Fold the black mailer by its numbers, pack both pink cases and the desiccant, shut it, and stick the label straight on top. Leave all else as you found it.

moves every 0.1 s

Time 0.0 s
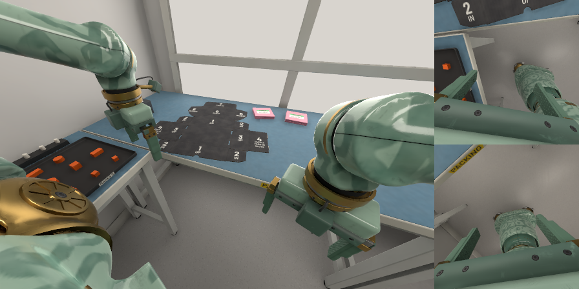C539 R539576280500600500576500435110e595512237 L452565326500600499577499436110e396488285 E540539

hold
R500498499 L500498499
R500493499e496487496 L499493499e501491498
R499487499e492476493 L499487499e502483497
R498481499501500499500e491472492 L499482498501500499500e501478498
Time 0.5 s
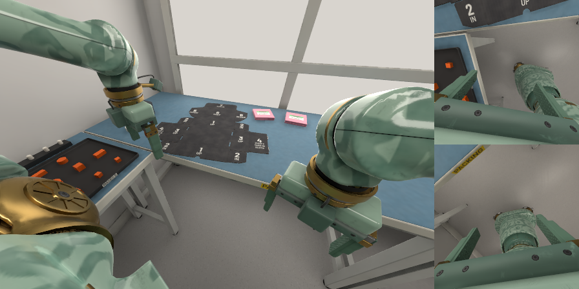C539 R540575281500600500576500435110e594509236 L453565327500600499577499436110e398488285 E540539

R499479499e491472491 L499479498e500476499
R500474499e490469490 L499474499e500474499
R500472499e491469490 L500472500e501474499
R500476500e492474492 L500476500e501476500
R500479500e493477493 L500479500e500478501
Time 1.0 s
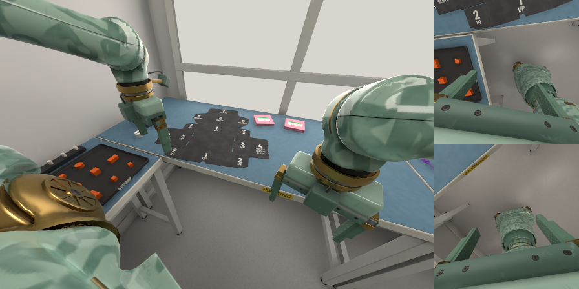C539 R544574286501600500576500435110e594506237 L457564332501600500577499436110e402487290 E540539

R500480500e494478494 L500480499e499479501
R500479499e494478494 L500479499e499479501
R500480499e494479494 L500480500e499480502
R500480500e494479495 L500480500e499480502
R500479500e494479495 L500479500e500479501
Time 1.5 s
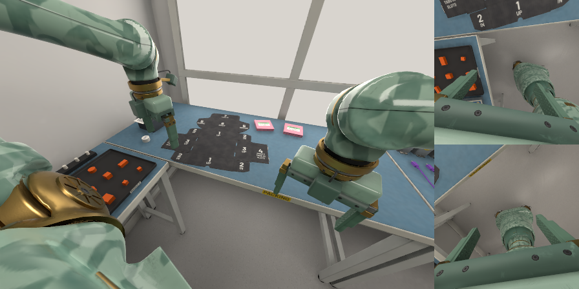C539 R548574290500600500576500435110e594505238 L460564337501600500577499436110e406487295 E540539

R500481500e495480495 L500480499e500479501
R500482500e495481496 L500481499e500480502
R500479500e495479495 L500480500e500480502
R500479500e495479496 L500480500e500480502
R500480499e495480496 L500479500500500500500e500479502
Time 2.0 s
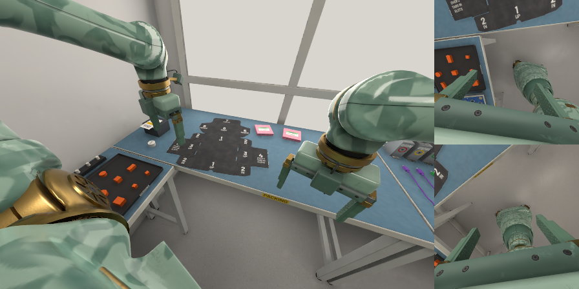C539 R551575294500600500576500435110e594505239 L463565340501600500577499436110e409486299 E540539

R500480499e495480496 L501479500e501479502
R500480500e495480496 L501479500e501480501
R500482500e495482497 L500482500e500481502
R500485500e496483498 L500486500e500482504
R500491501e497489499 L500491500500500500500e500487504
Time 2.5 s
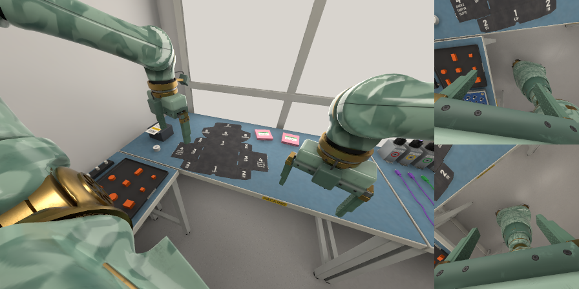C539 R554577298500600500576500435110e594506241 L467566344500600499577499436110e412486304 E540539

R501497500500500501500e499496500
R501500500 L501499500
R500499500500500500500
L500498499500500500500
hold
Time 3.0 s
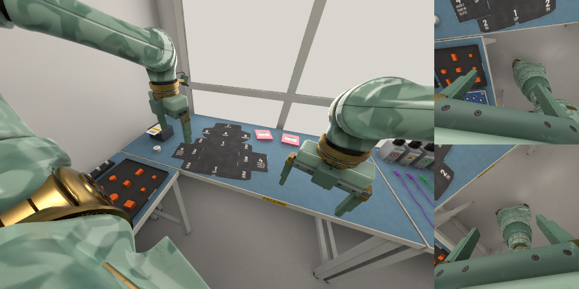C539 R554578298500600500576500435110e594506241 L467567344500600499577499436110e412486305 E540539

hold
B501501501
B504502504
R500499500 B507503507
B509504510
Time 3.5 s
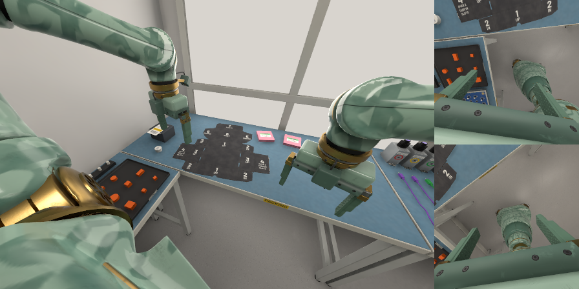C539 R554578298500600500576500435110e594506240 L467567344500600499577499436110e413486305 E540539

B511505513
B514506515
B517507518
L500500501 B519508520
B520509523
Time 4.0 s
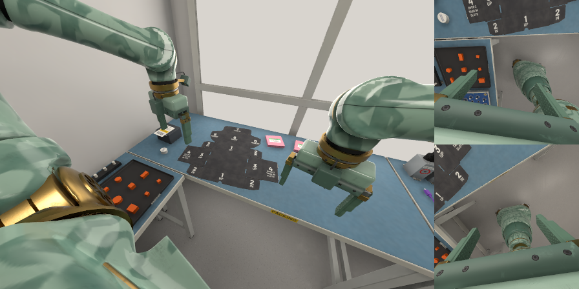C539 R554578298500600500576500435110e594506239 L467567344500600499577499436110e413486304 E540539

B522510524
B524511526
B526512528
B527512529
B528513530
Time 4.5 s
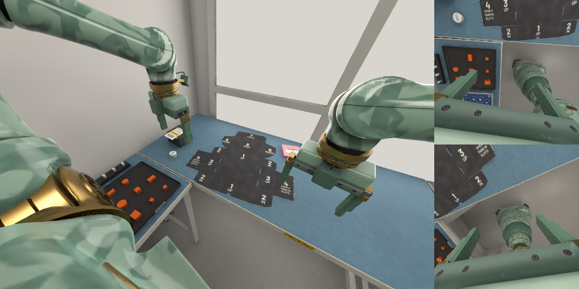C539 R554578298500600500576500435110e594506238 L467567344500600499577499436110e413486304 E540539

B528513531
B529513532
B529514532
B529514532
B529513532
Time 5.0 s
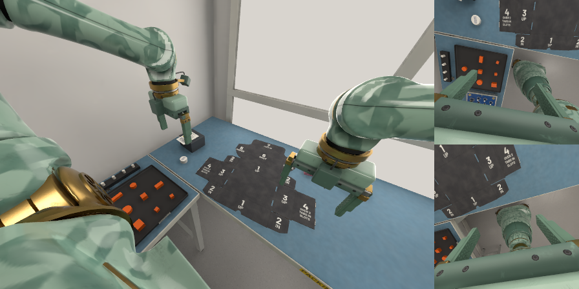C539 R554578298500600500576500435110e594506241 L467567344500600499577499436110e412486305 E540539

B529513532
B528513531
B527513529
B526512528
B525511527
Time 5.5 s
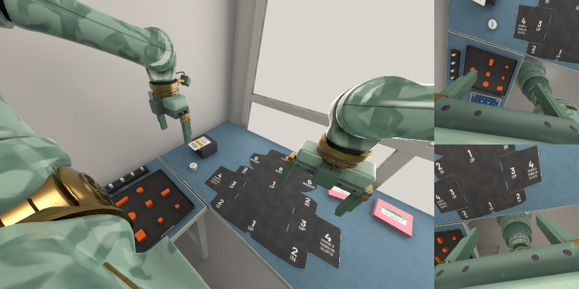C539 R555578298500600500576500435110e594506238 L467567344500600499577499436110e413486304 E540539

B523510526
B521510523
B520509521
B518508519
B515507517
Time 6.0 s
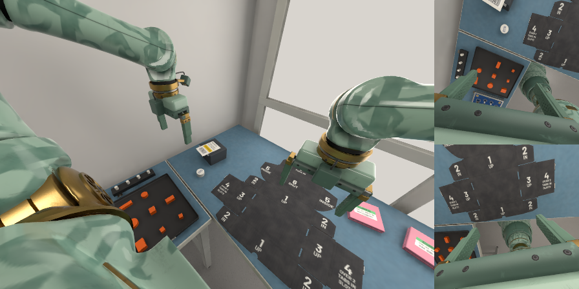C539 R554578298500600500576500435110e594506239 L467567344500600499577499436110e413486304 E540539

B513506514
B510504511
B507503508
B505502505
hold
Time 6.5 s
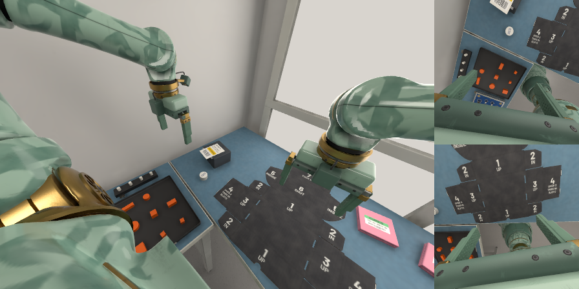C539 R554577298500600500576500435110e594506241 L467567344500600499577499436110e412486305 E540539

hold
hold
hold
hold
R501507500500494500490 L513511503500500500460e504509517
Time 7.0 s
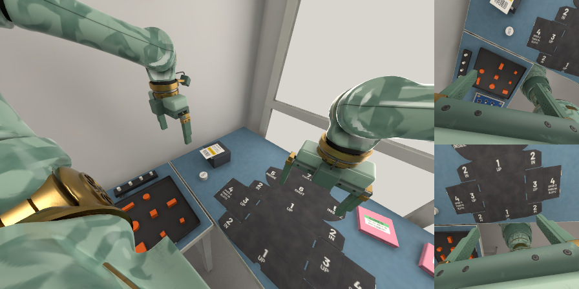C539 R555578298500600500577500436110e594506241 L468568345500600499577500436110e412486305 E540539

R503515500500487500500 L526523505500501500460e509519534
R505520501500483500500 L533530508500501500460e518520539
R505522500500482500500 L536532508500501500460e529513535
R504522499500482500500 L537532507500501499460e536510531
R503521499500481500500 L538532507501501499467e535516531
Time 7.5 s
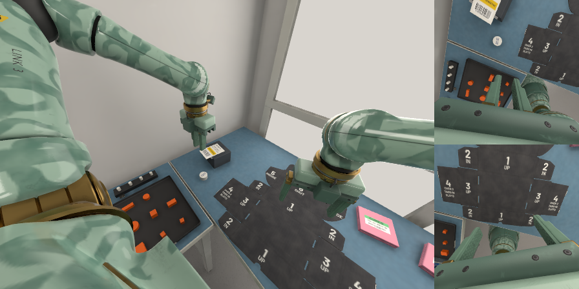C539 R557589298500600500594500465100e598516243 L486584349499600499576500435008e426494324 E540539

R503521500500481500500 L538533507e535519529
R504522500500482500500 L538534508e534523527
R505522500500482500500 L538533508500501498500e532530526
R504521499500482500500 L537532507e531533523
R503521499501482500500 L537532507e534530518
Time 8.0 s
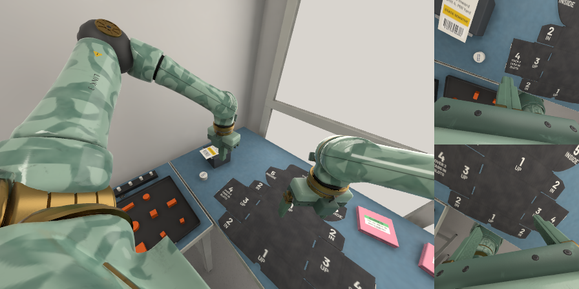C539 R559602298500600499600500500100e602528244 L506603353499600499575500434000e445508339 E540539

R503521500501481500500 L537532507501501499500e538526513
R504521500500481500500 L538533507
R505521500500482499500 L538533507
R504521499500482499500e501510500 L535531506500501499500e532533505
R503520499500483500500e502519499 L523520504e516529505
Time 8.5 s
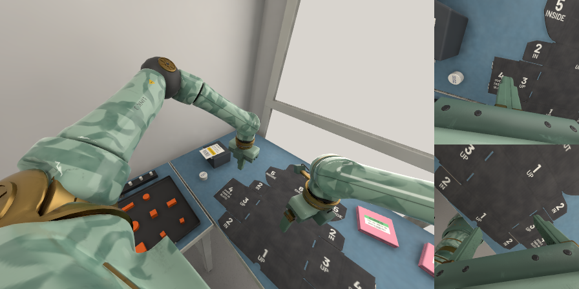C539 R561613298500600500595500532100e603538244 L524619357499600499574500433000e466524344 E540539

R501512500500490500500 L509507502
L502500500
hold
hold
R501506500500495500500 L486496495
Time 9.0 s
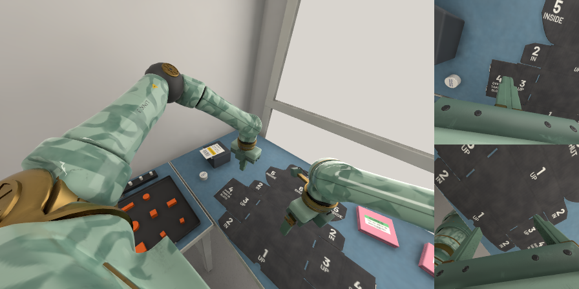C539 R562616298500600500591500542100e604542244 L526621358500600500574500433000e468527344 E540539

R502511500500490500500 L471491488
R502514499500487500500 L463487484
R503516499501486500500 L459486483
R503517500501485500500 L457487483500500500500e454490496
R503517500500485500500 L457487483e452495494
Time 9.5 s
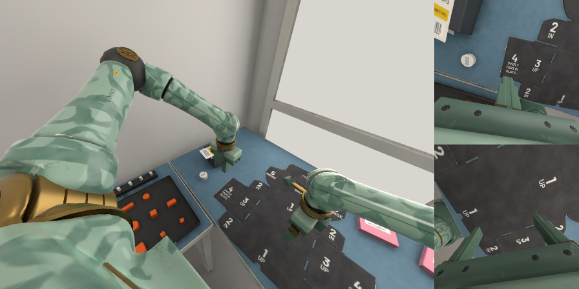C539 R563624299500600500579500562100e604550243 L507615350501600500574499433000e447519343 E540539

R502515500500487500500 L457487483500500501500
R502513500500489499500 L456487483
R502507500500494499500 L456487483500500501500
L457487483
L460488484e449520479
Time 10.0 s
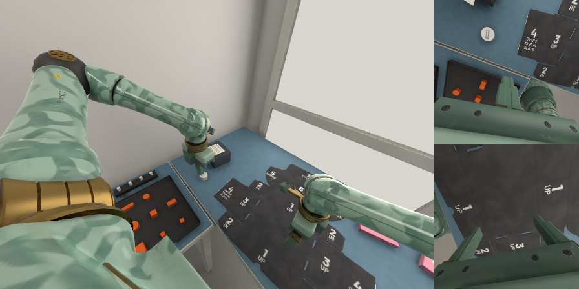C539 R565630299500600500568500574100e603555243 L482607339501600500574499433000e419520335 E540539

L466490486e454529479
L480494492e475520487
L493498497
hold
R500500499
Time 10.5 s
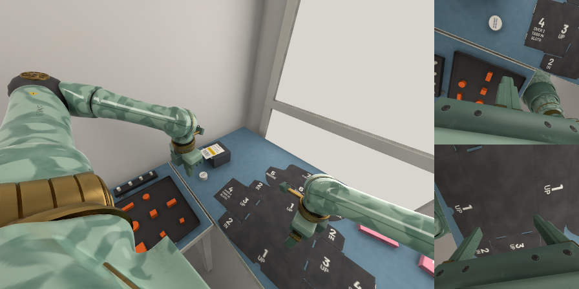C539 R564630299500600500568500573100e603555243 L475605336501600500574499432000e406529329 E540539

hold
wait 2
R500499499
R499499499 L499499499
hold
hold
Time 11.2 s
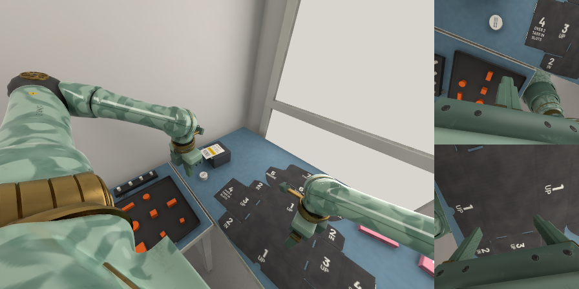C539 R564630298501600500568500573100e604555243 L475605336501600500574499432000e406529329 E540539

hold
hold
L499499501
L497500502500498500500
L496500503500497500500e495501497
L494500504500496499500e494502495
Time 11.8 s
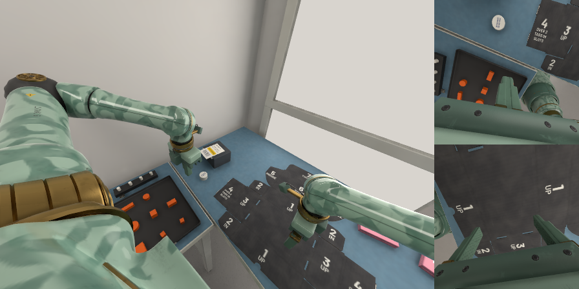C539 R564630298500600500568500573100e604554243 L474605337501600500576499435000e405529328 E540539

L493501505500495499500e491505494
L493502505500494499500e493509495
L493503505499494499500e491510494
L494505504499494498500e491512493
L496506503499493498500e493516494
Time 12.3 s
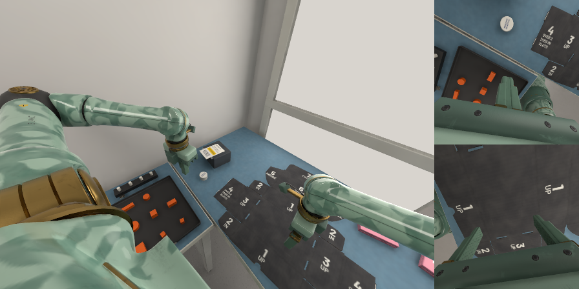C539 R564630298500600500568500573100e603555243 L471607340504600499583496444000e400535325 E540539

L499506502498494498500e496516497
L502507501497495498500e497519499
L505509500497496497500e499522499
Re500501500 L509509499497497497500e502522501
L512509498497499498500e507521505
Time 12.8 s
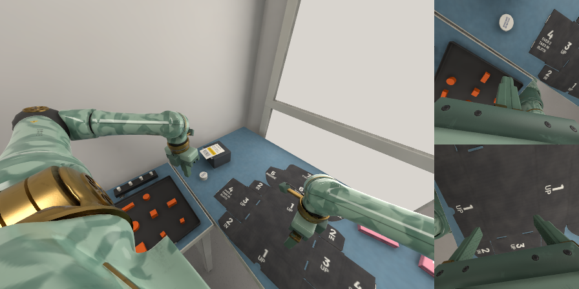C539 R564630298501600500568500573100e604555243 L473612341509599494586489451000e399546324 E540539

L518508497497501497500e512521508
L520507497497502498500e513519509
L520505497498503499500e516515511
L521504498500504500500e517512512
L522502499500505500500e519508513
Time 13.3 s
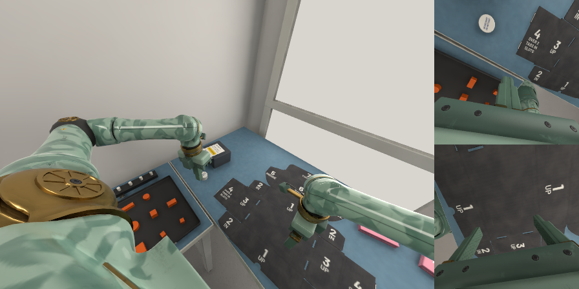C539 R564630298501600500568500573100e604555243 L485615339510599490583486446000e407555330 E540539

L521500499501505501500e519504513
L519499500502505502500e519501513
L517498501503506502500e521496513
L515497502503506503500e519495512
L512496503504504503500e517494510
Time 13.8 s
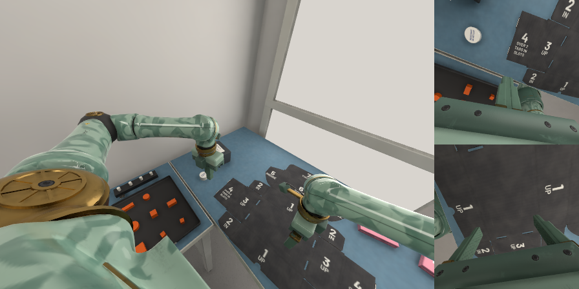C539 R564630298501600500568500573100e603555243 L494615340505600493577492437000e418555337 E540539

L509496504504504503500e514493508
L507495504503504502500e512494506
L506496504503503502500e509494505
L504497503503502502500e507495504
L502497502e506494503
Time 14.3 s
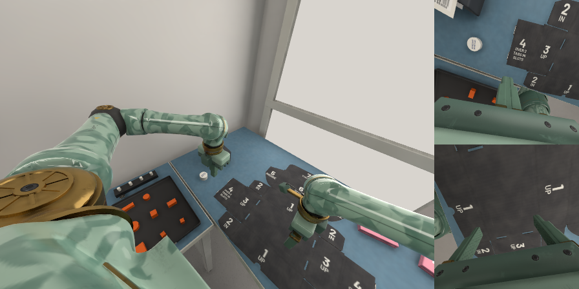C539 R564630298501600500568500573100e603555243 L498613342501600499574499433000e425552340 E540539

L501498501501501501500e503497502
hold
hold
L513505505
L526511511
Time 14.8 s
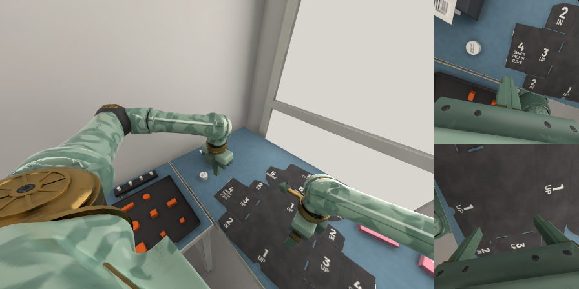C539 R564630298501600500568500573100e604555243 L500613344500600500573500432000e428552342 E540539

L533515514
L536517516
L538517517500499499500
L539517517
L538517517
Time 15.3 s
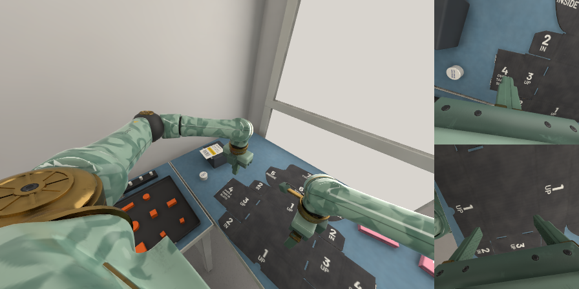C539 R564630298501600500568500573100e604555243 L520622353500600499574500433000e448558345 E540539

L538517517
L535515515
L529512512
L517507507
hold
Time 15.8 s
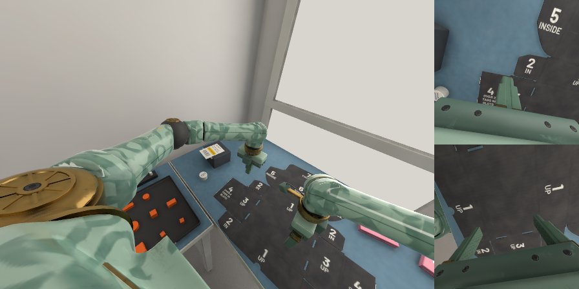C539 R564630298500600500568500573100e603555242 L537630360500600499574500433000e466563343 E540539

hold
hold
E498501
E481508
E451520
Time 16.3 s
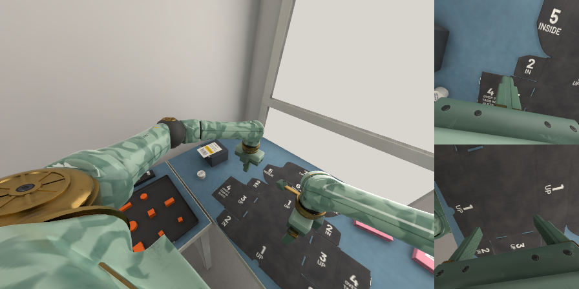C540 R561630301500600500565500576100e603554247 L531630361500600500577500436000e462563341 E538540

E419534
E396544
E391546
E406540
E437527
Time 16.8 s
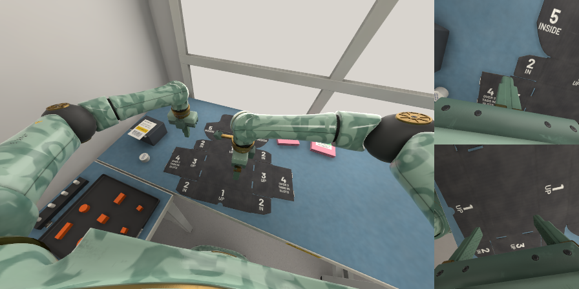C553 R518625325501600500518500598100e581550298 L462626362500600500598500482000e412559310 E508552

hold
hold
hold
hold
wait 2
R503512502500500501500 L502512502
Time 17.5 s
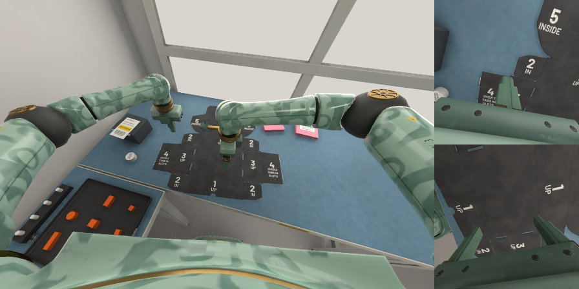C555 R511625326501600500511500599100e576550305 L452625359500600500599500490000e406558303 E504554

R506524505 L503525505
R507529505 L504530505
R505529504 L504528503
R502523501 L502523501
R500516499 L501517500
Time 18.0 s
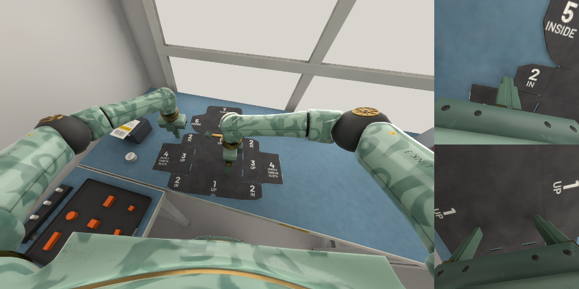C555 R514639328500600500511500599100e575559302 L454639361500600500599500490000e413566304 E504554

R500511500 L501512499
R500508500 L500508499
R500505500 L500504500
hold
R500505500501501500500
hold
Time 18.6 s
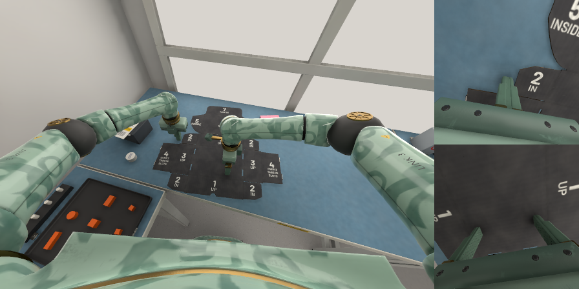C555 R514642329500600500511501599100e575561303 L454643361500600500599500490000e414568304 E504554

hold
R500507500 L501501500
R500509500 L504500499
L508500499
L508500500
L505500501500501500500
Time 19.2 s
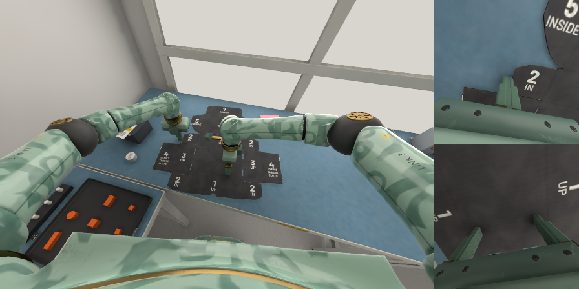C555 R514642329500600499511501599100e575561303 L456643361500600500599500490000e415568304 E504554

hold
L504500500
hold
L504499500
L505495500499500497500
L505489500499500494500
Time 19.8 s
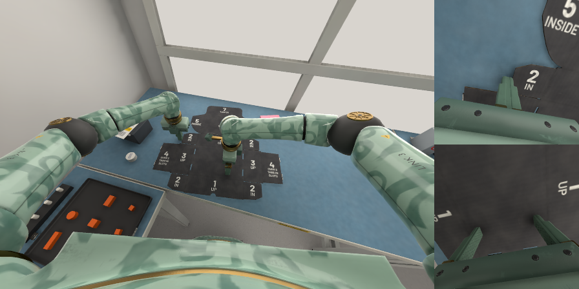C555 R514642329500600499511501599100e575561303 L456642361501600500599499489000e415567304 E504554

L507485500499500489500
L509483500498500484500
L513481500498500482500
L517480499498500483500
L523481499499500488500
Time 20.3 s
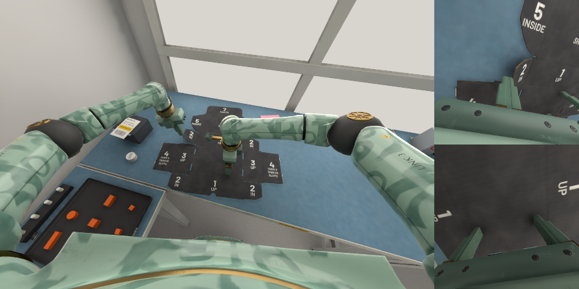C555 R514642329500600499511501599100e575561303 L461632361527596497596473490000e408566302 E504554

L530486498500500494500
L536496497500500498500
L535506497500500502500
L533513497501500507500
L529517497501500511500
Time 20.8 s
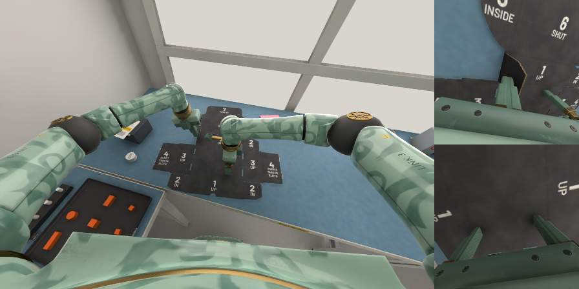C555 R514642329500600499511501599100e575561303 L479633358523597497597477490000e417567306 E504554

L522520498501500510500
L515520499501500507500
L507512500
hold
L500501501500500500500
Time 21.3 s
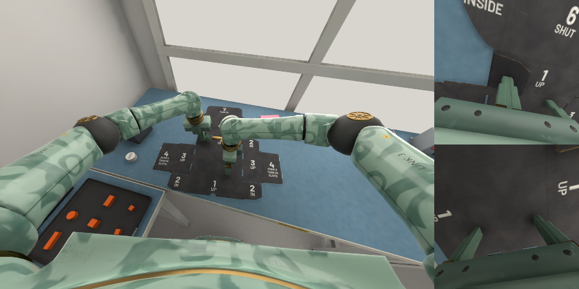C555 R514642329500600499511501599100e575561303 L484639358514599499598486489000e428569307 E504554

hold
hold
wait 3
L500501502
L500502502
hold
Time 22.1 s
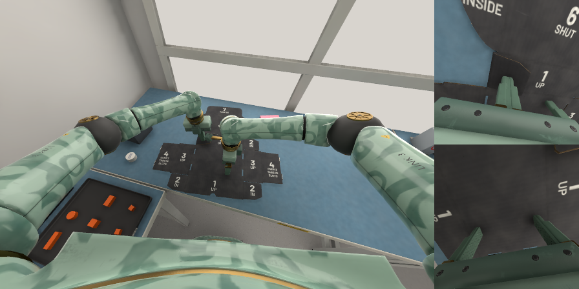C555 R514642329500600499511501599100e575561303 L485639358514599498598486489000e428569307 E504554

hold
L486492503500500502500
L473483504500500503500e478486501
L463480501501500505500
L458482496501500507500
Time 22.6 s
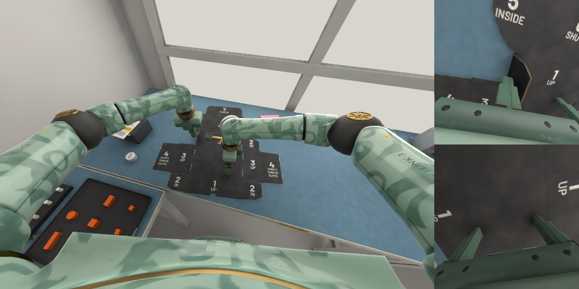C555 R514642329500600499511501599100e575561303 L472632358508600500599492489000e420564307 E504554

L459489486500500507500
L463496475500500506500
L472502465500500504500
L481505458
L486506455499500501500
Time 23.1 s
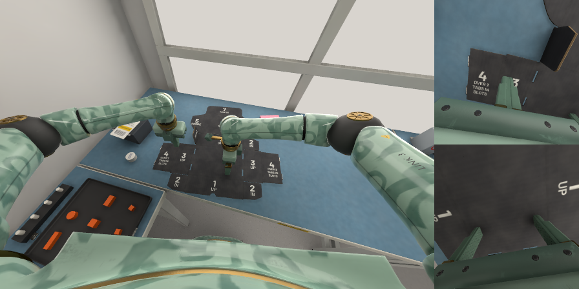C555 R514642329500600499511501599100e575561303 L456631341501600501599499489000e400561300 E504554

L487507453
L487507453
L487507454
L488508455
L489510458
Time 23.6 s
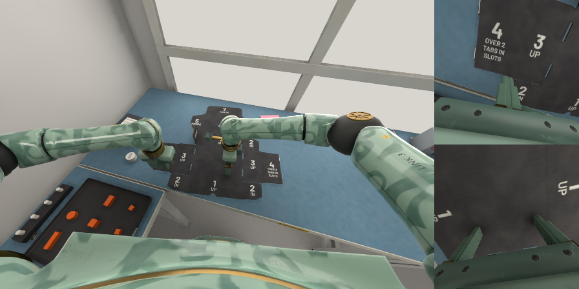C555 R514642329500600499511501599100e575561303 L449635315501600501599499489000e385561287 E504554

L493516472
L498521486
L499518495
L500512499
L500506501
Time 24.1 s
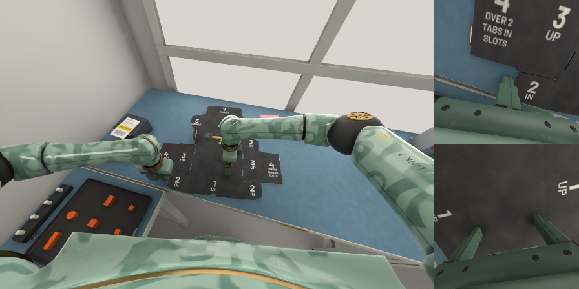C555 R514642329500600499511501599100e575561303 L448643309501600500599499489000e383565283 E504554

hold
hold
L502502500
L505502499
L508502498500500500500
L510502498
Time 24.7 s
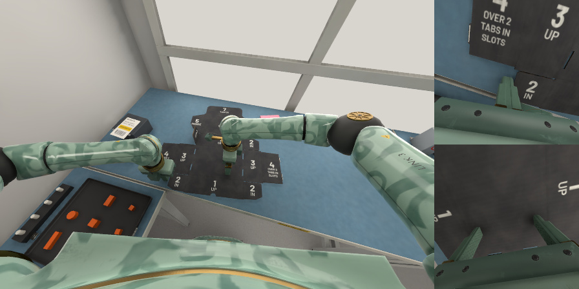C555 R514642329500600499511501599100e575561303 L449643309500600500599500490000e384566284 E504554

hold
L504502500
hold
hold
L505496500500500497500
L505491500499500494500
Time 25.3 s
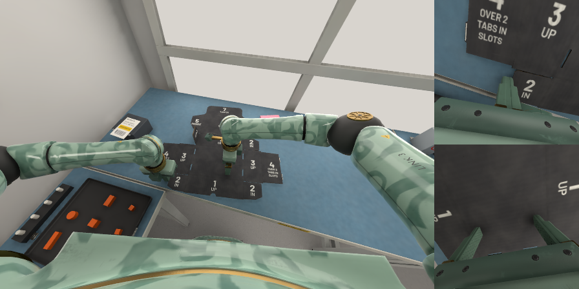C555 R514642329500600499511501599100e575561303 L450643309500600500599500489000e385566284 E504554

L507486499498500489500
L509483499498500485500
L512481499498500482500
L516481499498501483500
L524481498499501488500
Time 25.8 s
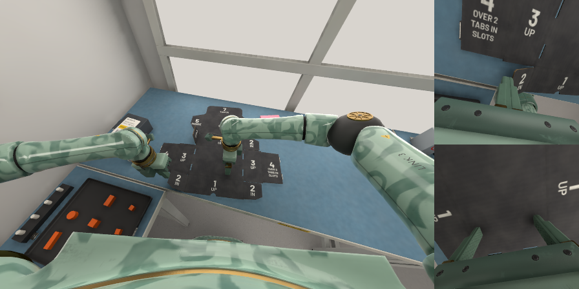C555 R514642329500600499511501599100e575561303 L454633308525597497596475489000e378561277 E504554

L531485497499500493500
L535495497500500498500
L535505497500500502500
L533513497501500507500
L529518498501499511500
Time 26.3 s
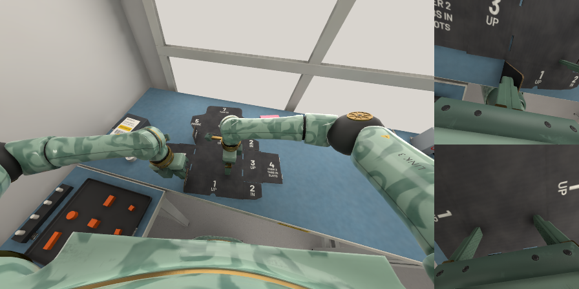C555 R514642329500600499511501599100e575561303 L471632306525597497596475489000e388566288 E504554

L523520498501500510500
L515519499501500507500
L507512499
L502504500
hold
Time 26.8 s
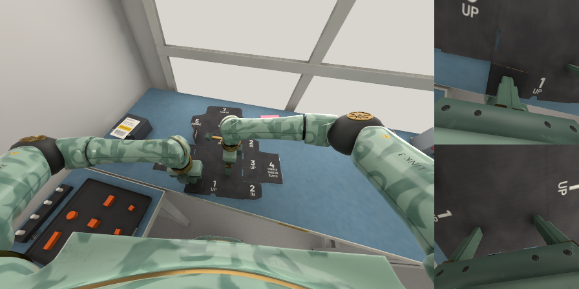C555 R514642329500600499511501599100e575561303 L478639305514599499598486489000e400572294 E504554

hold
hold
R506493499501501500460 L492487502500500506540
R512480499501503500460 L485473503501502511540
R516477504501509501460 L488464503502508510540
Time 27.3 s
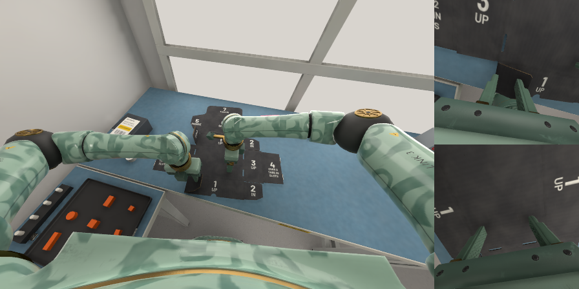C555 R516638328500600500513500599068e578558302 L475634305506600499599494488040e400567296 E504554

R518484506500514501460 L492461503501514506540
R517493508500517500460 L496467504500517503540
R517498510500519500471 L500474506500519501520
R516500509500519500500 L504486509500519501500
R517501508500519500500 L507496512500519501500
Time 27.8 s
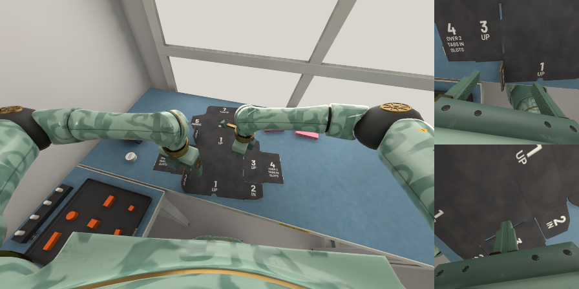C555 R526634333499600500543500590000e585555301 L473618309500600500591500457100e401557301 E504554

R516501508500518500500 L508501513500518500500
R516500509500518500500 L508502512500518500500
R516500509500518500500 L508501513500518500500
R516501509500518500500 L509501513500519500500
R516501509500518500500 L508502513500519500500
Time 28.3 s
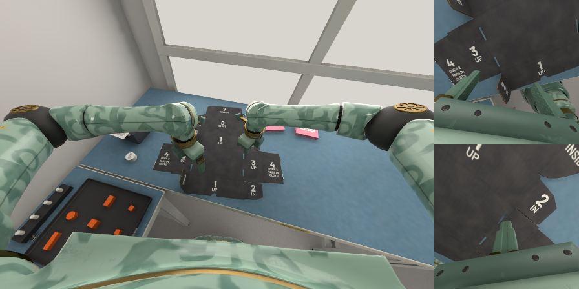C555 R535634338499600500572500569000e590554300 L478619316500600500570500428100e406558304 E504554

R516500508500518500500 L508502513500518500500
R516500508500519500500 L508501512500518500500
R516500509500518500500 L508501512501518499500
R516500509500518500500e504495499 L508502512501519499500
R515500509500519500500 L508503512500519500500
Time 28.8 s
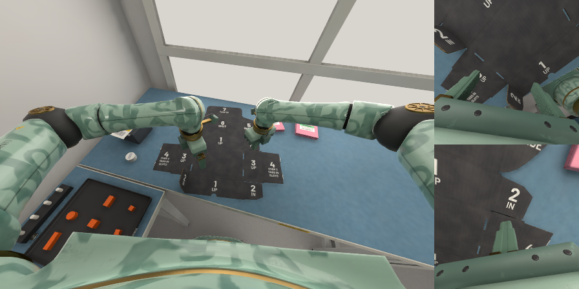C555 R543635343500600500592500540000e593552299 L482620323501600500540499408100e412561305 E504554

R516500509500519500500 L508507512500518500500
R516501508500518500500 L509513510500518500500
R516501508500518500500 L509520507501519500500
R515501508500518500500 L510524505501518500500
R515502509500518500500 L509527505501517500500
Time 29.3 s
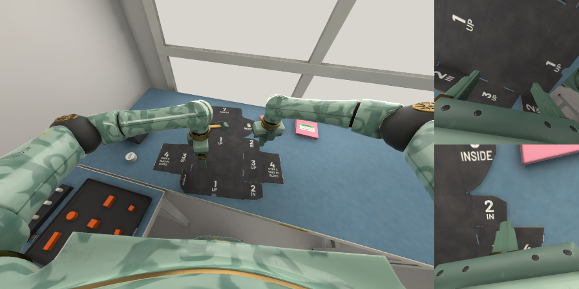C555 R552635348500600500600500504000e595552298 L488629329500600499505499400100e419567305 E504554

R514506508500516500500 L508528505500516500500
R508513504500510500500 L505527502500510500500
R502518501 L501523500
R499517500 L500517500
R499512500 L500512499
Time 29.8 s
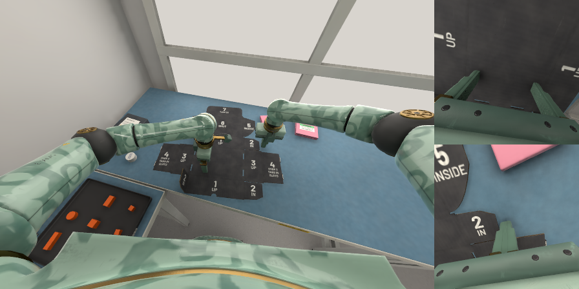C555 R556642350500600500599500488000e593556298 L490642330500600500490499401099e424575303 E504554

R499506500 L500508499
hold
R500504500500500500500
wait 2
R499502500 L500509499
R498500500 L500511499
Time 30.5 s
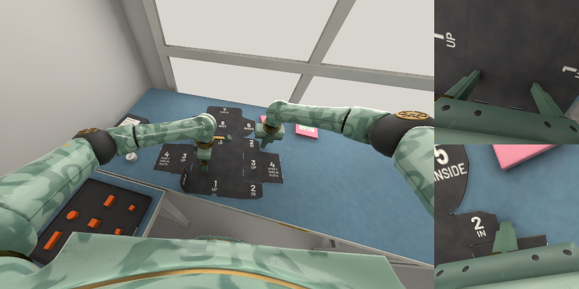C555 R556643351500600500599500489000e593557298 L490642331500600500490500401100e424575303 E504554

R495500500500499500500
R493500500
R495500501
hold
hold
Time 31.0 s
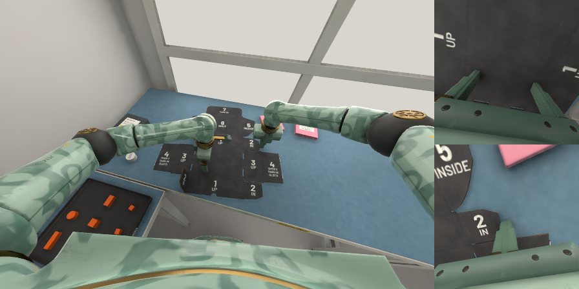C555 R554643350501600501599499489000e592557299 L490642331500600500490500401100e424575303 E504554

R497494501500499503500
R496489501500499506500
R495486501501500510500
R493484501501500515500
R489482501501500518500
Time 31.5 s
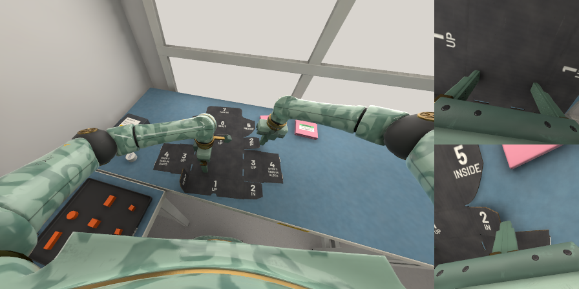C555 R553637351487599502599513490000e598555296 L490642331500600500490500401100e424575303 E504554

R485481502502500517500
R478481503501500511500e504494499
R471484503500499506500
R464495504500499502500
R464507505500500498500
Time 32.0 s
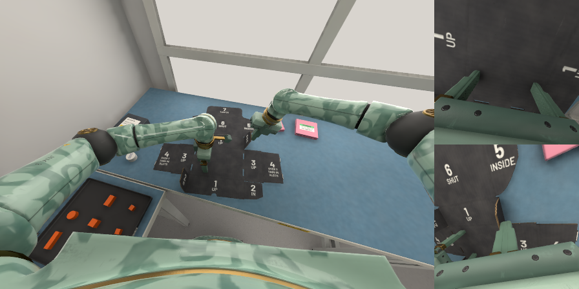C555 R539629352471596504595529490000e598554296 L490642331500600500490500401100e424575303 E504554

R468513505499500492500
R471517504499500489500
R477519503500500490500
R485520502500500493500
R493513502
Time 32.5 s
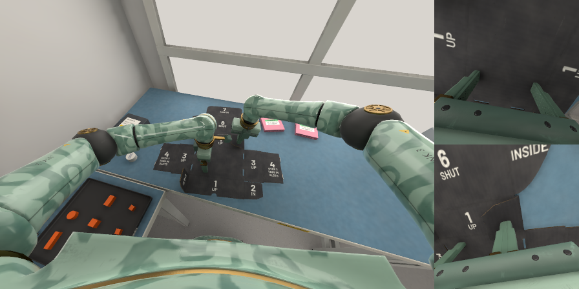C555 R526639353486599502599514490000e580557303 L490642331500600500490500401100e424575303 E504554

R498505501
R500501501500500500500
hold
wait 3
R500501503
R500502503
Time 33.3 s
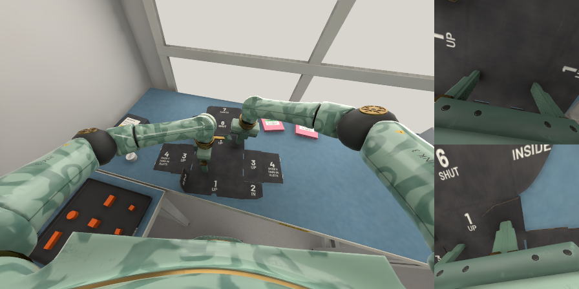C555 R526639354486599502599514490000e578558303 L490642331500600500490500401100e424575303 E504554

hold
hold
R514492500499500498500
R528483498499500497500
R537481494499500495500
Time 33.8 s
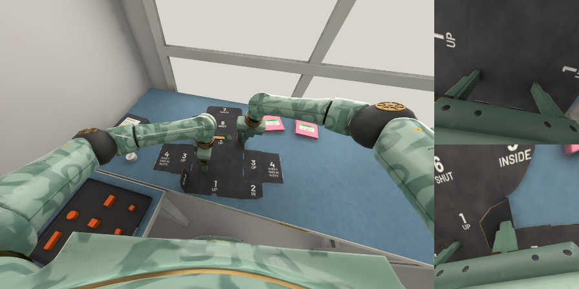C555 R532635353489599502599512490000e583555302 L490642331500600500490500401100e424575303 E504554

R540483488499500493500e530479494
R538489478499500493500e532480491
R532497468499500493500
R520502460
R509506454
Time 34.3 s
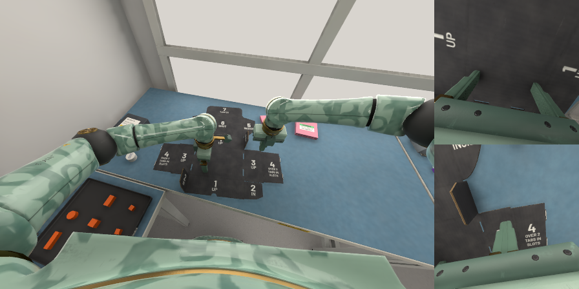C555 R550631336500600502599501490000e600546297 L490642331500600500490500401100e424575303 E504554

R504507452
R503507452
R503507453
R503507452
R502507453
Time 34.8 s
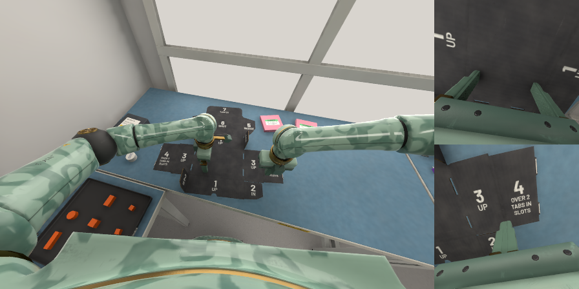C555 R551634309500600502599500490000e611547289 L490642331500600500490500401100e424575303 E504554

R502509457
R501516471
R499521486
R499518495
R500512500499500500500
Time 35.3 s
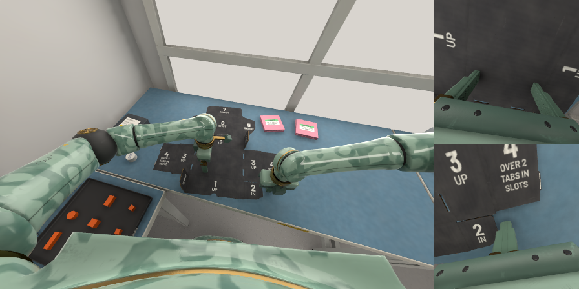C555 R551642298500600501599500490000e613553286 L490642331500600500490500401100e424575303 E504554

R500507501
hold
hold
R497502502
R494502502
R490502503
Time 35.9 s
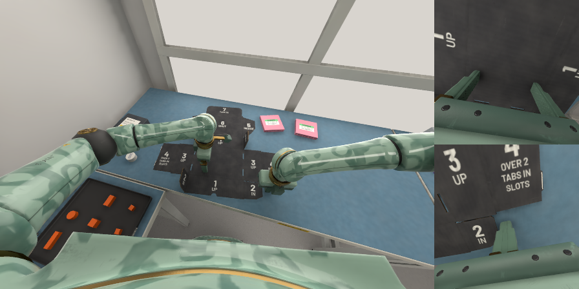C555 R550642298500600501599500490000e612553287 L490642331500600500490500401100e424575304 E504554

R489502503
hold
hold
R497496502500500503500
R496491502501500506500
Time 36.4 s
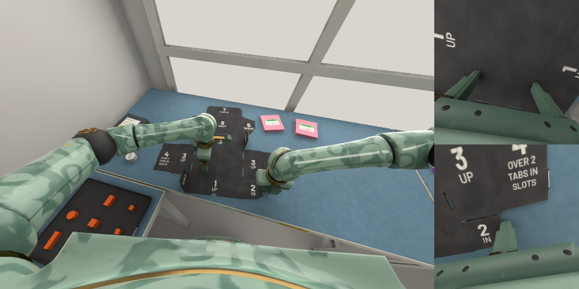C555 R548642298500600500599500490000e610554288 L490642331500600500490500401100e424575303 E504554

R495486502501500511500
R493483502501500515500
R489481503502500517500
R484480503502500517500
R478481504501500512500e503494498
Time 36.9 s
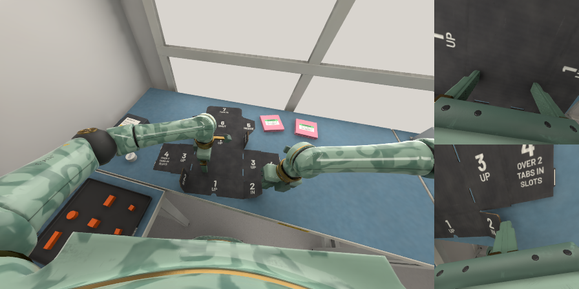C555 R545634299478597503597523490000e620551278 L490642331500600500490500401100e423575304 E504554

R471485504501500506500
R465496505500500501500
R465505505499500498500
R468513505499500493500
R471517504499500489500
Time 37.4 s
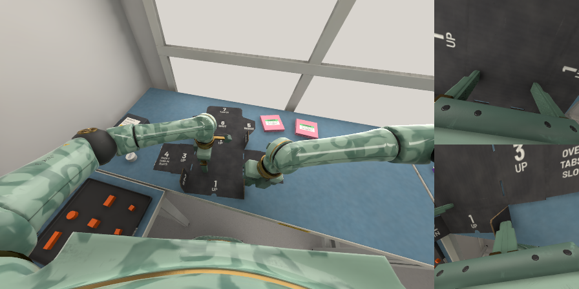C555 R527632301475597503596525490000e607552291 L490642331500600500490500401100e424575303 E504554

R478520503499500490500
R485519502500500494500
R493512501500500497500
hold
R500501501
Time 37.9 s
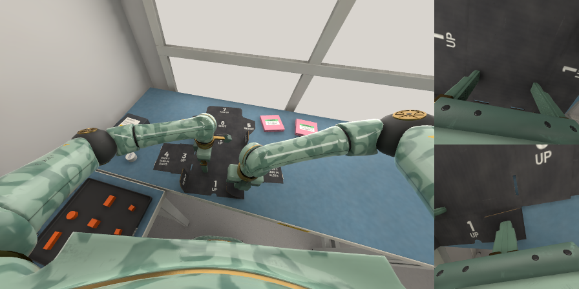C555 R520639301487599502599513490000e593556298 L490642331500600500490500401100e424575303 E504554

hold
hold
R508488501499500495540
R515474500499499490540
R514467501499493490540
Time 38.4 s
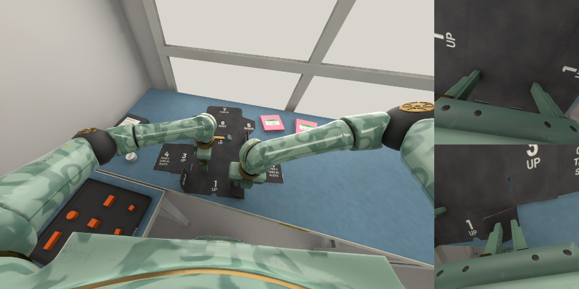C555 R523633301493600502599507490034e593550300 L490642331500600500490500401100e424575303 E504554

R511465503499487493540
R507467504500483496540
R504473503500482498528
R503484502500482498500
R503495501501482498500
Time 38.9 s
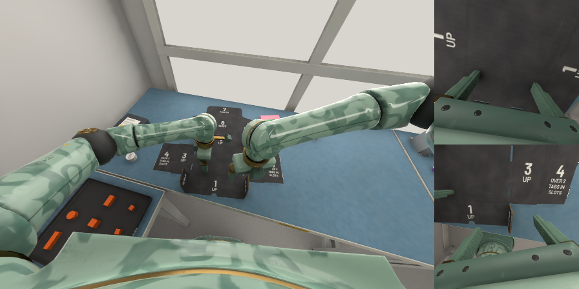C555 R527618302500600501598499520100e594538301 L490642331500600500490500401100e424575303 E504554

R502499501502483498500
R502501500502483498500
R502501500501482498500
R503501500501482498500
R503501500502483498500
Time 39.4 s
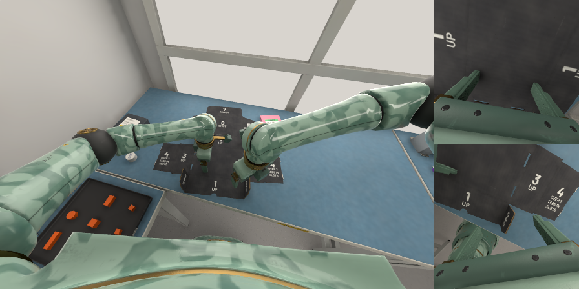C555 R528618301503600505585495552100e593538301 L490642331500600500490500401100e424575303 E504554

R502501500502483498500
R502501499502482498500
R502501499502482498500
R502501500501483498500
R502501500501483499500
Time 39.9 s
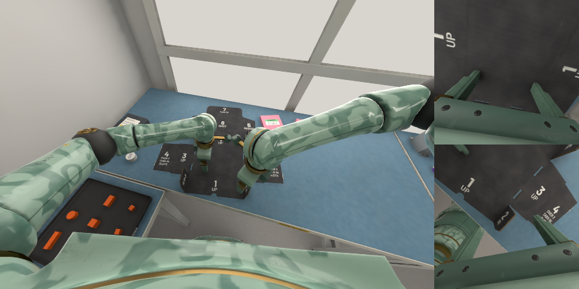C555 R529618300504599510563490577100e594539301 L490642331500600500490500401100e424575303 E504554

R502501500502483499500
R502501500502483498500
R502501500501483498500
R502501499501483498500
R502501499502482498500
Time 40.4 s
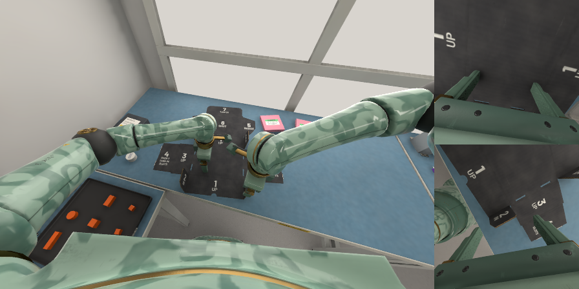C555 R530618300503599514536486592100e595540300 L490642331500600500490500401100e424575303 E504554

R502504500502483498500
R501515500501486499500
R501528500501489499500
R501536500
R500535500
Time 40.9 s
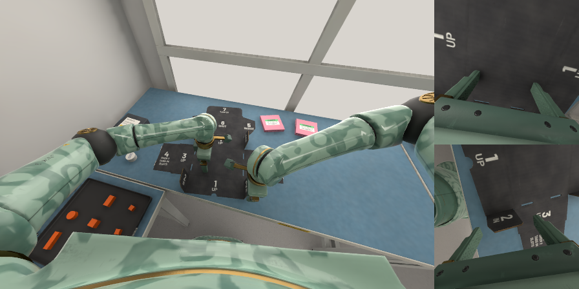C555 R530629299502598517510483598100e595548299 L490642331500600500490500401100e424575303 E504554

R500522500
hold
hold
R500500501
R500500503
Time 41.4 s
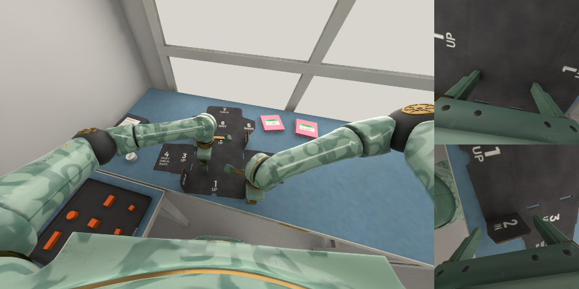C555 R531635299502598517511482598100e595553298 L490642331500600500490500401100e424575303 E504554

R500499509
R500495515
R501488517
R502481518
R503478525
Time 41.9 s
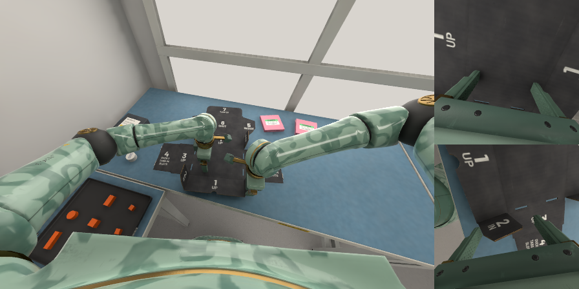C554 R531628306501599516510484598101e596548299 L490642331500600500490500401100e424575304 E504554

R503479531
R503485537
R503492540
R502500539
R501507537
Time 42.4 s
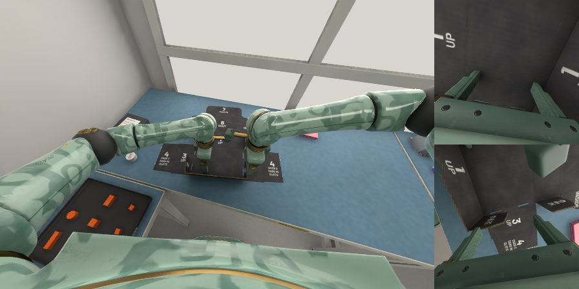C555 R531621323501599515510485598100e596542299 L490642331500600500490500401100e424575304 E504554

R501510529
R501510521
R501508512
hold
hold
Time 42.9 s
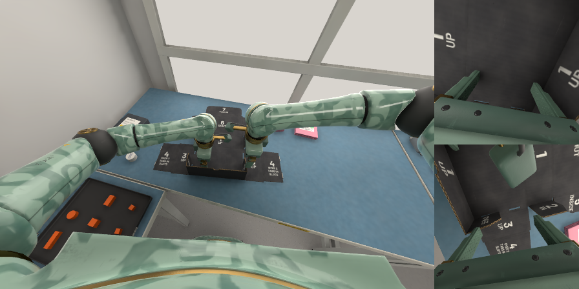C554 R532623329501599513509487599101e594543300 L490642331500600500490500401100e424575304 E504554

R501507508
L500508498499501500460
L501494497499501500460
L501476496500500500461
L502458497
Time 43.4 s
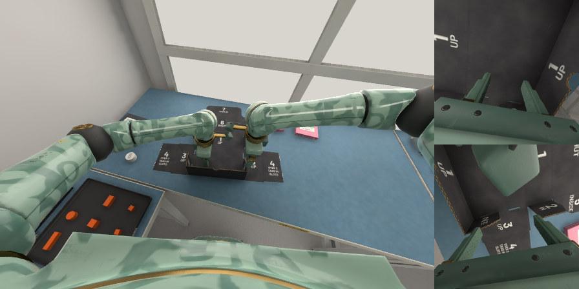C555 R531622329500599513510487599101e594543300 L490637329500600500489500401060e423573304 E504554

L502452495
L502454491499499500500
L501461484
L501478474
L501493467
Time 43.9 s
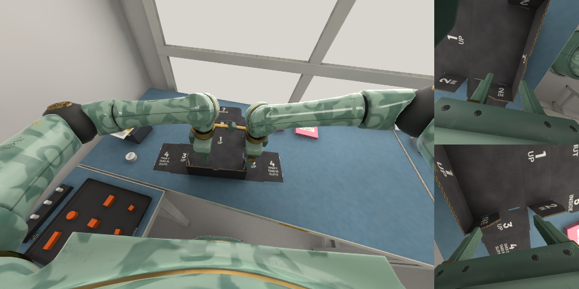C555 R532623329501599514510486599101e594543300 L491616319500600501490501400050e419560309 E504554

L500507469
L499516476e498514494
L499527489
L500535501
L501537509
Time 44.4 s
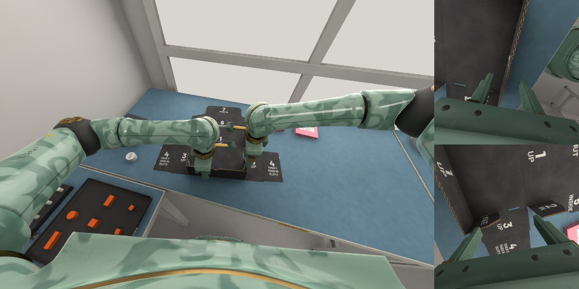C555 R532623329501599514510486599101e594543300 L491627311500600500490500400050e419568306 E504554

L501535513
L500530512
L500524509
L501520506
R502505506 L500515503
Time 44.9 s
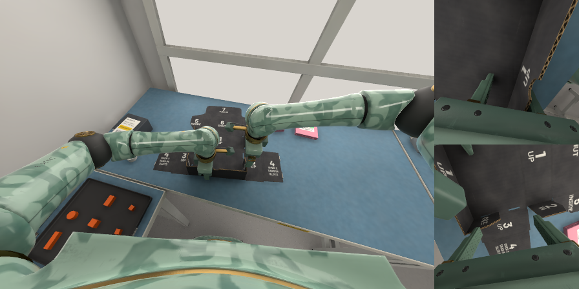C555 R532623329501599514510486599101e594543300 L492642317500600500490500400050e421577302 E504554

R503498508500501500500 L500509501
R505491514494501500500
R506490525490500501500 L499509501
R506492535488500501500
R506497542486500501500
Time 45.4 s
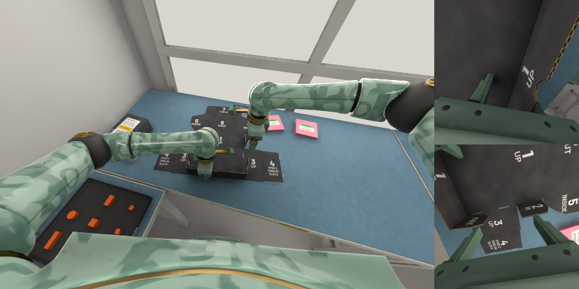C555 R534619341499600496510504599100e590542302 L492642317500600502490502400050e421577302 E504554

R505502543487500501500
R504516534491500501500
R503530522494500501500
R502537512
R500535505 L500509501
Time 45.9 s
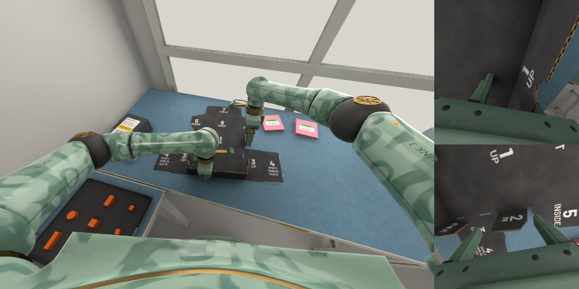C555 R536629354497598482510518598100e572553305 L492642316500600502490502400050e421577302 E504554

R500522502
R501508501
R501502501
hold
R500501500
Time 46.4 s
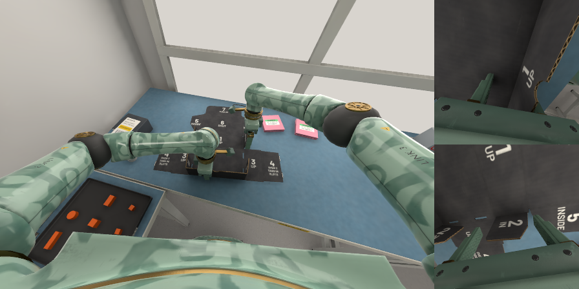C555 R536635354498599483510517598100e570557305 L492642316500600502490502400050e421577302 E504554

R499498495
R499494489
R500486485
R499479482
R497480474
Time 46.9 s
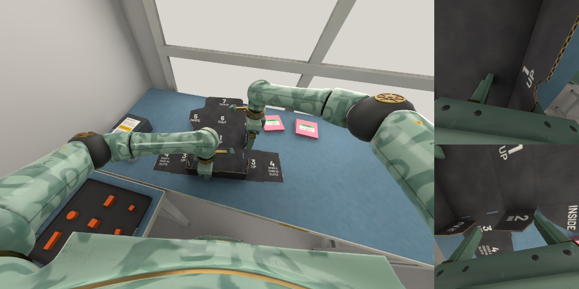C555 R536626347498599485510515598102e580551304 L492642316501600502490502400049e421577301 E504554

R495485467e522483496
R494492463
R494499462497499500500
R494508468499499500500
R496514475503499499500
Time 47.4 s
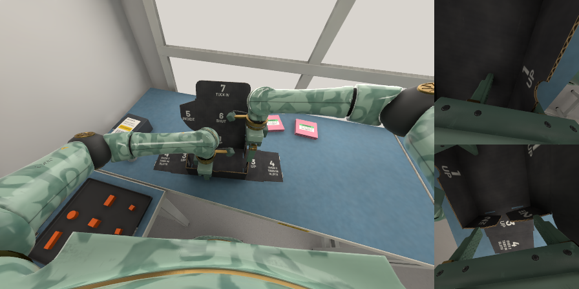C554 R532622331498600490510510599100e590544302 L492642317501600502490502400050e421577302 E504554

R498516484507499499500
R499515492508500499500
R500512496503500500500
hold
R500511498
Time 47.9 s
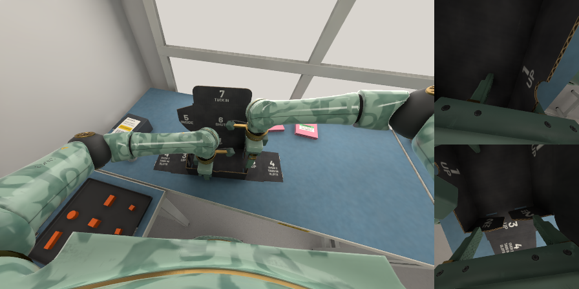C555 R532624328499600501510499600099e594544301 L492642317500600502490502400050e421577302 E504554

hold
R500511499499500500471
R500510499
L500506501
L500491501
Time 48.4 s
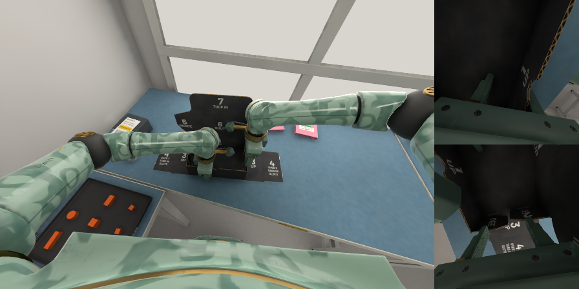C555 R531625327499600499509501600071e593545301 L492642317500600502490502400050e421577302 E504554

L501473501
L501457501
L500451501499499500500
L495455502499496500500
L489464505499492500500
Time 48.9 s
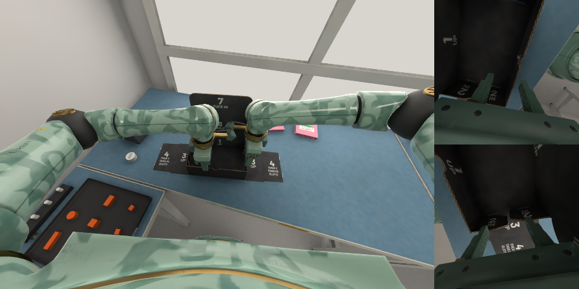C555 R531625326499600499510501600071e593545300 L490620317500600500495500400050e418563307 E504554

L481479508499488500500
L475493511499484500500e478494494
L472500512500482500500e477499491
L471502512500482501500
L472502511500482501500
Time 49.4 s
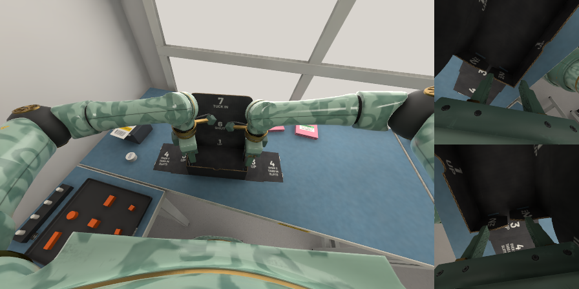C555 R531625326499600499510501600071e593545300 L476616323500600500526500404050e407558304 E504554

L472501512500482500500
L472501512500482500500
L472501512500482500500
L473501511500482500500
L473501510499482500500
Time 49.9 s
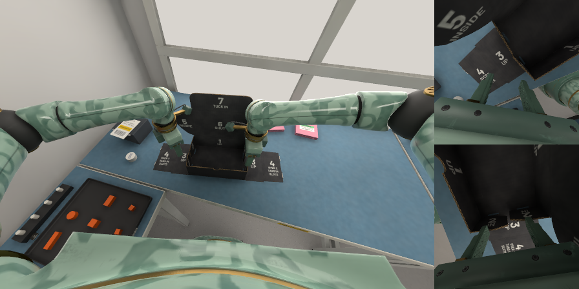C555 R531625326499600499510501600071e593545300 L461617329500600500558500418050e396556298 E504554

L475502510500482500500
L478503508500482500500
L480503506500483500500
L481503506500483500500
L481504506500482501500
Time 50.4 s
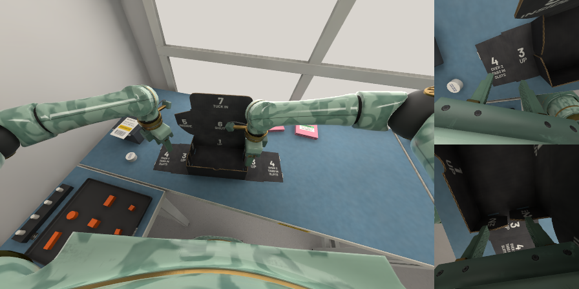C555 R531625326499600499510501600071e593545300 L450618332501600500580499440050e389554293 E504554

L481504506500482501500
L482503505500482500500
L481503505500482500500
L481503506500482500500
L482503506500482500500
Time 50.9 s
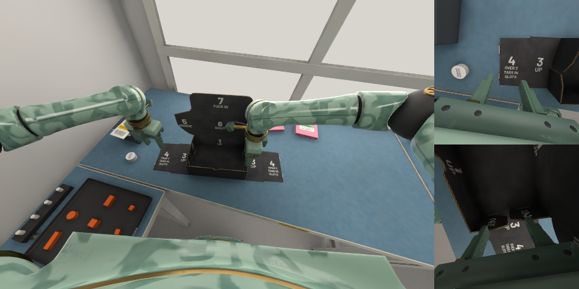C555 R531625326499600499510501600071e593545300 L438620335500600501597500475050e384553289 E504554

L484503505500484500500
L486503504499486500500
L492502503500492500500
L497501502500498500500
L500500501
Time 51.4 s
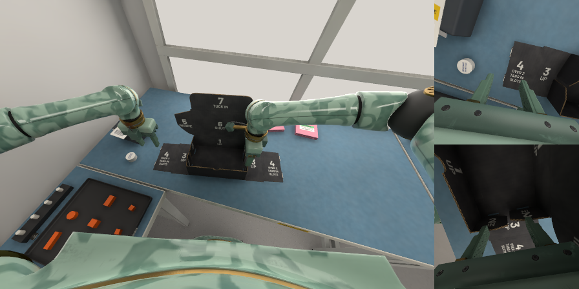C555 R531625326499600499510501600071e593545300 L433621336500600500600500491050e382553287 E504554

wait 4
L501500500
hold
hold
hold
R501507502 L496516502500500500460
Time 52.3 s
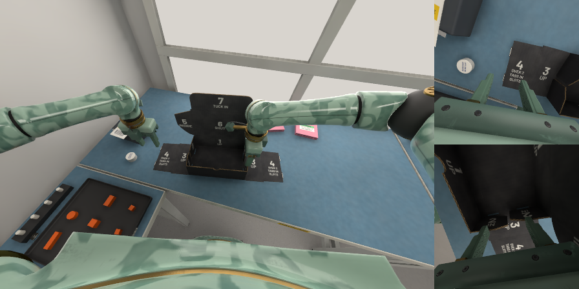C555 R531625326499600499510501600071e593545300 L434620336500600500600500491050e382553287 E504554

R501509502 L492532502500500500460
L492538501500500500460
L494537501500500500485
L497531501
L499523501
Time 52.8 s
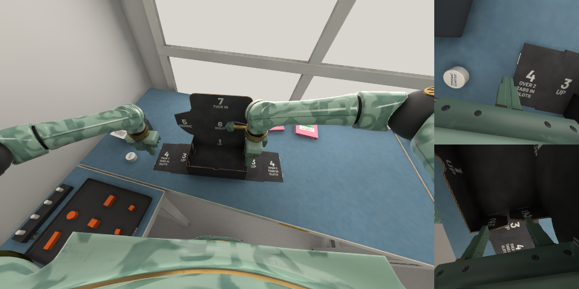C555 R531625326499600499510501600070e593545300 L430639337500600500600500491000e384561286 E504554

L501517500
L501511501
L500506501
hold
hold
R501509503501500499500 L501502501
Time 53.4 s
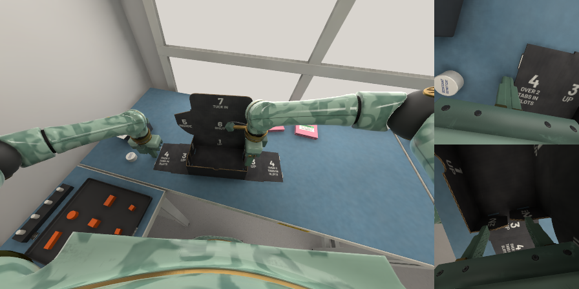C555 R531625327499600499510501600070e593545300 L431643337500600500600500491000e385563286 E504554

L503501501
L507501500
L509501500
L507501500
hold
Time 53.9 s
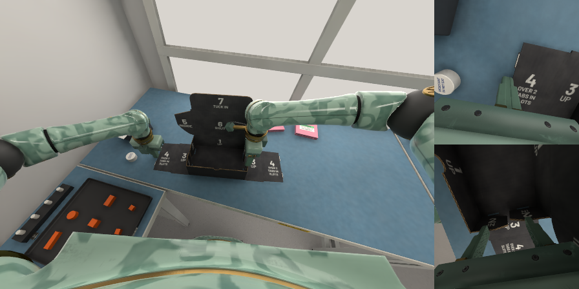C555 R532625327499600499509501600070e593545301 L432643337500600500600500491000e386563287 E504554

hold
L505496501500500497500
L505490501500500494500
L506487501499500489500
L507486500498500484500
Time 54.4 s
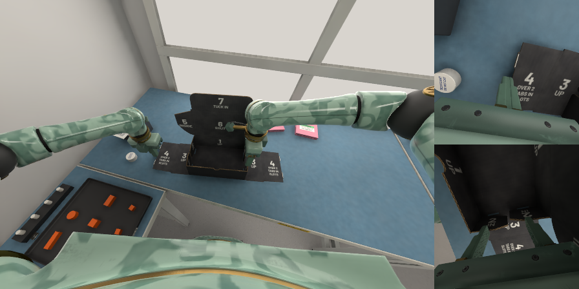C555 R532625327499600499509501600070e593545300 L433640336507600499599493491000e384562285 E504554

L509486500498500482500
L511486500498500481500
L513487500498500481500
L515488500499500482500
L520490500499500484500
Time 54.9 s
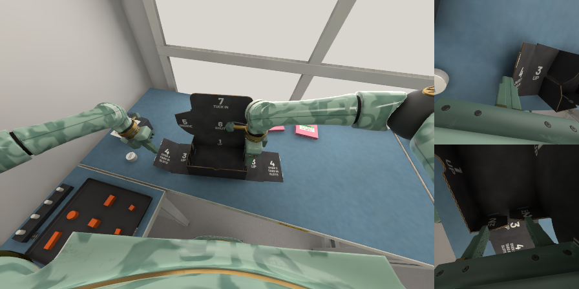C555 R532625327500600499509501600070e593545301 L437632336539592496592461492000e379561279 E504554

L526495499499500487500
L525506499499500493500
L522515499
L515519500
L512519499
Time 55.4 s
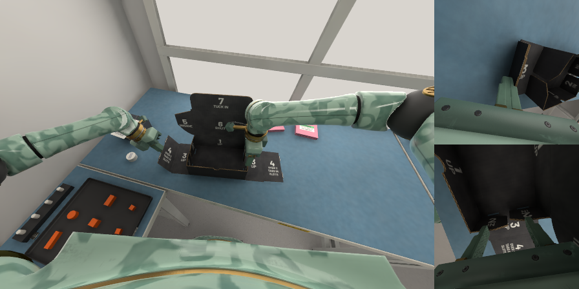C555 R532625327500600499509501600070e593545301 L446634336549587496586450492000e381565281 E504554

L514513499
L517505498
L520498498
L522491498
L516481500
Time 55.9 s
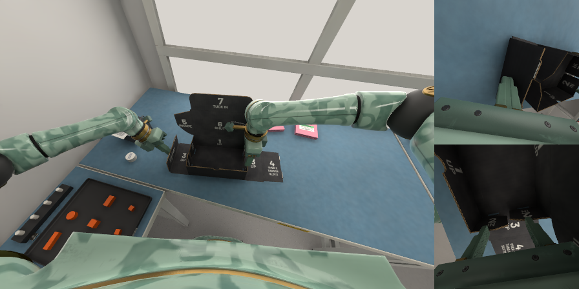C555 R531625326499600499509501600071e593545300 L452632334550587495586450492000e382565282 E504554

L514481500
L510489500
hold
R501510503
hold
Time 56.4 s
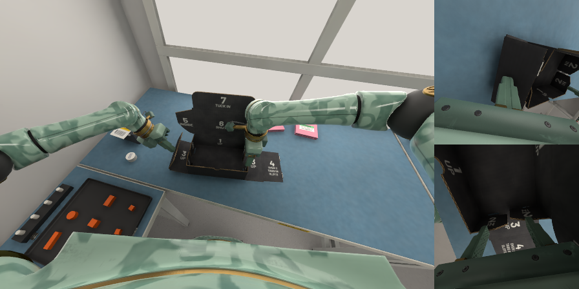C555 R531625326499600499509501600072e593545300 L456627334549587495586450492000e383563283 E504554

hold
R501510503502500500506 L511495500500500499540
L522491499500500500540
L527493499500500503540
L528496498500500506525
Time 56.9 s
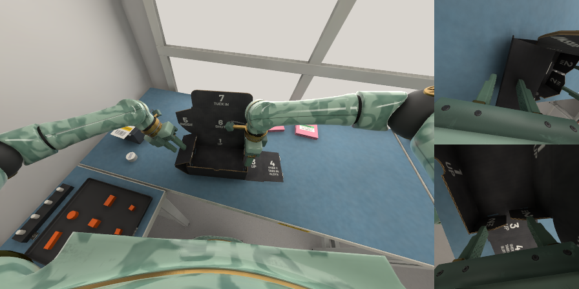C555 R531625327499600501509500600077e593545300 L465624333547588496588453492053e386563286 E504554

R503511501 L526499499500500511500
L522502499501500516500
L520503499502500517500
L517505499502500517500
L513506501504499517500
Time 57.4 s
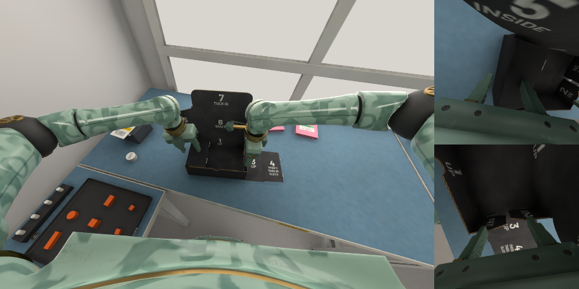C555 R531625327498600501509499600076e594545300 L476625332520598499598480491055e399561299 E504554

L509507502508499515500
L506508503511499513500
L504509503512499512500
L502509505513500511500
L500510505514501509500
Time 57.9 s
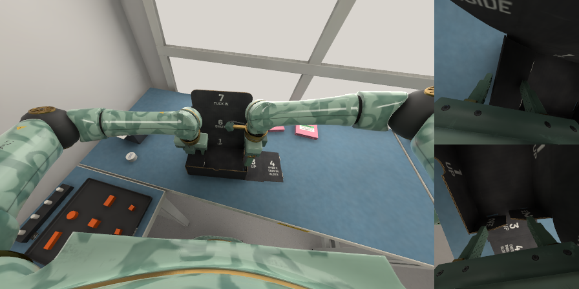C555 R531625327498600501509499600076e593545300 L478629334497597522599505491055e410560305 E504554

L497511505515501504500
L495511506516501500500
L493510506516501496500e486510489
L492510506514501493500e481510486
L493510505511500493500e484510487
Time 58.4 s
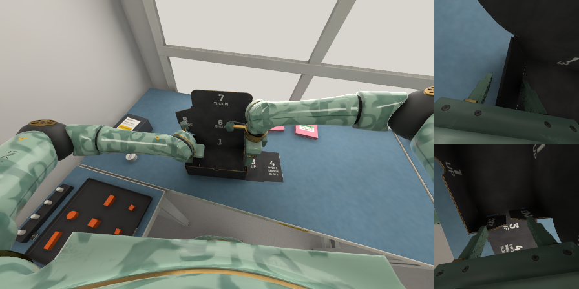C555 R531625327498600501509499600077e594545300 L475635336502587549600502491055e406566301 E504554

L495510504507500495500
L497507503504501498500
hold
hold
hold
L500501501499499500460
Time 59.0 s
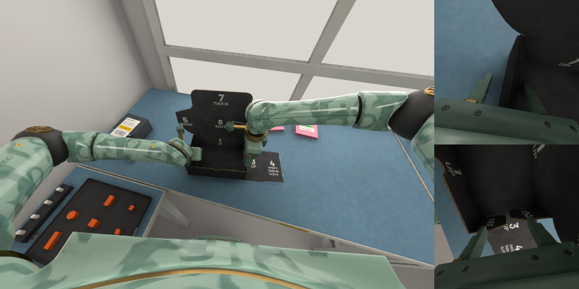C555 R531625327498600501509499600077e593545300 L474637337506584554600499490055e402568298 E504554

L500501501499499500460
L500501501499500501460
L496501502500500501483
L496500502
hold
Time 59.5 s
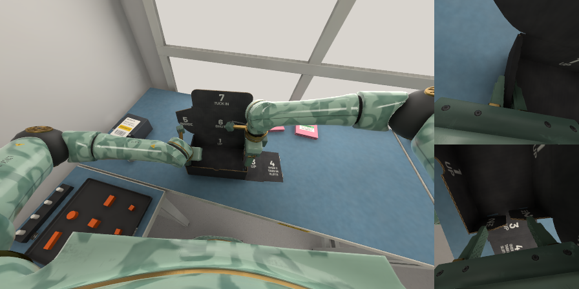C555 R531625327499600501509499600076e594545300 L475637336506585552600498490010e403568298 E504554

hold
L499500501500499501497
hold
hold
hold
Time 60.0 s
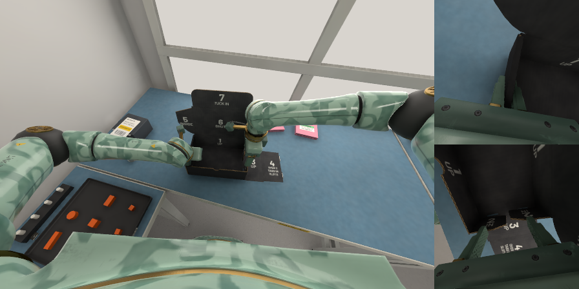C555 R531625327499600501509499600076e593545300 L474637336506585552600499490009e403568298 E504554

hold
hold
L500499501501499500510
hold
hold
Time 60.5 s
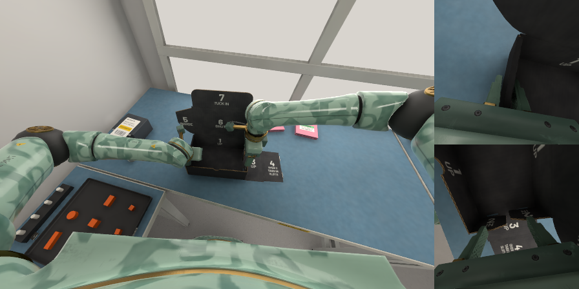C555 R531625327499600501509499600076e594545300 L474637336505585553600500491019e403568298 E504554

L499501501500500500500
L499502501500500502500
L497504501500500506500
L497505501500500507500
L497508501500500506500
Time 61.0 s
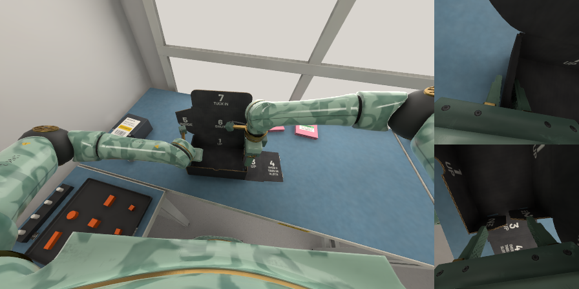C555 R531625327498600501509499600076e593545300 L474637337501585553599505490020e405569299 E504554

L497511501500499505500
L498515501
L499515501501500501500
hold
hold
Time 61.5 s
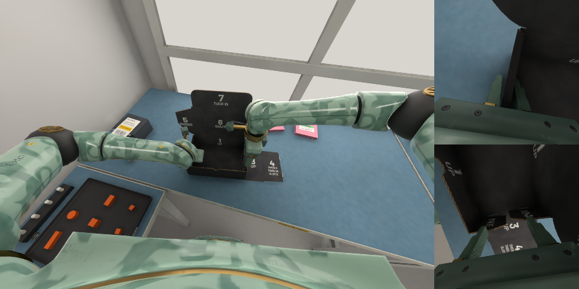C555 R531625327498600501509499600076e593545301 L473639337497585552599509490019e406570300 E504554

hold
L499512502
L499513503
L499514502
hold
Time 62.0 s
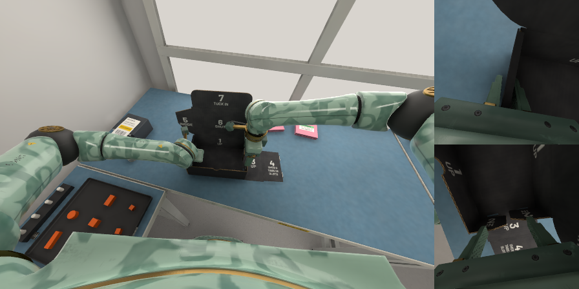C554 R531625327498600501509499600076e593545301 L473640337497586551599509490019e406570300 E504554

hold
hold
hold
R503494501499501499500 L500509503504500498488
R504479501499502499500 L502505503504500495500
R506477504500509500500 L503500503504500494500
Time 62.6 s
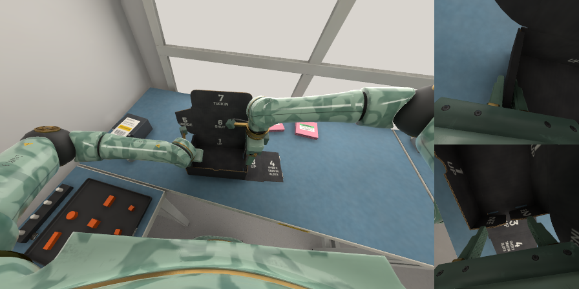C555 R532620327499600500511500599078e594542300 L474639335501587550599504490012e404569298 E504554

R511486505500515499500 L503497504504500495500
R515494505500518500500 L503497503504500497500
R515498505500519500500 L501498502
R514500505500519500500 L501499507
R514500506500518500500 L501500513
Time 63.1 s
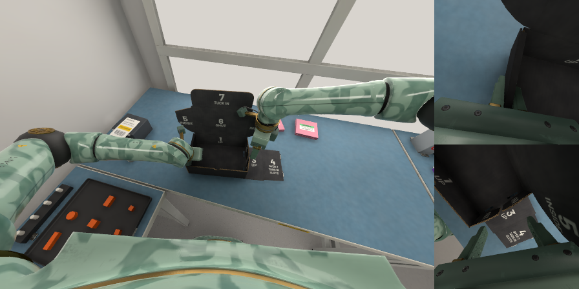C555 R538616329499600500540500592078e599538297 L475638337506585552600499490009e403569298 E504554

R514500506500518500500 L501500516e506496505
R514500505500519500500 L501500516e507495506
R514500505500519500500 L502500516
R514500505500519500500 L501500514
R516500504500518500500 L501500509
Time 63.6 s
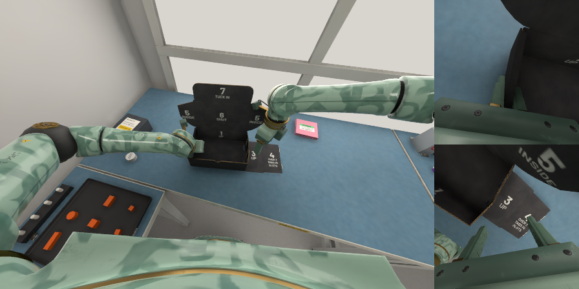C555 R547616332499600501572500569078e603536295 L476638346506585552600499490009e406567300 E504554

R517501503500518500500
R518502502500519500500 L500504500
R519503501500519500500 L500507500
R520503501500518500500 L500508500
R521504502500518500500e509496493
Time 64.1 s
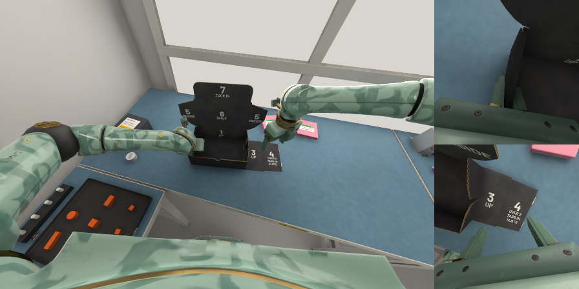C555 R557617334500600501592500539078e608536291 L476639347506586551599499490009e407567301 E504554

R520504502500519500500
R519503501500518500500
R520502501500518500500
R520503501500518500500
R518503501500517500500
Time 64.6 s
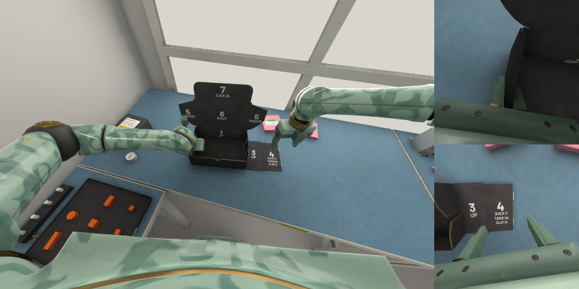C555 R567619334500600501600500508078e613534287 L476639347506586550599499490009e407567301 E504554

R515502501500515500500
R510501501500509500500
hold
hold
hold
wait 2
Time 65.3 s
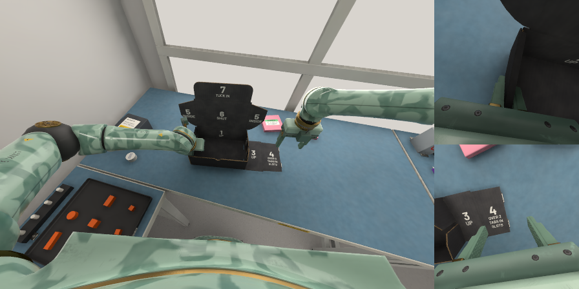C555 R573620334500600501600500490078e615535285 L476639347506586550599499490009e407567301 E504554

R499499499
hold
hold
hold
R504516500500500500460 L500508500
R508532500500500500460 L501509501
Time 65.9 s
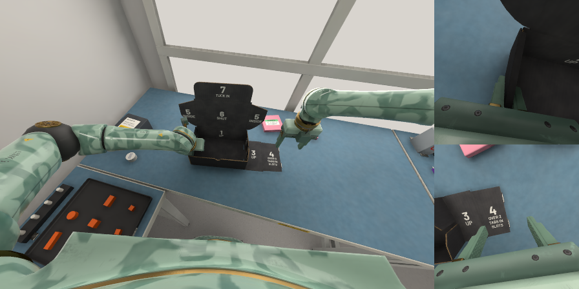C555 R573623334500600501600500490066e615536286 L476639348506586550599499490009e407567301 E504554

R509538500500500500460
R508538500500500500463
R504531500
R500523500
R499516501
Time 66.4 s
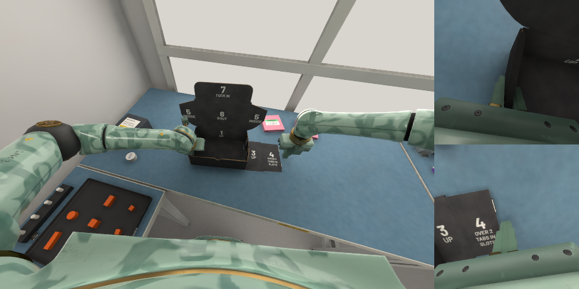C555 R576641334500600500600500490000e613547287 L476639348506587549599499490009e407567301 E504554

R500511501
R500505500
hold
hold
R498501500
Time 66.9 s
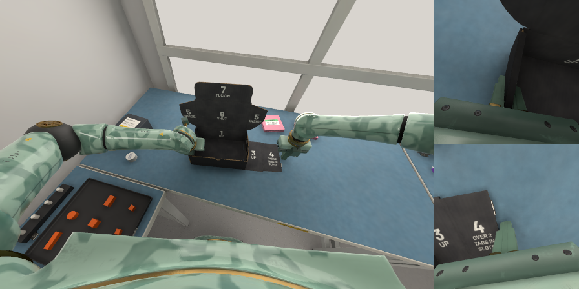C555 R576643334500600501600500490000e612548287 L476639348506587550599499490009e407567301 E504554

R496500501
R493500503
R492500504
hold
R496500502
hold
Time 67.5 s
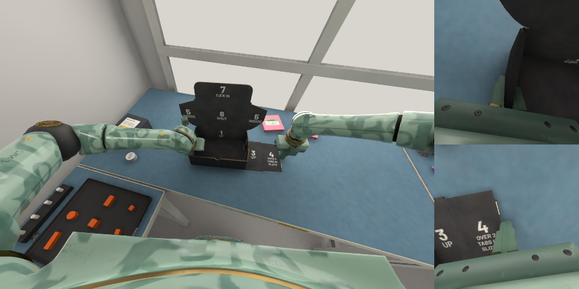C555 R574643335501600500600499490000e611548289 L476639348506587550599500490009e407567301 E504554

hold
R497495501500500503500
R497490501501500506500
R495487501501500511500
R494486501501500515500
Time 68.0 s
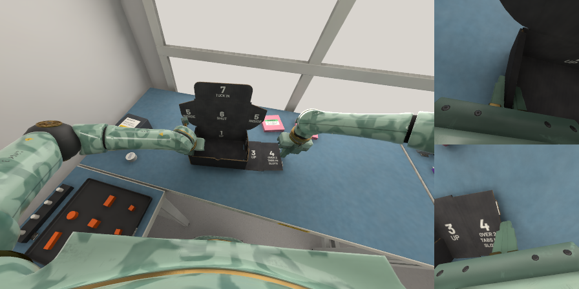C555 R574639335493600501599507490000e614547286 L476639348505587550600500490009e407567301 E504554

R492486501502500518500e516499484
R491486501502500519500
R489487501502500518500
R486488501502500518500
R481490502502499516500
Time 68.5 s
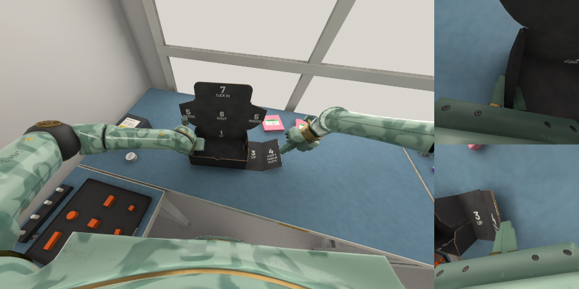C555 R569632336458591505590542491000e621549277 L476639348505587549600500490009e407567301 E504554

R476494502501499513500
R476504502
R479514502500500503500
R484519501
R488519500
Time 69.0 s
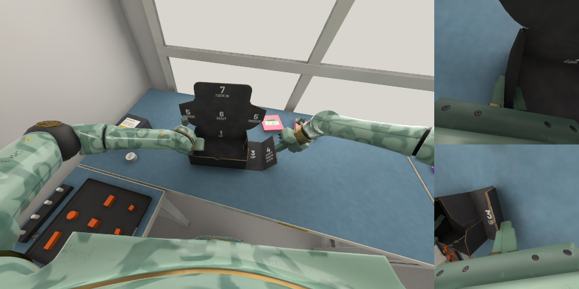C554 R561634338450586506586550491000e619554279 L475640348505587550600500490009e407567302 E504554

R486514500
R483505500
R480497501
R477490501
R482484502500500500500
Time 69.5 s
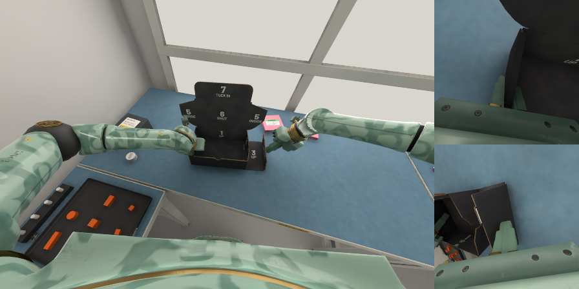C555 R554631337450587505586550491000e618553281 L476639347506587550599499490009e407567301 E504554

R486482501e498487506
R492489501
R497496501
hold
hold
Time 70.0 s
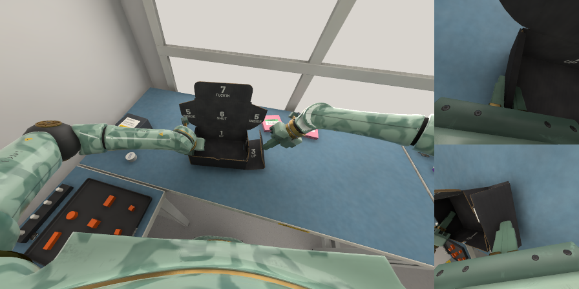C555 R551626337450587506586550491000e617549283 L476639347505587550599500490009e407567301 E504554

hold
R489496502500500500540
R478491503500500499540
R473492503500500497540
R473497503499500494522
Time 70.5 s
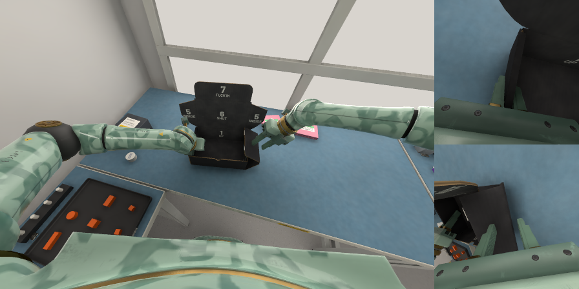C555 R543624338452588506587548491042e613547286 L476639348506587550599499490009e407567301 E504554

R475500503499499489500
R477501502499499485500
R481503502498500483500
R484505502499501482500
R488506502502501483500
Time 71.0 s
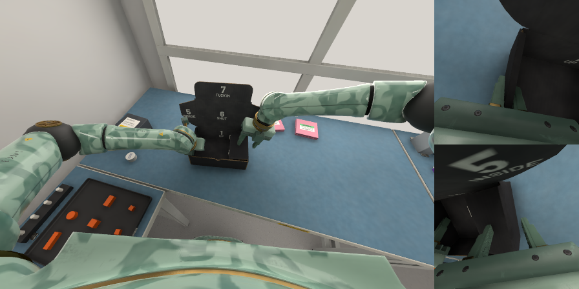C555 R531625339481598504598520490055e596539299 L476639348506587550599499490009e407567301 E504554

R492507503505501484500
R495508504508500484500
R497509504510500486500e471490509
R499509504511500487500
R501509503512500489500e480501505
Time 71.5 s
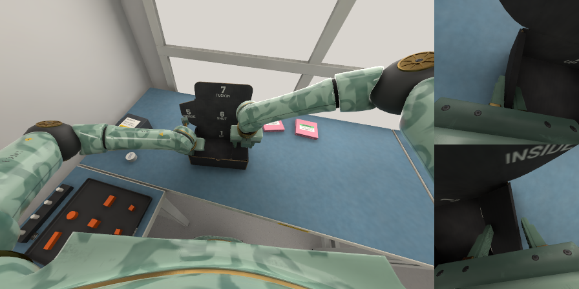C555 R529629341508597521599494490055e579534305 L476639348506587550599499490009e407567301 E504554

R504509504514499493500e496510501
R506510504516499497500e508518498
R508510504516499501500e517522495
R509510504515499504500e521521493
R508510503512500505500e518519493
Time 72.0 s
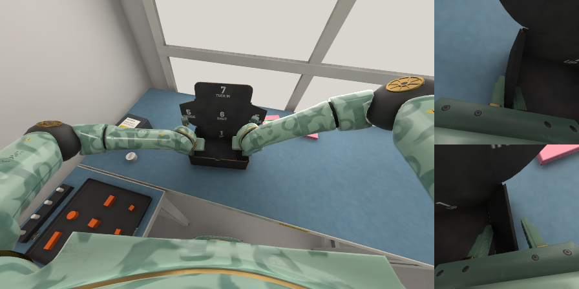C555 R532634343508587548599496490056e583543304 L476640348506587550599499490009e407567301 E504554

R506510501508500504500e514517494
R503506501504500502500e509512496
Re504505498
R501501500500500500500
R501501500
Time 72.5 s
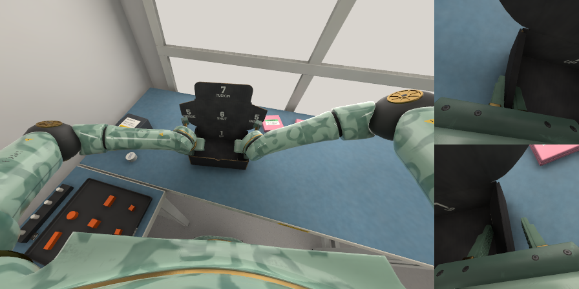C555 R533636344506584553599500490056e587548302 L476639348506587550599499490009e407567301 E504554

R501501500500500500460
R500501500500500500460
R500501500500500500460
R504500502500500499483
R502499501
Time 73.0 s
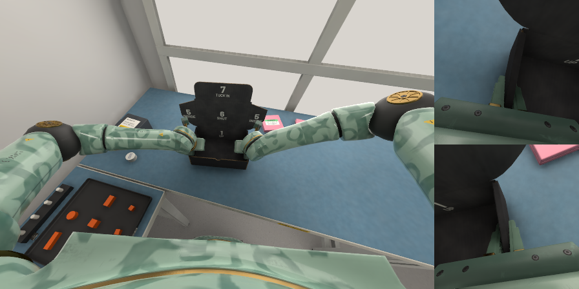C555 R533636344506584553599500490011e587548302 L476639348506586550599499490009e407567301 E504554

hold
L499507501504499500500
R499500500500500500497
R499499500500500500497
hold
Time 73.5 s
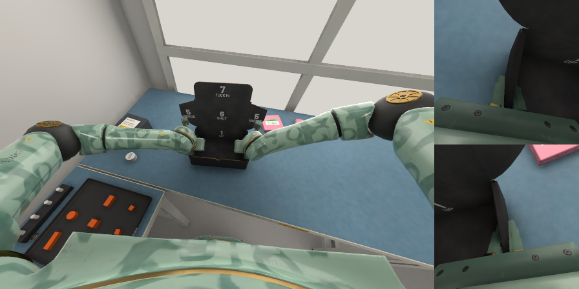C555 R534636344507584553599499489009e587548302 L476639347506586550599499490009e407567301 E504554

hold
hold
hold
R498500500500499501510 L499507501504499500510
hold
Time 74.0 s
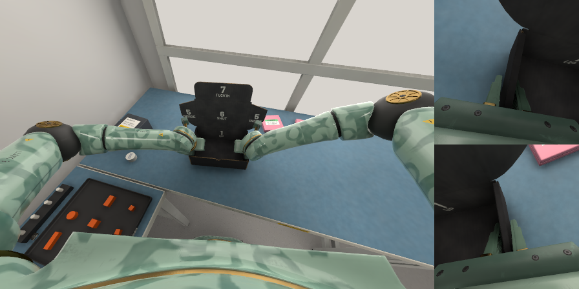C555 R533636344506584553599499490019e587548302 L476639348506586550600499490019e407567301 E504554

L499508500
R501500500 L499508500
hold
R503502500499500497500 L497506500503500503500
R505504500499500493500 L496502501503500507500
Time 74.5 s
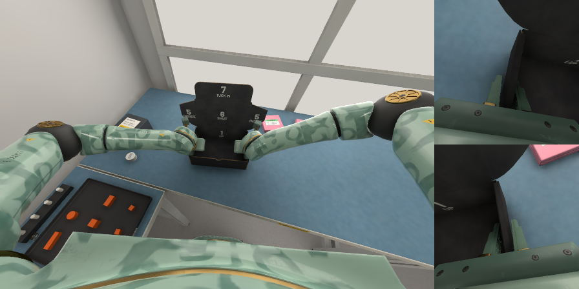C555 R534637344508584553599497490020e587548302 L476639348503586551599502490019e408567301 E504554

R505506500499500493500 L496502501503500507500
R505508500499500494500 L497503502503500506500
R504510500e497512499 L498507501
R504514500500501498500e501517497 L499511501502499502500
R503514501e500515497 L499513501
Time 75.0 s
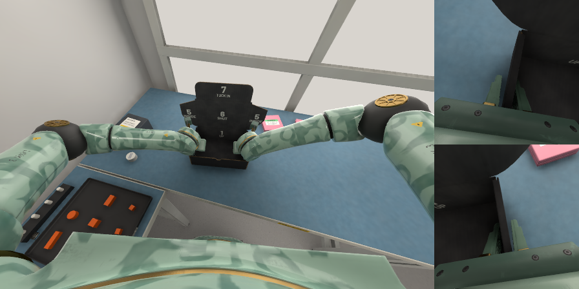C554 R535638344514584552599490490019e584551303 L475639349498585553599509490020e410568303 E504554

R503512501
hold
hold
R503512502
R503513502
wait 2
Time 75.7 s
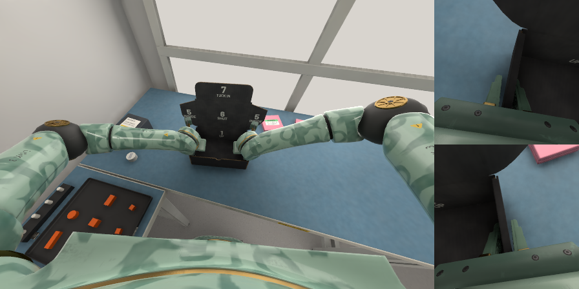C554 R535639344513586550599490490019e585552303 L475639349498586552599508490020e410568303 E504554

hold
R501507502503500502500
R499501502504500504500
R499496502504500505500
R498492502504500506500
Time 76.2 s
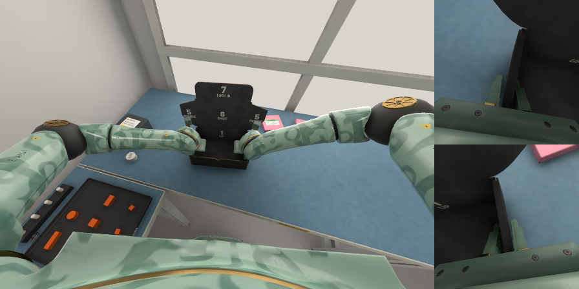C555 R534637343508585551599497490019e587551302 L475639348498586552599508490020e410567303 E504554

R498494502503500504500
hold
hold
hold
hold
R501501501500500500481
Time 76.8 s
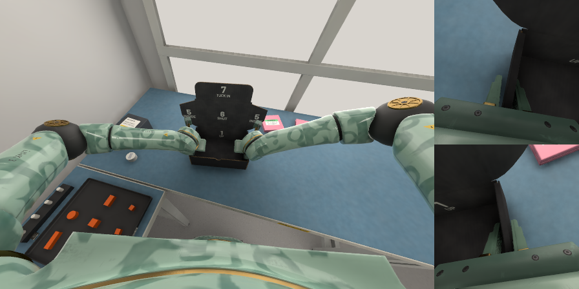C555 R534636344506584553599500490019e589551301 L475639348498586552599508490020e410568303 E504554

hold
hold
hold
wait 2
R499500501500499501511
hold
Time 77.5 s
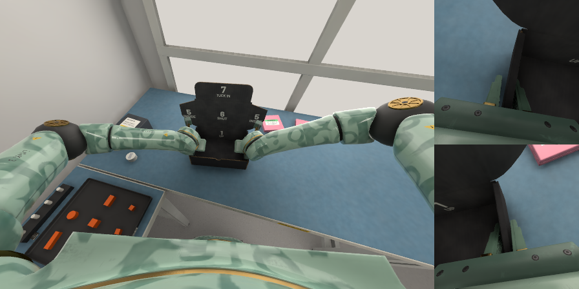C555 R534636344506584553599500490020e589551301 L475639348498586552599508490020e410568303 E504554

hold
hold
R502503501499500497500
R504505501499500493500
R505507501499500493500
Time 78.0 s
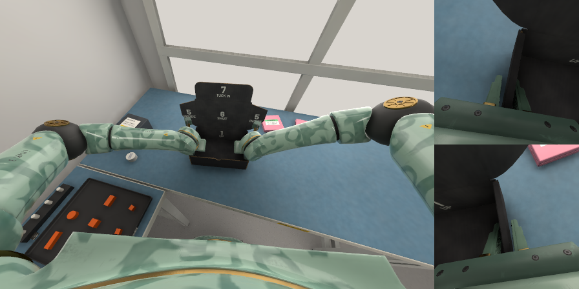C555 R535637344510584553599494490020e588551302 L475639348498586552599509490020e410568303 E504554

R504508501499500494500
R503509500
R502513501500500498500
R502514501
hold
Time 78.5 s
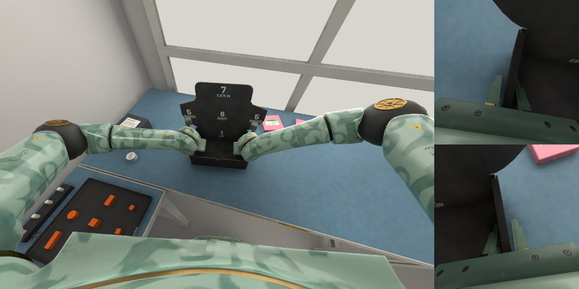C554 R535639344514585551599489491020e585552303 L475639349498586552599509490020e411568303 E504554

hold
hold
R502511502e496506500
R502513502e496507500
hold
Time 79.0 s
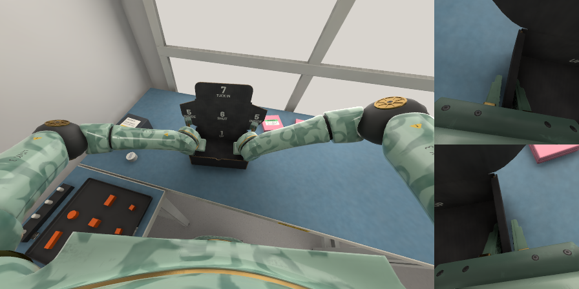C554 R535639344514585550599490491020e585552303 L475639349498586552599509490020e411568303 E504554

hold
hold
R503513502503500499540 L499511502503499501536
R503513503504501499540
R503513503504501499540
R502513503504500499540
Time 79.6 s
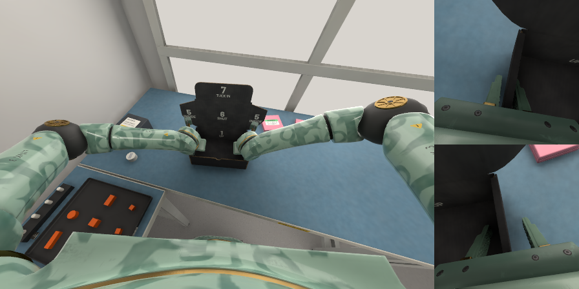C554 R535639344513586550599490490061e585552303 L475639349498586552599509490020e410568303 E504554

R502513503504500499540
R503513502503500499520
hold
hold
R503503503 L499503501
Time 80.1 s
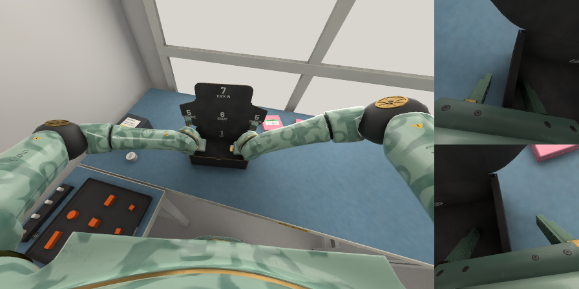C554 R535639343513586549599490491110e585552303 L475639349498586552599509490056e411568303 E504554

R503487503 L499487501
R502468503 L500468502e494484504
R500453501e507469501 L501454500e493475506
R506453498501500500500e513466497 L494455497500499500500e488475503
R518461495497500501500e525470490 L482463495498497499500e481478497
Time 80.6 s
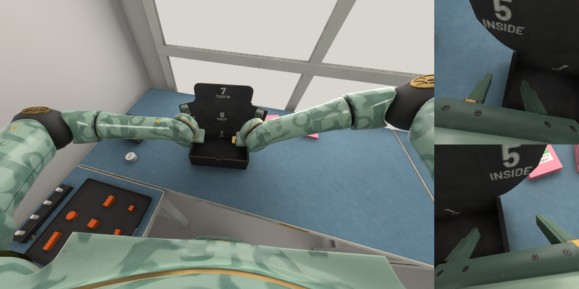C555 R536622343514585551599490491110e590539302 L474622348497585553599509491056e406558304 E504554

R531475492492499503500e537478482 L469476493496494498500e472482489
R541490489489498504500 L459490491494492498500
R547498487487498505500 L453499489493491497500
R549500488487498505500 L451502488492490497500
R546500498489497504500 L451502488492491497500
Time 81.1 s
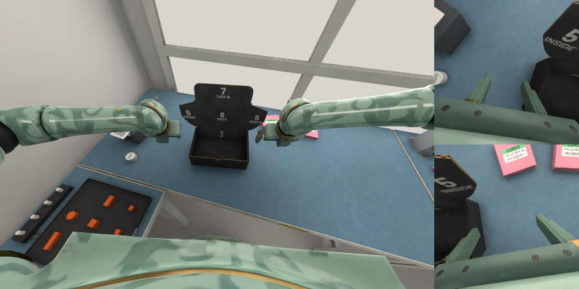C555 R558615337505594534600497496110e613533287 L452616343494590543600504505056e388552293 E504554

R542500514492497504500 L450501489493491497500
R531500529496497503500 L451501489493491497500
R517501542501497501500 L452501489492491498500
R507501549504497499500 L452501489492491498500
R504501552506498499500 L451501489493490497500
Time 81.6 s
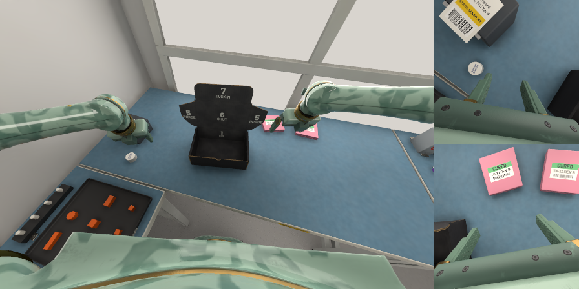C555 R573615354499596529600501501110e614536286 L425616337493596528598501522056e373547276 E504554

R502500552507498499500e476508521 L454501489493491497500
R502500552507498499500e473509521 L458501489494492498500
R502506549506498500500e471516520 L471500492496494498500
R501515545506498500500 L487500496
R501526533505498499500
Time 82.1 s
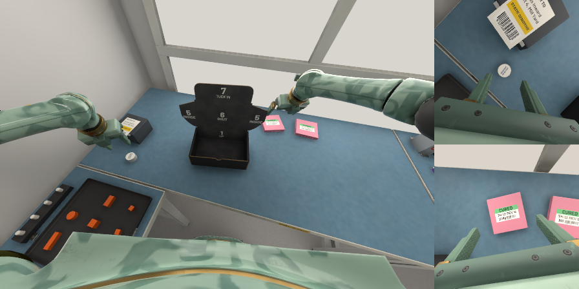C555 R575618382497592539600501505110e599544297 L407617332495598519594499534056e368544265 E504554

R499534515 L500500500499500501500
R499528504
R499513500
hold
hold
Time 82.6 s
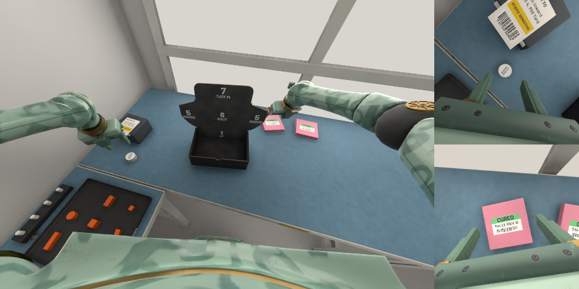C555 R575629386498591541600500506110e593552299 L406617332494598518594500534056e368544266 E504554

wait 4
L500500499
hold
hold
R499509500
R498517501
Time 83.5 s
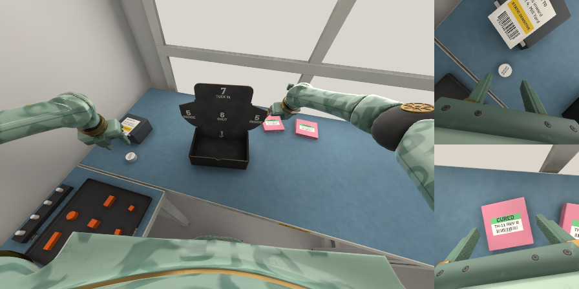C555 R575631386498591541600500506110e592553299 L406617332494598518594500534056e368544266 E504554

R497519501
R499517500
R500516500
R500514500
R499508500
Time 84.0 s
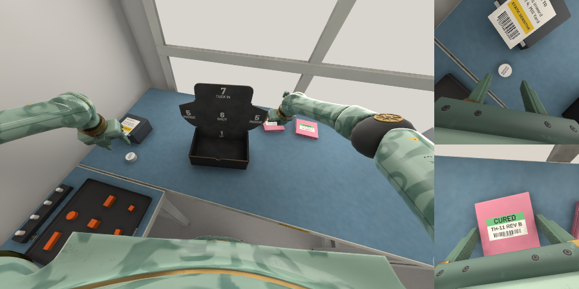C555 R574641386498591541600500506110e586560299 L406617332494598518594500534056e368544266 E504554

R500503499
R501500499500501500500
hold
hold
R500499500500500500497
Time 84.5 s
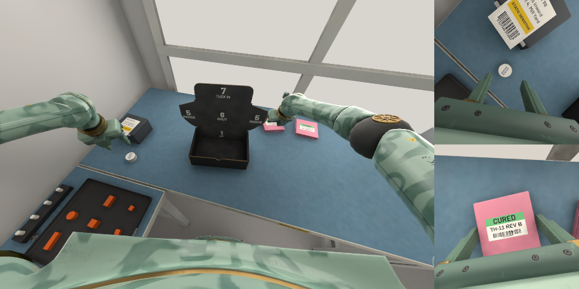C555 R574641386498591541600500505110e586561299 L406617332494598518594500534056e368544266 E504554

hold
R500499499500500500497
hold
R500500500501500500497
hold
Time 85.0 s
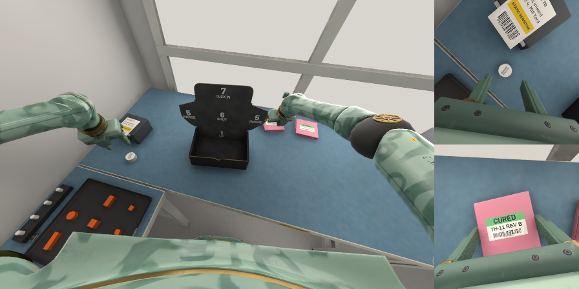C555 R574641386498591541600500505104e586560299 L406617332494598518594500534056e368544266 E504554

R500500500500500500497
hold
R500500500500500500497
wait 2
R500483499
R500465499e519473500
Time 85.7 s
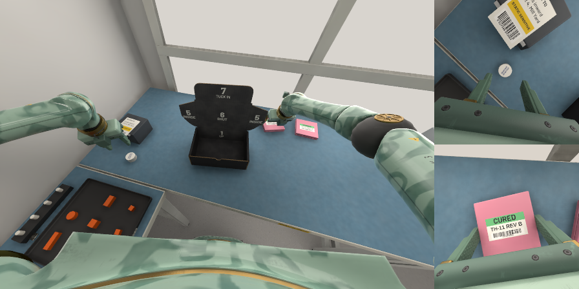C555 R574641386498591541600500505104e588559299 L406617332494598518594500534056e368544266 E504554

R501453500e520466500
R500451497
R500459484
R499470468500501500500
R499485456500502500500
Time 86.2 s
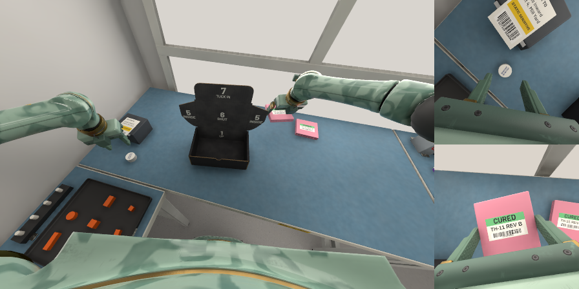C555 R574617379499591541600500504104e602541295 L406617332494598518594500534056e368544265 E504554

R498495451500502500500
R497499449499502500500e528488477
R497500448499502501500e525490477
R497500448499502501500e523494477
R495500449499502500500e520497479
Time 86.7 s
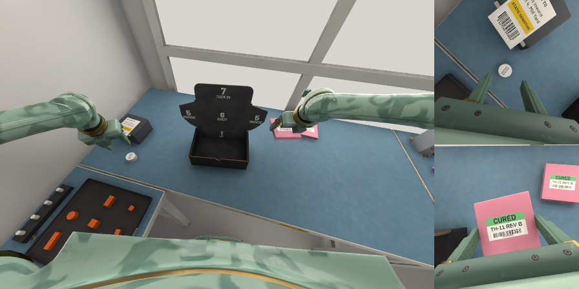C555 R572616352500591541600500500104e618536283 L406617332494598518594500534056e368544266 E504554

R485500453500502500500e512499487
R473499461500503500500e500499500
R461499476499503500500e485498517
R452500492499502500500e471501530
R449501502e463501534
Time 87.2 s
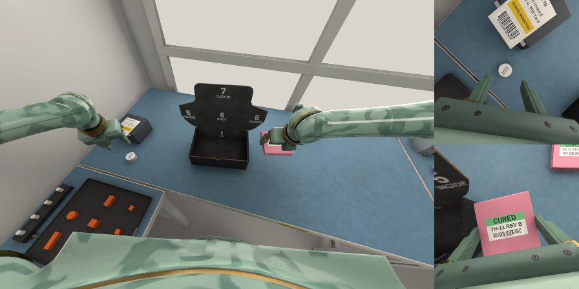C555 R556616335502591541600500496104e614536286 L406617332494598518594500534056e368544266 E504554

R448500505500501500500e458499533
R449498506500502501500e456500529
R449498506500502501500e456501525 L500499499
R450499506e453502522
R450499507500501500500
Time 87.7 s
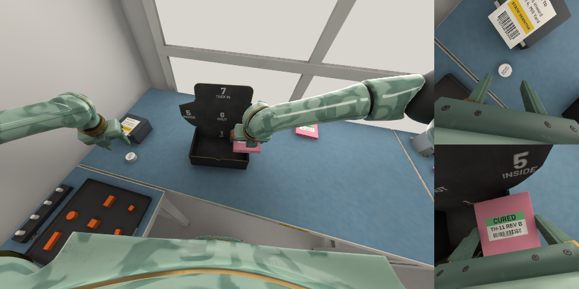C555 R528616339503591541600499493104e589536302 L406617332494598518594500534056e368544266 E504554

R450499507500502500500
R451500506
R463506504501501501500
R476510503
R489507501
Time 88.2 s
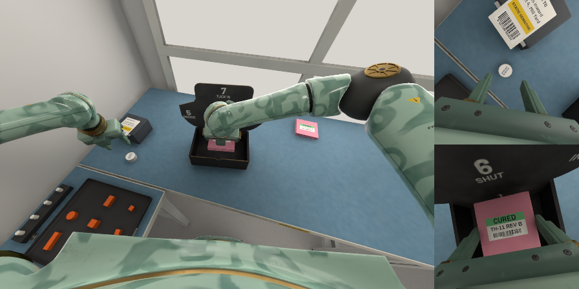C555 R506618342505591541599499490104e567540307 L406617332494598518594500534056e368544266 E504554

hold
hold
hold
hold
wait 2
R501499499
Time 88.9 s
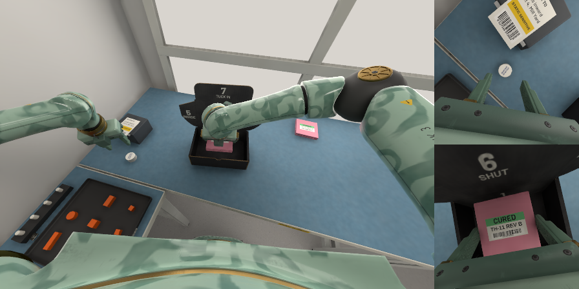C555 R505619342504591541600500490104e567540307 L406617332494598518594500534056e368544266 E504554

hold
R501499500
hold
hold
R500510499
R500521499
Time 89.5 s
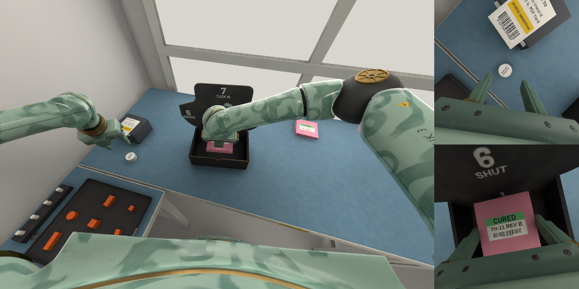C555 R505621342504591541600500490104e567542307 L406617332494598518594500534056e368544266 E504554

R500529500
R500532500
R500529499
R500524499
R500518499
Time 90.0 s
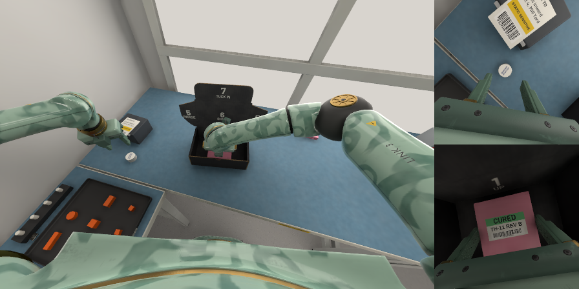C555 R505638342504591541599500490104e564553306 L406617332494598518594500534056e368544266 E504554

R500513499
R500507499
hold
hold
R500501499500500500510
hold
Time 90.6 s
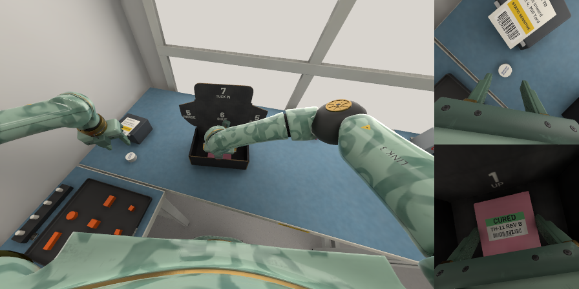C555 R505640343505591541600500490104e563555305 L406617332494598518594500534056e368544266 E504554

hold
hold
hold
hold
R500490500e501490502
R500473500e504478504
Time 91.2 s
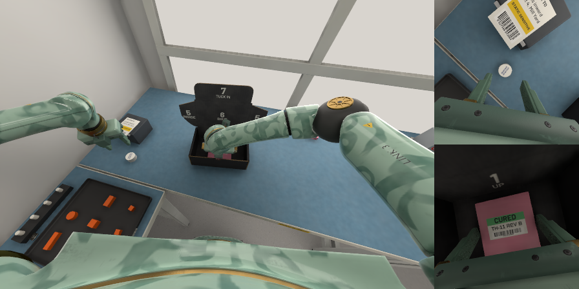C555 R505639342504591541600500490110e563554305 L406617332494598518594500534056e368544266 E504554

R501458500
R501450499
R512456498499501500500
R530469496497502500500
R545484495496502500500
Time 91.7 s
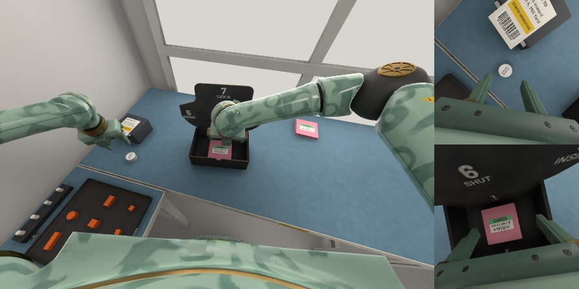C555 R514616341504592539599500489110e573539306 L406617332494598518594500534056e368544266 E504554

R552494494495502500500
R555499493495502500500
R555500492495503500500
R555500492496503500500e544494479
R555500492496503500500
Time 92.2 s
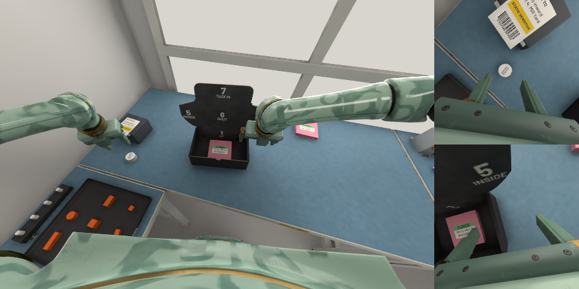C555 R540615337505595532599500485110e599535297 L406617332494598518594500534056e368544266 E504554

R554500492495502500500
R554500492495502500500
R554500494496503500500
R555500498496503500500
R553500506498503499500
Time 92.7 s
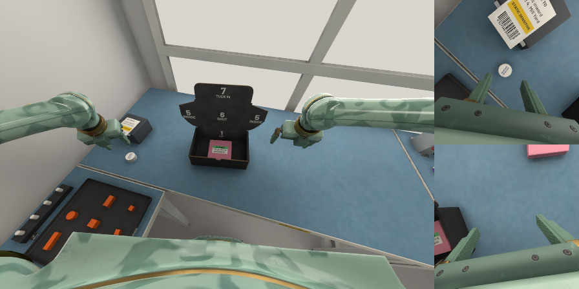C555 R573615334505597523598500480110e619535281 L406616332494598518594500534056e368544266 E504554

R550500516500503499500
R545500526502503499500
R541499535504503499500e500501500
R538499539505504498500
R536499541506504498500
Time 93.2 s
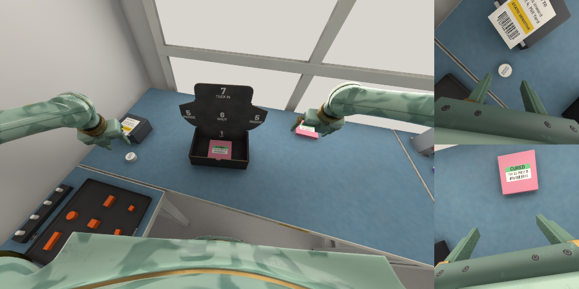C555 R597616351509596528597499474110e623536276 L406617332494598518594500534056e368544266 E504554

R534500541507503498500
R535500542507503498500
R533505541506503498500
R531513539506503498500
R523523529505502499500
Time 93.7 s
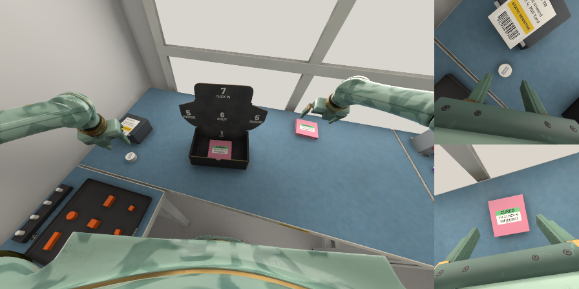C555 R614619371512592537595499469110e616543284 L406617332494598518594500534056e368544266 E504554

R510534514
R501530504
R498514500
hold
hold
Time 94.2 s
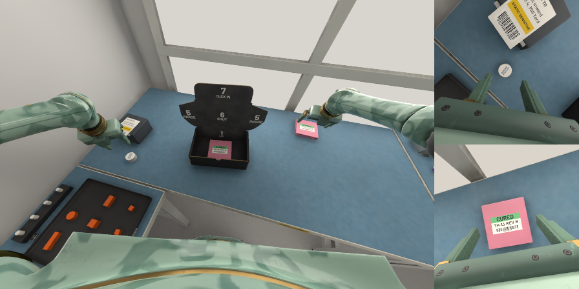C555 R617630375513591539595500468110e611551288 L406617332494598518594500534056e368544266 E504554

hold
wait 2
R499500500
hold
R499500500
hold
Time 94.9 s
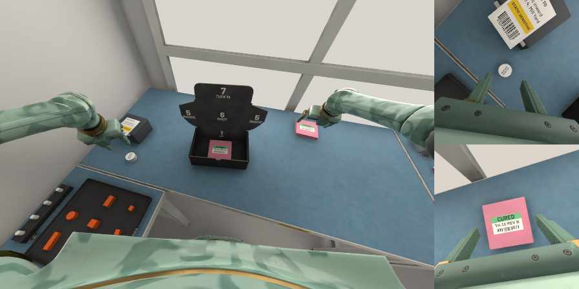C555 R616630375513591539595500468110e610551288 L406617332494598518594500534056e368544266 E504554

hold
R500507501
R500515502500501500500
R500518502
R500517501e490509505
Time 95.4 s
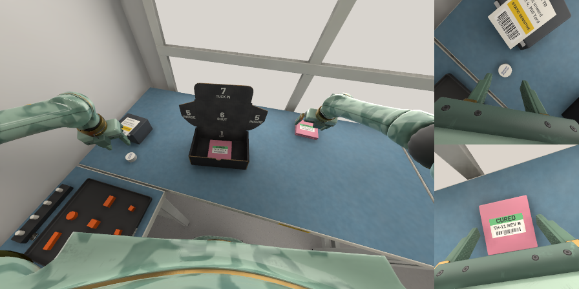C555 R616635376513591538595500468110e607555289 L406617332494598518594500534056e368544266 E504554

R500516500
R500513500
R500508499
hold
hold
hold
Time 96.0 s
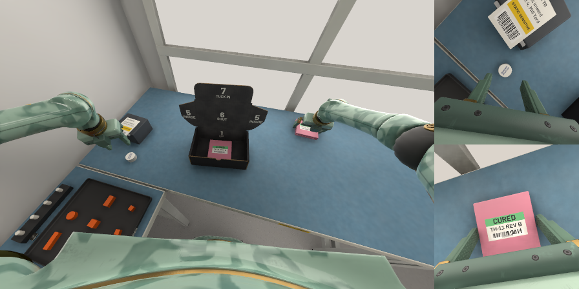C555 R616641376513591539595500467110e604558291 L406616332494598518594500534056e368544266 E504554

hold
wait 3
R501499500500500500497
hold
R500500499500500500497
hold
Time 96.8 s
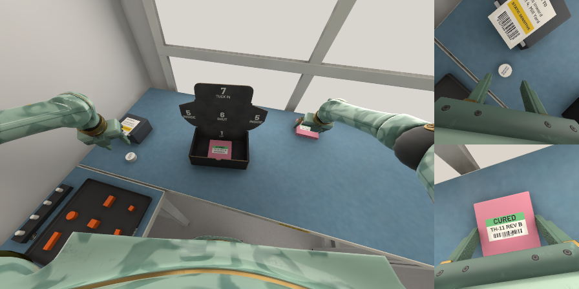C555 R617641376513591539595500467104e604558291 L406617332494598518594500534056e368544266 E504554

R500500500500500500497
hold
R500499500500500500497
R500499499500500500497
hold
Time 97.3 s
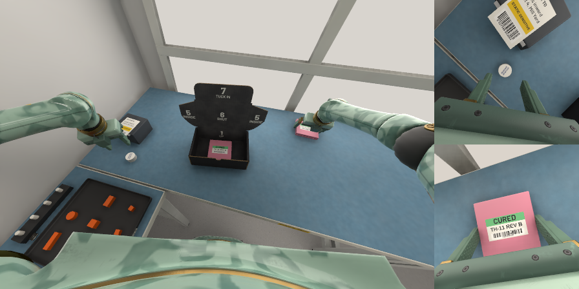C555 R617641376513591538595500467104e604558291 L406616332494598518594500534056e368544266 E504554

R500499500501500500497
hold
R500500499500500500500
hold
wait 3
R500483499
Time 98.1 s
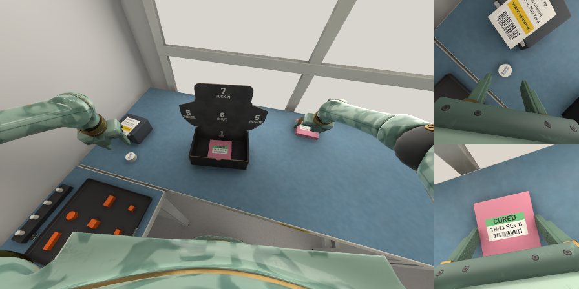C555 R617640376513591538595500467104e604558290 L406617332494598518594500534056e368544266 E504554

R500464499
R500452500
R498450497e517467493
R489459486500499500500e521469486
R478473474500498500500
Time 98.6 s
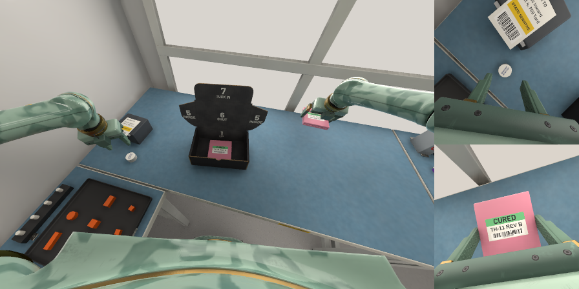C555 R614619373513591539595500468104e615543285 L406617332494598518594500534056e368544266 E504554

R471486465500497500500
R468495461500497500500
R466500459499497500500
R465500459499497501500
R465500459500497501500
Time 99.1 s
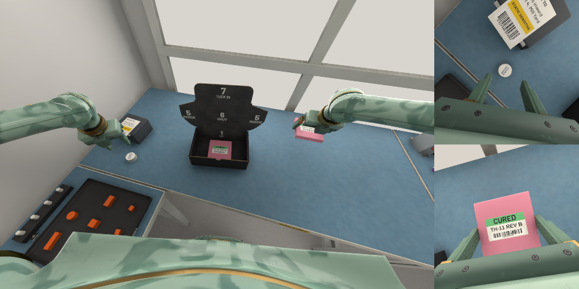C555 R597616353512591540596500473104e625538274 L406617332494598518594500534056e368544266 E504554

R465500460500497500500
R462500463499497500500e501496499
R458500468499496501500
R453500478
R449500487500497500500
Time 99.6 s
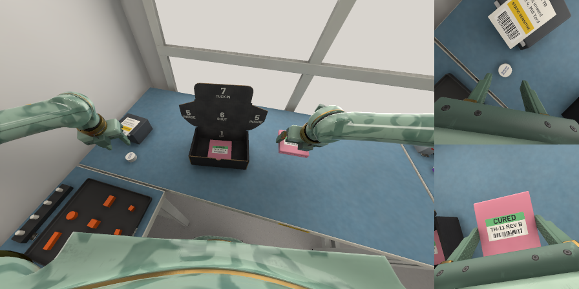C555 R572616335509591540598500479104e624537275 L406616332494598518594500534056e368544266 E504554

R447500496500497500500
R446500503499497500500
R447499506499497500500e462497535
R448499506500497501500e460499531
R448499506e458500528
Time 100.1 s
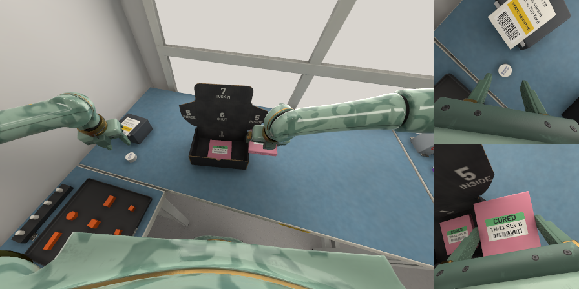C555 R543616337507591540599500484104e605538294 L406617332494598518594500534056e368544266 E504554

R448499506500498500500
R448498507500497500500
R448499507500497501500
R448499507501497501500
R450500505
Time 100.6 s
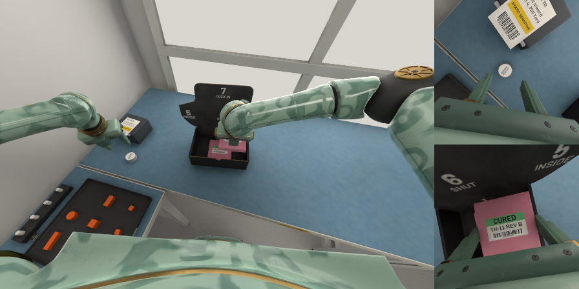C555 R517616341505591540599500488104e579539305 L406617332494598518594500534056e368544266 E504554

R461506504500498500500
R475510503500498500500
R488508502
hold
hold
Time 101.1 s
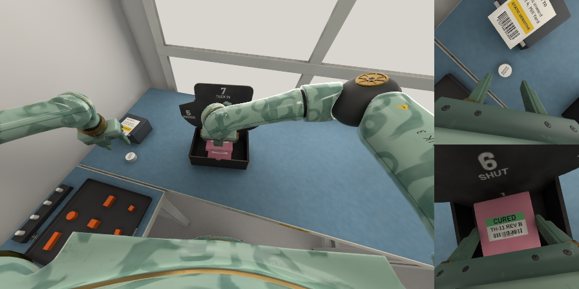C555 R505619342505591541599499490104e567543307 L406617332494598518594500534056e368544266 E504554

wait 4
R501499500
hold
hold
hold
R500512499
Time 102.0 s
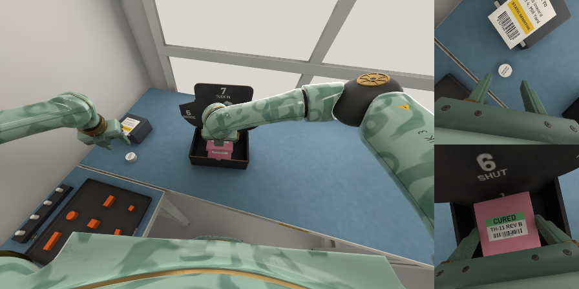C555 R505620343504591541599500490104e568543307 L406617332494598518594500534056e368544266 E504554

R500525499
R500530500
R500528500
R500524499
R500517499
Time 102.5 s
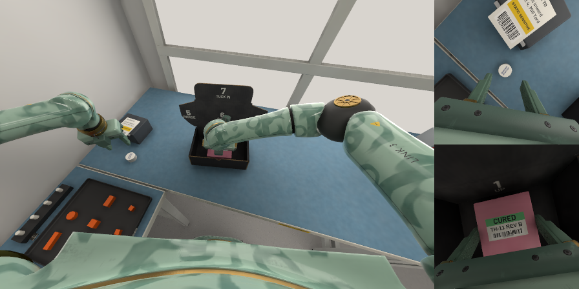C555 R505635342505591540599499490104e565553305 L406617332494598518594500534056e368544266 E504554

R500508499
hold
hold
R500501499500500500510 L500500500500500500524
hold
hold
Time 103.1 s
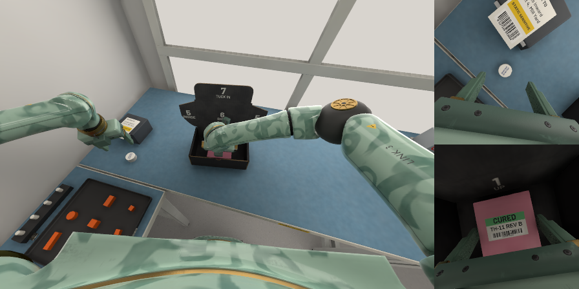C555 R505636342505591541600499490110e565555305 L406617332494598518594500534080e368544266 E504554

hold
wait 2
R501491500e502491502 L500505499
R501475500e504481504 L500516499
R502462499e508474504 L500526500
R504455499499500500500e511469503 L500532500
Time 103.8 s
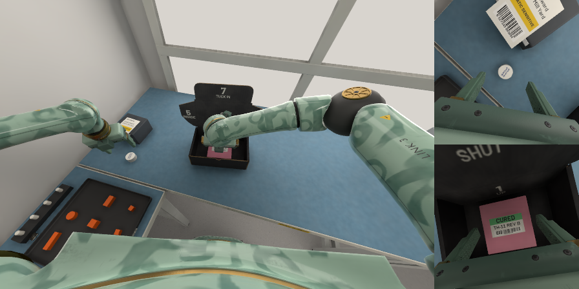C555 R505626342504591541600500490110e567548306 L406623332494598518594500534080e369546267 E504554

R515461496497500500500 L500525499
R531473490494500501500 L501512499
R542484487492500501500
R547490486490500501500
R548493485490501500500
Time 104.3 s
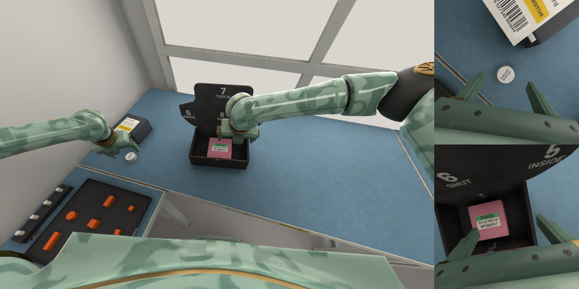C555 R522613337502595530600500491110e586537303 L406630332494598518594500534080e369548268 E504554

R547493485490501500500
R548493484490500500500
R549492485490500501500
R549492485490500501500
R548493484490500500500
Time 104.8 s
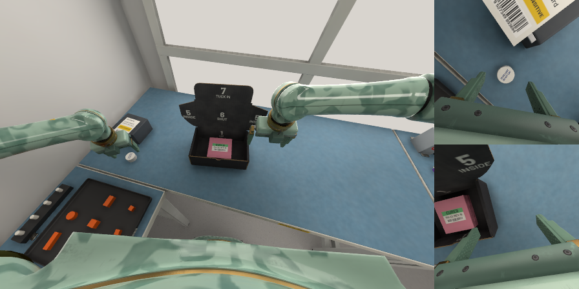C555 R545609330501599515600501490110e609534291 L406630332494598518594500534080e369548268 E504554

R545493486491500500500
R542493487491500500500
R530495490493500500500
R514498495
hold
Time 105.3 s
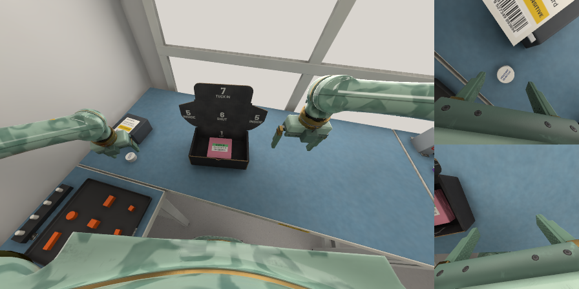C555 R565606323500600501600500491110e620532280 L406630332494598518594500534080e369548268 E504554

hold
hold
L499507501500499500480
L497516502
L497518502e504504506
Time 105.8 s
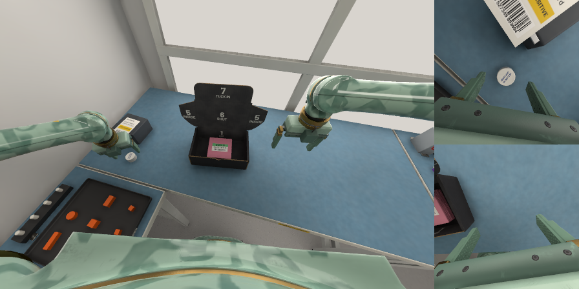C555 R566606323500600500600500490110e620532280 L406634333494598518594500535080e370550269 E504554

L499517501e504503506
R501499499 L500515500
L500514499
L500508500
hold
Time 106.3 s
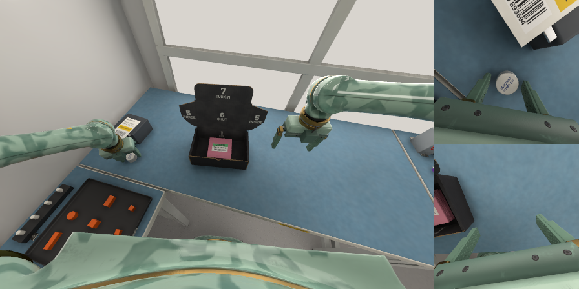C555 R566606323500600500600500490110e620532280 L406642333494598518594500534060e372552272 E504554

hold
hold
R500500500
L500499499500500500477
hold
L500500500
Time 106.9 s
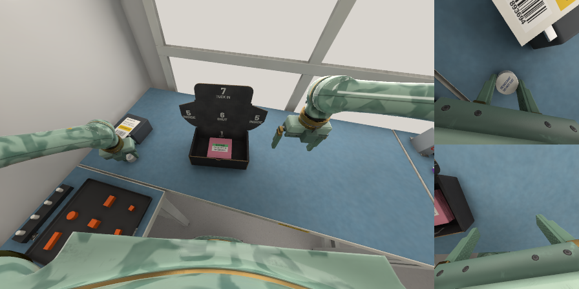C555 R566606323500600500600500490110e620532280 L406642333494598518594500534039e372552272 E504554

hold
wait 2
L500482500500500500497
L500462500
L501451499
L504450499500501500500
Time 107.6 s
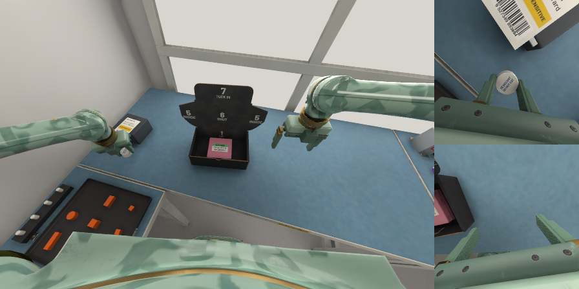C555 R566606323500600500600500490110e620532280 L406628333494598518594500534039e369547268 E504554

L520460501500503500497
L537474503500505500500
L549487505500506500500
L553496505500506500500e520503534
L555499505500507499500e524503536
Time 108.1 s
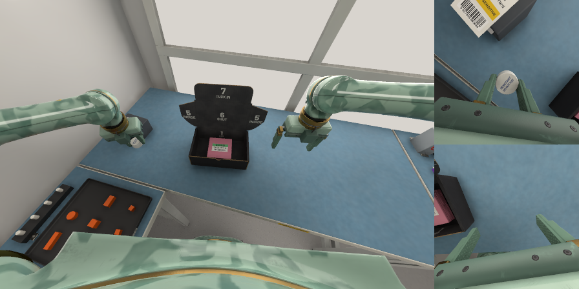C555 R566606323500600500600500490110e620532280 L426616335495598519597500526039e374546278 E504554

L555500504500507499500
L555500504500507500500
L554499504500507500500
L554499504500507499500
L554500504500507499500
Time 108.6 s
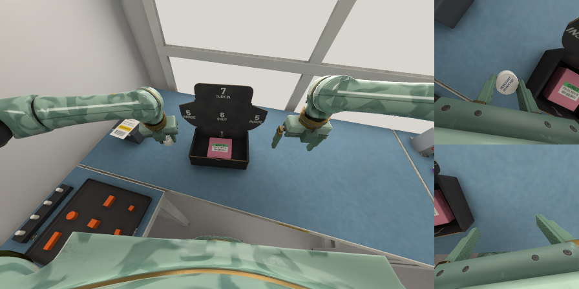C555 R566606323500600500600500490110e620532280 L453616337497598519599500514039e392549297 E504554

L554500504500507500500
L554499504500507500500
L554499504500507499500
L554499504500507499500
L554499504500507500500
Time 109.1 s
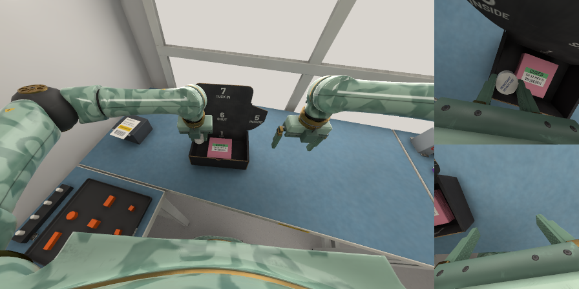C555 R566606323500600500600500490110e620532280 L486616340500598519600500500039e417550310 E504554

L551500503501507500500
L541506503501506499500
L527512502500504499500
L512508501
L503503500
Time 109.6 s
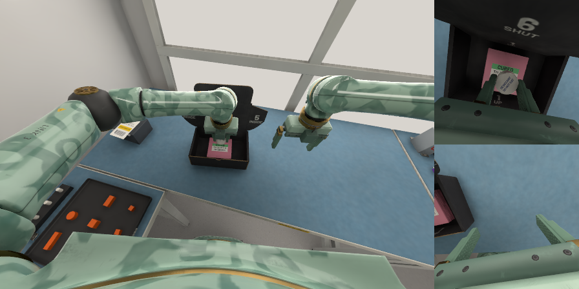C555 R566606323500600500600500490110e620532280 L505619341502598518600500491039e434554313 E504554

hold
hold
hold
hold
L499509500
L499520500
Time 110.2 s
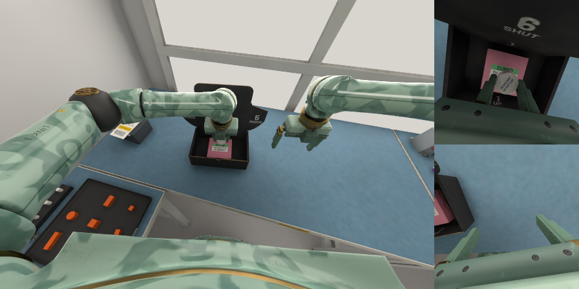C555 R566606323500600500600500490110e620532280 L505621341502598519600499491039e434555312 E504554

L500523499
L500521499
L499518499
L499514499
L500507500
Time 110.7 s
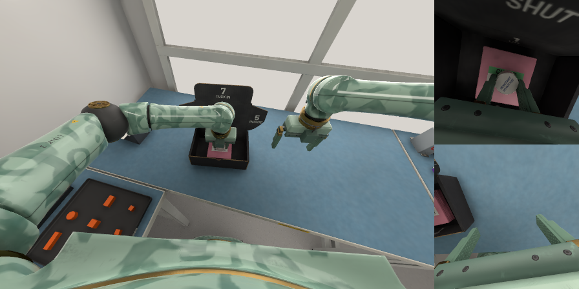C555 R566606323500600500600500490110e620532280 L505632341502598519600499491039e436561311 E504554

L500502500
hold
hold
L500502500500500500517
hold
hold
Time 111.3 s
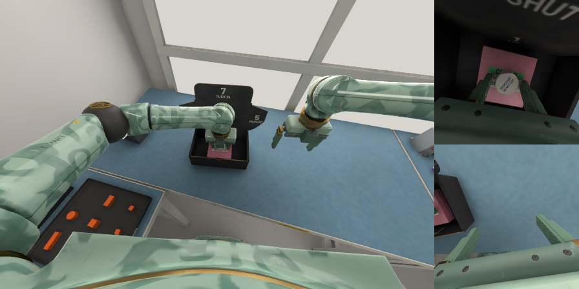C555 R566606323500600500600500490110e620532280 L505632341502598519600500491056e436562310 E504554

hold
hold
hold
L499493500
L500481500
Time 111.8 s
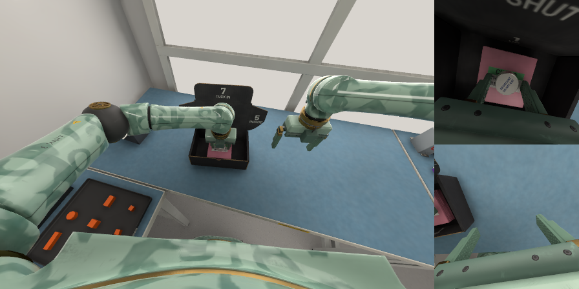C555 R566606323500600500600500490110e620532280 L505632341502598519600499491056e435561311 E504554

L500472500
L500470499
L500477499
hold
L500498500
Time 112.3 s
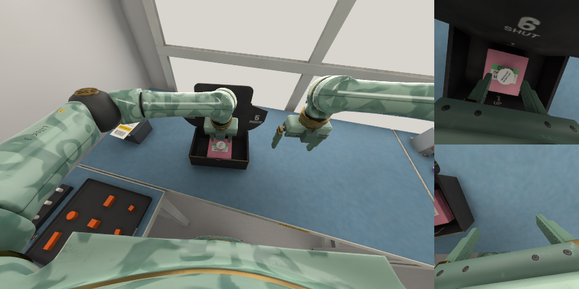C555 R566606323500600500600500490110e620532280 L505620341502598519600499491056e434554312 E504554

hold
hold
R499496504502495501460 L490493503501506499489
R497492508503488502460 L480487506502512498500
R495490510504485503460 L474484508502515498500
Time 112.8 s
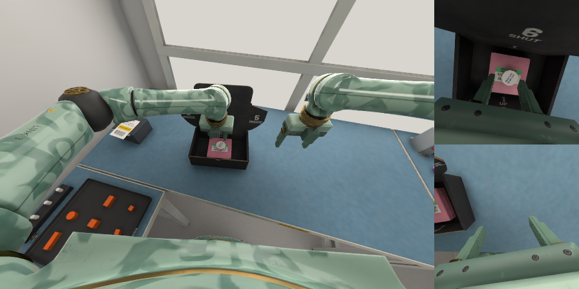C555 R565605324499600502600501496084e620532280 L502618342504598520599499484045e428553312 E504554

R495490511504483503475 L472483509502517498500
R496490512504483503500 L472482510502518498500
R495490512504483504500 L471482510502517498500
R495490511504483504500 L471483509502517498500
R495490511504483503500 L472483509502517498500
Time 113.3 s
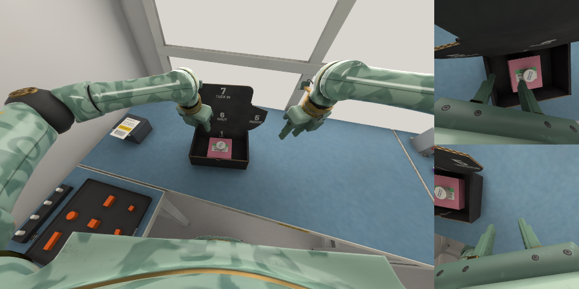C555 R563599332490599508594507532045e621534279 L485607348516597520587496450045e410551307 E504554

R496489511505483503500 L472483509502517498500
R496490511505483503500 L471482509502518498500
R495490511504483503500 L472482508502518498500
R495489511504483504500 L472482509502517498500
R495489511504483504500 L471482509502517498500
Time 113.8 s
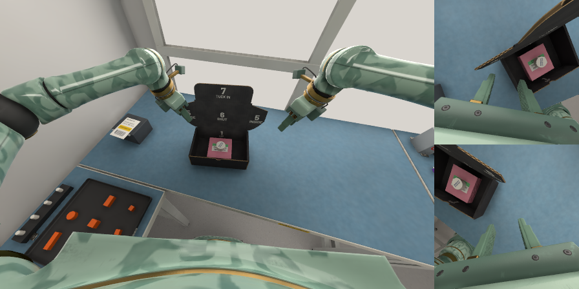C555 R560593338480597512578509562045e620535280 L469597354527595516565495424045e397549300 E504554

R495490511504483503500 L472482508502518498500
R495491511505483503500 L474484508502518498500
R495491511505483504500 L478485508502517498500
R494493512504483503500 L485488508502517498500
R493495513504483503500 L493491508502518498500
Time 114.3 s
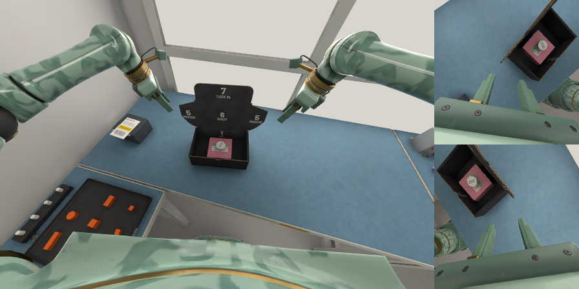C555 R557588345470595511553507584045e618537283 L457589358535593509536496407045e392547297 E504554

R492497514505483503500 L502495507502517498500
R492498514505483503500 L508497507502517498500
R491499514504483504500 L511499506502517498500
R491500514504484504500e488504511 L512500506502517497500
R492500512504485503500 L511500506502516498500
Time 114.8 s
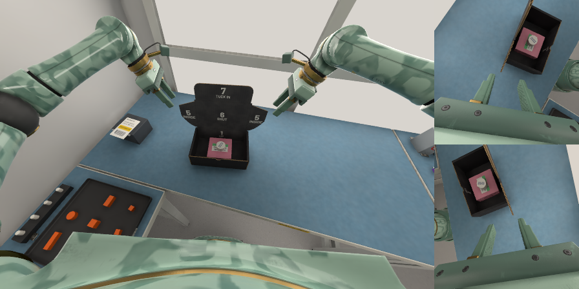C555 R553588352461592507525503597045e612540288 L460588362541591500506498400045e399548302 E504554

R493498510504487502500 L509499505502513499500
R496499506502492501500 L505498503502507499500
L501499500
hold
hold
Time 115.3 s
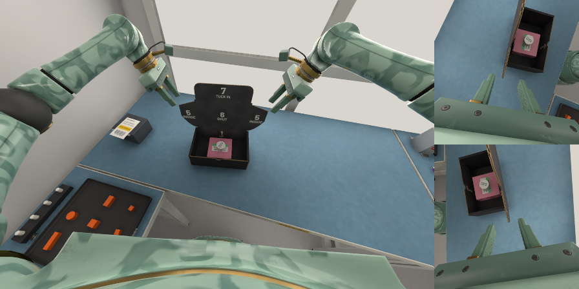C555 R551587356458590504509500600045e608541291 L463587364542591496490500400045e403549304 E504554

R496510501 L504511502
R491520503 L509523503
R488524503 L511527502
R489522501 L511523500
R494514499 L507514498
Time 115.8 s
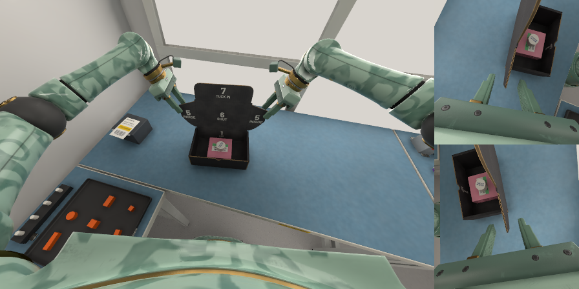C555 R546597357458591504510500600045e605546292 L467598365542591496490500400045e406554305 E504554

R498504499 L502504499
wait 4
L500499499
hold
hold
R500500499500500500460 L500499499499500500460
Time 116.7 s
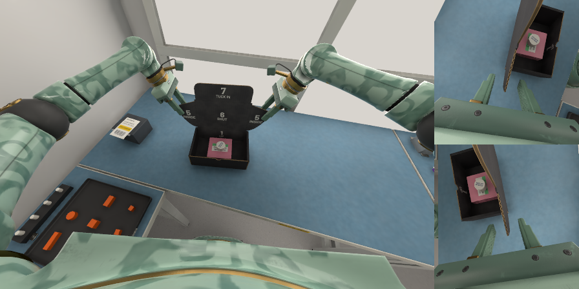C555 R546598357458591504510500600045e605547293 L468599365542591496491500400045e407555305 E504554

R500500499500500500460 L500499499499500500460
R500500500500500500463 L500499500500500500463
R500499500
hold
hold
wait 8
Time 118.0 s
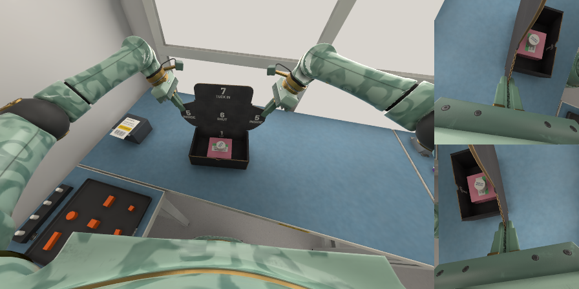C555 R546598357458591504510500600002e605547293 L468599365542591496490500400002e407555305 E504554

R499498496501506500500 L500499497500493500500
R498498494501512500500 L500499494500487500500
R498499492501515501500 L500499491500484500500
R498499492501517501500 L500500491499483500500
R497499492500518501500 L501500491499482500500
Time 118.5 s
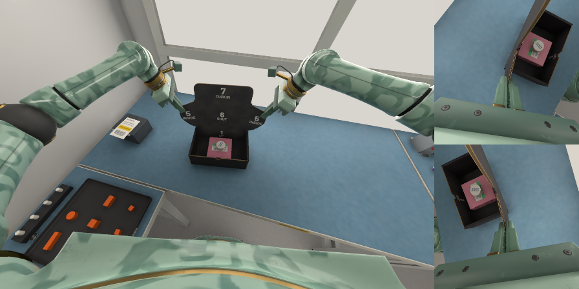C555 R545598354460591514532499595002e610546289 L468599362542590506513500401002e400555301 E504554

R497499492500518501500 L502500491499482500500
R496499492500518501500 L502500491499482500500
R496499492500518501500 L503500492499482500500e492494496
R495499493500518500500 L503500492499482500500
R494499493500518500500e501492500 L504500492499482500500
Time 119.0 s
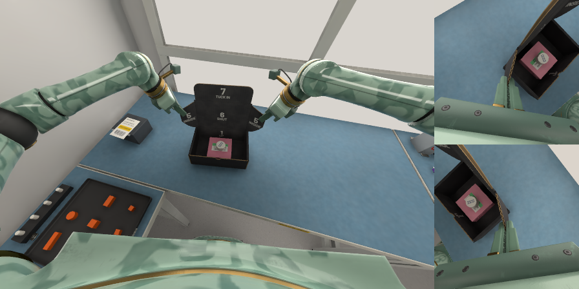C555 R543598351466590526560499580002e613544287 L469599358539590520544501410002e394554297 E504554

R494499493500518501500e500492501 L504500492499482500500
R494499493500518501500 L505500492499482500500
R494499494501518500500 L505500492499482500500
R493499495501518500500 L506500493499482500500
R492500495500518501500 L506501493499482500500
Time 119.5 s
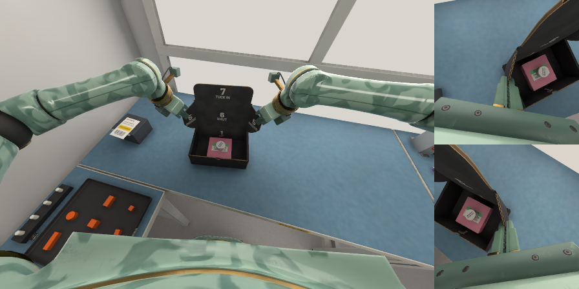C555 R540598347479590538586499551002e612540288 L472599354529590534575501434002e394553297 E504554

R493500495500518501500 L506501493499483500500
R492500496500518500500 L507500494499483500500
R492499497500518500500 L507501494499482499500
R492500496501517501500 L507501495499482499500
R492500497501517501500 L508501495500482499500
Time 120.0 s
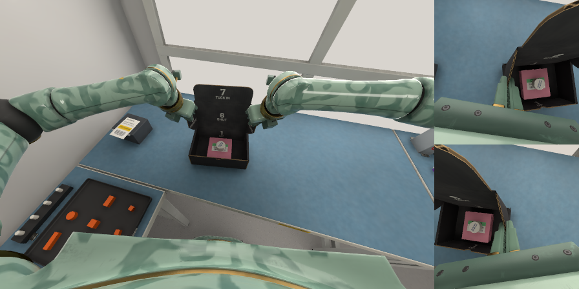C555 R536599345493589544598499519002e605538294 L475599351516589542593500464002e399552301 E504554

R492501496501517501500 L508502494500483499500
R492502495502518501500 L508504493501483499500
R491505491505516501500 L506507489504484498500
R492510486507514500500 L505512485506486498500
R494518480510509500500 L502520480509491498500
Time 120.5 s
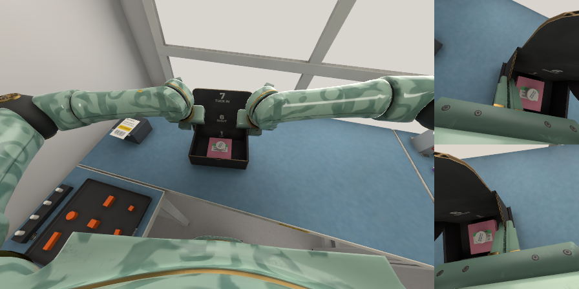C555 R532600342506585552599500489002e595537299 L478600348505585552600499492002e405553305 E504554

R496525476513504500500 L499528476513497498500
R497531477514501499500 L498533478514500499500
R498533481513500499500 L498536481513500499500
R499532486512499499500e493541495 L498535487512501500500
R499528490509498498500e499544489 L498531491509501501500
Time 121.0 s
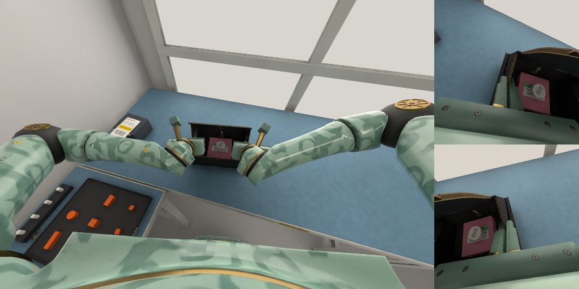C555 R530612333510565575599503484003e591554300 L479613338506564576600495496003e403568298 E504554

R500519494504498499500e501529490 L499522495503501502500
hold
hold
R500504499495500500500
hold
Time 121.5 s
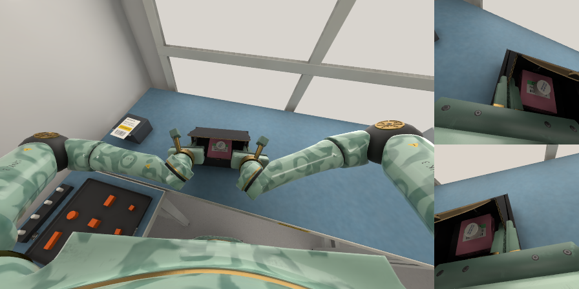C555 R530618331510557582599503486002e591562297 L478618336507557582600495495002e403571297 E504554

hold
R500504499496499500513
hold
hold
hold
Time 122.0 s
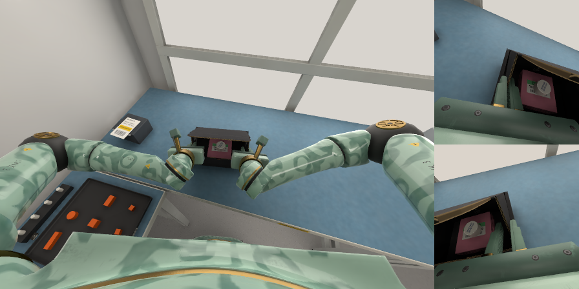C555 R530619330510559580599502486015e591562297 L478618335507557582600495494002e403572296 E504554

R501499499
R500492490e505512493
R502486481e510524485
R517488482e524524475
R534493488e538509472
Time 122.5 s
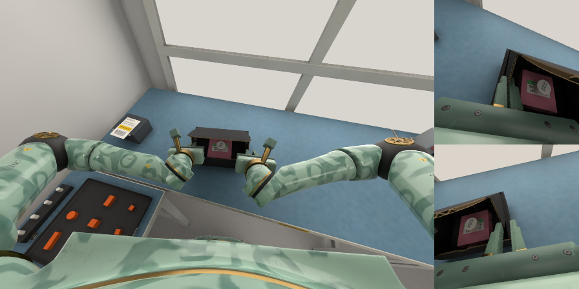C555 R532614324510560579599502486015e597569291 L478618335507557582600495494002e403571296 E504554

R545497495500498499500e545486475
R546500503499495497500e545470477
R531500513497491495500e532465486
R514500521496486494500e518467494
R505500525495484493500e511470499
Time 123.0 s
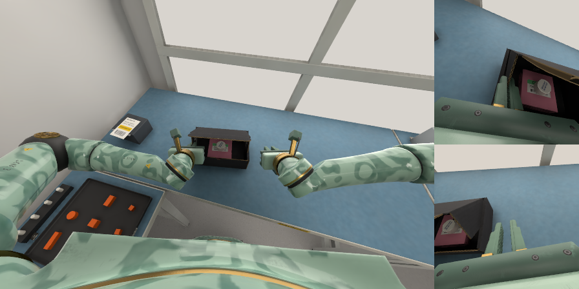C555 R550613329501563578600494503015e616555282 L478618335507558581600496494002e403571297 E504554

R503500525495484493500e508473500
R503500525495483493500
R504501525494483493500
R504501524494483493500
R503500523495484493500
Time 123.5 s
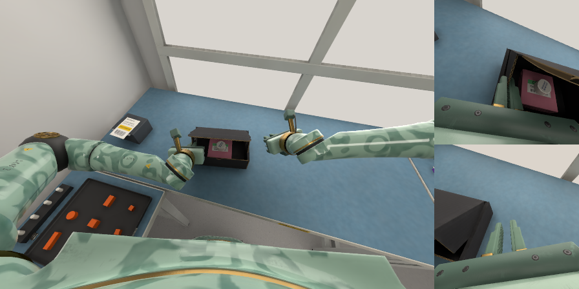C555 R552614343487571569592483535015e619542282 L478618335507558581600496494002e403571296 E504554

R501500522495484493500
R497501521495483493500
R492503519495483493500e488487512
R488504517495484493500e483493515
R484505515495484493500e483496515
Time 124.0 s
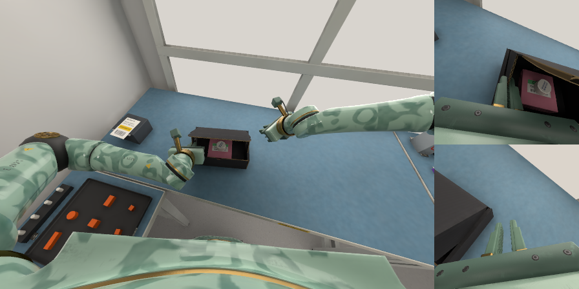C555 R549615352477579557576477561015e613534288 L478618335507558581600496494002e403571297 E504554

R482506514495483493500e479500517
R481507514495483493500e479503516
R480506514495483493500e476501517
R481506513495484493500e472499518
R482505514496484493500e472500516
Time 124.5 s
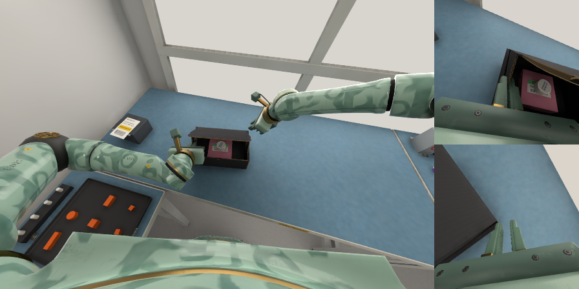C555 R538619361472588539547476585015e600534297 L478618335507558581600496494002e403572296 E504554

R482506513496483493500e474508514
R481506513495483493500
R481506513495484493500
R479506513495484493500
R470511510496487494500
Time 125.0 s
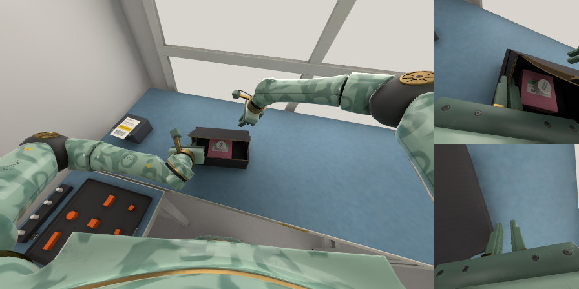C555 R528622368474594523518481597015e583541304 L478618335507558581600496494002e403571296 E504554

R459514508498492496500
R454516505499496498500
R457516502e456515501
R472516498502500500500
R486516495503500500500
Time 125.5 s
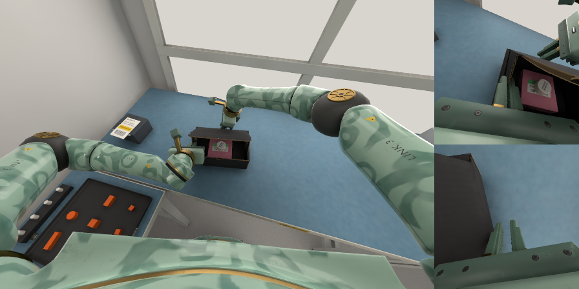C555 R507631369476595520509482598015e561550306 L478618335507558581600496494002e404571297 E504554

R496510497
hold
R499506498
hold
hold
L499504502497499501534
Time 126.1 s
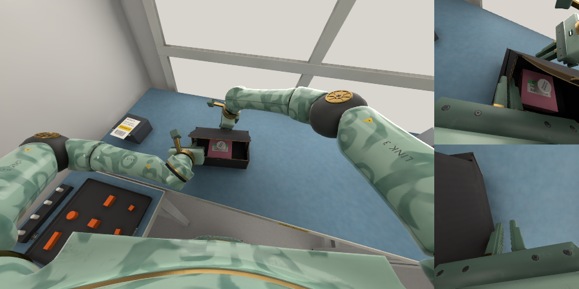C555 R506632369476595519508482598014e560551306 L478618335507557582600495494003e403572296 E504554

hold
hold
L500501500498500501500
L500499498
L499491489
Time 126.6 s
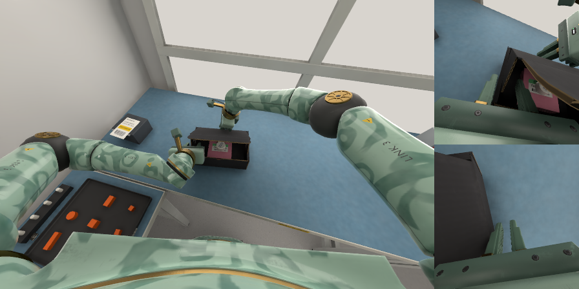C555 R506632368476595519508482598015e560551306 L478619335506560580600497495036e404572296 E504554

L495485481
L482487485e482493492
L467492494e469482487
L458495499498500500500e460474482
R500503500503501500500 L457494500495500501500e460471479
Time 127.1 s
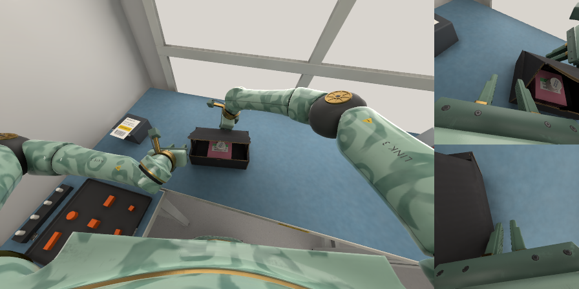C555 R506632369476595520508482598015e560551306 L463614330506562578600496495036e391565290 E504554

R500501501507501500500 L477490496490501502500e477475490
R500500503513501499500 L498486492485502502500e495478504
R501498504516501499500 L505489493483501503500
R501497504517500499500e510489501 L504494496482500503500
R501496504518500499500e512496500 L503495497482500503500
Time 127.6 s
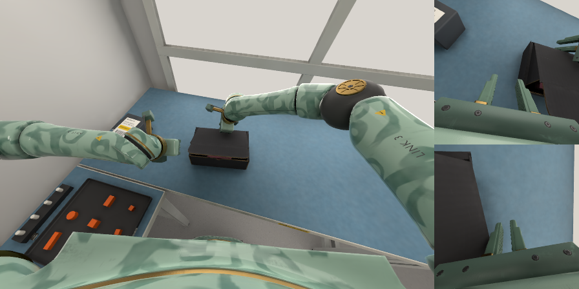C555 R506631371479588542508459591015e564546307 L460609327504582557600500494036e386553291 E504554

R501496504518500499500e512502499 L507494495483501503500
R501495503517500499500 L519491487485502502500
R501496503515500500500 L531490479487502500500
R501498502510500501500 L540498477489501499500
L544509479490500499500
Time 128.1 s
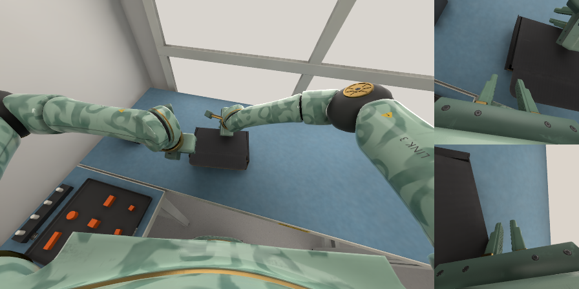C555 R506628373480577561507439579015e568547307 L475606318503594535600500491036e398547302 E504554

L545514481488500500500
L544517481485500501500
L535522484485500501500
L525528489487500501500
L515532494489500500500
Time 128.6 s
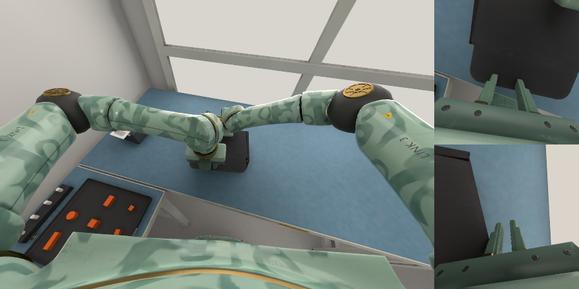C555 R506628372480577561507439579015e568547306 L493617310501599512600500492036e421553310 E504554

L508533496491500500500
R500499500 L504532497494500500500
L501530498497500500500
L500531498498501500500
R500501500499500500500 L499529499498501500500
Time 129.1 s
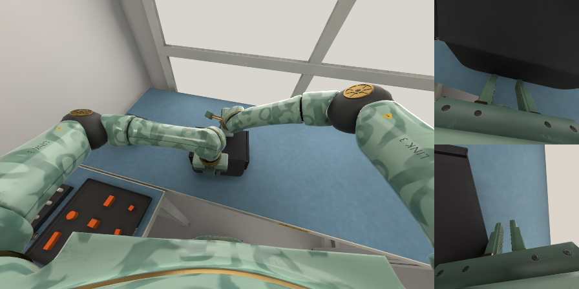C555 R506629372480576561508439579015e568548306 L496635309501600501600499491036e424565308 E504554

R500503499494500500500 L499516505500500500500
R500504498489500501500 L499501512503500500500
R500505497485500501500e495500500 L500488516505500500500
R500506495482500502500e496509499 L501481517506499500500
R499506493481500502500 L501476514507499500500
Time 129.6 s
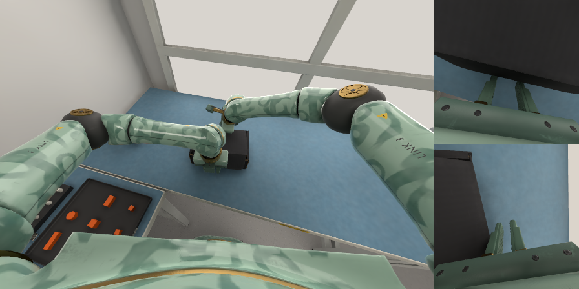C555 R507631371478589540509461592015e566548306 L496633314501600506600500491036e424565308 E504554

R499504493482500502500 L500472511507499499500
R499501493485500502500 L500472510506500499500
R499499494489499501500 L500476512505500500500
R499498496 L501485517
L501494520
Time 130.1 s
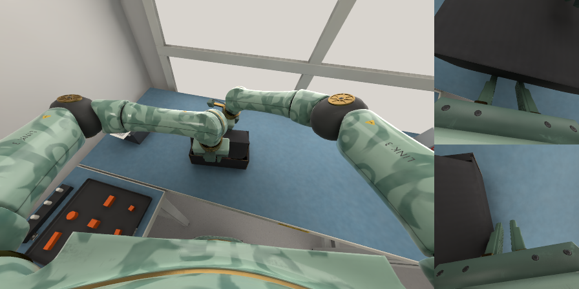C555 R506632369476595521509481598015e561553306 L497622320501599513600500491036e424557310 E504554

R499499500504500500500 L501498517
R500500502509500499500 L500499511502499500500
R501499504514500498500 L500499505504499499500e498505499
R501499505517500498500 L500500502505500499500
R500499504517500499500 L499500501506500499500
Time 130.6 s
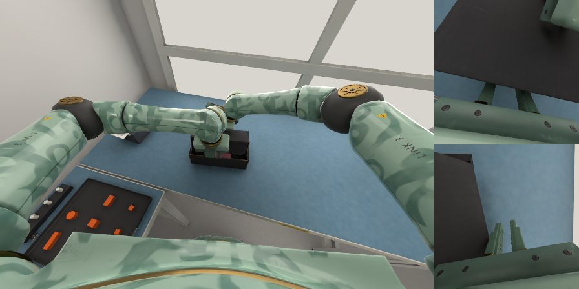C555 R506630371479589540508461592015e565548307 L497622325502598518600499491036e424558310 E504554

R500500502516500500500e504490501 L499498501506500500500
R500502501511500501500 L500498500
hold
L500499501
hold
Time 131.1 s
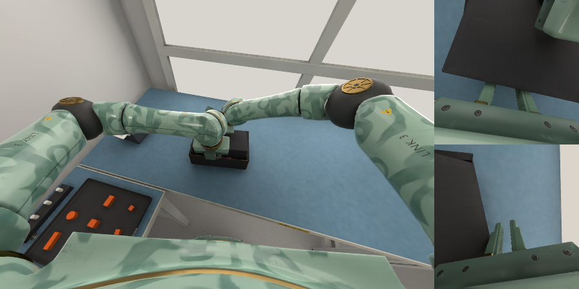C555 R506629371479584549508451587015e566545307 L497622324502598522600500491036e424558310 E504554

L500498500502499499500
L499495491507499499500
L496491483512501500500
L487489487514504502500
R500501501502500500500 L477488496513507505500
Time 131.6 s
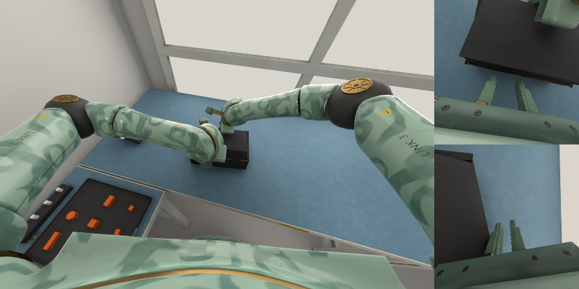C555 R506629372479584550508451587015e566545307 L493619319502592538599503487036e421557310 E504554

R500500501506500500500 L470488507512510508500
R500499502511500500500 L467489515510512509500
R500497502514500499500 L465489519509512510500
R500496502516500499500 L465489519509512511500
R500495502518499499500 L465488519510512511500
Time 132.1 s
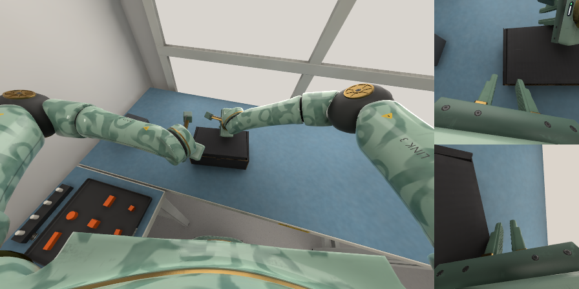C555 R506628373481573566506434575015e568548306 L474612328498583555591525467036e407551306 E504554

R500495501518500499500 L466488518510512510500
R500495501517500500500 L466491516509512510500
R499494501517499500500e505517496 L465493515509512510500
R499495500516500500500e502516496 L464496513510512510500
R499497500515500500500e502517495 L463500511510512511500
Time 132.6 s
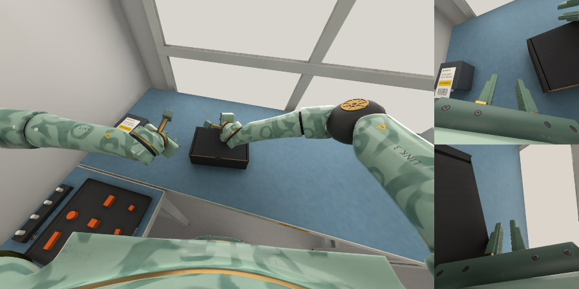C555 R507623374483553583504416554015e571555305 L455609337498571570575548454036e389548295 E504554

L463504508509512511500
R499501499 L464506507509512510500e472496469
R500489496502500503500 L463506506510512510500e473495467
R500476493499501504500 L463505505510512510500e475495465
R503472492496505505500 L464505504510512510500e478497464
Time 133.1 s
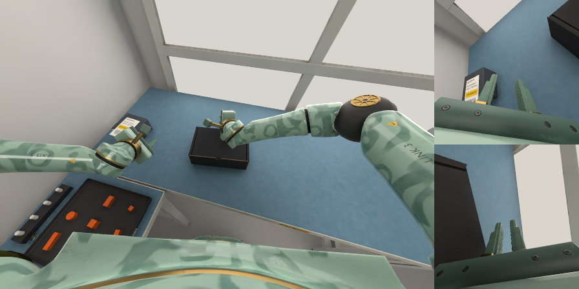C555 R507616371483552584506416554015e574553304 L435612340503557582552569450036e373546276 E504554

R506479491492509507500 L464505504510512510500e481501462
R508489493490511509500 L463506504509513510500
R509495495490512509500 L464506504509513510500
R509499494490512509500 L465506504510512510500
R509499494489512509500 L465505504510512510500
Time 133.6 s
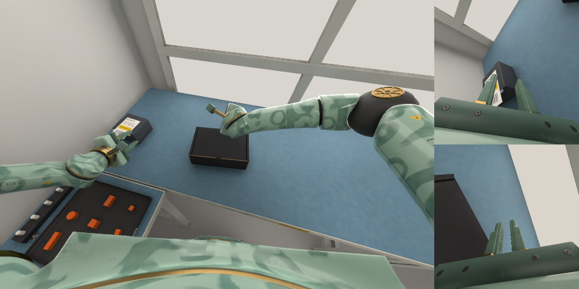C555 R511612367491565575532431564015e578548304 L415616343514543589526585455036e365545258 E504554

R509499494489512509500 L465505503510513510500
R509499494490512509500 L465505503510513510500
R509499494490512509500e505494500 L465506503509512510500
R509499494489512508500 L466506503509512510500
R508499494489511508500 L469506503509512510500
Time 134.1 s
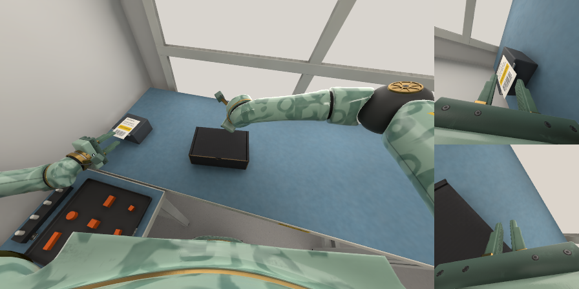C555 R516612364495578562557452566015e581545304 L395619344528531591499595468036e364545252 E504554

R508499494489512509500 L474505502508510508500
R509499493489512509500 L486502500504506505500
R508498493490512508500
R508498493490512508500
R508498493489512509500
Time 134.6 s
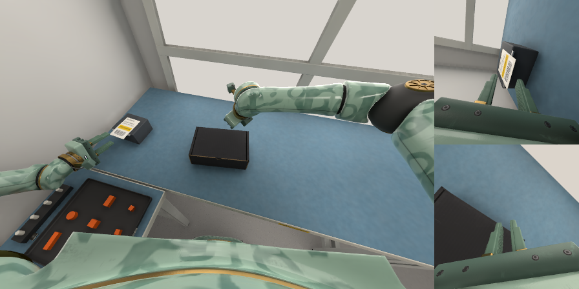C555 R521611360493588547578476557015e585544303 L390621345534528590491596473036e364546253 E504554

R508498494489511509500
R508499494490511509500
R507498493490512509500
R507498493489512508500
R507498493489512508500
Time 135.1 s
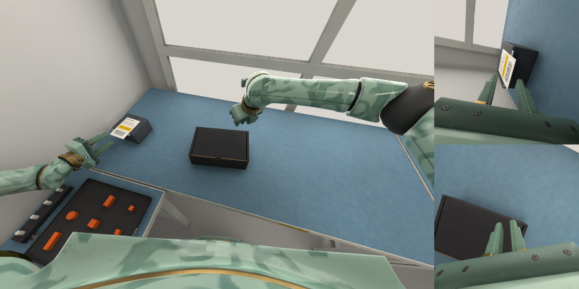C555 R524610357487594532591498542015e590544301 L390620345533528590491596473036e364546253 E504554

R507498493489512509500
R508498493489512509500
R507497493490511509500
R506497493490512509500
R506498494489512508500
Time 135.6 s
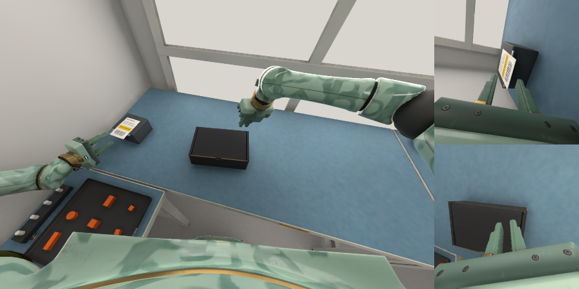C555 R528609353475596515596523516015e595544299 L390620345533528590491596473036e364546253 E504554

R507497494489512508500
R507497494490511509500
R506497494490510508500
R505497495492509507500
R502498497495506504500
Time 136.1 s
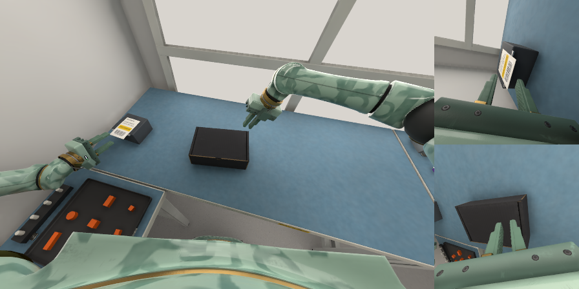C555 R531607350463593505592537492015e600545296 L390620345533528590491596473036e364546253 E504554

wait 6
R501500500
hold
hold
R500500499
hold
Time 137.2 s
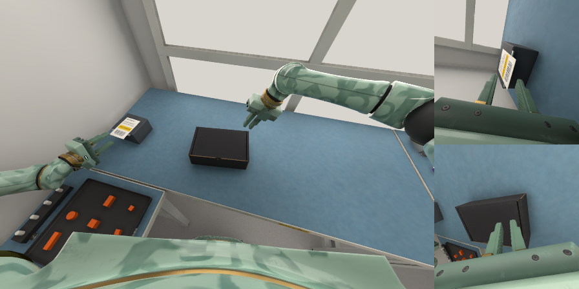C555 R531607350463593504592537491015e600545296 L390621345533528590491596473036e364546253 E504554

L503501505
L508502514
L510504519
L509505519
L506503514501500500500
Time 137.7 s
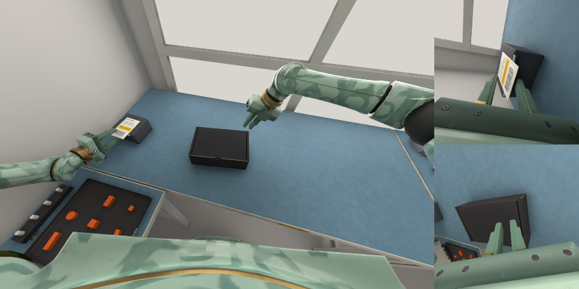C555 R531607350463593504592537491015e600545296 L393622352534528590491596473036e366548259 E504554

L503501506
hold
hold
L500499499500500500464
hold
L500500500
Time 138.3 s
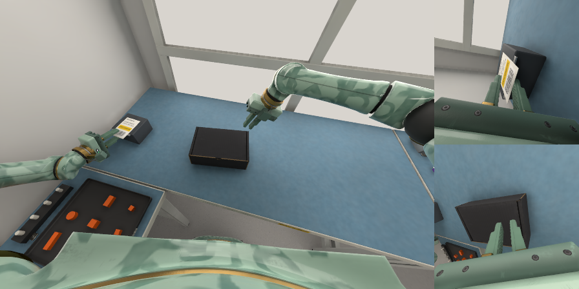C555 R531607350463593504592537491015e600545296 L394623354534528590491596474022e367549261 E504554

hold
L500499500
hold
hold
L500488500
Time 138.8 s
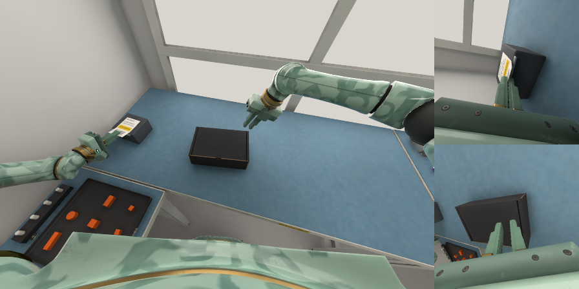C555 R531607350463593504592537491015e600545296 L394623354534528590491596474000e367549261 E504554

L500477500
L500470499
L503468498
L519473496500499500500
L537481494500498500500
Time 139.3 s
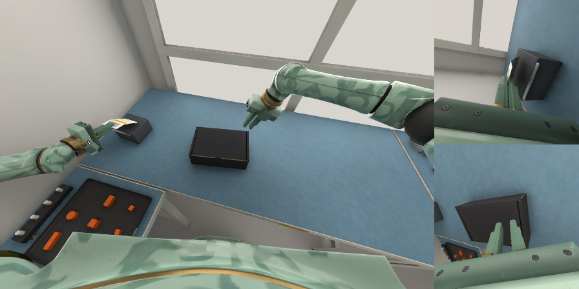C555 R531607350463593504592537491015e600545296 L395610353533528590491596474000e364544252 E504554

L548489493500497499500
L551496492500497500500
L551501491500497500500e506505522
L552501491500497500500
L551500491500497500500
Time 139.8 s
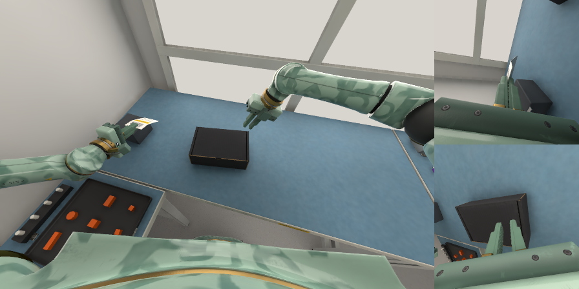C555 R531607350463593504592537491015e600546296 L425606349528527592493596473000e366546260 E504554

L551501490500497500500
L552501491500496500500
L553500491500496500500e525520540
L553500491500497500500e531522540
L552500491500497500500e535526536
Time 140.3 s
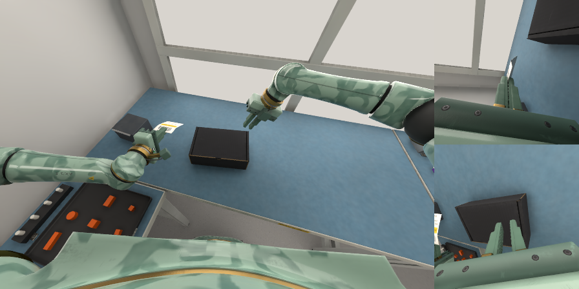C555 R531608350463593504592537491015e600545296 L451606344522528593495596473000e378556280 E504554

L552500491500497500500
L551499491500497500500
L551499491500497500500e547535521
L552500490500496500500e551535517
L552500490500496500500e553533511
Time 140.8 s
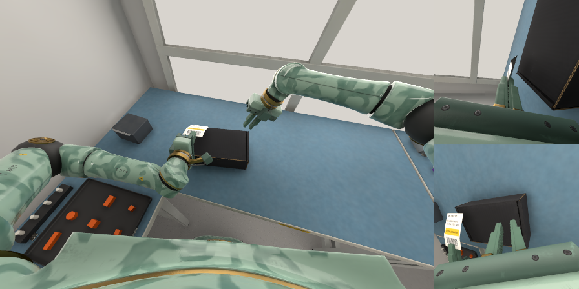C555 R531607350463593504592537491015e600545296 L480606339517528594496596472000e403575294 E504554

L551499490500497500500e554531505
L547500491500498500500e550526501
L540500492500498500500e544520499
L523499495
L507499498
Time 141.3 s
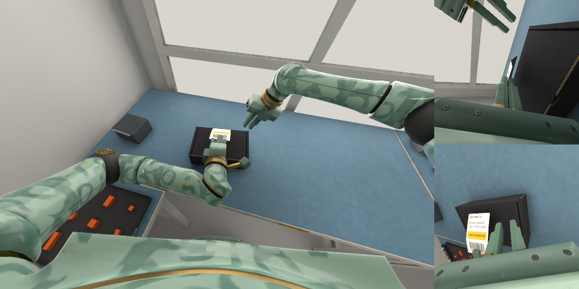C555 R531607350463593504592537491015e600545296 L505606334511528595498596472000e427587295 E504554

hold
hold
hold
hold
R485503501500500500485e489499506 L500509497
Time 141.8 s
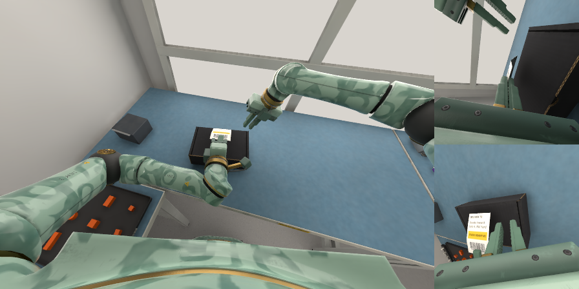C555 R531607350463593504592537491015e600545296 L505606334512528595498596472000e427587295 E504554

R469508502e478501511 L500519495
R460510502500501500500 L499523494
R457511502 L499521494
R461513502501501500500 L500521493
R466516502 L500520494500500500500
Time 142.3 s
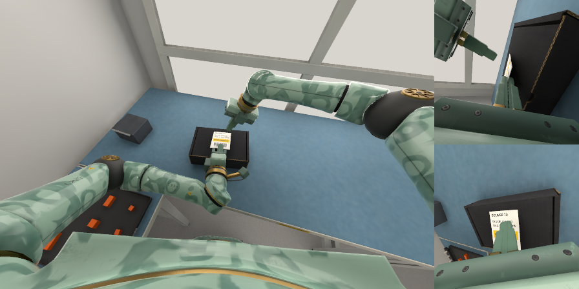C555 R511614351463593504592537490000e584548303 L505617331512528595498596472000e428591292 E504554

R477518501 L499511496
R486519501 L500503498
R494518500
R498515500
R501508500
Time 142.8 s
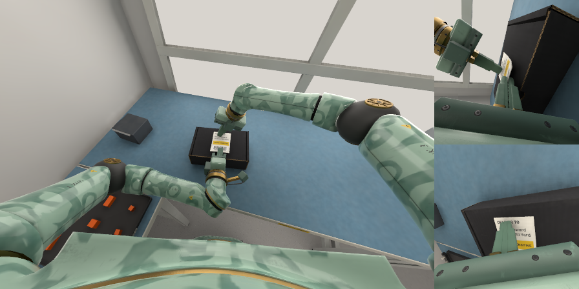C555 R504623352463593505592537490000e576554304 L505620331511528595498596472000e428592291 E504554

R501506500
hold
hold
L500500499500500500513
hold
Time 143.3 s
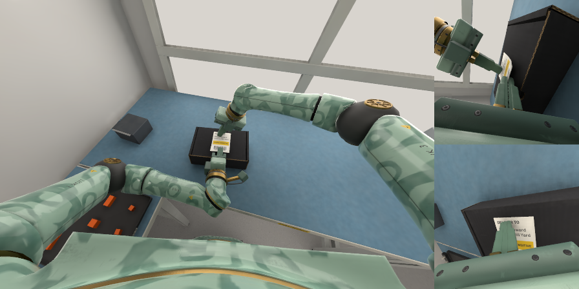C555 R504623352463593505592538490000e576555304 L505620331511528595498596472001e428592291 E504554

hold
L500501499
L500499498
L499496496499501500500
L498493491499503500500e494496502
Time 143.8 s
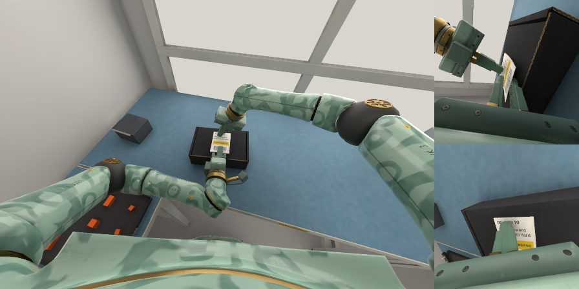C555 R504623352463593505592538490000e576555304 L505619330512528595498596472013e428592291 E504554

L495493486500505500500e489494503
L488492486500508500500
L479489491500512500500
R500501497 L470486496500514500500
R500492492 L464484499500515500500e448452510
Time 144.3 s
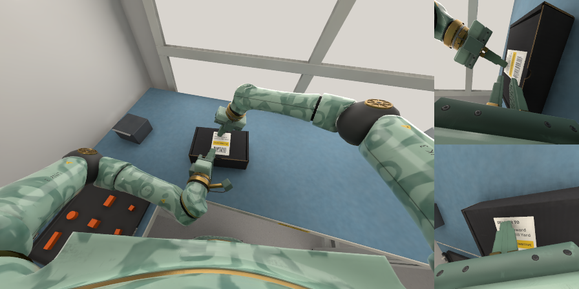C555 R504623352463593505592537490000e577554304 L496614324529528592493596473013e412582294 E504554

R499489483 L464483500500514500500e450448505
R498494475 L468484499500513500500e455451497
R498504478 L477489499500509500500e469465494
R499512489 L489495499500504500500
R500513497
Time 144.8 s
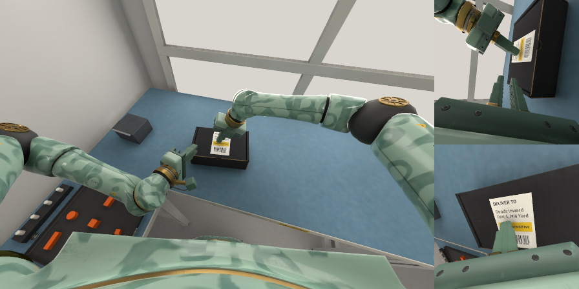C555 R503623343463593505592537490000e581553303 L481608323546528584488596475013e393561294 E504554

hold
R500500496
R500491491
R498489484
R497494477
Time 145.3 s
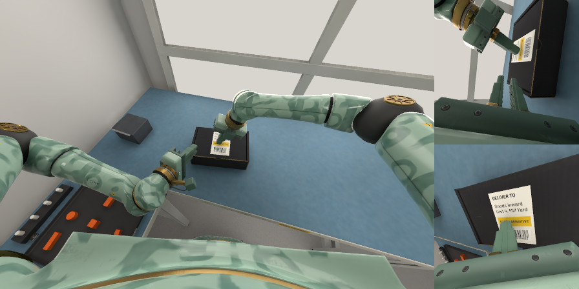C555 R503620339463593505592537490000e583551302 L481608323546528584487596475013e392561293 E504554

R498505478e505497499
R499512490e501504499
R499511498e499507499
R500506499
R500500499 L500500500
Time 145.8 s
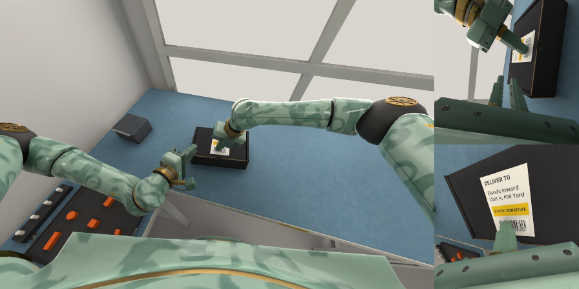C555 R502623334463593505592537490000e584552302 L481608323546528584487596475013e392561294 E504554

R500491499
R500483499
R500479500
R500484500
R500493500
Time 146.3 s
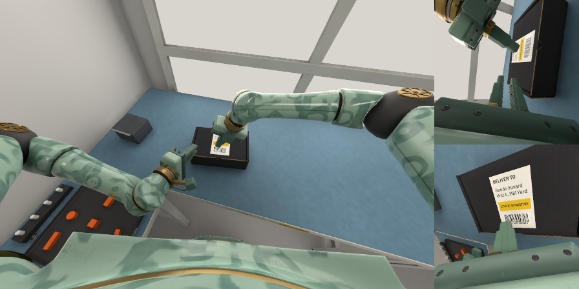C555 R502616334463593505592537490000e585547303 L481608323546528584487596475013e393561294 E504554

hold
hold
R500499499
R501498499500500500540 L498499500500501500540
R508489499500500500540 L489496501500502500540e484493488
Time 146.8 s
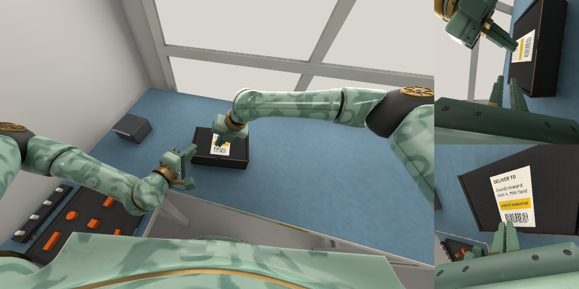C555 R502615334463593505592537490003e586547302 L481608323546528584487596475013e392561293 E504554

R516480497500500500540 L478493503500503500540e470489476
R527478491500500500527 L472491502501504500518e464485468
R536482486 L471491503501505500500e465484463
R541485484 L471491503500505500500e467483460
R542488482 L470491503500505500500e472483460
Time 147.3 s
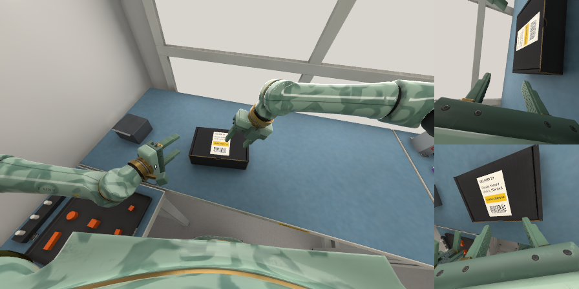C555 R518605328463593505592537490061e602540296 L467604325553528580486596476061e374553276 E504554

R542489481 L471491502500505500500
R542490481 L475492502500504500500
R539491483 L485495501
R532493486 L496498501500501500500
R519496492
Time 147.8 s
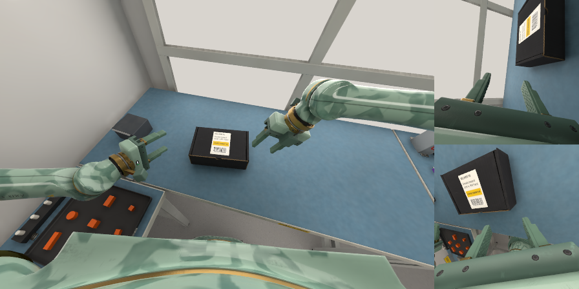C555 R540600318463593505592538490061e620537280 L457600326558528577484596477061e367547262 E504554

L500500500
hold
R500500500
hold
hold
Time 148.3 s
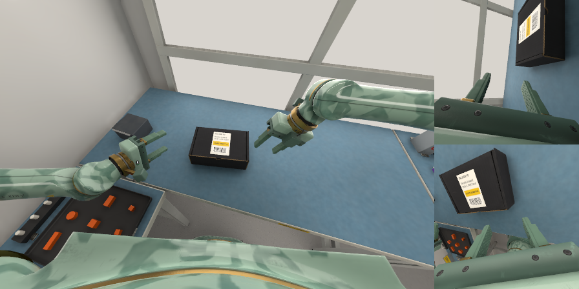C555 R540600318463593505592537490061e621537279 L457600326558528577484596477061e367547262 E504554

hold
hold
hold
hold
hold
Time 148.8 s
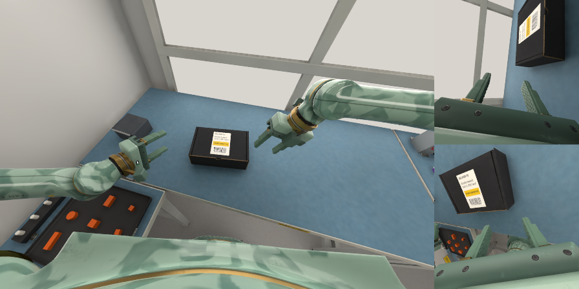C555 R540600318463593505592537490061e621537279 L457600326558528577484596477061e367547262 E504554

hold
hold
hold
hold
hold
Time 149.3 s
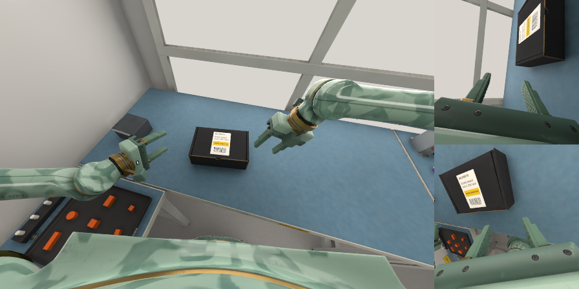C555 R540600318463593505592537490061e621537279 L457600326558528577484596477061e367547262 E504554

done
